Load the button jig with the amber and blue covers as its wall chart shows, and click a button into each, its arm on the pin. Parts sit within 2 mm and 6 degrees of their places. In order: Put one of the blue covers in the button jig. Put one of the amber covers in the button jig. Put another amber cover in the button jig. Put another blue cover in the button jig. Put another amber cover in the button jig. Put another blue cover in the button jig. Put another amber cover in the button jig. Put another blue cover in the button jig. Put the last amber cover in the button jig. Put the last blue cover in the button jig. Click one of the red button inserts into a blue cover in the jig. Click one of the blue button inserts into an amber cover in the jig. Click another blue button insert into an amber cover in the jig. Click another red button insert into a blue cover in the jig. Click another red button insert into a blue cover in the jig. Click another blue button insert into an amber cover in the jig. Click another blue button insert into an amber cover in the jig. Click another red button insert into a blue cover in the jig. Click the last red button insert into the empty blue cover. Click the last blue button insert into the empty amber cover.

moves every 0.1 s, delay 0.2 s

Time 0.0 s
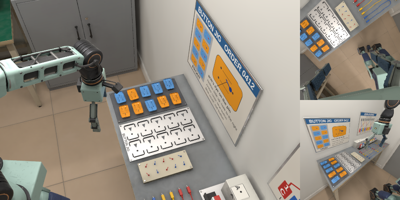C552 R456709403499600500495500400138e396617344

hold
B500501500
B501504500
B502509500
B502513500
B503517500
B504520499
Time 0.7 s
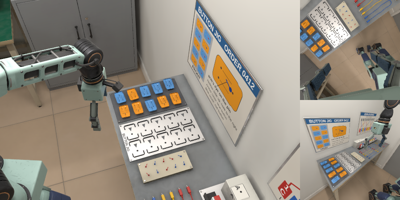C552 R457709405499600500495500400138e396617347

B505524499
B505527500
B505530500
B506532499
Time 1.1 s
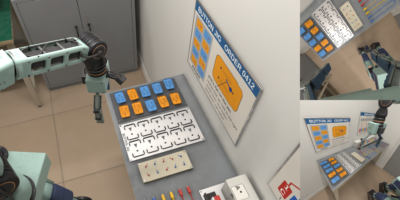C552 R459709413499600500495500400138e398617354

B507534499
B507535500
B506537500
B506537499
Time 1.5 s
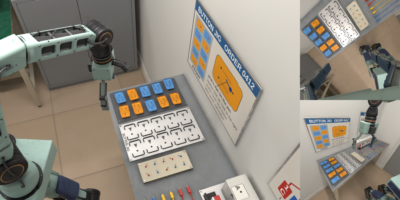C552 R462709427499600500495500400138e401617368

B507537499
B507537500
B507536500
B507535499
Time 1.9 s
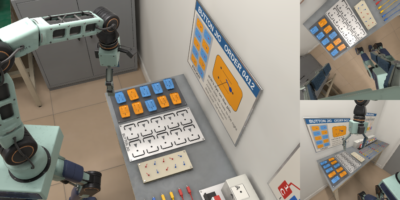C552 R467709445499600500495500400138e406617388

B506533499
B505530500
B505528500
B505526499
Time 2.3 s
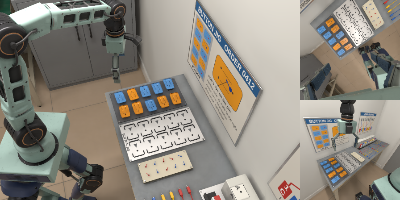C552 R470709460499600500495500400138e410617403

B504522499
B504518500
B503514500
B502511500
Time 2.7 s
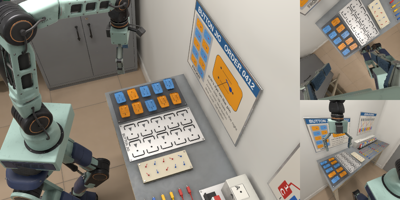C552 R473709470499600500495500400138e412617411

B501506500
hold
hold
R499502501500503500460
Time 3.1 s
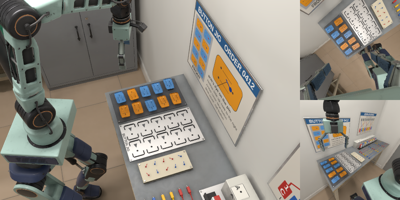C552 R474709475499600500495500400138e413617416

R498505503500507499460
R497509504501513499460
R495513506501518500460
R493517508500524501460
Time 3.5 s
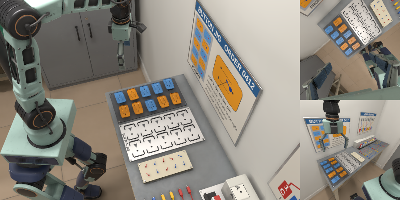C552 R474710475500600500489500401126e413617416

R492520510500529500460
R492522511500531500468
R492521510501531500500
R492520510501530500500
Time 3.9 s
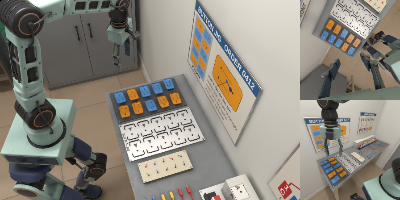C552 R470718479500600500450500414063e415618419

R493518509500527500500
R494515507500522500500
R500500500500500500500
hold
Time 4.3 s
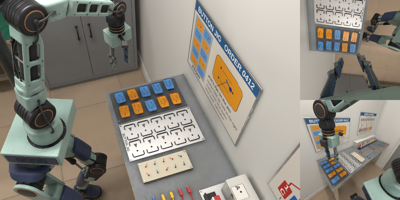C552 R467726483500600500421500439053e416618422

hold
hold
hold
hold
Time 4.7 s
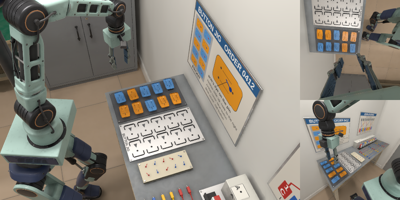C552 R467726483500600500421500439053e416618422

R501500499
R502500499 B500500502
R503500498500501500500 B500500505
R503500496500502500500 B500500507
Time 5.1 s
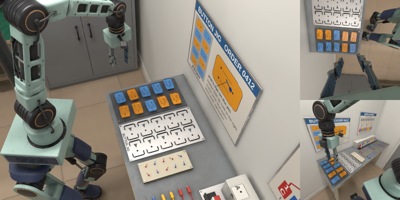C552 R468726483500600500421500439053e416618422

R505500495500502500500 B500500509
R506500494500502500500 B500500511
R507500493500503500500 B500500513
R508500492500503500500 B500500515
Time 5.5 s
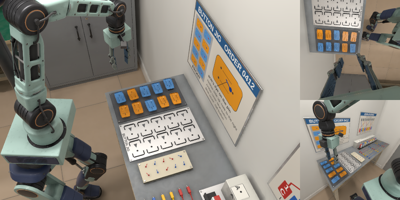C552 R468726483500600500420500439053e416618422

R509500491500503500500 B500500517
R509500491500504500500 B500500518
R510500490500504500500 B500500519
R511500489500504500500 B500500520
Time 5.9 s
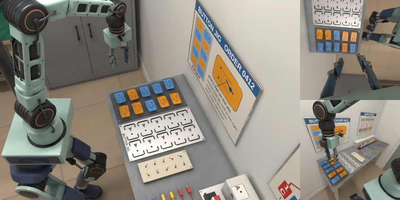C552 R467726483500600500420500440053e415618422

R512500488500504500500 B500500521
R512500488500504500500 B500500522
R512500488500504500500 B500500523
R512500488500505500500 B500500523
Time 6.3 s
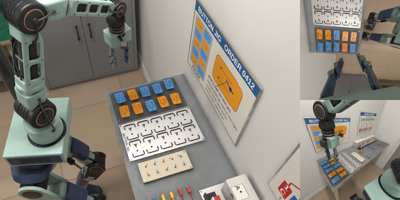C552 R468726483499600500420500439053e415618423

R513500488499505499500 B500500524
R513500488499505499500 B500500523
R512500487500504500500 B500500523
R512500487500504500500 B500500522
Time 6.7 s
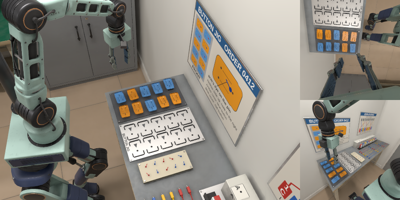C552 R467726483500600500420500439053e415618423

R511500489500504500500 B500500522
R511500490500504500500 B500500520
R511500490500504500500 B500500519
R510500490500504500500 B500500518
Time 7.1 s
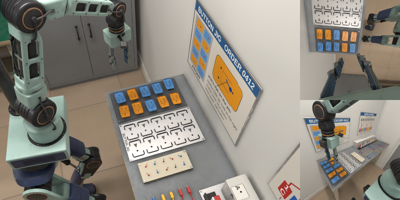C552 R467726483500600500421500439053e414618424

R508500491500503500500 B500500517
R507500492500503500500 B500500515
R507500493500503500500 B500500513
R506500495 B500500511
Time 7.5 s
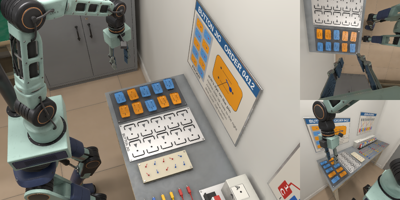C552 R467726483500600500421500439053e414618424

R505500496500501500500 B500500509
R503500497500502500500 B500500506
R502500498 B500500504
R501500499
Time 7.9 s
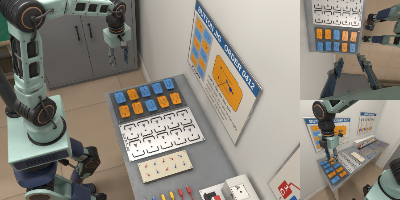C552 R467726483500600500421500439053e414618425

hold
hold
R499502501500503500500
R497504503500506499500
R495508505500510499500
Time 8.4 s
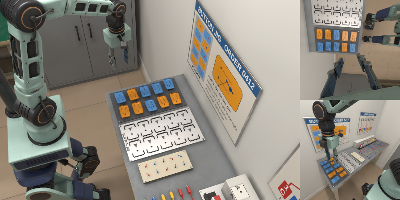C552 R467726483500600500419500441053e413618425

R494510507500513500500
R495509506500513500500
R496507505500511500500
R497505503500507500500
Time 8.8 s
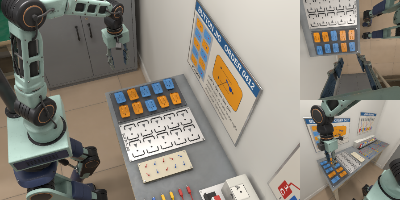C552 R465729485500600500411500454053e414618426

R498503503501504500500
R499501501501502500500
R500500500
hold
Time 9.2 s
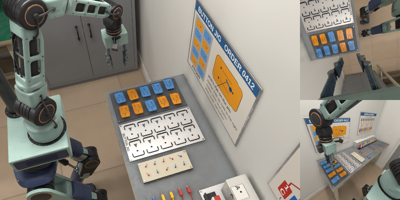C552 R464731487500600500407500463053e414619428

hold
hold
R500503500
R500508500e500509501
R500514500e500516500
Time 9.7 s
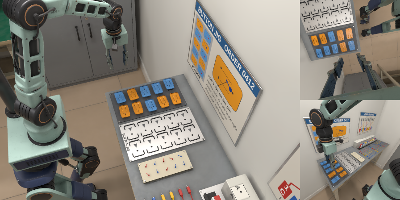C552 R464731487500600500407501463053e414619428

R500519500e500520500
R500523500e501521502
R500526500e502521503
R500523500e501520502
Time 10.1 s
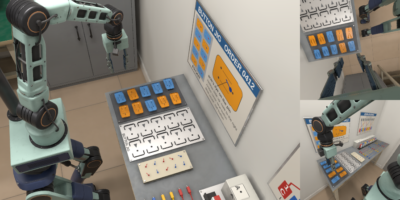C552 R464740487500600500407500463053e414627428

R500519500e500520500
R499518500e500520499
R500520500e500520500
R500520500e501520501
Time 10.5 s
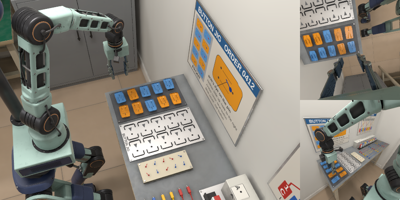C552 R464749487500600500407500463053e414633429

R500520500e501520500
R500520499e500520500
R500518500e500520500
R500519500e500520500
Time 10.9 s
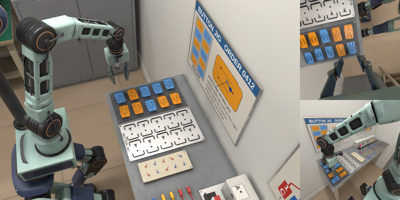C552 R464759487500600500407500463053e414644428

R500519500e500520500
R500520500e500520501
R500520500e500520501
R500520500e501520500
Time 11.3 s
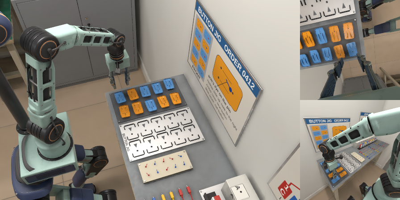C552 R464766487500600500407500463053e414651428

R500519500e501520500
R500517500e500519500
R500514500e499519498
R500509500e499514498
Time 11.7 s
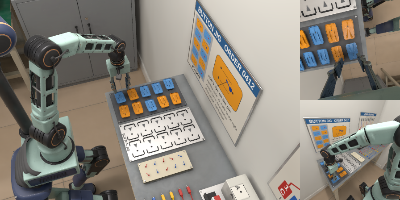C552 R464775487500600500407500463053e414660428

hold
hold
hold
hold
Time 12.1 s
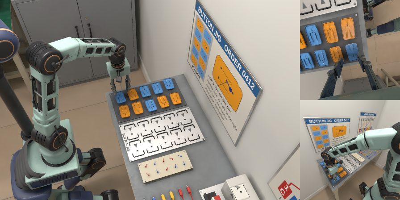C552 R464778487500600500407500463053e414665428

hold
R496502491499501500500
R492503483499502501500
R494506487
R499509496
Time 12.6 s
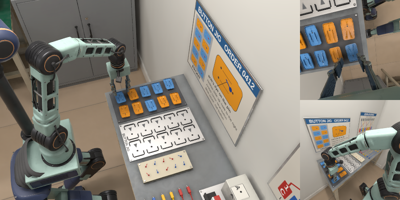C552 R463778484500600499407500464053e413664425

R500510500
R500509500
R500507500
R500504500
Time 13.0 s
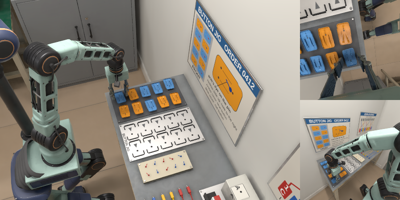C552 R462782482499600499407499464053e413665426

R500502500
hold
hold
R500500500500500499488
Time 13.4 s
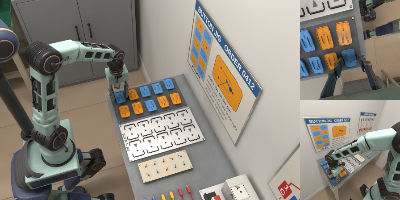C552 R462784482499600499407499464053e414665427

hold
hold
hold
hold
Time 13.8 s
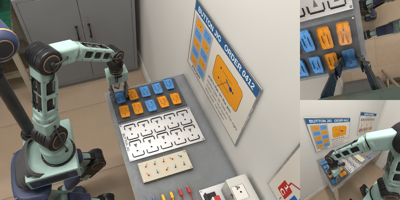C552 R462784482500600499407500464044e414665427

R500500500500500500494
hold
hold
R500494500
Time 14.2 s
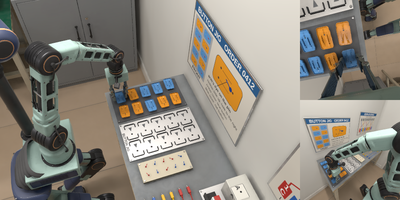C552 R462784482500600499407500464044e414665427

R501489498500498500500
R503488491500489500500
R505490484500480501500
R507494478500472501500
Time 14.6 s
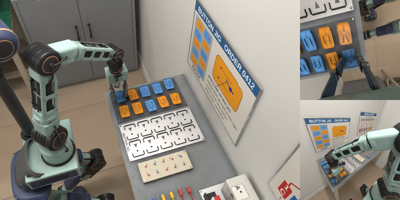C552 R462781482500600499407500463044e413664425

R508498474500467500500
R508499473499465500500
R509499472499465500500
R509500472499465500500
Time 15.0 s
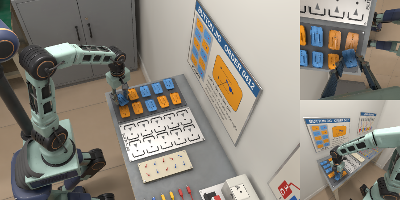C552 R465778471500600500434500425044e410663418

R509500472499465500500
R509500473499465500500
R509501473500465500500
R509501472500464500500
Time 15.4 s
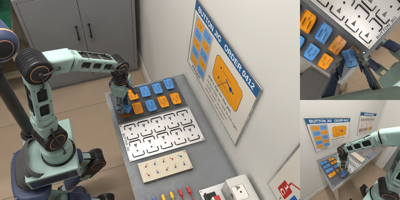C552 R469778459500600500481500402044e409662414

R509500472499465499500
R509499473499465499500
R508500473499464500500
R509500472499464500500
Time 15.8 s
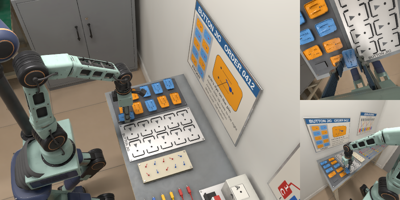C552 R473778448500600500528500404044e408662411

R509500472499465500500
R509500473499465500500
R509500473499465500500
R509500472499464500500
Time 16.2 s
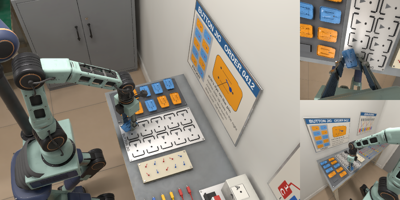C552 R477778436500600500574500433044e407662409

R508500473500465500500
R508500474500467500500
R508500477499470500500
R507501480499473499500
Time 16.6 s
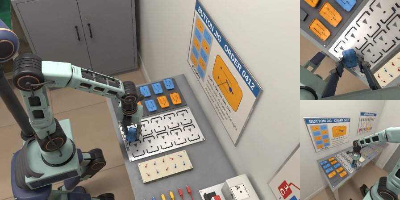C552 R481778423499600500599501486044e408662408

R505502482499477499500
R504503484499484500500
R504504487500490500500
R503505492500495500500
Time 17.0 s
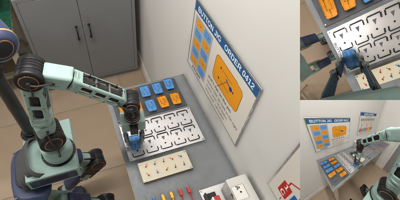C552 R483778415500600500598500521044e409662408

R502505495
hold
R500501499
hold
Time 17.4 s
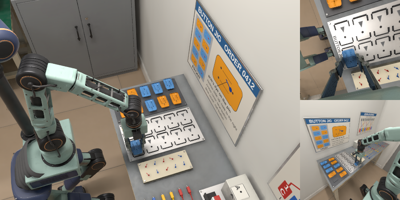C552 R485781411500600500595500531044e411662408

hold
R501503503500499500500
R502506504
R501507503
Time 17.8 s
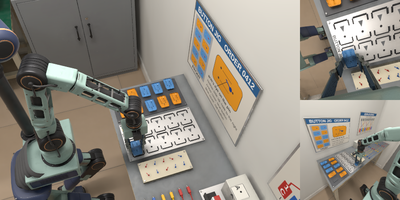C552 R485781411500600500595500531044e411662408

R500506501
R500504501
R500503500500500500510
R500501500500500500508
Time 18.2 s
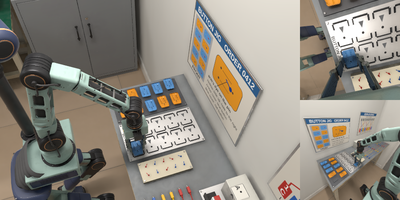C552 R485784412500600500595500531044e413663410

hold
hold
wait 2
R500495500
R499489502
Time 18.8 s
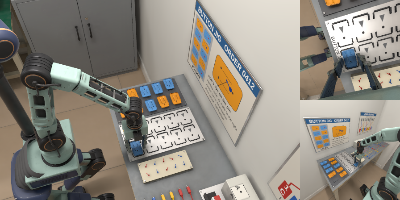C552 R485784412500600500595500531052e414663410

R496485512
R492485525500501500500
R488491537
R485496546500502500500
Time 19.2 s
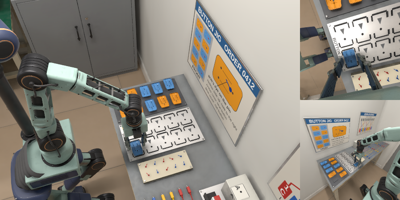C552 R485780414500600500595500531052e411662409

R484499551
R484500550501501501500
R485501547501502501500
R486501543
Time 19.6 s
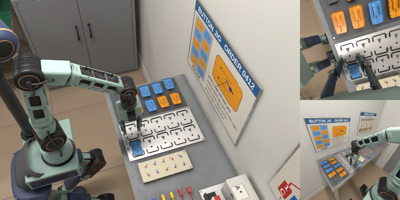C552 R478777433501600499596500529052e407662409

R488500538501501500500
R490500532501501500500
R492501525
R494502519
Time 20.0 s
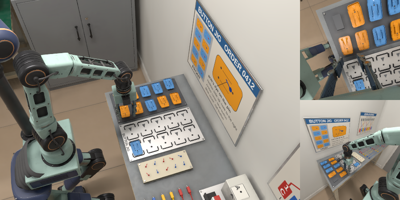C552 R472777454500600499596500527052e409662413

R496503513501501500500
R498504507
hold
hold
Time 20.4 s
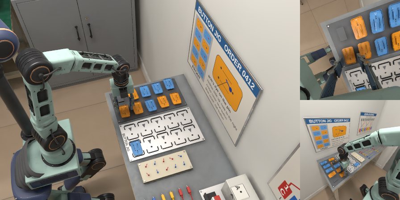C552 R469778461500600499597500526052e410662415

R500500500
hold
hold
R500503499
R500507499
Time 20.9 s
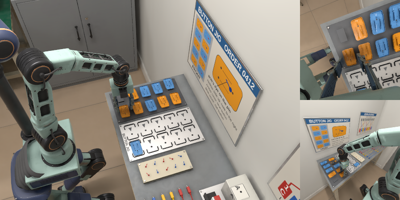C552 R469779461500600500597500525052e410663415

R500509499
R499509499
R499507500
R500504500
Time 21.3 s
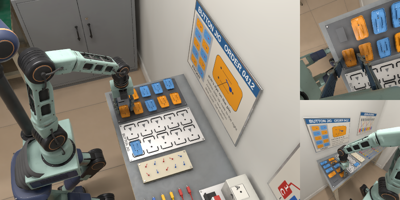C552 R469782461500600500597500525052e411663417

hold
hold
R500500500500500500488
hold
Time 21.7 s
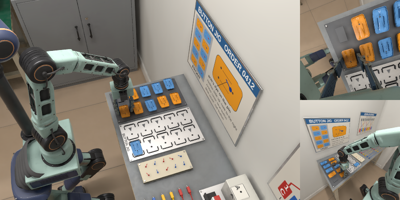C552 R469783461500600500597500525052e412663417

hold
hold
hold
R500500500500500500494
hold
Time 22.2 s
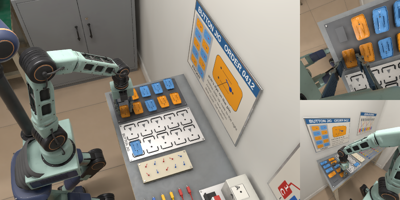C552 R469784461500600500597500525044e412663417

hold
R500494500
R501489497
R504488486500499500500
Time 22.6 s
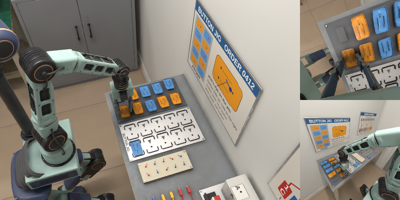C552 R469784461500600500597500525044e412663417

R509489474500498500500
R512493463500498501500
R513498459499498500500
R512501461499498500500
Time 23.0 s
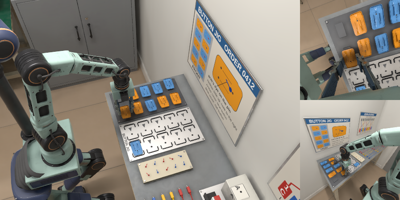C552 R471779455500600500596500527044e409662413

R510501467499498500500
R509503474
R507505480499499499500
R504505488
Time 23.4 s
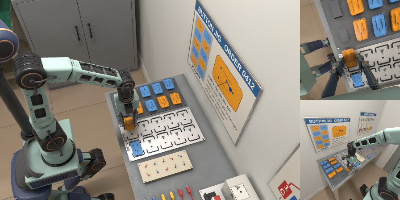C552 R476778439499600500595501530044e407662410

R502505494
hold
R500501500
hold
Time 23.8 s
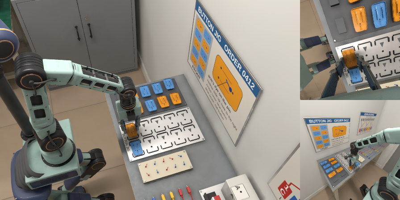C552 R478780433500600500595500531044e408662410

hold
R500503501
R500506501500499500500
R500507501
R500506500
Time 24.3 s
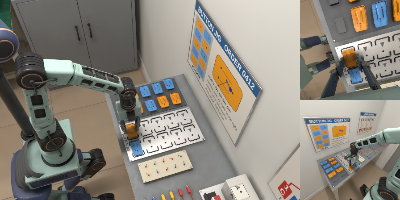C552 R478781433500600499595500531044e409662410

R500504500
R500503500501500500510
R500501500500500500508
hold
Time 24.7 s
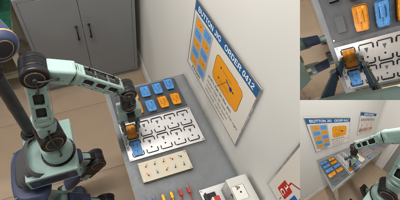C552 R478784433500600499595500532044e410662411

R500500500500500500500
hold
R500500500
hold
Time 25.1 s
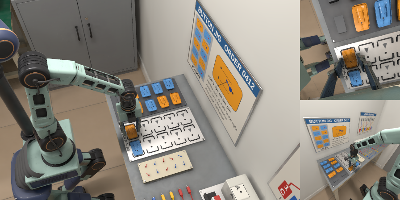C552 R478784433500600500595500532052e410662411

hold
R500494500
R500489503
R500485514
R499486527
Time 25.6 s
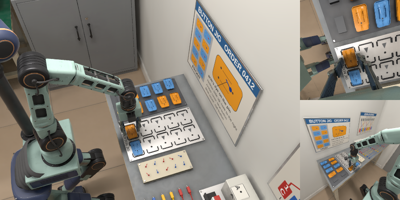C552 R478781433500600500595500532052e409662410

R500491541500499500500
R500497551
R499500554500499501500
R499500555e514506525
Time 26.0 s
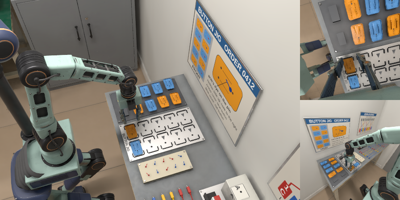C552 R478777450500600499595500532052e411663414

R500500552501499500500e512506526
R500500548
R500500541501499500500
R500500535
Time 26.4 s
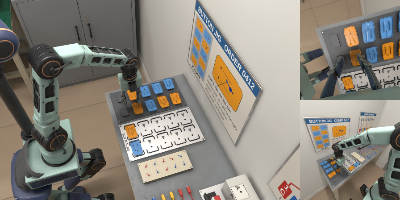C552 R478777471500600499594501534052e416665423

R499501528
R500502522
R500503513
R500504507
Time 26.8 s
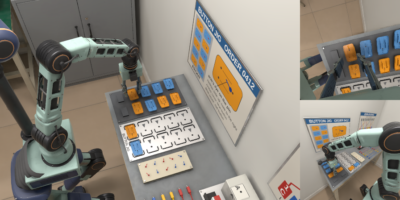C552 R478778485499600499594501534052e421668431

hold
hold
hold
R500504499500499500500
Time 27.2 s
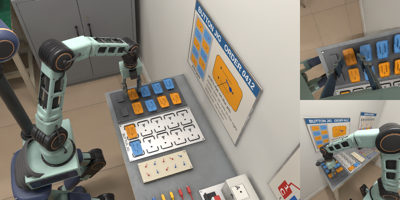C552 R478779488500600499594501534052e422669434

R500508499
R500509499
R500508500
R500506500
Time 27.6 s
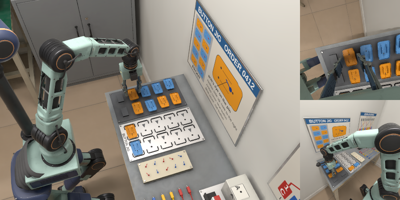C552 R478781488499600499594501535052e422669434

R500504500
hold
hold
R499500500500500500488
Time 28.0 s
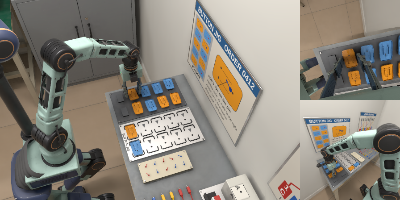C552 R478784488499600499594501535052e423669435

hold
R500500500
hold
hold
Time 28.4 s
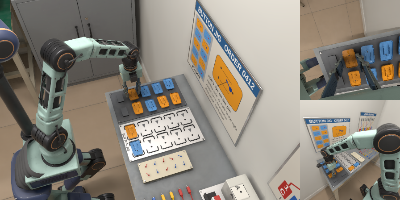C552 R477784488499600499594501535044e423669435

R500500500500500500494
hold
hold
R500494499
R502489498500502500500
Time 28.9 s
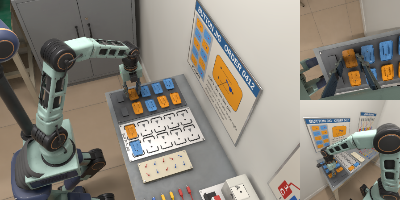C552 R477784488499600499594501535044e423669435

R507487492500511500500
R512490486500521500500
R517494481500529500500
R520498479500533500500
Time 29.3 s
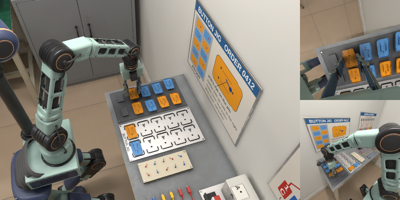C552 R480779485500600499597500524044e422668433

R521499478500535500500
R521500477500536499500
R521500476500536499500
R521500476500536500500
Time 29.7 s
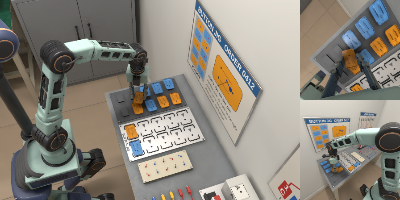C552 R487778477499600500598501480044e423668432

R521500477500536500500e504503504
R521500476500537499500
R520500477500536499500
R521500477500535500500
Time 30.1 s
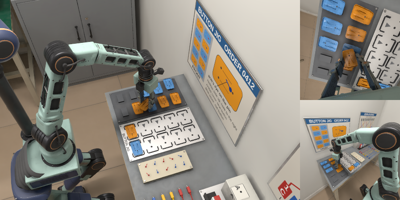C552 R498778465500600500567500426044e426670433

R521500477500535500500
R521500476500536500500
R520500477500535499500
R521500477500536499500
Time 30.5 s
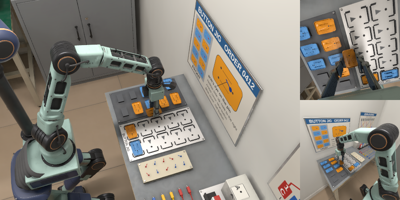C552 R506778456500600500524500403044e429671434

R520500477500535500500
R520500477500535500500e514510509
R521500477500535499500
R521500478500535499500
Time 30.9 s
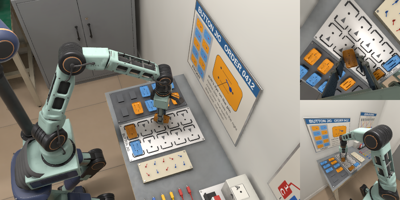C552 R515778446500600500469500405044e435674435

R520500478500533500500
R518500479500532500500
R515501482500527499500
R513502485500522499500
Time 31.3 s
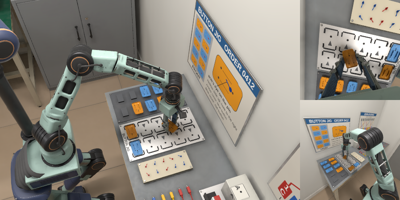C552 R525778435500600500421500439044e443680439

R512503487500517500500
R510504489500511500500
R507505493
R503505496
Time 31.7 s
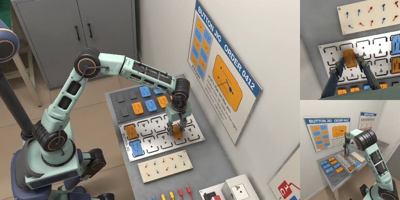C552 R531779428500600500406500466044e448683439

R501504499
hold
R500500500
R500499500500501500500
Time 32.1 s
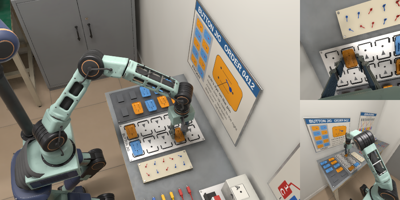C552 R532781427500600500405500468044e449684439

hold
R500500500
hold
R500503500
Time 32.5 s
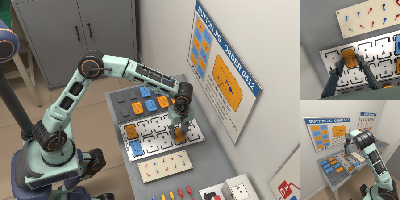C552 R532781427500600500405500469044e449684439

R501506500
R501506500
R501505500
R500504499
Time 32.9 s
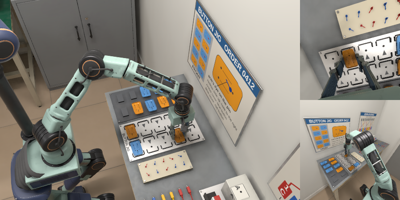C552 R533783427500600500405500469044e450685440

R500504499500500500510
R500502500500500500508
hold
hold
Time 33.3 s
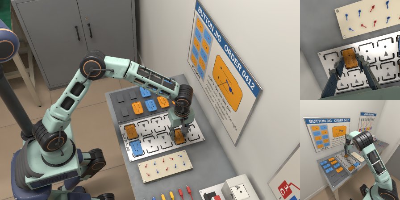C552 R533784426500600500405500469052e451685440

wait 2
R500494500
R499489502
R496485512500501500500
R493486524
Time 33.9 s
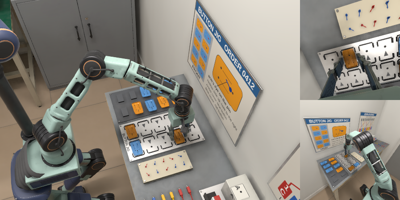C552 R533782427500600500405500469052e450684439

R488491537e485497515
R485496546
R484499549
R485500550500501500500
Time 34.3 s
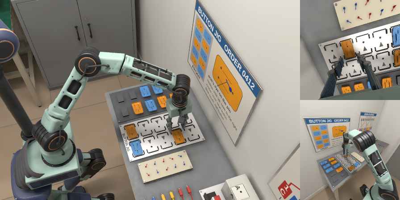C552 R529778439500600500405500470052e443683445

R485501551
R484501551
R484500550
R484500549501501500500
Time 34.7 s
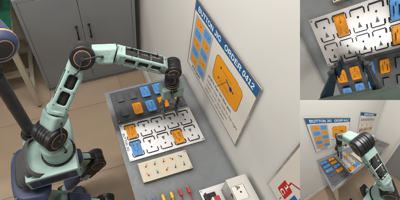C552 R523778459500600499404500471052e438683450

R485501547
R487500543
R488500537e494509516
R490500531500501501500
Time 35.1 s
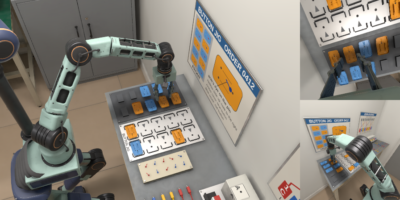C552 R516778480500600499404500472052e434685457

R492501524
R494503520501500500500
R496503512
R499503506
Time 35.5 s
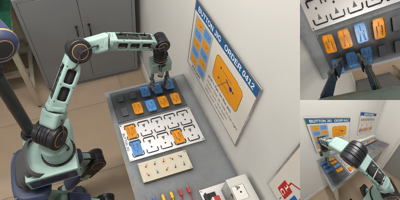C552 R511778495500600499404499473052e432689463

R500503503
hold
hold
hold
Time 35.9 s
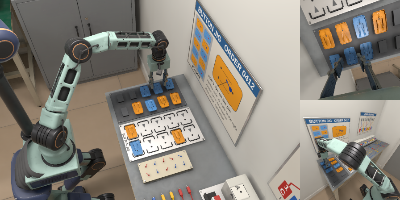C552 R510779498500600500404500472052e432690464

R498503498
R497507497
R498509498
R499509499
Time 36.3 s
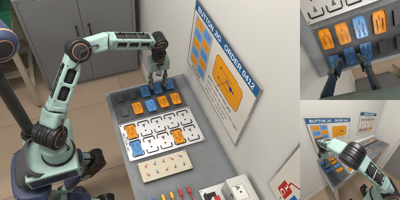C552 R509781498500600500404500472052e431690464

R500507500
R500504501
hold
R500500500
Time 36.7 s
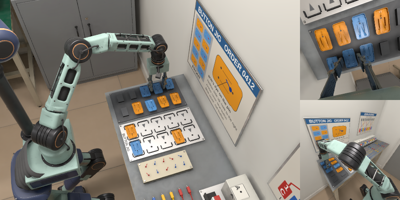C552 R509784497500600500404500472052e431690464

R500500500500500500488
hold
hold
hold
hold
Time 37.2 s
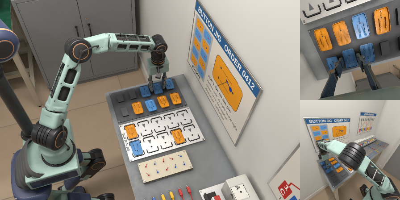C552 R509784498500600500404500472045e431690465

R500500500500500500494
hold
hold
R500494500
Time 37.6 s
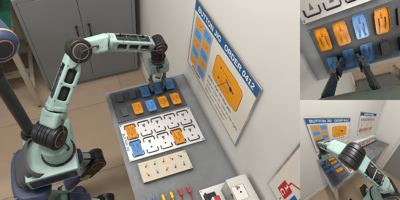C552 R509784498500600500404500472044e431690465

R501489497
R507487487
R515489476500499500500
R521493465
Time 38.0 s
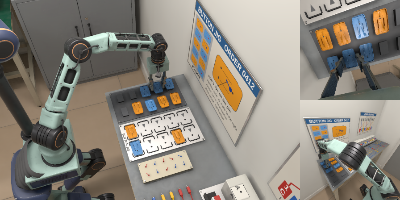C552 R509781497500600500404500472044e431689464

R524498457
R527500454
R527500454
R526500454499499500500
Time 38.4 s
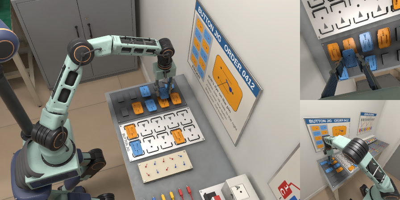C552 R518778483500600500404500471044e436687458

R527500453e519505489
R527500454
R526500454
R525500456
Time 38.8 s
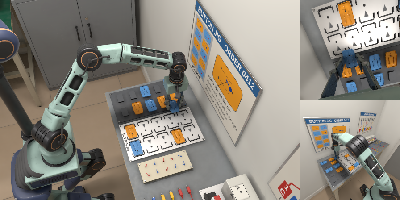C552 R531778460499600500404499471044e448689451

R523500460499499499500
R520500466
R517501471
R513504477
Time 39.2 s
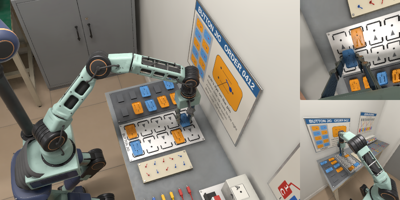C552 R542778441500600500405500470044e457692443

R510505483
R506505490
R503505495
R501503498
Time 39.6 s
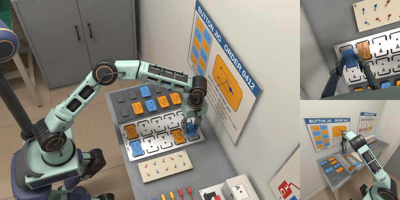C552 R547780432500600499405500470044e461695440

hold
hold
R501503501
R502506503
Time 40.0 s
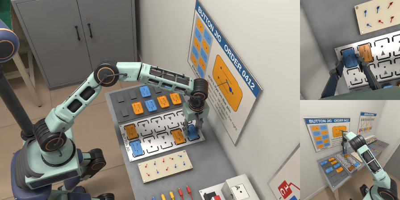C552 R548781431500600499405500470044e462695440

R502507502
R501506501
R500504500
R500503500500500500510
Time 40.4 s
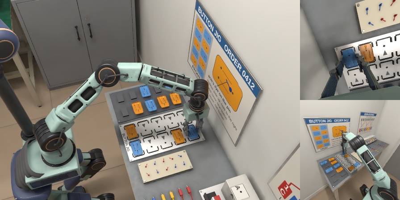C552 R548784432500600499405500470044e462696440

R500502500500500500508
hold
hold
hold
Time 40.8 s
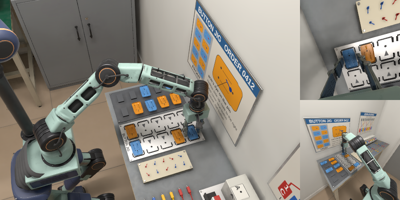C552 R548784432500600499405500470052e463696440

hold
R500495500
R499489502
R496485512
R492485524500501500500
R488489538
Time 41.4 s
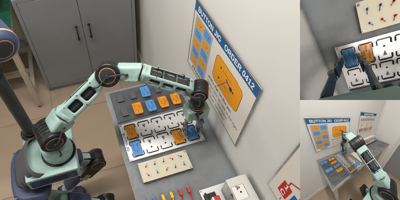C552 R548782432500600499405500470052e462696440

R486495546500502500500e486499521
R484500550e486501522
R484501550501502500500e486502520
R485500547501502500500e488502517
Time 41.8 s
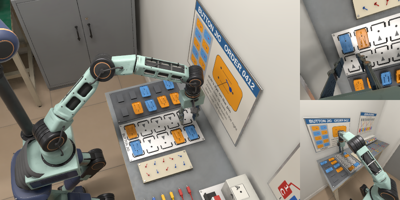C552 R543777447500600499404500472052e456694446

R486501544e491504516
R488500537500501500500
R490500532
R492501525500501501500
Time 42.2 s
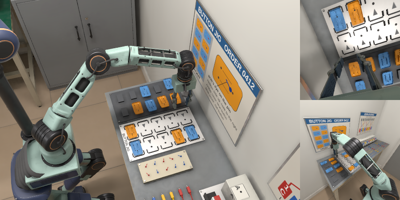C552 R537778468500600499403500474052e451695454

R494503519
R496504512501501500500
R498503507
hold
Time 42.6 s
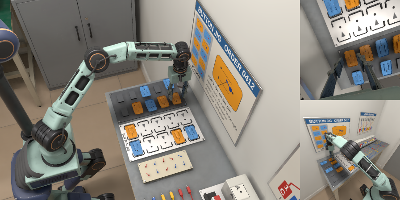C552 R533779480500600499403499475052e449697459

R500501501
hold
hold
R500504499
R499507499
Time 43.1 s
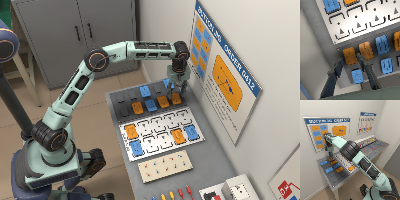C552 R532779482500600500403500476052e448697459

R499509499
R500508500
R500506500
R500504500
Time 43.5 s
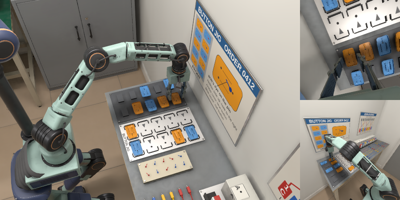C552 R532782481500600500403500476052e448698460

R500502500
hold
R500500500500500500488
hold
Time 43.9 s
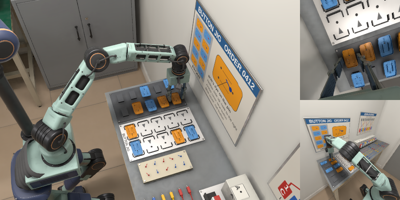C552 R532784481500600500403500476052e449698460

hold
hold
hold
R500500500500500500494
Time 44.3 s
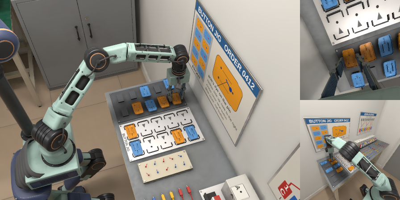C552 R532784481500600500403500476044e449698460

hold
hold
R500495499
R500489497500499500500
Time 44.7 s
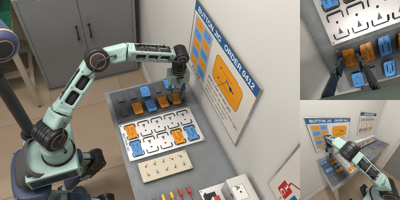C552 R532784481500600500403500476044e449698460

R504487486
R509489474500498500500
R512494464500498500500
R512498459500498500500
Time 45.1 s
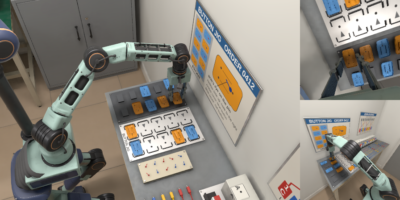C552 R534779475500600500403500474044e449695457

R512500461499497500500
R511501467
R508503475499498500500
R506505481
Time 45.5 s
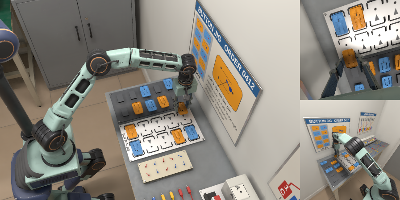C552 R539779459500600500404500471044e453694450

R504506488
R501505495
R500503498
hold
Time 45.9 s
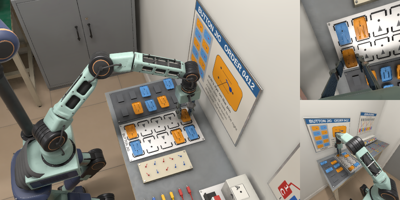C552 R541781453500600499405500469044e455694448

hold
hold
R501503501
R501506501
R500506501e501503504
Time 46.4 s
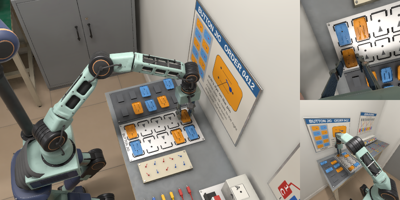C552 R541781453500600499405500469044e455694448

R500505501e500502504
R500504501e500501502
R500503499501500500510e500501500
R500501499501499500508e500501500
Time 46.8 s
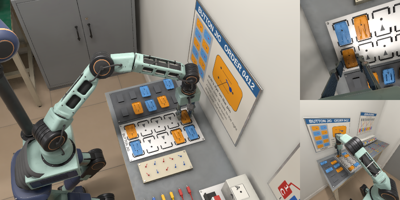C552 R541784453500600499405500470044e455695450

R500500500
hold
hold
hold
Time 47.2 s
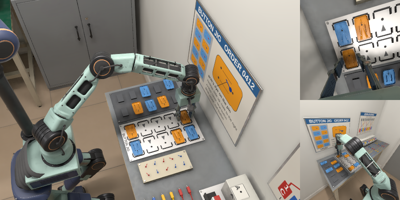C552 R541784453500600500405500469052e455696450

R500495500
R499489503
R496485513500501500500
R492485526
R488491539499502500500
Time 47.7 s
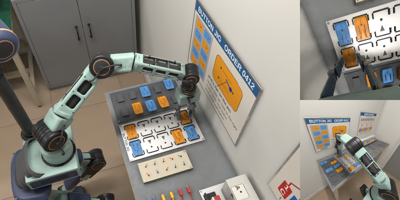C552 R541781454500600500405500469052e454694450

R485496549
R483500552500502500500
R484500551501502500500
R485500549501502500500
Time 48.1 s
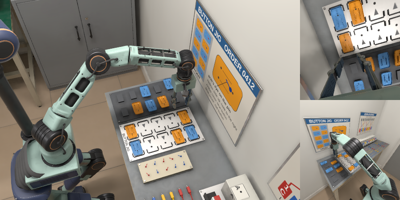C552 R535778473500600499404500471052e449695457

R486501547500502500500
R487500540500502500500
R489501534
R492501526501501500500
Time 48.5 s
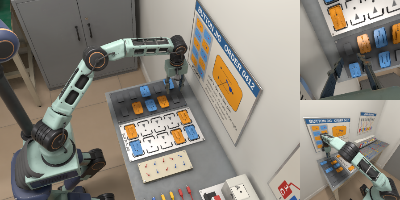C552 R529778494500600499403500475052e447700463

R493503521
R496503514
R499503507
R500503502
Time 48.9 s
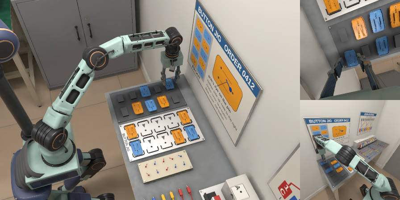C552 R525778504500600499403500476052e446702466

hold
hold
hold
R499503499
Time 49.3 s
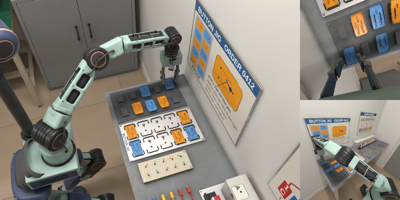C552 R525779506500600500403500476052e446703467

R498507498
R499509499
R500508500
R500506500
R500504500
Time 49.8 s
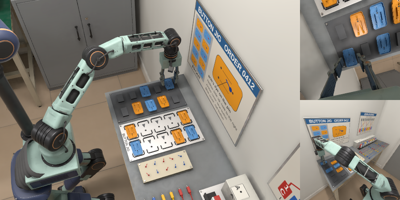C552 R524782505500600500403500476052e446703467

hold
hold
R499500500500500500488
hold
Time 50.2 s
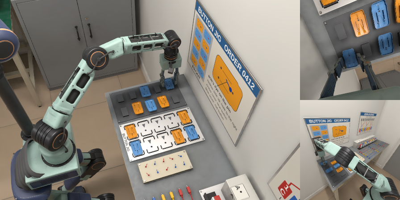C552 R525784505500600500403500476052e446704467

R500500500
hold
hold
R500500500500500500494
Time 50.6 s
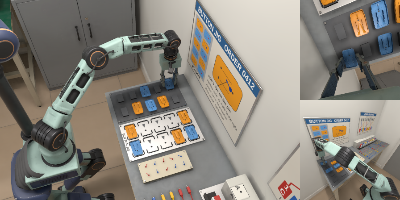C552 R524784505500600500403500476044e446703467

hold
hold
R500495500
R500490498
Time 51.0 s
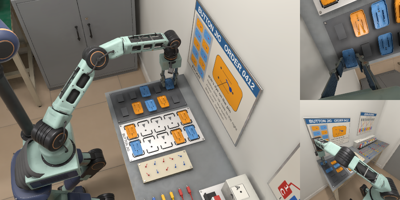C552 R524784505500600500403500476044e446703467

R500488488
R501488477e494487494
R501492465500499501500
R500497456500498501500
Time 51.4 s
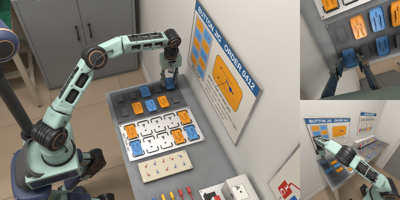C552 R525779500501600500403501476044e444700465

R501499451499498500500
R500499450499498500500
R500500452
R501500452499499500500
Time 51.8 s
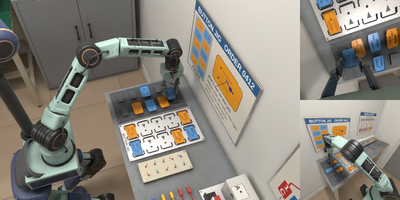C552 R525778482500600500404500473044e442692460

R501500455499498500500
R500500459
R500500465e500494491
R501501471500499500500
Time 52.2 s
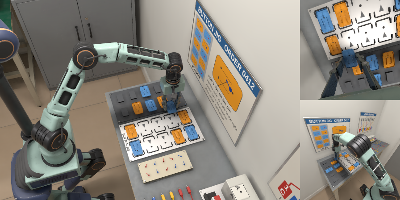C552 R525778459500600500404500471044e441684450

R501504478
R500505482
R500505490
R500504495499500500500
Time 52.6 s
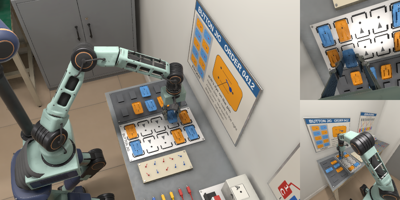C552 R525780449500600500405500470044e441683447

R500503499
hold
hold
R501503501
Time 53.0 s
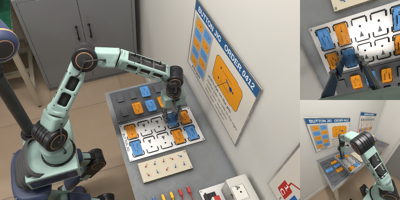C552 R525781448500600499405500470044e442683447

R502506501500499500500
R501507501
R500506500
R500504500
R500503500500500500510
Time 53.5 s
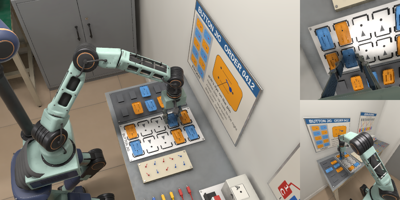C552 R525783448500600499405500469044e443684448

R500501500500500500508
hold
hold
hold
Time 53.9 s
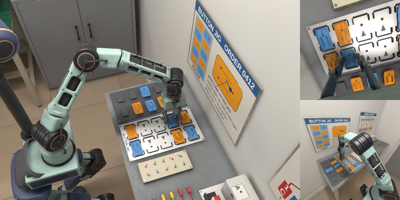C552 R525784448500600499405500469052e443684448

hold
R500495500
R499489503
R496485513
R492486524
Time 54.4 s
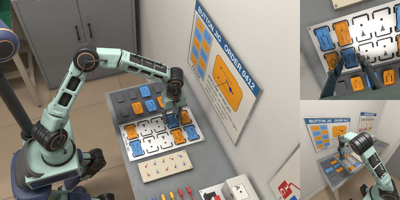C552 R525782449500600499405500469052e442684448

R489490535
R488496540
R488499539
R489500533
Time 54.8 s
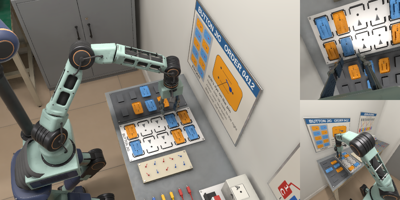C552 R522778460500600499405500469052e438683450

R492501525501500500500
R494503520
R496504513
R498504508
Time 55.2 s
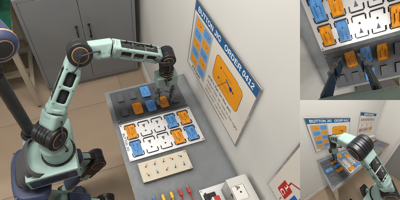C552 R517778474500600499405500469052e435684455

hold
R500501501
hold
hold
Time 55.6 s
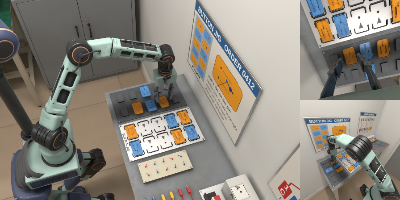C552 R517779476500600500405500469052e435685456

R500503499
R499507498
R499509499e500503505
R499509500
R500507500
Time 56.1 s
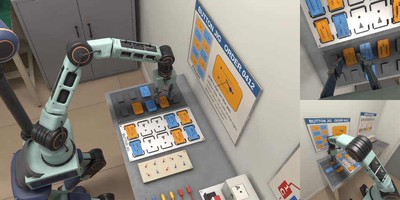C552 R516781476500600500405500469052e435685456

R500504500
hold
hold
R500500500500500500488
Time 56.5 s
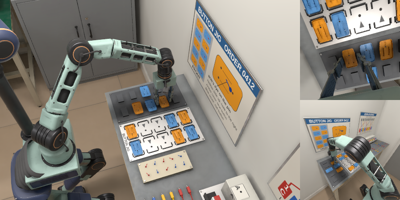C552 R516784476500600500405500469052e435686457

hold
hold
hold
hold
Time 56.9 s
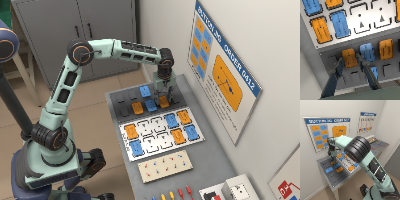C552 R516784476500600500405500469044e435686457

hold
R500500500500500500494
hold
hold
R500496500
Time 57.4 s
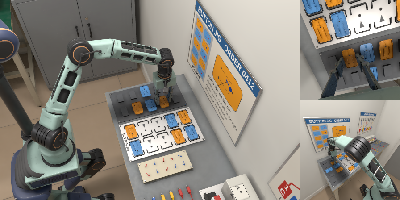C552 R516784476500600500405500469044e435686457

R500491498
R498488490
R496488479
R493491467
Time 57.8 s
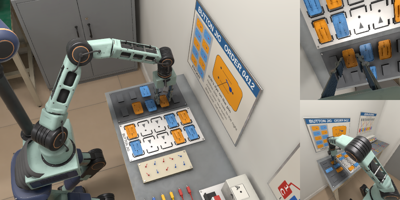C552 R516781474500600500405500469044e434684456

R492497460
R492499459
R492500461
R493501467
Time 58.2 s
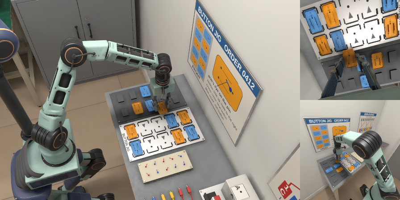C552 R513778458500600500405500469044e431677447

R494502472
R496503479
R497505484
R498505490499501500500
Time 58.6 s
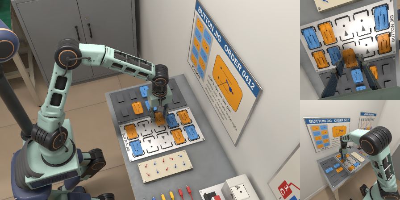C552 R510779446500600500405500469044e429674442

R499504496
R500503499
hold
hold
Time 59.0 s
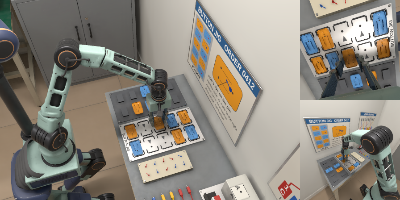C552 R510781443500600499405500470044e430674441

hold
R500502501
R501505501
R501506500
R500506500
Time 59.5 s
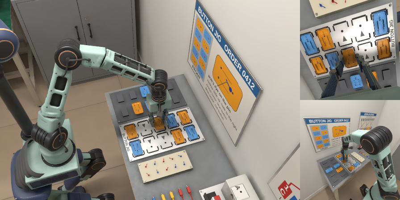C552 R510782443500600499405500470044e430674441

R500505500
R500503500500499500510
R500501500500499500508
hold
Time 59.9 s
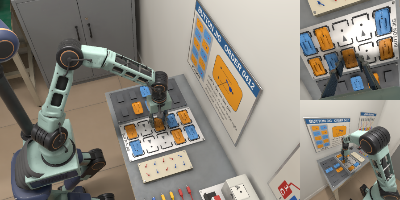C552 R510784443500600499405500469046e431675442

hold
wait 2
R500495500
R499490502
R496486512
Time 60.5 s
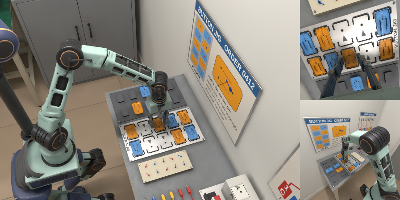C552 R510784443500600499405500469052e431675442

R493485524e489498505
R489490534e488500509
R488497539e490502511
R489500538e492503511
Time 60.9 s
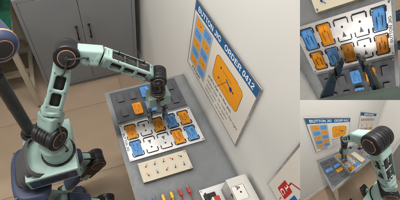C552 R508778448500600499405500469052e427674442

R490500532e494503510
R491501526
R494502520
R497504512
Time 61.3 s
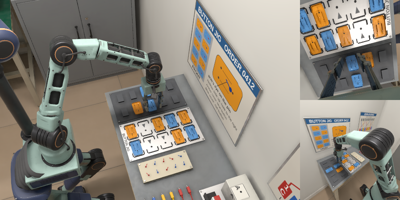C552 R503778464500600499405500469052e423675447

R498504506
R499502503
hold
hold
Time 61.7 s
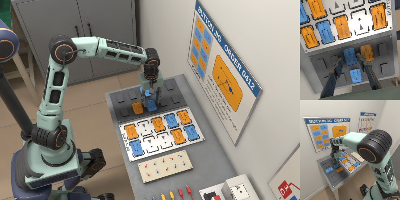C552 R501779470500600499405500469052e423676449

hold
R500504499
R499508499
R499509499
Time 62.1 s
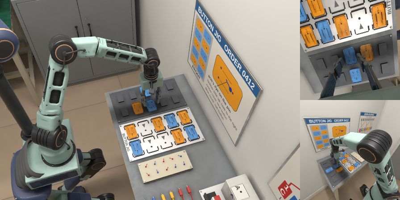C552 R501780470500600499405500469052e423676450

R500508499
R501506500
R500504500
hold
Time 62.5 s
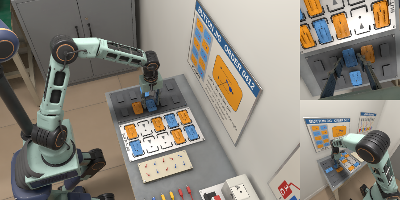C552 R501783470500600499405500469052e424677450

hold
R500500500501500500488
hold
hold
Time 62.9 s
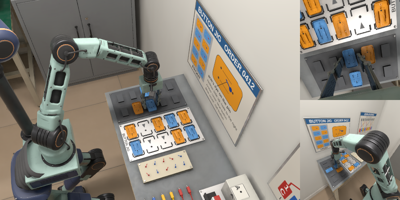C552 R501784470500600500405500469052e424677450

hold
hold
R500500500500500500494
hold
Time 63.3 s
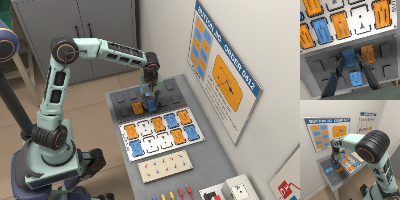C552 R501783470500600500405500469044e424676450

hold
R500496500
R500491499
R498488490
R495488479
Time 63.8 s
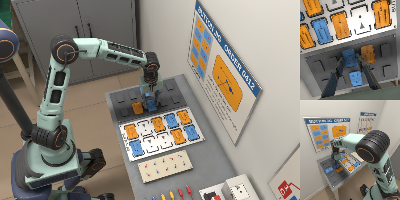C552 R501783470500600500405500469044e423676450

R493492468
R492497460
R491500459
R492500463499501501500
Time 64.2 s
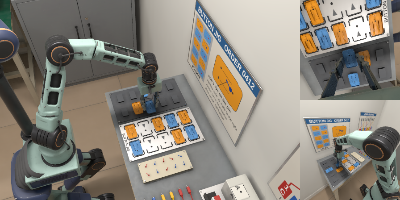C552 R499778459500600500405500469044e420671440

R493501468
R494502473
R495503479
R497504484
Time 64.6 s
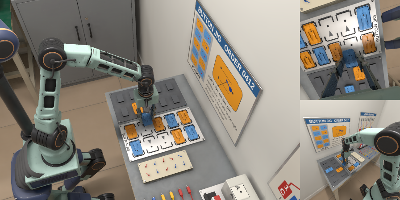C552 R496778445500600500405500470044e418668434

R499505490
R499505496
R499503499
hold
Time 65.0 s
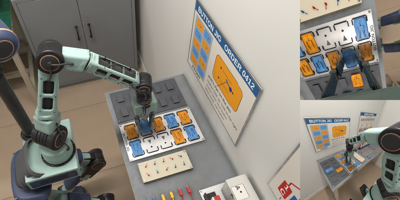C552 R494780438500600500405500470044e418667431

hold
R501502500
R502505500
R501506500
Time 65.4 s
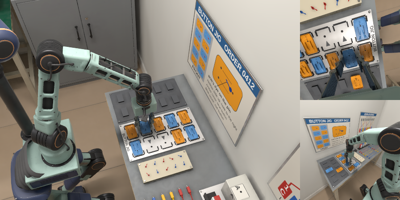C552 R494781438500600500405499470044e418667431

R500505500
R500504500
R500503500500499500510
R500502500500500500508
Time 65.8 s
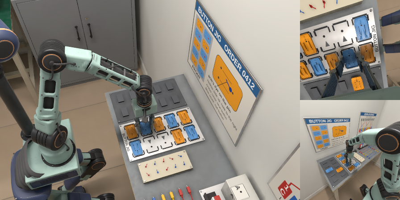C552 R494783437500600500405500470044e419667432

hold
hold
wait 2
R500494500
R499489503
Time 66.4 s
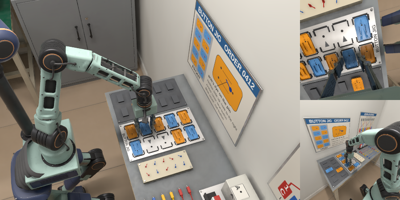C552 R494784437500600500405500470052e420668433

R495486513e490497498
R492486525e488498500
R488490536e489499503
R487496541500501500500
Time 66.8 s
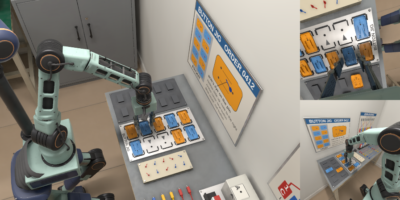C552 R493779441500600500405500470052e416667431

R487500539
R489501534
R491501526
R493502520501501500500
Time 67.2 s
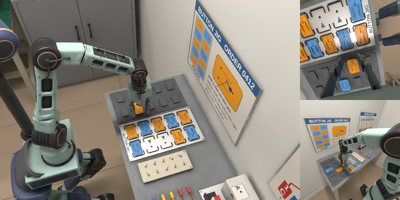C552 R488777456500600499404500470052e413667434

R496503513
R498504507
hold
R500501500
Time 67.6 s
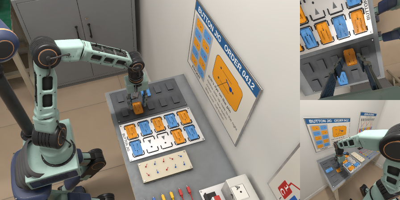C552 R485779466500600500404500471052e412668438

R500500500
hold
hold
R500503500
R500507499
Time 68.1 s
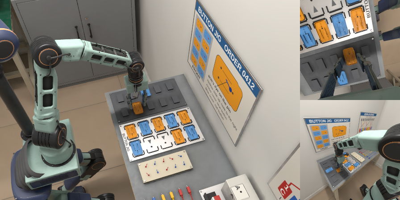C552 R485779466500600500404500471052e412668438

R500509499
R500509500
R500507501
R500504500
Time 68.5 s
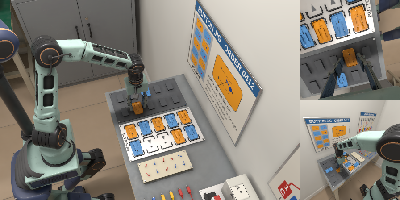C552 R485782466500600500404500471052e413669439

hold
hold
R500500500500500500488
hold
hold
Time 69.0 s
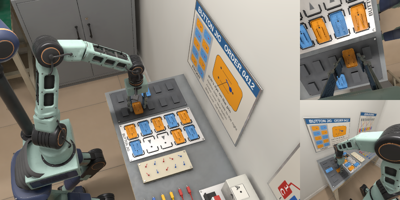C552 R485783466500600500404500471052e413669440

hold
hold
R500500500500500500494
hold
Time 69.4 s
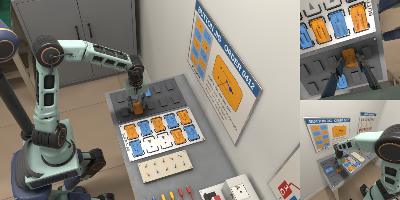C552 R485783466500600500404500471044e413669440

hold
R500495500
R501489498
R504487487
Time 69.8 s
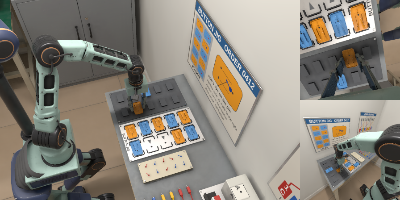C552 R485783466500600500404500471044e413669439

R508489474
R513493461
R515498452499499500500
R516500449
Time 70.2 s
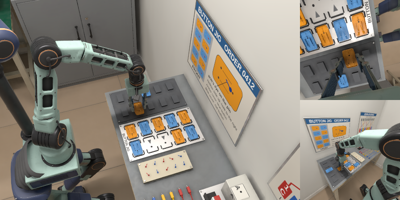C552 R487778458500600500404500471044e414667433

R517500450e509500495
R516500452e510502497
R514500457499499500500e511502497
R512500463e511502498
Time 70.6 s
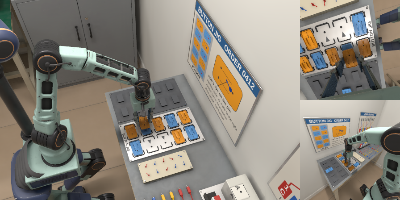C552 R494778439500600500404500470044e417666430

R510502468
R508503475
R506504481
R504505489
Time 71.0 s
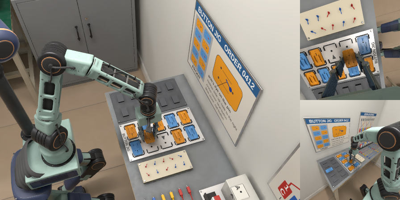C552 R499778421500600500405500470044e423667429

R502506495
hold
hold
hold
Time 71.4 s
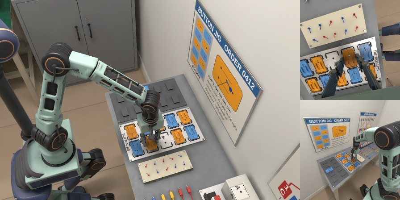C552 R501780416500600500405500470044e425668429

R501503501500499500500
R501505501
R501506501
R500506500
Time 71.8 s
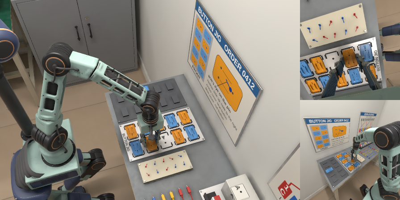C552 R501781416500600500405500469044e425668429

R500505500
R500503500500500500510
R500501500500500500508
hold
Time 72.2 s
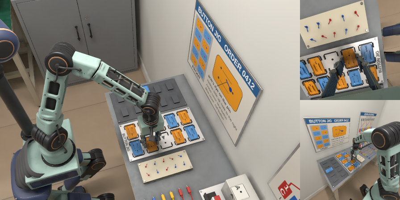C552 R501784416500600499405500469044e427669431

hold
hold
hold
R500495500
R500489502
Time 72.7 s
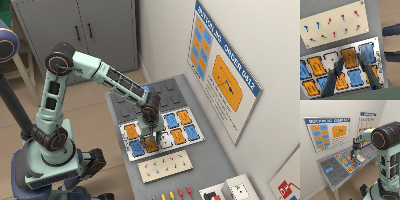C552 R501784416500600499405500469052e427669431

R499485513
R497485526
R496491540500501500500
R495497549
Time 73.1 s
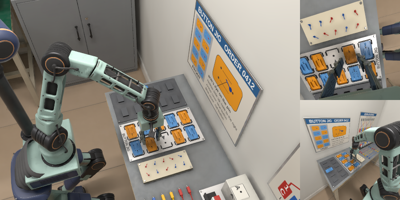C552 R501779420500600499405500469052e424668429

R495499554500501500500
R495500552e495505520
R495501552501501500500
R495501555
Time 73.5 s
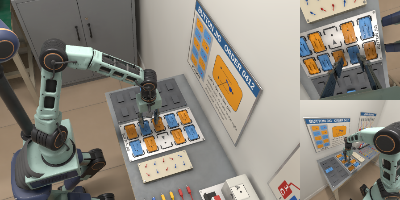C552 R498777445500600499405500470052e420669436

R495500553
R495500553501501500500
R495500550
R496500547
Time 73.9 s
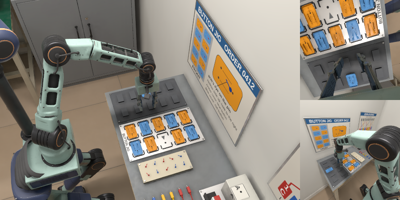C552 R496777465500600499404500471052e419672443

R496500540
R497500533501501500500
R497501527
R498503522e499509513
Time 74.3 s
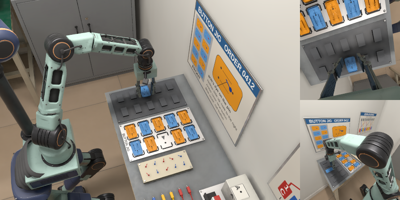C552 R495777486500600499404500473052e419677454

R499503513500500500500
R499503507
R500503502
hold
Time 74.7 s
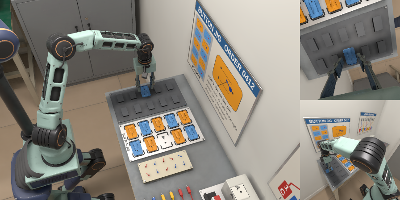C552 R494778493500600499404500473052e419680458

hold
hold
R499503499
R499508498
R499510498
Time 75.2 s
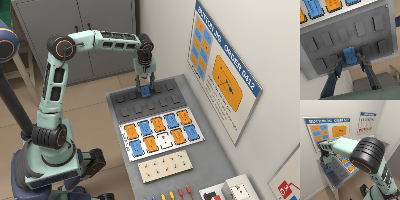C552 R494779493500600500404500473052e419680458

R500509499
R500505500
R500503500
R500502500
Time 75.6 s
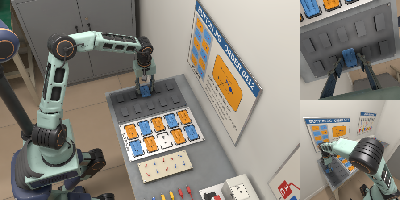C552 R494783492500600499404500473052e419681459

hold
hold
R500500500500500500488
hold
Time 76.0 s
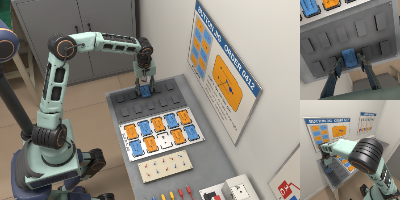C552 R493784492500600499404500473052e419681459

hold
hold
hold
R500500500500500500494
hold
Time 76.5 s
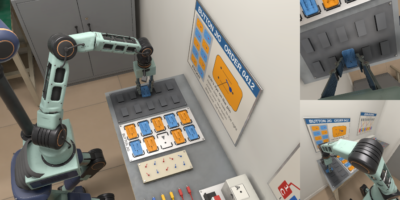C552 R493784492500600499404500473044e419681459

hold
R500494500
R501488498500497500500
R503487491500488500500
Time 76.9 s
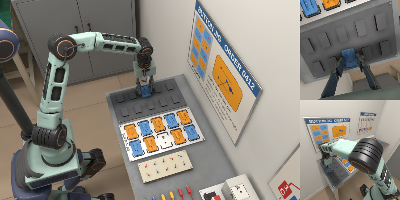C552 R493784492500600499404500473044e419681459

R505490484500479500500
R507494478500472500500
R508498474500467500500
R509499473500465500500
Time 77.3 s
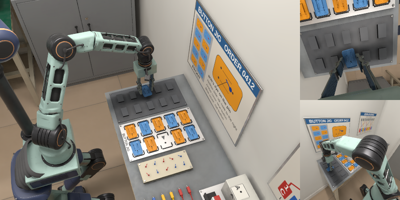C552 R495779489500600500410500456044e420678455

R509500473499465500500
R509500472499464500500
R509500473499464500500
R510500473500463500500
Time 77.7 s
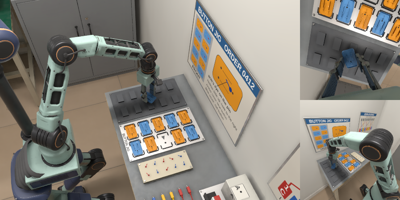C552 R498778477500600500444500417044e423674446

R509500473500464500500
R508500473499465500500
R509499474499465500500
R510500472499464500500e506498490
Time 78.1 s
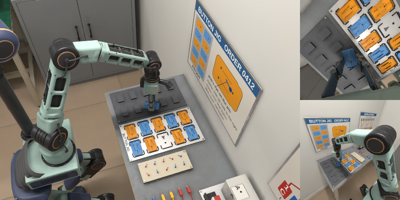C552 R503778464500600500503500400044e427672437

R509500473500465500500
R508500473499464500500
R509500473499464500500
R509500473499464500500
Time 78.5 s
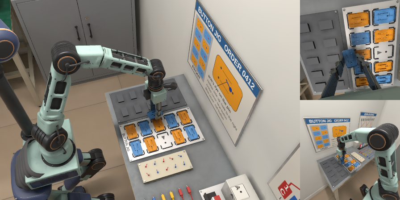C552 R507778452500600500555500416044e430670431

R509500473500464500500
R508500473500463500500
R508500473499464500500
R508499474499466500500
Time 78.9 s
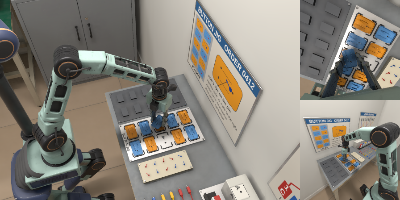C552 R510778441500600500588500452044e432670427

R508500476499468500500
R507501479500473500500
R506502482500477500500
R505502485500483500500
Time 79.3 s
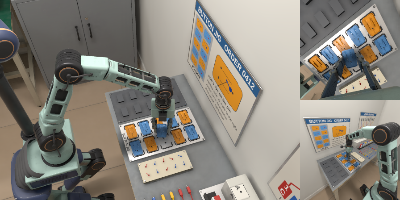C552 R514778429500600499600500507044e436670421

R504504488499489500500
R503505491499494500500
R502506495500498500500
R501504497
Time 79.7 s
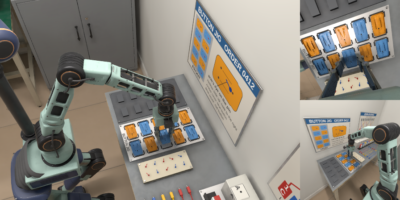C552 R516780423500600499596500530044e438671419

hold
hold
R500502501
R500505502
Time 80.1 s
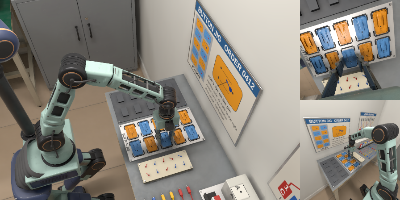C552 R517781421500600500595500530044e438671419

R500506502
R500505501
R500504500
R500503499500499500510
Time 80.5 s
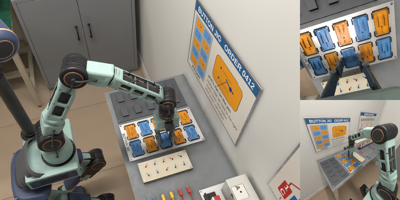C552 R517783422500600499595500530044e439672419

R500502500500499500508
hold
R500500500
hold
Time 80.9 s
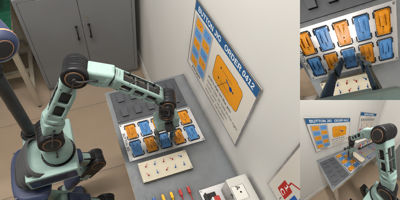C552 R517784422500600499595500531052e440672419

hold
R500495500
R500490499501501500500
R503485491503505501500
R506484482506509502461e502500494
R509489472509513502500
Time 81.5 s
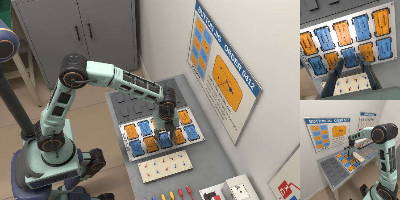C552 R517782422500600500595500531052e439671419

R511496467511516502500
R511500467511516501500
R509500472509514500500
R507500478507511500500
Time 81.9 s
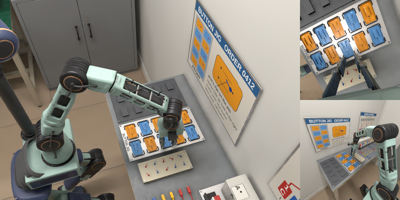C552 R521777409498599515600500509020e443673412

R506502483506508500500
R504502489503505499500
R502503494
hold
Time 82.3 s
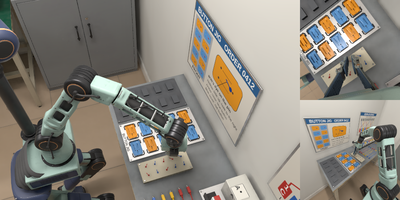C552 R524777400501597525600500494013e446675408

R500501499500500500500
hold
hold
R501503501
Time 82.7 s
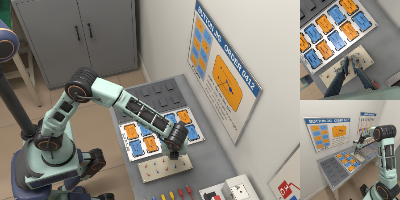C552 R524778399502597526600500492013e447675407

R501505501
R501507500
R500506500500501500500
R500504500
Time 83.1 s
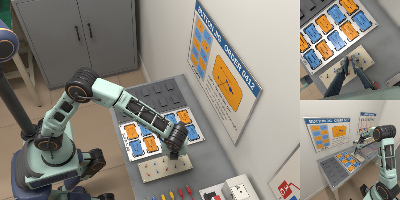C552 R525779399502597526600500493013e447675407

R500503500
R500502500
hold
hold
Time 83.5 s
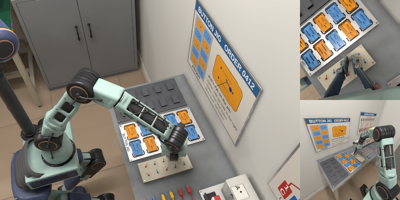C552 R525782399502597525600500492013e448676407

R500500500500500500487
hold
hold
hold
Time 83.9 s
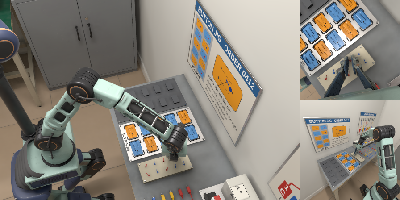C552 R525782399502597525600500492008e448676407

hold
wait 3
R500499500
R500497500
R500496500
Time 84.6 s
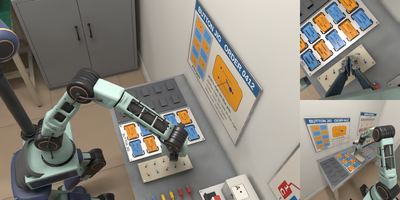C552 R525782399502597526600500492001e448676407

R500496500
R501496501500501500500
R503495503500503500500
R505497507500507500500
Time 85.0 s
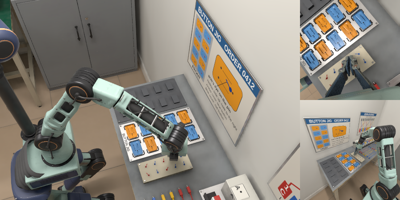C552 R525780399502597525600500491001e447675407

R508499510500511500500
R510500513500514500500
R512500514500516500500
R513500515500517500500
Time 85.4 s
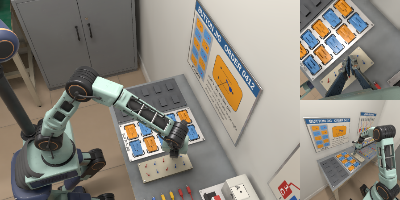C552 R527779402505597525598500481001e447675408

R513500515500517499500
R513500516500518499500
R513500516500518499500
R513500516500518500500
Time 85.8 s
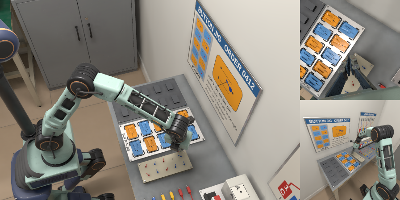C552 R532779408511597523590500457001e447675412

R513500516501518500500
R513500516501518499500e502504516
R513500515500518499500
R513500516500517500500
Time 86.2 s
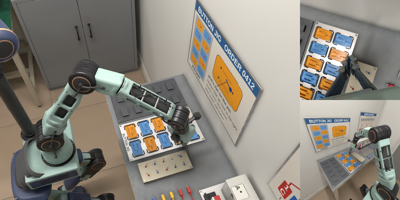C552 R539779416518597519573500431001e447676419

R513500515500517500500
R512500514500517500500
R511500513500515499500
R509500511500512499500
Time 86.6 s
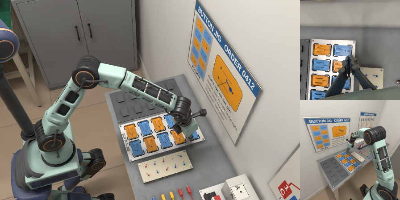C552 R545779423522597513552500414001e449679426

R507501509500511500500
R506500508500509500500
R506500506500507500500
R504503505
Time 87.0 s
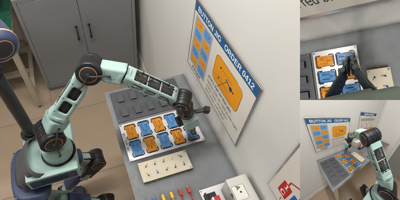C552 R548779427524597509535500406001e450681431

R503504504
R502502503
hold
hold
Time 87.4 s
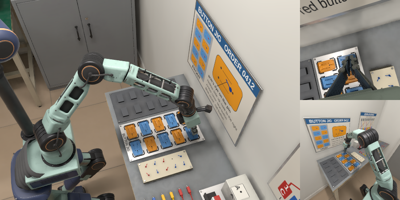C552 R550780429525597507531500405001e451682432

hold
R499502500500501500500
R499504500
R499505500
R500504500
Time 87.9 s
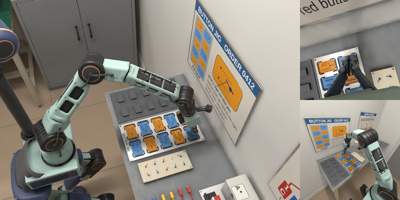C552 R550781430525597507530500405001e451682432

R500503500
R500503500
R501505500
R501505499
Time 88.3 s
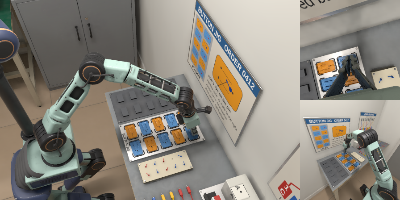C552 R550782430525597507530500405001e451682433

hold
R500502500
R500501500
R500499499
R500498499
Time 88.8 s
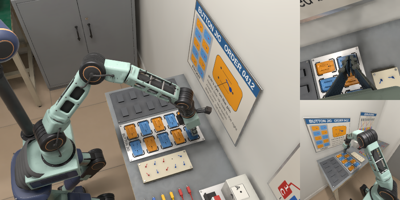C552 R550783430525597507530500405001e451683433

R500497500
R500497500
hold
hold
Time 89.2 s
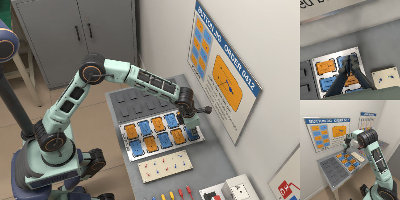C552 R550782429525597507530500405001e451682432

hold
R500502500
R500503501
hold
R500500500500500500510
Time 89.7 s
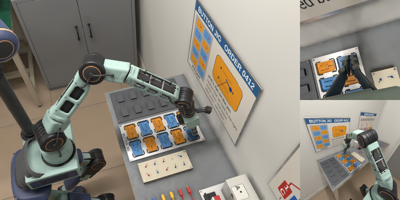C552 R550782429525597507530500405001e451682432

R500499500500500500507
hold
hold
hold
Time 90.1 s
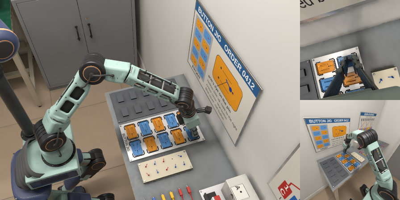C552 R550782430525597507530500405013e451682432

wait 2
R500495499
R499490497
R495488487500499500500
R492490476500498500500
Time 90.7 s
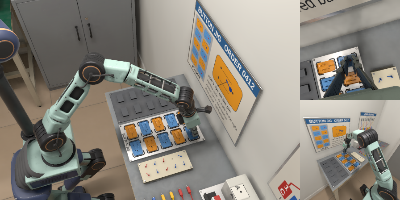C552 R550781429525597507530500405013e451682432

R488494463500496500500
R485498456500495500500
R485500455500495500500
R487500459500495501500e498495484
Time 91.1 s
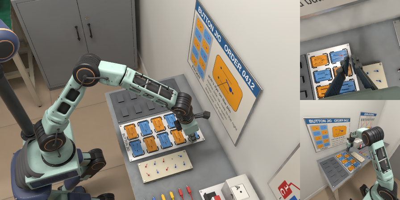C552 R545777414525597509535499406013e447677424

R489500465500496501500
R490500470500497500500
R492500475500498500500
R494501481499499501500
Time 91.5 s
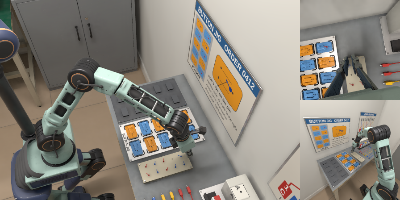C552 R540777398524596511541500409013e446675417

R496503488499499501500
R498503494
hold
R500501499
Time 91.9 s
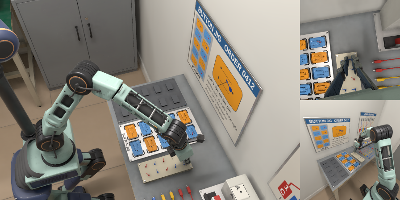C552 R538778392523597511543500410013e447675415

hold
R500500500
hold
R501502500
R501506500
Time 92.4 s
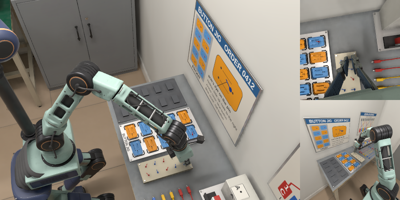C552 R538778392523597511543500409013e447675415

R501507500
R500506500
R500505500
R500503500
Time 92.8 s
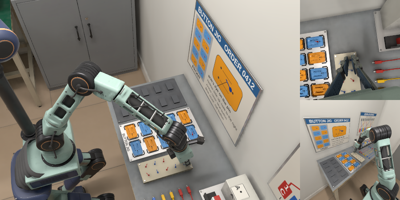C552 R538781392523597511543500409013e448676415

R500502500
hold
R500500500
hold
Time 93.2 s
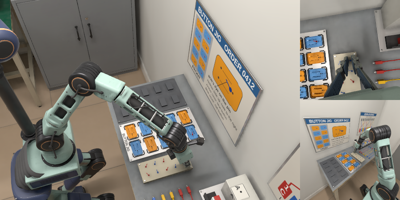C552 R538782392523597511543500409013e448676415

R500500500500500500487
R500500500
hold
hold
hold
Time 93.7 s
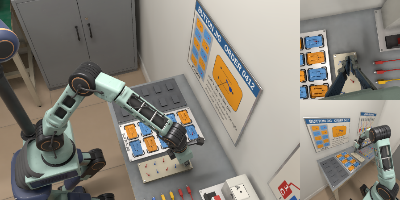C552 R538782392523597511543500409002e448676415

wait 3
R500499500
R500497500
R500496500
R500496500
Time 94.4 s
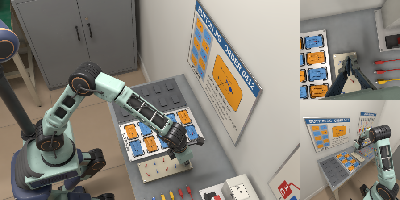C552 R538782392523597511543500409002e448676415

R500494503
R499493508500501500500
R498495520500502500500
R497498532500504500500
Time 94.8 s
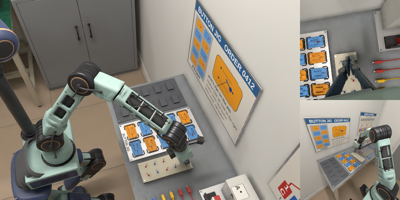C552 R538779393523597511542500409002e447675415

R496499541500505500500
R495500543500505500500
R496501540500504500500e490498518
R496501535501503500500e492500516
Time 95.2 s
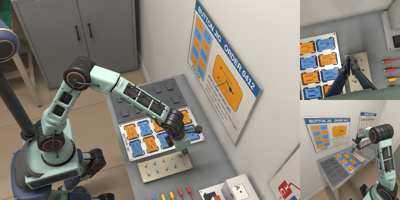C552 R536778408524597509537499407002e442673421

R497502528501503500500
R498503521
R499505513500501500500
R499505507
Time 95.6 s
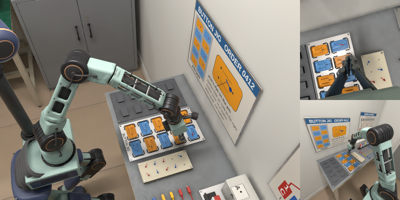C552 R535779421524597508532500405002e439673426

R500503502
hold
hold
hold
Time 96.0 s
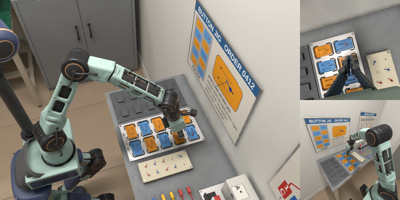C552 R535781424525597508531499405002e439674428

R499502500
R499504500
R499504500
R499504500
R500503500
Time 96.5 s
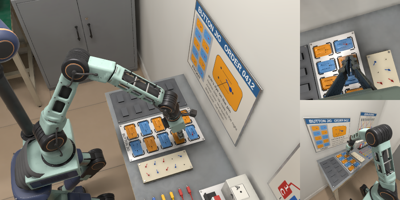C552 R534781424525597508531500405002e439674428

R501503500
R501504499
R501506499
R500505499
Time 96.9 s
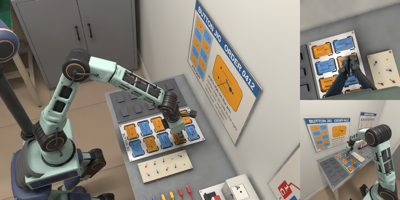C552 R534783425524597508531500405002e440674428

R501503500
R500501500
R500500499
R500498499
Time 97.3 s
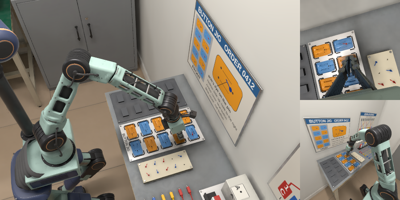C552 R534783424524597508531500405002e440674428

R500497500
hold
R500499500
hold
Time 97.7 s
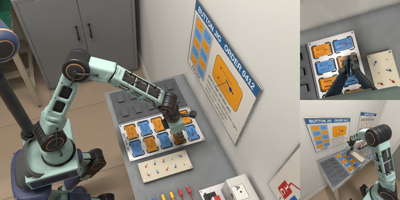C552 R534782424525597508531500405002e440674428

hold
R500501500
R500502500
R500502500
R500501500500501500510
R500500500500501500507
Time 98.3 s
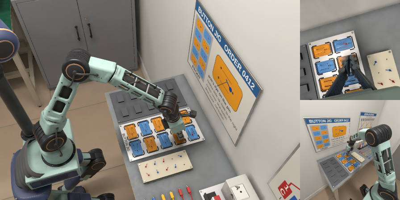C552 R534783424525597508531500405002e440674428

R500499500500500500500
hold
hold
hold
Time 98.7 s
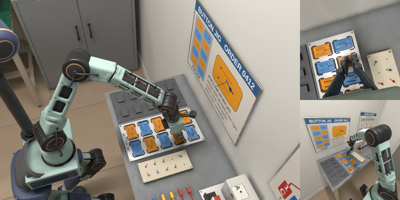C552 R534783424525597507531500405013e440674428

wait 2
R500495500
R499491498
R498488489
R496489478
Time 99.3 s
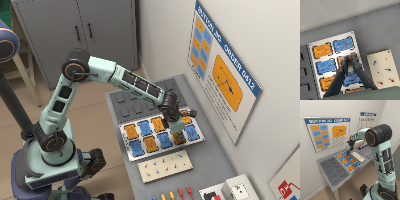C552 R534781424525597508531500405013e439674428

R494493465
R493498458500499500500
R493500457
R494500461
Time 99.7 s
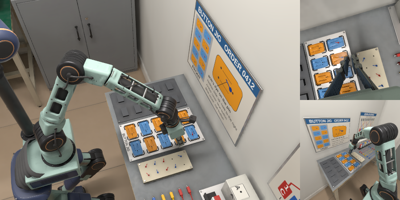C552 R532777410525597508531500405013e437671421

R494500467
R495500471
R496500476
R497501482
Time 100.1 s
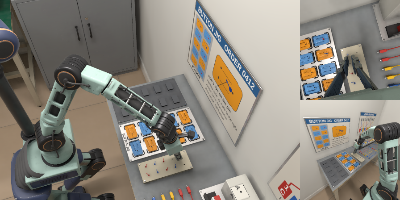C552 R529777395525597508531500405013e438671416

R498502489
R499503494
hold
R500501499500499500500
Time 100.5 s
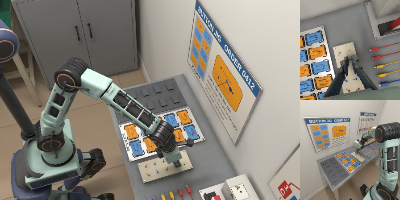C552 R528778389525597508531500405013e439671414

hold
R501500500
hold
R500503500
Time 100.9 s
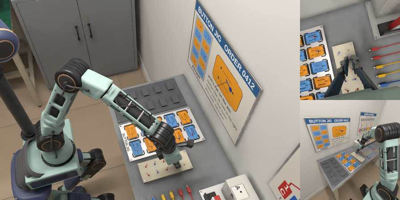C552 R528778389525597508532500405013e439671414

R500506500
R501507500
R500506500
R500505500
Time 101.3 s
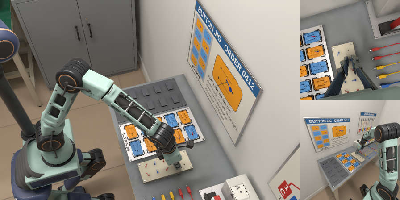C552 R529780389525597508532500405013e440671414

R500503500
hold
R500500500
hold
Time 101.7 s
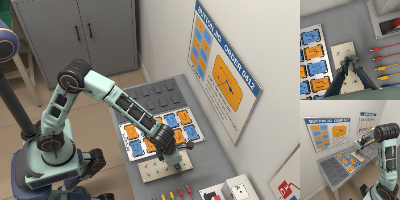C552 R529782389525597508532500405013e441672414

hold
R500500500500500500487
hold
hold
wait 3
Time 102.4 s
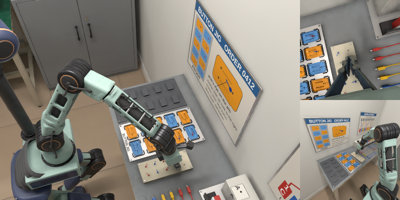C552 R529782389525597508532500405002e441672414

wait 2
R500499500
R500498500
R500497500
R500496501
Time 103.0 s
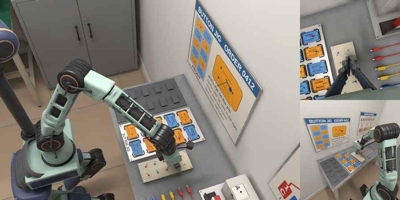C552 R529782389525597508532500405002e441672414

R499495503
R497495508e495498506
R494497519
R491499530
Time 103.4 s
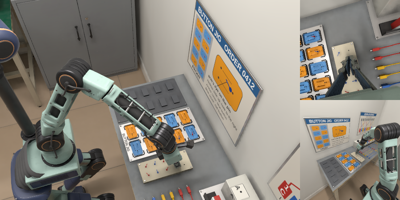C552 R528780390525597508532500405002e439671415

R487500540500501501500
R485500547
R485500549
R485500550500500500500
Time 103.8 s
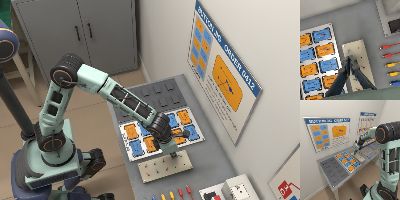C552 R524779404524597508531500405002e431668419

R486501547
R486501542
R489500536501501500500
R490500531
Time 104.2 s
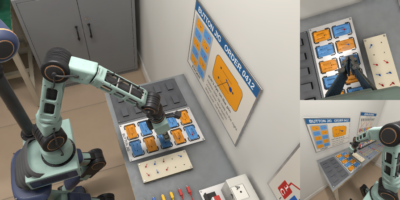C552 R518779423524597507531499405002e425667421

R492501526
R494501519
R496502513
R498503507
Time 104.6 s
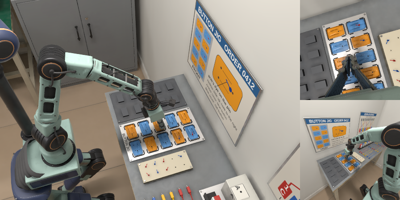C552 R513780438525597507530499405002e421666423

hold
hold
R500500500
hold
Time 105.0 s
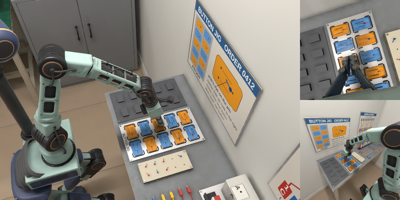C552 R512780441525597508530500405002e421666424

hold
R499502499500499500500
R497504499
R498504499
R499503499
R500503499
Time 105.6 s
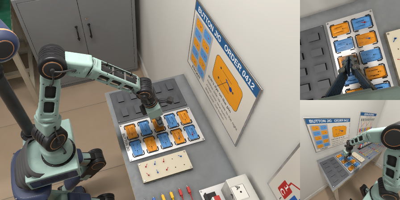C552 R511782441525597508531500405002e421666424

R501503500
R501505500
R501505500
hold
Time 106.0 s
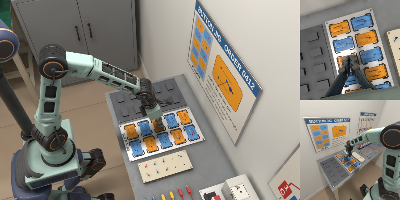C552 R512783441524597508531500405002e422666424

R500503500
R500501500
R500499500
R500498500
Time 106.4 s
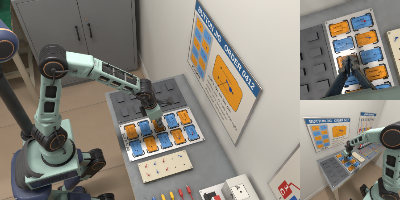C552 R511783441525597508531500405002e422666424

R500497500
hold
R500499500
hold
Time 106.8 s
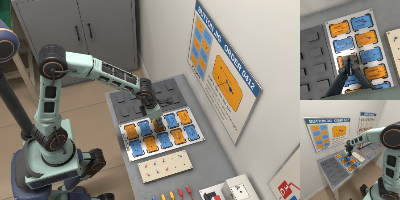C552 R511782441524597508531500405002e422666424

hold
R500501500
R500502500
R500502500
R500501500500499500510
R500500500500499500507
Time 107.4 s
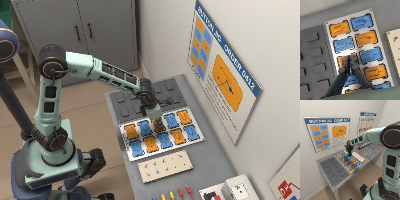C552 R511783441524597508531500405002e422666424

R500499500500500500500
hold
hold
hold
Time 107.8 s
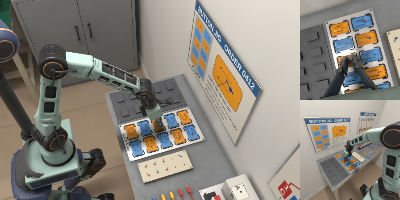C552 R511782440524597508532500405016e422666424

hold
hold
R500495500
R500491498e495498500
R501489489500501500500
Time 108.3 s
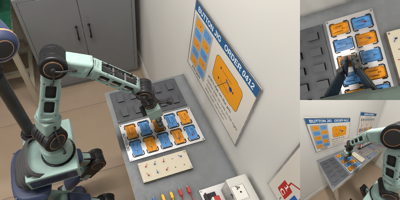C552 R511782440524597508532500405013e422666424

R502490478
R503493465500501500500
R503498457500502500500
R504500454500502500500
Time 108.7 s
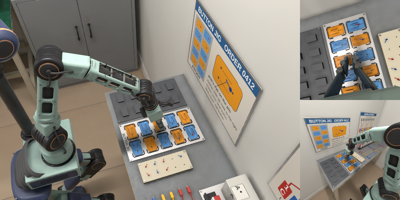C552 R512778433525597508531500405013e420665422

R505500452500502500500
R504500457
R504500462499502500500
R503500466
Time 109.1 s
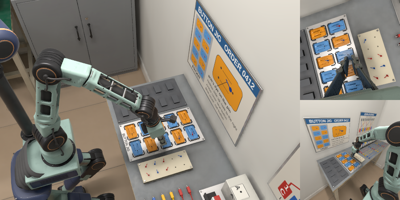C552 R514777411525597508528501404013e422665416

R502500472
R502500478500501500500
R502501483
R501502489
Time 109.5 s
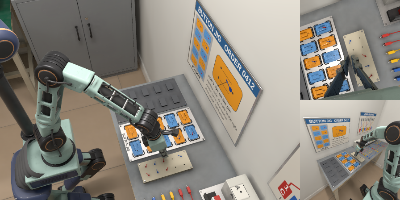C552 R515777398525597507526500403013e425665414

R501503494
hold
hold
hold
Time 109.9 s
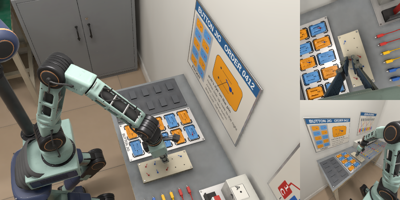C552 R516778395525597507526500403013e426666414

R500503500499501500500
R501507500
R501507501
R500506500
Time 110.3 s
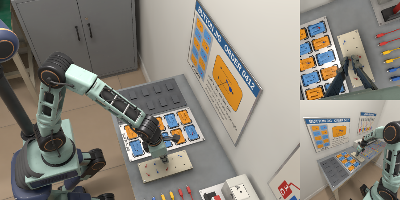C552 R516779395525597506525499403013e427666414

R500504500
R500504500
hold
hold
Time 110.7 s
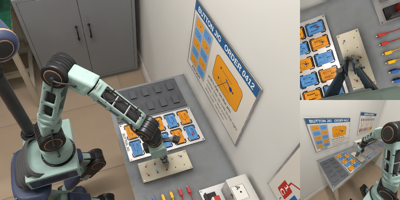C552 R516782395525597506525499403013e428666415

hold
R500500500500500500487
hold
hold
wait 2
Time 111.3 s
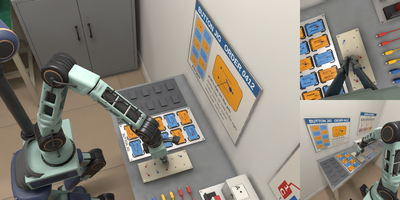C552 R516782395525597506525499403003e428667415

hold
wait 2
R500499500
R500497500
R500496500
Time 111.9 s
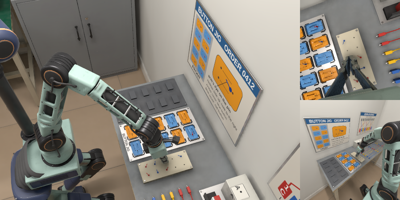C552 R516782395525597506525499403002e428667415

R500496501
R501496503
R501496506
R502497514500499500500
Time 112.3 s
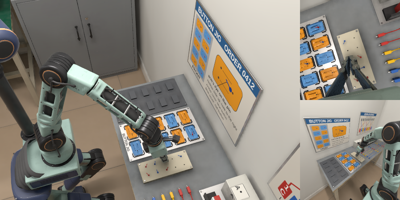C552 R516780396525597506525499403002e428666415

R503499523500498500500
R503500529500497500500
R504500533
R504500530501498500500e500502511
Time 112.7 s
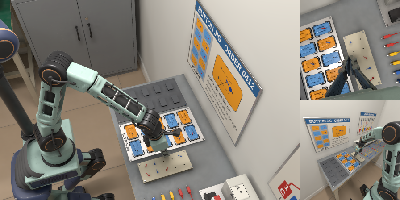C552 R517779405525597506528499404002e426666417

R503501526501498500500
R502501520501498500500
R502501514
R501502509
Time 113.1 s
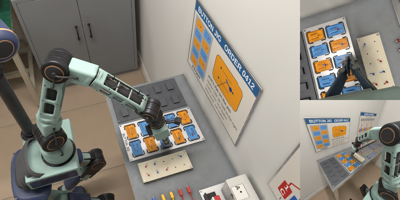C552 R519780416525597508530500405002e426667421

R500503506
hold
hold
hold
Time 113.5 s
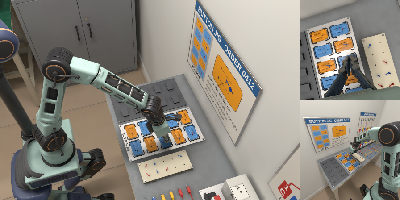C552 R519781419524597508531500405002e427667421

R500502500
R499504500
R499505500
R500504500
R500504500
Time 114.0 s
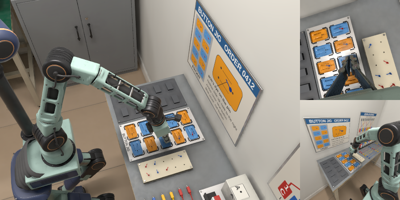C552 R519782419525597508531500405002e427667422

R500503500
R500504499
R501506499
hold
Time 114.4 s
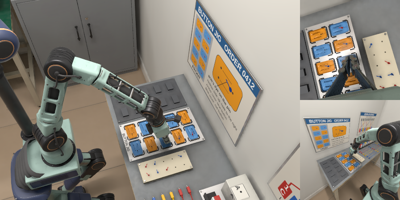C552 R519783419525597508531500405002e428668422

R501503500499500500500
R500501500
R500500499
R500498499
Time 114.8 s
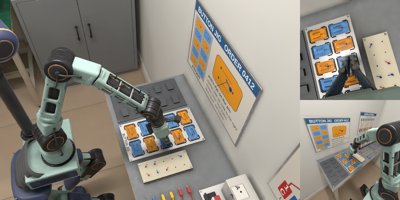C552 R519783419525597508531500405002e428668422

R500497500
hold
R500499500
hold
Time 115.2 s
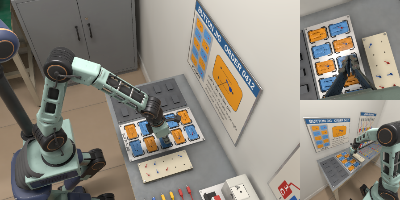C552 R519782419525597508531500405002e428667422

hold
R500501500
R500502501
R500502501
R500501500500500500510
R500500500500500500507
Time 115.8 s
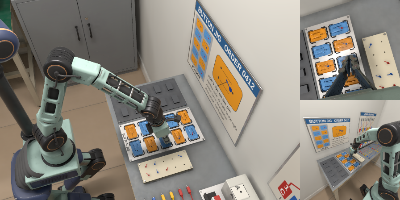C552 R519783419525597508531500405002e428667422

R500499500
hold
hold
hold
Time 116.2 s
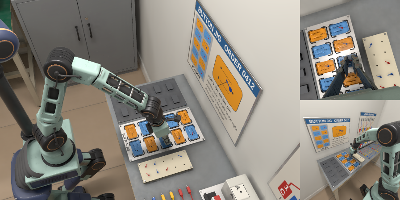C552 R519783419525597508531500405013e428667422

hold
R500495500
R500491498500501500500
R500488489500504500500
R500488479500508500500
R500492467500513500500
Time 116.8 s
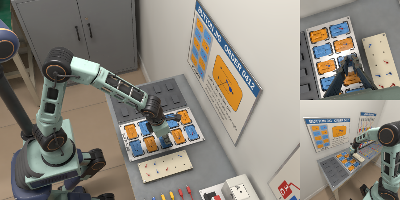C552 R519780418525597507529500404013e426667421

R500498460500516500500
R501500458500517500500
R501500462500516500500
R500500467500514500500
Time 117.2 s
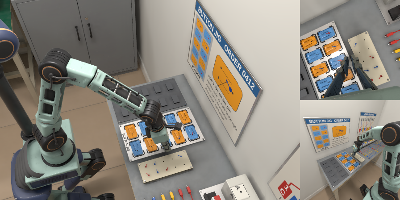C552 R519777405526597503512500401013e426666419

R500500472500511500500
R500501477499509500500
R500502483499507500500
R500502489
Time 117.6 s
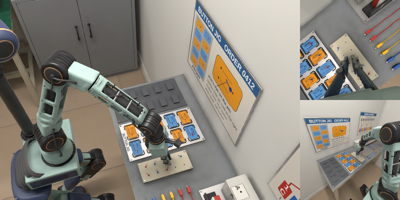C552 R519777391526597498491501400013e428667418

R500502494
R500502498
hold
hold
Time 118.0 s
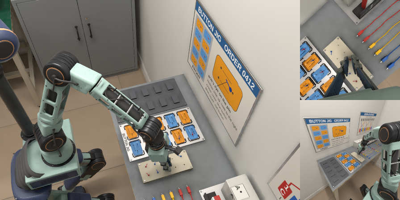C552 R519778385526597496485500401013e430668418

hold
R501503501500501500500
R501506501
R501507500
R500506500
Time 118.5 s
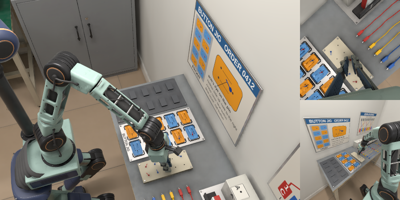C552 R519779385526597496484500401013e431668418

R500505500
R500503500e504502504
hold
R500501501
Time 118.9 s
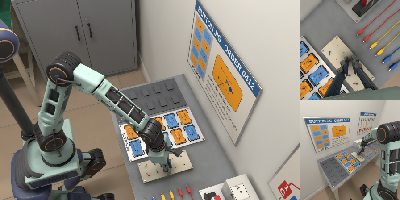C552 R519782385526597495484500401013e432669419

hold
hold
R500500500500500500487
hold
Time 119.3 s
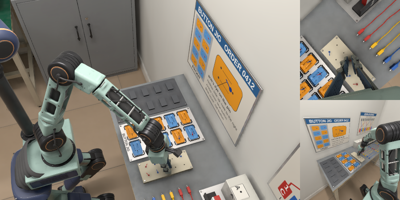C552 R519782385526597495484500401013e433669419

hold
hold
hold
hold
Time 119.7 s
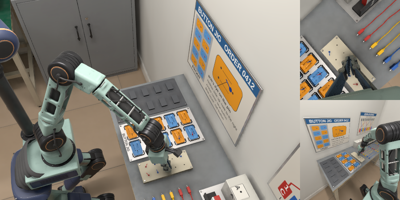C552 R519782385526597495484500401002e433669419

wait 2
R500498500
R500497500
R500497500
R500496501
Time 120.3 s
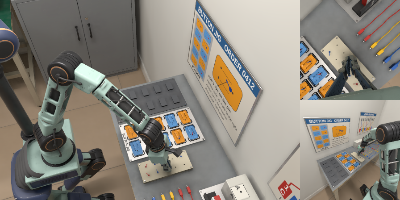C552 R519781385526597496484500401002e432669419

R499496504500499500500
R496496508500497500500
R492498518500495500500
R487499528500492500500
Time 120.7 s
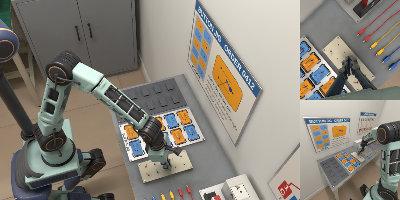C552 R519780387526597496485500401002e431668419

R482500539500489501500
R480500545500488501500
R479500547500487501500
R478500548501486501500
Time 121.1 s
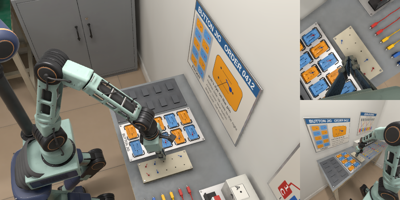C552 R512779400526597499499499400002e423665418

R479500545501487500500
R482500541501489500500
R484500536501490501500
R486501530500492501500
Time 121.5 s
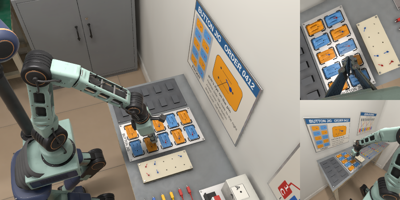C552 R503780421526597504519499402002e413663413

R489501524500494500500
R491501519501495500500
R494502513
R497503507
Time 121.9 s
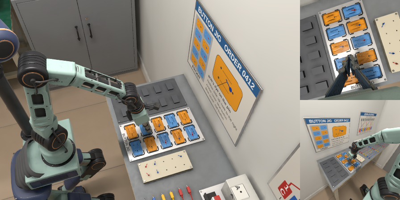C552 R497780434525597507530499405002e410662411

hold
hold
hold
R500502500
R499504499
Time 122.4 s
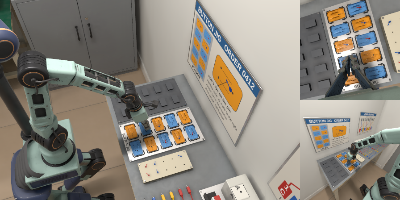C552 R496781436525597508531500405002e410662411

R499505499
R499504500
R500503500
R500503500
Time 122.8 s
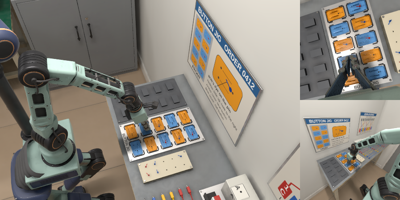C552 R496782435525597508531500405002e410662412

R501504499
R501506500
R501505500
R501503500
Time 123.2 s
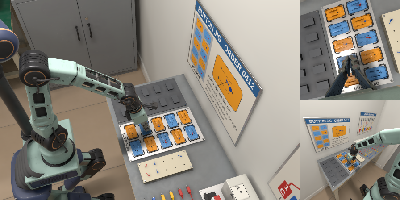C552 R496783435524597508531500405002e411662413

R501502500
R500500499
R500499499
R500497500
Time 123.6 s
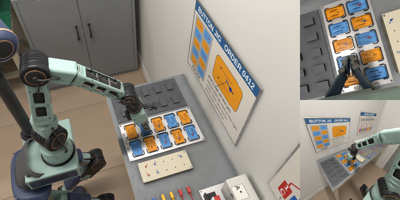C552 R496783435524597508531500405002e411662413

hold
hold
hold
R500501500
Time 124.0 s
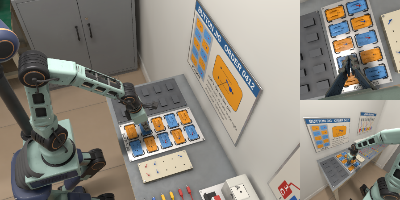C552 R496782435525597508531500405002e410662412

R500502500
R500502500
R500501501500500500510
R500500501500500500507
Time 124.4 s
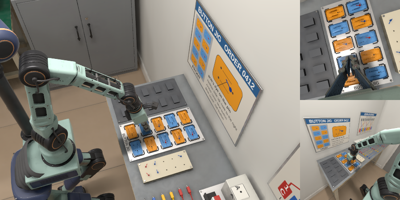C552 R496783435524597508531500405002e411662413

R500499500
hold
hold
hold
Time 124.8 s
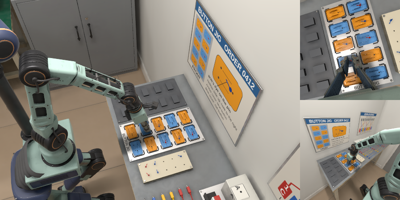C552 R496783435524597508531500405013e410662413

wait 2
R500496500
R500491498
R502488490
R505488480500501500500
R508492468500502500500
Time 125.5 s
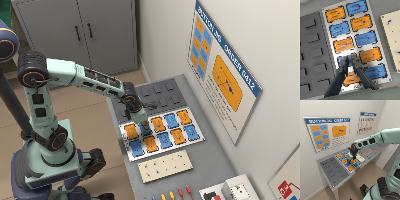C552 R496780434524597508531500405013e409662410

R510497458500503500500
R511500455499503500500
R511500454499503500500
R510500458499503500500
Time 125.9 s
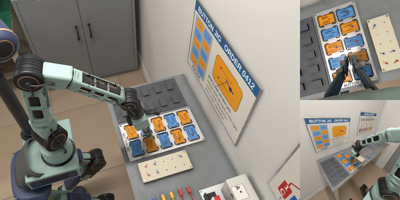C552 R500777419525597507528500404013e409662408

R509500462
R508500468500502500500
R507500473
R505501478499502500500e510502507
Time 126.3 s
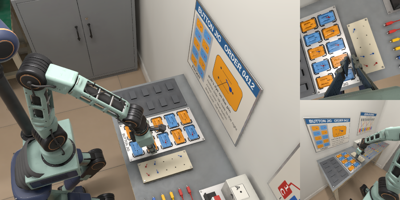C552 R504777402525597506524500403013e414663410

R504501483e508502507
R503502490
R502503494
hold
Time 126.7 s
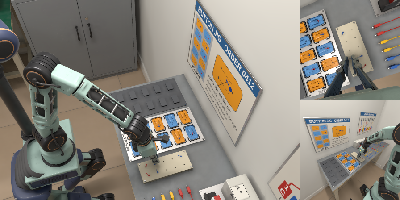C552 R506777393525597506522500402013e418664412

R500501499
hold
hold
R500503501
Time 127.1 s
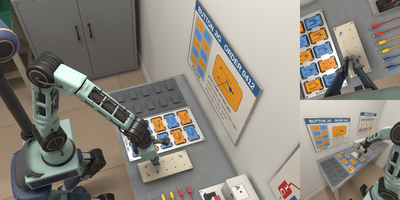C552 R506778392525597505522500402013e419664413

R500506501
R500507500
R500507500
R500505501
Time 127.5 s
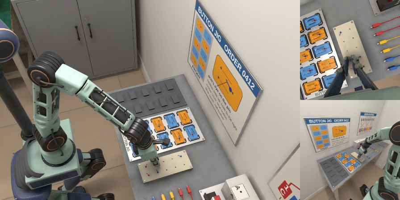C552 R507780392525597505522500402013e420664414

R500503501
hold
hold
hold
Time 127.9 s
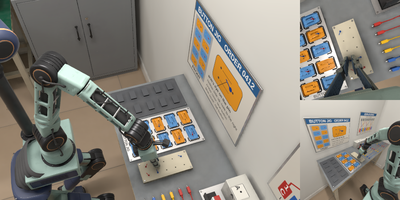C552 R506782392525597505522500402013e421664414

R500500499500500500487
hold
hold
hold
hold
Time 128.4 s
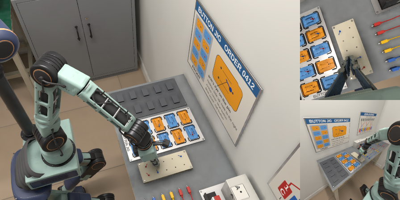C552 R506782392525597505522500402003e421664414

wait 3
R500499500
R500498500
R500497500
R500496501
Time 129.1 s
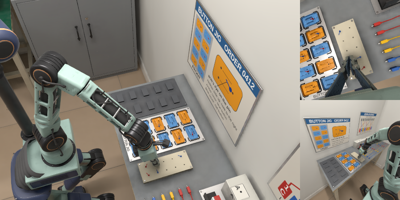C552 R506782392525597505522500402002e421664414

R500495504
R499495510500499500500
R497498520500497500500
R495500530500496500500
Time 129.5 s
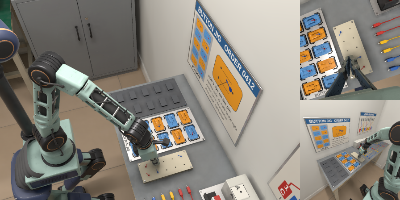C552 R506780393525597505522500402002e419664413

R495500534500496500500
R495500532501496500500
R496501527501497500500
R497501521500497500500
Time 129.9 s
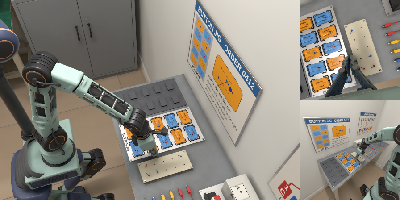C552 R505779406525597506528499404002e414663412

R498502513
R499503507
R499502503
hold
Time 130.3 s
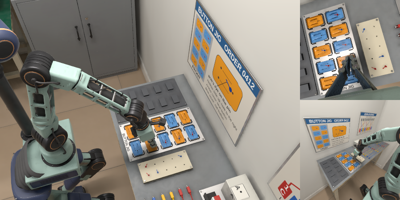C552 R503780413525597507531499405002e413663412

R500500500
hold
hold
R499502500500499500500
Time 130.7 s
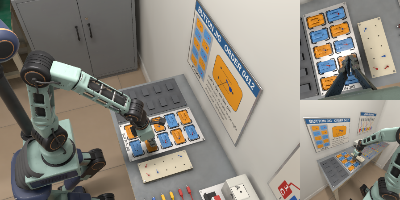C552 R503781414525597507531499405002e414663412

R499504500
R499505500
R500504500
R500503500
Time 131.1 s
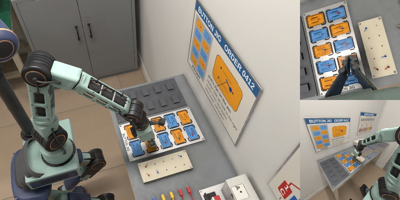C552 R503782414524597508532500405002e414663413

R500503500
R501504499
R501506499
R501504500
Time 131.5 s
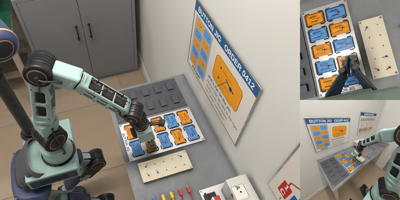C552 R503783414525597508532500405002e415663414

R501503500
R500501500
R500500499
R500498499
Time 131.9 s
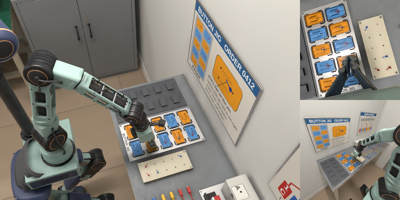C552 R503783414524597508532500405002e415663414

R500497500
hold
hold
hold
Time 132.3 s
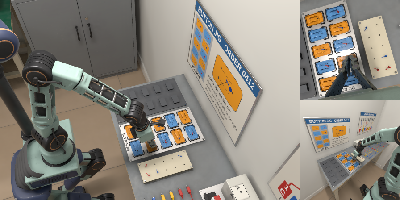C552 R503782414525597508532499405002e415663413

R500501500
R500502500
hold
R500500500500500500510
R500500500500500500507
R500499500
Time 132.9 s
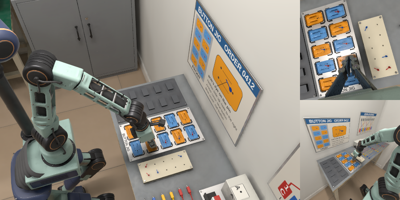C552 R503783414524597508532499405002e415663414

hold
hold
hold
hold
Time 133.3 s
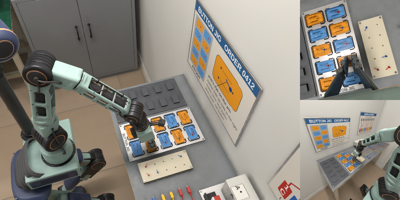C552 R503783414524597508532499405013e415663413

hold
R500496500
R500492499
R502488491500497500500
R504488481500493500500
R506492469500490500500
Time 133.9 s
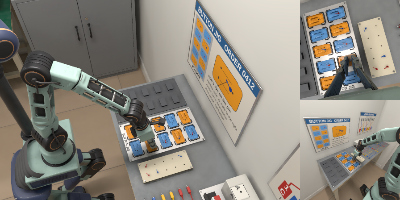C552 R503779413524597508533499406013e413663412

R507497463500488500500
R508500463500487500500
R507500464500487500500
R506500470500489500500e523506505
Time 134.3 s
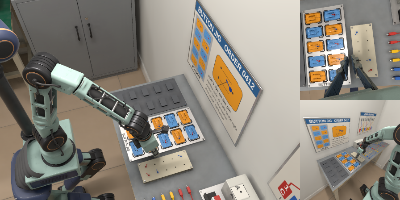C552 R506777400523597512547500412013e416663412

R505500474499491500500
R505501479499493500500
R503502484500495500500
R502502490
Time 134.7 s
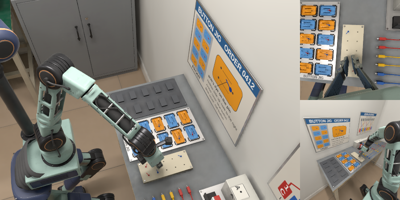C552 R508777387520597516560500420013e426666413

R501503495499499500500
hold
hold
R500500500
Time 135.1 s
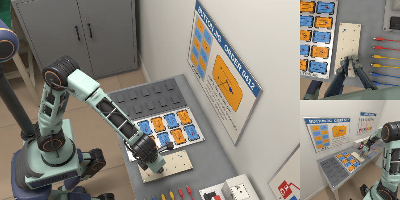C552 R509778383520597516563500423013e431667413

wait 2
R501503500500501500500
R501506500
R501507501500501500500
R500506501
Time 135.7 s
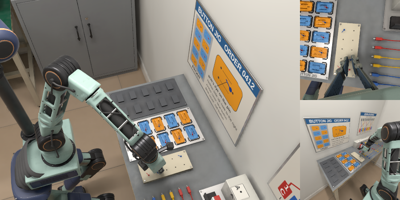C552 R510780383520597516563500422013e432668413

R500505500
R500504499
hold
hold
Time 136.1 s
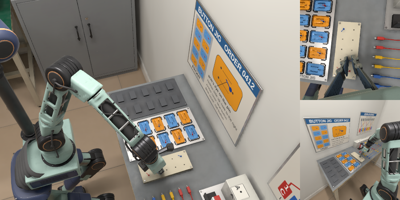C552 R510782383520597516562500422013e433668413

hold
R500500500500500500487
hold
hold
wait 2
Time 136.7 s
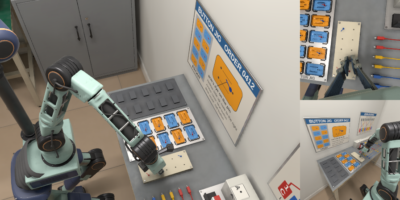C552 R510782383520597516562500422003e433668413

hold
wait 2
R500499500
R500497500
R500496500
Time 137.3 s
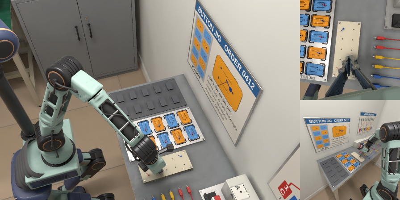C552 R510782383520597516562500422002e433668413

R499496501
R498496503500501500500
R495496508500502500500
R490498518500503500500
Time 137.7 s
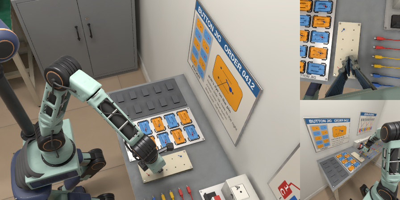C552 R509780383520597516562500421002e432668413

R484499528500506500500
R478500536500508500500
R474500542500509500500
R473500545501510500500
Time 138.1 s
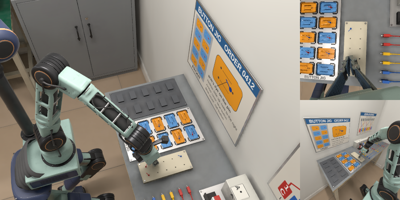C552 R502779395522597513555499416002e418663411

R473500545501510501500
R475500542501509501500
R477500538501509501500
R479500533501508501500
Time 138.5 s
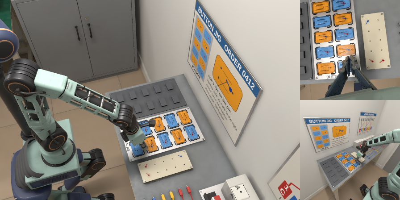C552 R492780412524597510544499410002e404662402

R482500529501506500500
R487501523501505500500
R490501517501504501500
R493502511
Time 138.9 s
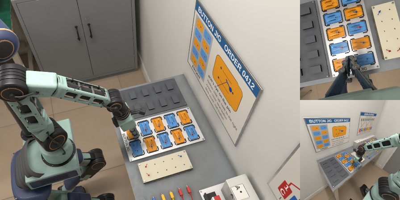C552 R483780427525596508533499406002e397662398

R496503506
R498503503
hold
hold
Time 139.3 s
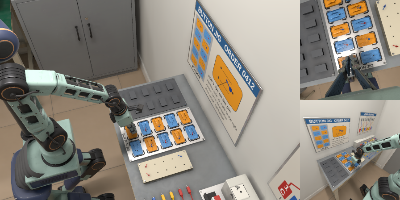C552 R481781431524597508531500405002e397662398

hold
R499501500
R498503499
R499504499
R500504499
R500504500
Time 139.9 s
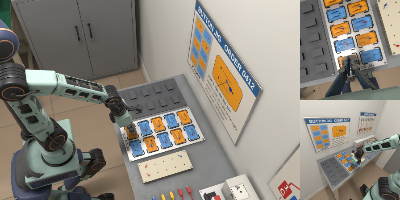C552 R480781431524597508531500405002e397662398

R500503500
R501504500
R501506499
hold
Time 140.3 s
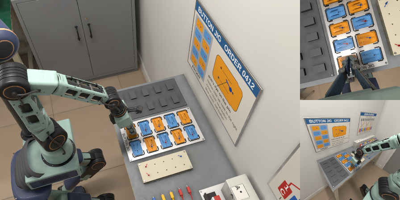C552 R480783430524597508531500405002e398662399

R500503500
R500502500
R500500500
R500498500
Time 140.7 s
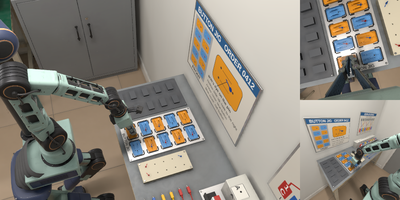C552 R480783430524597508531500405002e398662399

R500497500
hold
hold
hold
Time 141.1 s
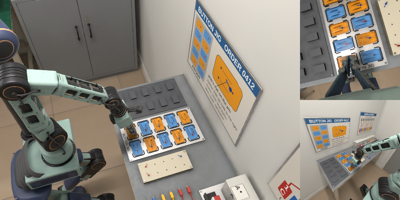C552 R480782430524597508531500405002e398662399

R500501500
R500502500
R500502500
R500501500500500500510
R500500500500500500507
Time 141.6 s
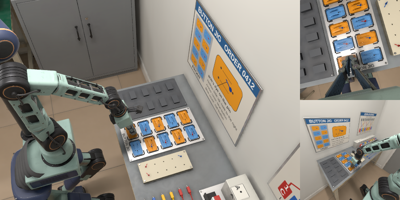C552 R480783430524597508531500405002e398662399

R500499499
hold
hold
hold
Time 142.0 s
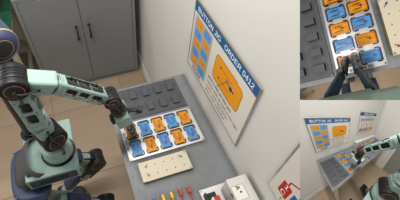C552 R480783430524597508531500405013e398662399

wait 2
R500495500
R500491499500501500500
R504488490500503500500
R508488480500505500500
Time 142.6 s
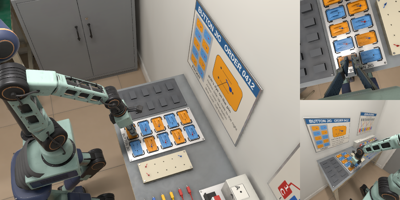C552 R480781430524597508531500405013e397662398

R512493469500507500500
R516498460500509500500
R517500457499510500500
R516500456499511500500
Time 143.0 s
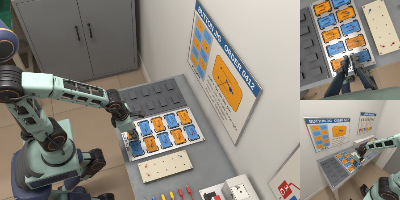C552 R485777417525597506521501402013e396662397

R515500461499510500500
R514500464499509500500
R512500469499508499500
R510500474499506499500
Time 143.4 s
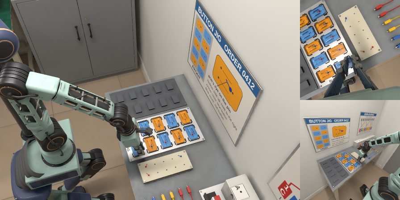C552 R492777401525597502507500400013e399662399

R509501479500505500500
R507502484500504500500
R504502490
R502502494
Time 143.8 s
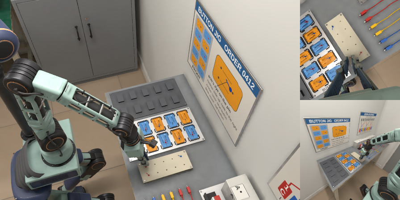C552 R496778390525597500498500400013e406662403

R501502498
hold
hold
R501503501
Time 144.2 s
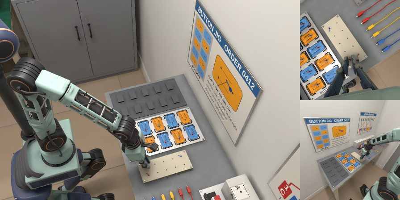C552 R497778388526597499497500400013e407662404

R502506501
R501508501
R500507500
R500505500
R500503500
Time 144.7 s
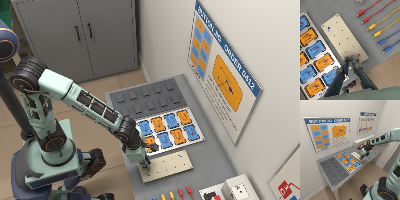C552 R497781389526597499497500400013e410662406

hold
hold
hold
R500500500500500500487
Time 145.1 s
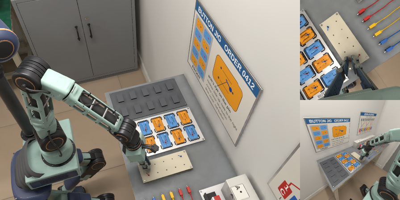C552 R497782389526597499497500400013e410662406

hold
hold
hold
hold
hold
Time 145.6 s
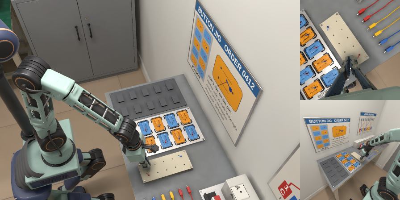C552 R497782389526597499497500400002e410662406

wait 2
R500499500
R500498500
R500496500
R500496501
R499496503500498500500
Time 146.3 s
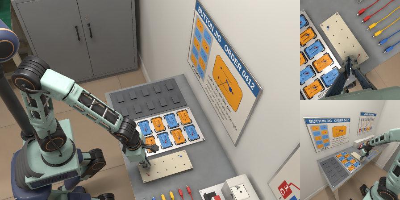C552 R497781389526597499497500400002e409662405

R497496506500497500500
R494498513500494500500
R491499519500490500500
R488500524500488500500
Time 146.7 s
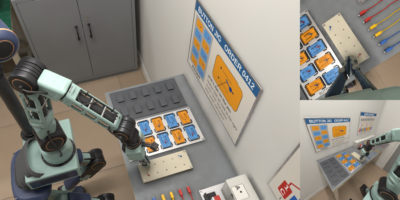C552 R496780390526597500500500400002e407662404

R487500526500487500500e486501487
R489500525500488500500
R489500522500490501500
R491501517500492501500
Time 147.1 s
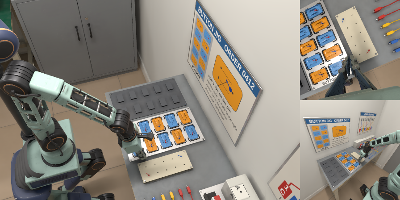C552 R492779400526597504517499401002e401662400

R493502513501493500500
R496502508501496500500
R498502505
hold
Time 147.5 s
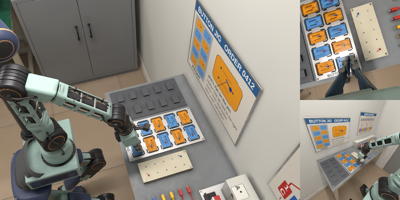C552 R487780408525597508531500405002e398662397

hold
hold
R500503500
R500504501
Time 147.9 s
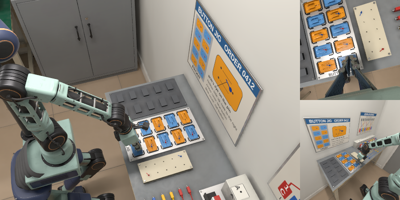C552 R487780409525597508531500405002e398662397

R500504501
R500504500
R500504499
R500503499
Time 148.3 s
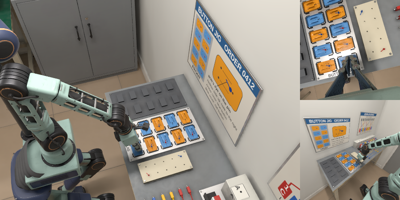C552 R487782409525597508531500405002e399662398

R501504500
R501506500
hold
R500503500
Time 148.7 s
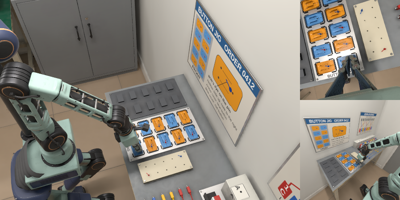C552 R487783409525597508531500405002e401662399

R500501500
R500500500
R500498500
R500497500
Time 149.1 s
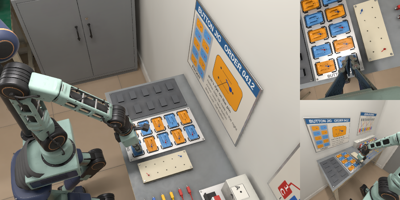C552 R487783409524597508531500405002e400662399

hold
hold
hold
R500501499
R500502500
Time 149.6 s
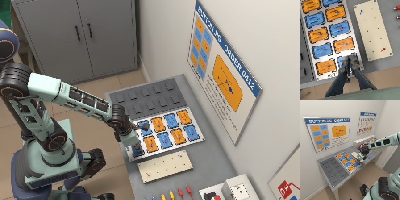C552 R487782409525597508531500405002e400662399

R500502500
R500501500500500500510
R500499500500500500507
hold
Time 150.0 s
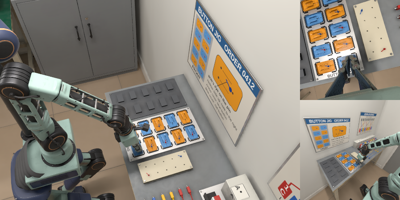C552 R487783409525597508531500405002e400662399

hold
hold
hold
hold
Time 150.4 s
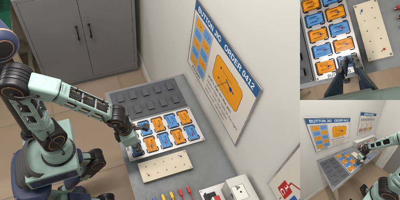C552 R487783409524597508531500405013e400662399

hold
R500495500
R501490498500499500500
R504488490500493500500
R507489482500486500500
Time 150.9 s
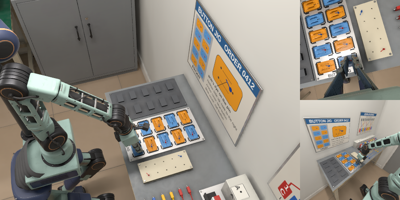C552 R487780409525597508531500405013e399662398

R510494476500480500500
R512498471500477501500
R513500469499476501500
R513499470499475500500
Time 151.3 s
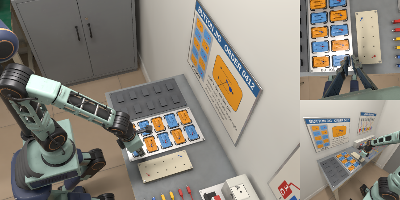C552 R492777399521597515556501417013e404662401

R512499471499476499500
R511500474500479499500
R509501479500483500500
R507502483499486500500e528509506
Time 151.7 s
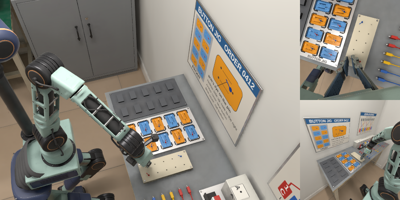C552 R496777387516597520579500438013e419664412

R505502487499490499500
R503503492
R501503496500499500500
hold
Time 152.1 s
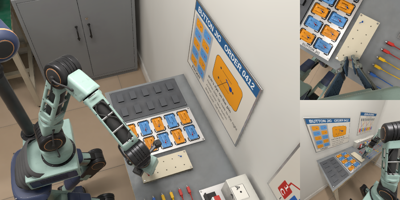C552 R499778380512597523589500454013e432668414

hold
hold
R501503500
R501506500500501500500
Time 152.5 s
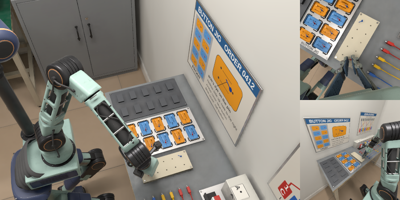C552 R499778380512597523589500454013e433668414

R501507501
R500506501
R500505500
R500503499
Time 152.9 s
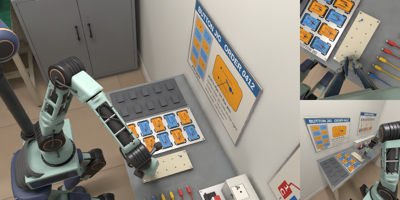C552 R500781380512597523589500454013e435669415

hold
R500500500
hold
hold
R500500500500500500487
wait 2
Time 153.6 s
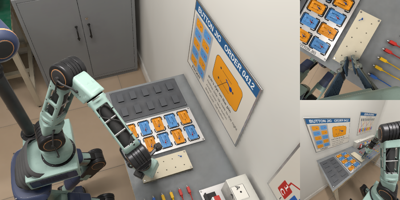C552 R500782380512597523589500453013e435669415

hold
hold
hold
hold
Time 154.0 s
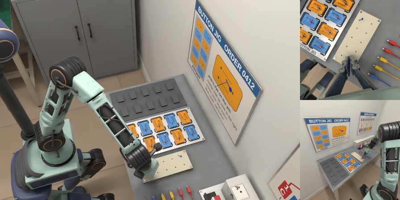C552 R500782380512597523589500453002e435669415

hold
R500499500
R500498500
R500496500
R500496500
R501496503500501500500
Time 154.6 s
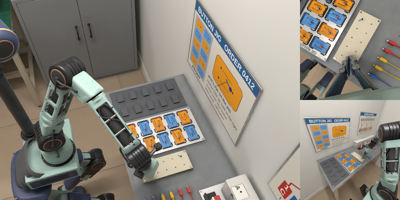C552 R500781380512597523588500453002e434669414

R503496508500503500500
R507497516500506500500
R511499525500508500500
R516500536500512500500
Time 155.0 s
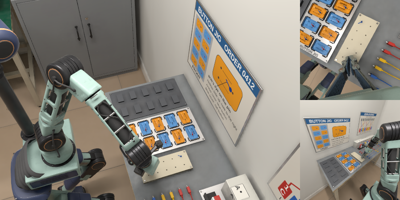C552 R501779382513597522587500450002e433668415

R518500541500514500500e492500518
R519500545500515499500e493501520
R520500547501516499500e494502521
R520500547501516500500
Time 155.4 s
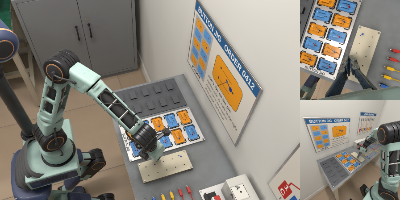C552 R509779401517597518574500433002e429668423

R519500546501516500500
R519500545501516499500
R519500544501515499500
R517500540500514500500
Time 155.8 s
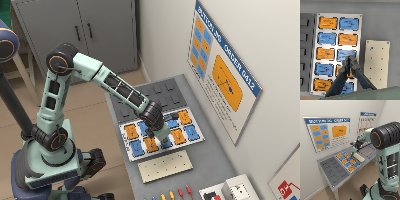C552 R516779419521597514558500418002e428670431

R515500536500513500500e502513529
R513500532501511499500e502513526
R511500526501509499500
R509501521500506500500
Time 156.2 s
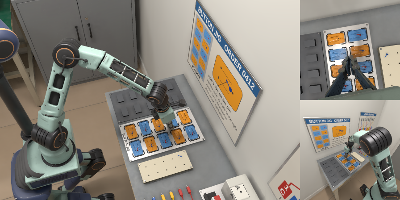C552 R525779438524597509537499407002e429676446

R507502517500504500500
R505502511
R503502506
R501502502
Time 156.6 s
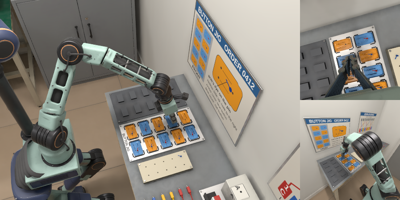C552 R527780445524597507531499405002e430679451

hold
hold
hold
R499502499500501500500
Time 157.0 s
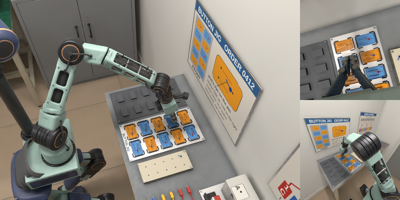C552 R528781446525597508531500405002e430680452

R498504499
R498504500
R499504500
R500503500
R500503499
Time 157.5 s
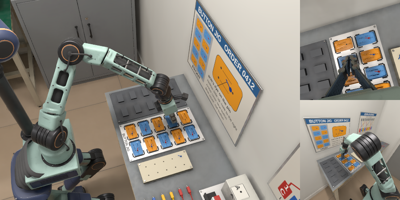C552 R527782446525597507530500405002e430680452

R500504499
R501506499
hold
R501503500
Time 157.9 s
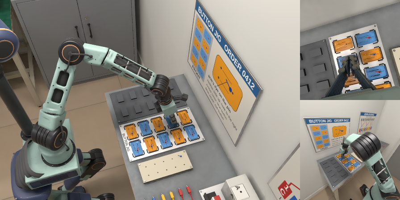C552 R527783446525597508530500405002e430680452

R500501500
R500500499
R500498499
R500497500
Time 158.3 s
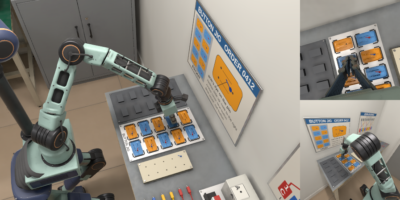C552 R527783445525597507530500405002e430680452

hold
hold
hold
R500501500
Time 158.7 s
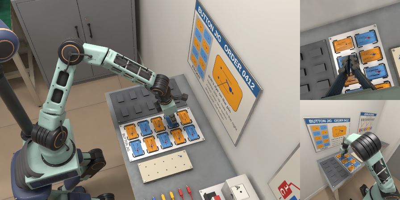C552 R527782445525597507530500405002e430680452

R500502500
hold
R500501500500500500510
R500500500500500500507
R500499500
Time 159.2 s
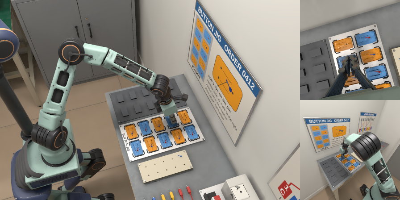C552 R527783445525597507530500405005e430680452

hold
hold
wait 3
R500494500
R501489497500498500500
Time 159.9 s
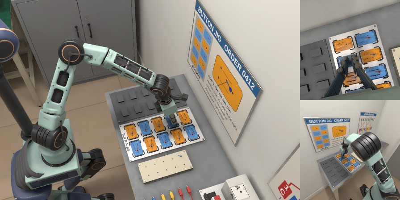C552 R527783445525597507530500405013e430680452

R502488487500490500500
R504490476500481500500e510492477
R505494466500473500500e518493471
R506498460500468500500e524496469
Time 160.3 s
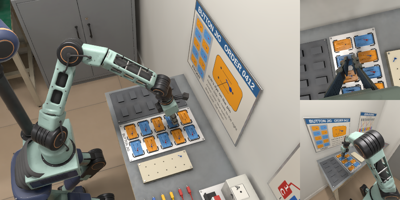C552 R528778442524597510540499408013e430678449

R507500457500465500500e528501469
R506500458500465500500e529505472
R506500459500467500500
R505500463500470500500
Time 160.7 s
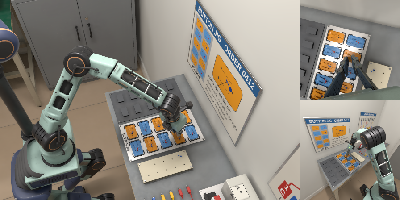C552 R531777422514597521583500444013e443677433

R504501468499473500500
R504500473499478500500
R503501478500483500500
R503501482500487500500
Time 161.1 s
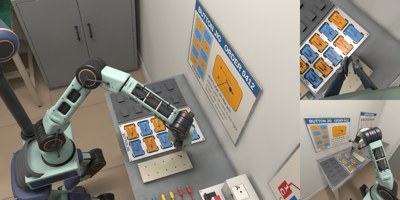C552 R533777407504597525598500482013e454681423

R502502488499493500500
R501503494500498500500
hold
R500501499
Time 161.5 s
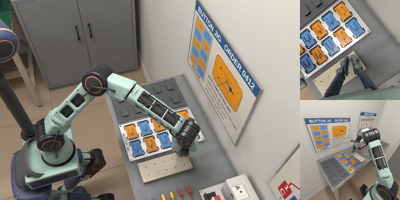C552 R534778402501597526600501494013e458684420

hold
hold
R501503501
R501506502
R501508501
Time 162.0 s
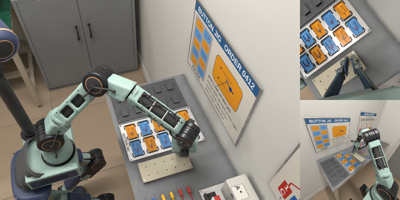C552 R534779402501597526600500494013e458684420

R501507500
R500504500
R500503500
hold
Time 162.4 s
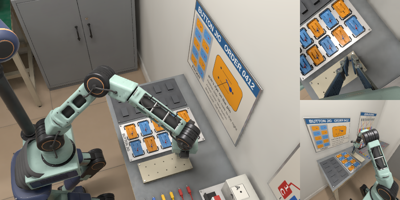C552 R534782402501597526600501494013e459685420

hold
hold
R500500500500500500487
hold
hold
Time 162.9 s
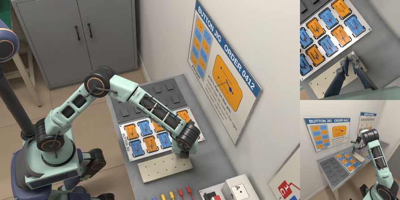C552 R534782402501597526600500494013e459685420

hold
hold
hold
hold
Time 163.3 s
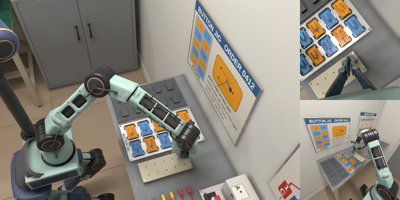C552 R534782402501597526600500494002e459685420

hold
R500498500
R500497500
R500497500
R500496501e498500504
R500496502500501500500
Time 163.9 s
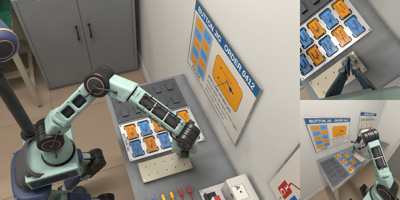C552 R534781402501597526600500494002e459685420

R501496505500503500500
R502498510500508500500
R502499515500511500500
R504500520500514500500
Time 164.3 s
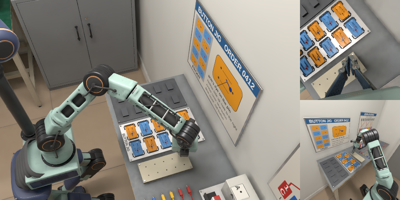C552 R535780405503597526599500488002e457684422

R505500523500516500500
R505501524500517500500
R504500525500518499500
R504499525500518499500
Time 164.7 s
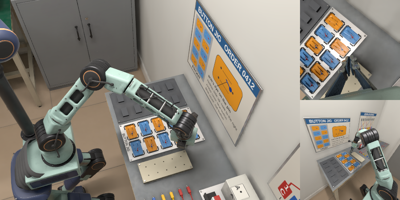C552 R536780413508597524595500468002e455683426

R505500525500518500500e491500520
R505501525500518500500e492503521
R505501525500518500500
R505499525500518500500
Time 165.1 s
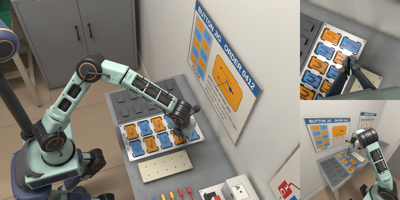C552 R539780425515597520580500440002e449682436

R505499525501517500500
R505500525501518500500
R504500525500518500500
R504501524500517500500
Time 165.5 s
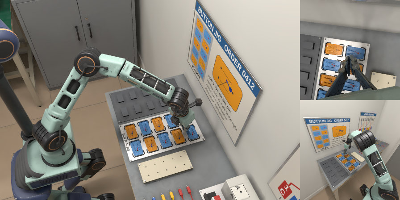C552 R541780436520597516561500420002e446683443

R504500521500515499500
R503500518500513500500
R503500516500511500500e497509517
R503501513500509500500
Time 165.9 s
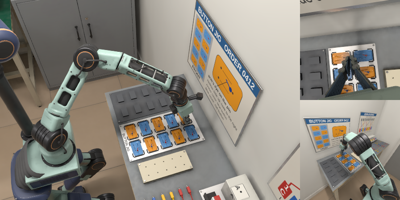C552 R542780444524597511543500410002e443685449

R502502511500507500500
R501502508
R501503506
hold
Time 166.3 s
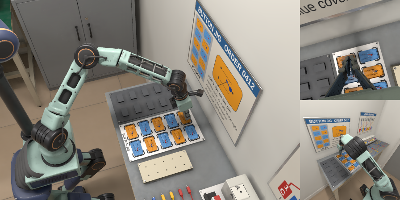C552 R543780450524597507531499405002e442689456

R500501501
hold
hold
R499502500500501500500
R498504499
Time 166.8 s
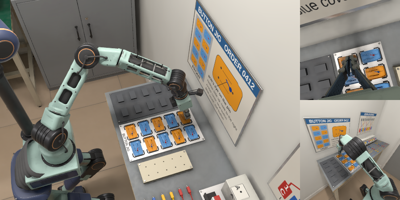C552 R544781451525597508531500405002e442689456

R498504500
R499504500
R500503499
R501503499
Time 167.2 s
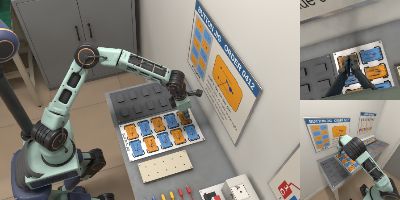C552 R543782451525597507530500405002e442690456

R501504500
R501506500
hold
R500504500
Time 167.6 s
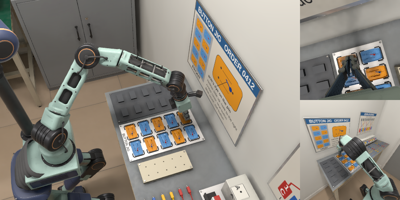C552 R543783451525597507530500405002e443690456

R500502500
R500500500
R500499500
R500498500
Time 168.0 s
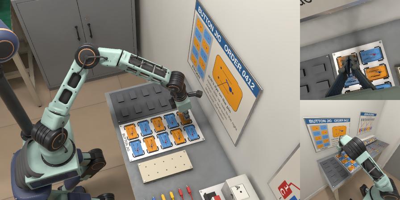C552 R543783451525597507530500405002e443690456

R500498500
hold
R500499500
hold
hold
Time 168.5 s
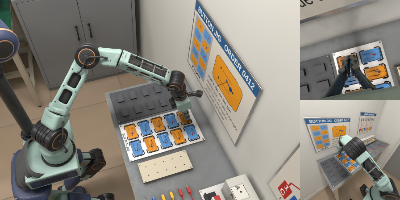C552 R543783451525597507530500405002e442690456

R500501500
R500503500
hold
R500501500500500500510
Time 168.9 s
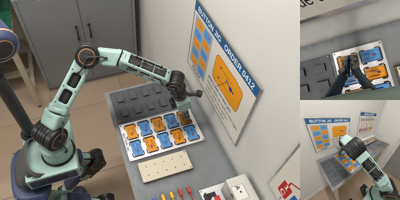C552 R543783451525597507530500405002e442690456

R499499500500500500507
hold
hold
hold
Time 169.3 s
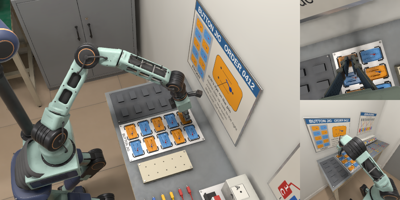C552 R543783451525597507530500405013e442689456

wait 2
R500495500
R500489500500500500540
R500478500500500500540
R500469500500500500540e494494497
R499460499500500501540e493492495
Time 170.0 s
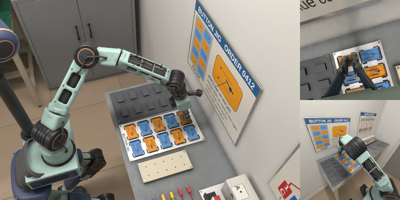C552 R543781451525597507530500405015e442689455

R497453499500500501540e494490492
R493451497499500502540e494490491
R488452497499500504540e495491491
R481463495498500507540
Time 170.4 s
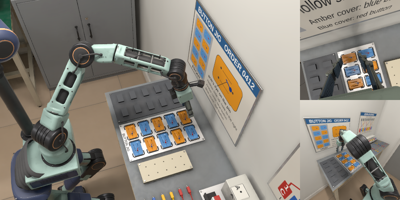C552 R542764450524597507530500405067e439685453

R473474492497500510540
R470487491497500511529
R471496491497500510500
R475501493497500509500
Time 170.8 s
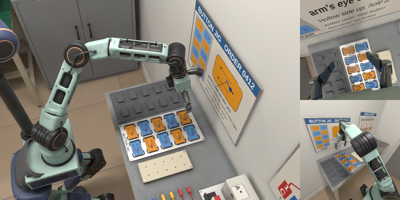C552 R534747448515599504530500405123e436681449

R481501495498500508500
R487501496498500505500
R492501497499500502500
hold
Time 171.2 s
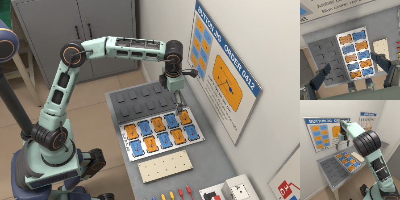C552 R523745445502600501530500405138e434679448

R499500500500500501500
hold
hold
hold
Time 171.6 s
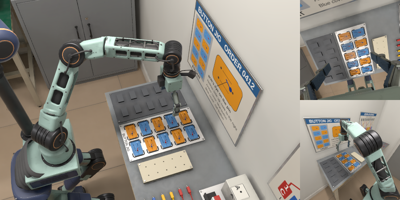C552 R521746444500600500530500405138e433679448

hold
hold
hold
hold
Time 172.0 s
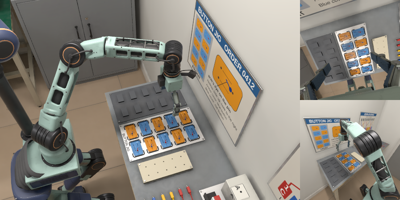C552 R521746444500600500530500405138e433679448

hold
hold
hold
hold
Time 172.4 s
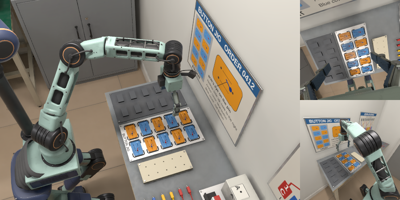C552 R521746444500600500530500405138e433679448

done
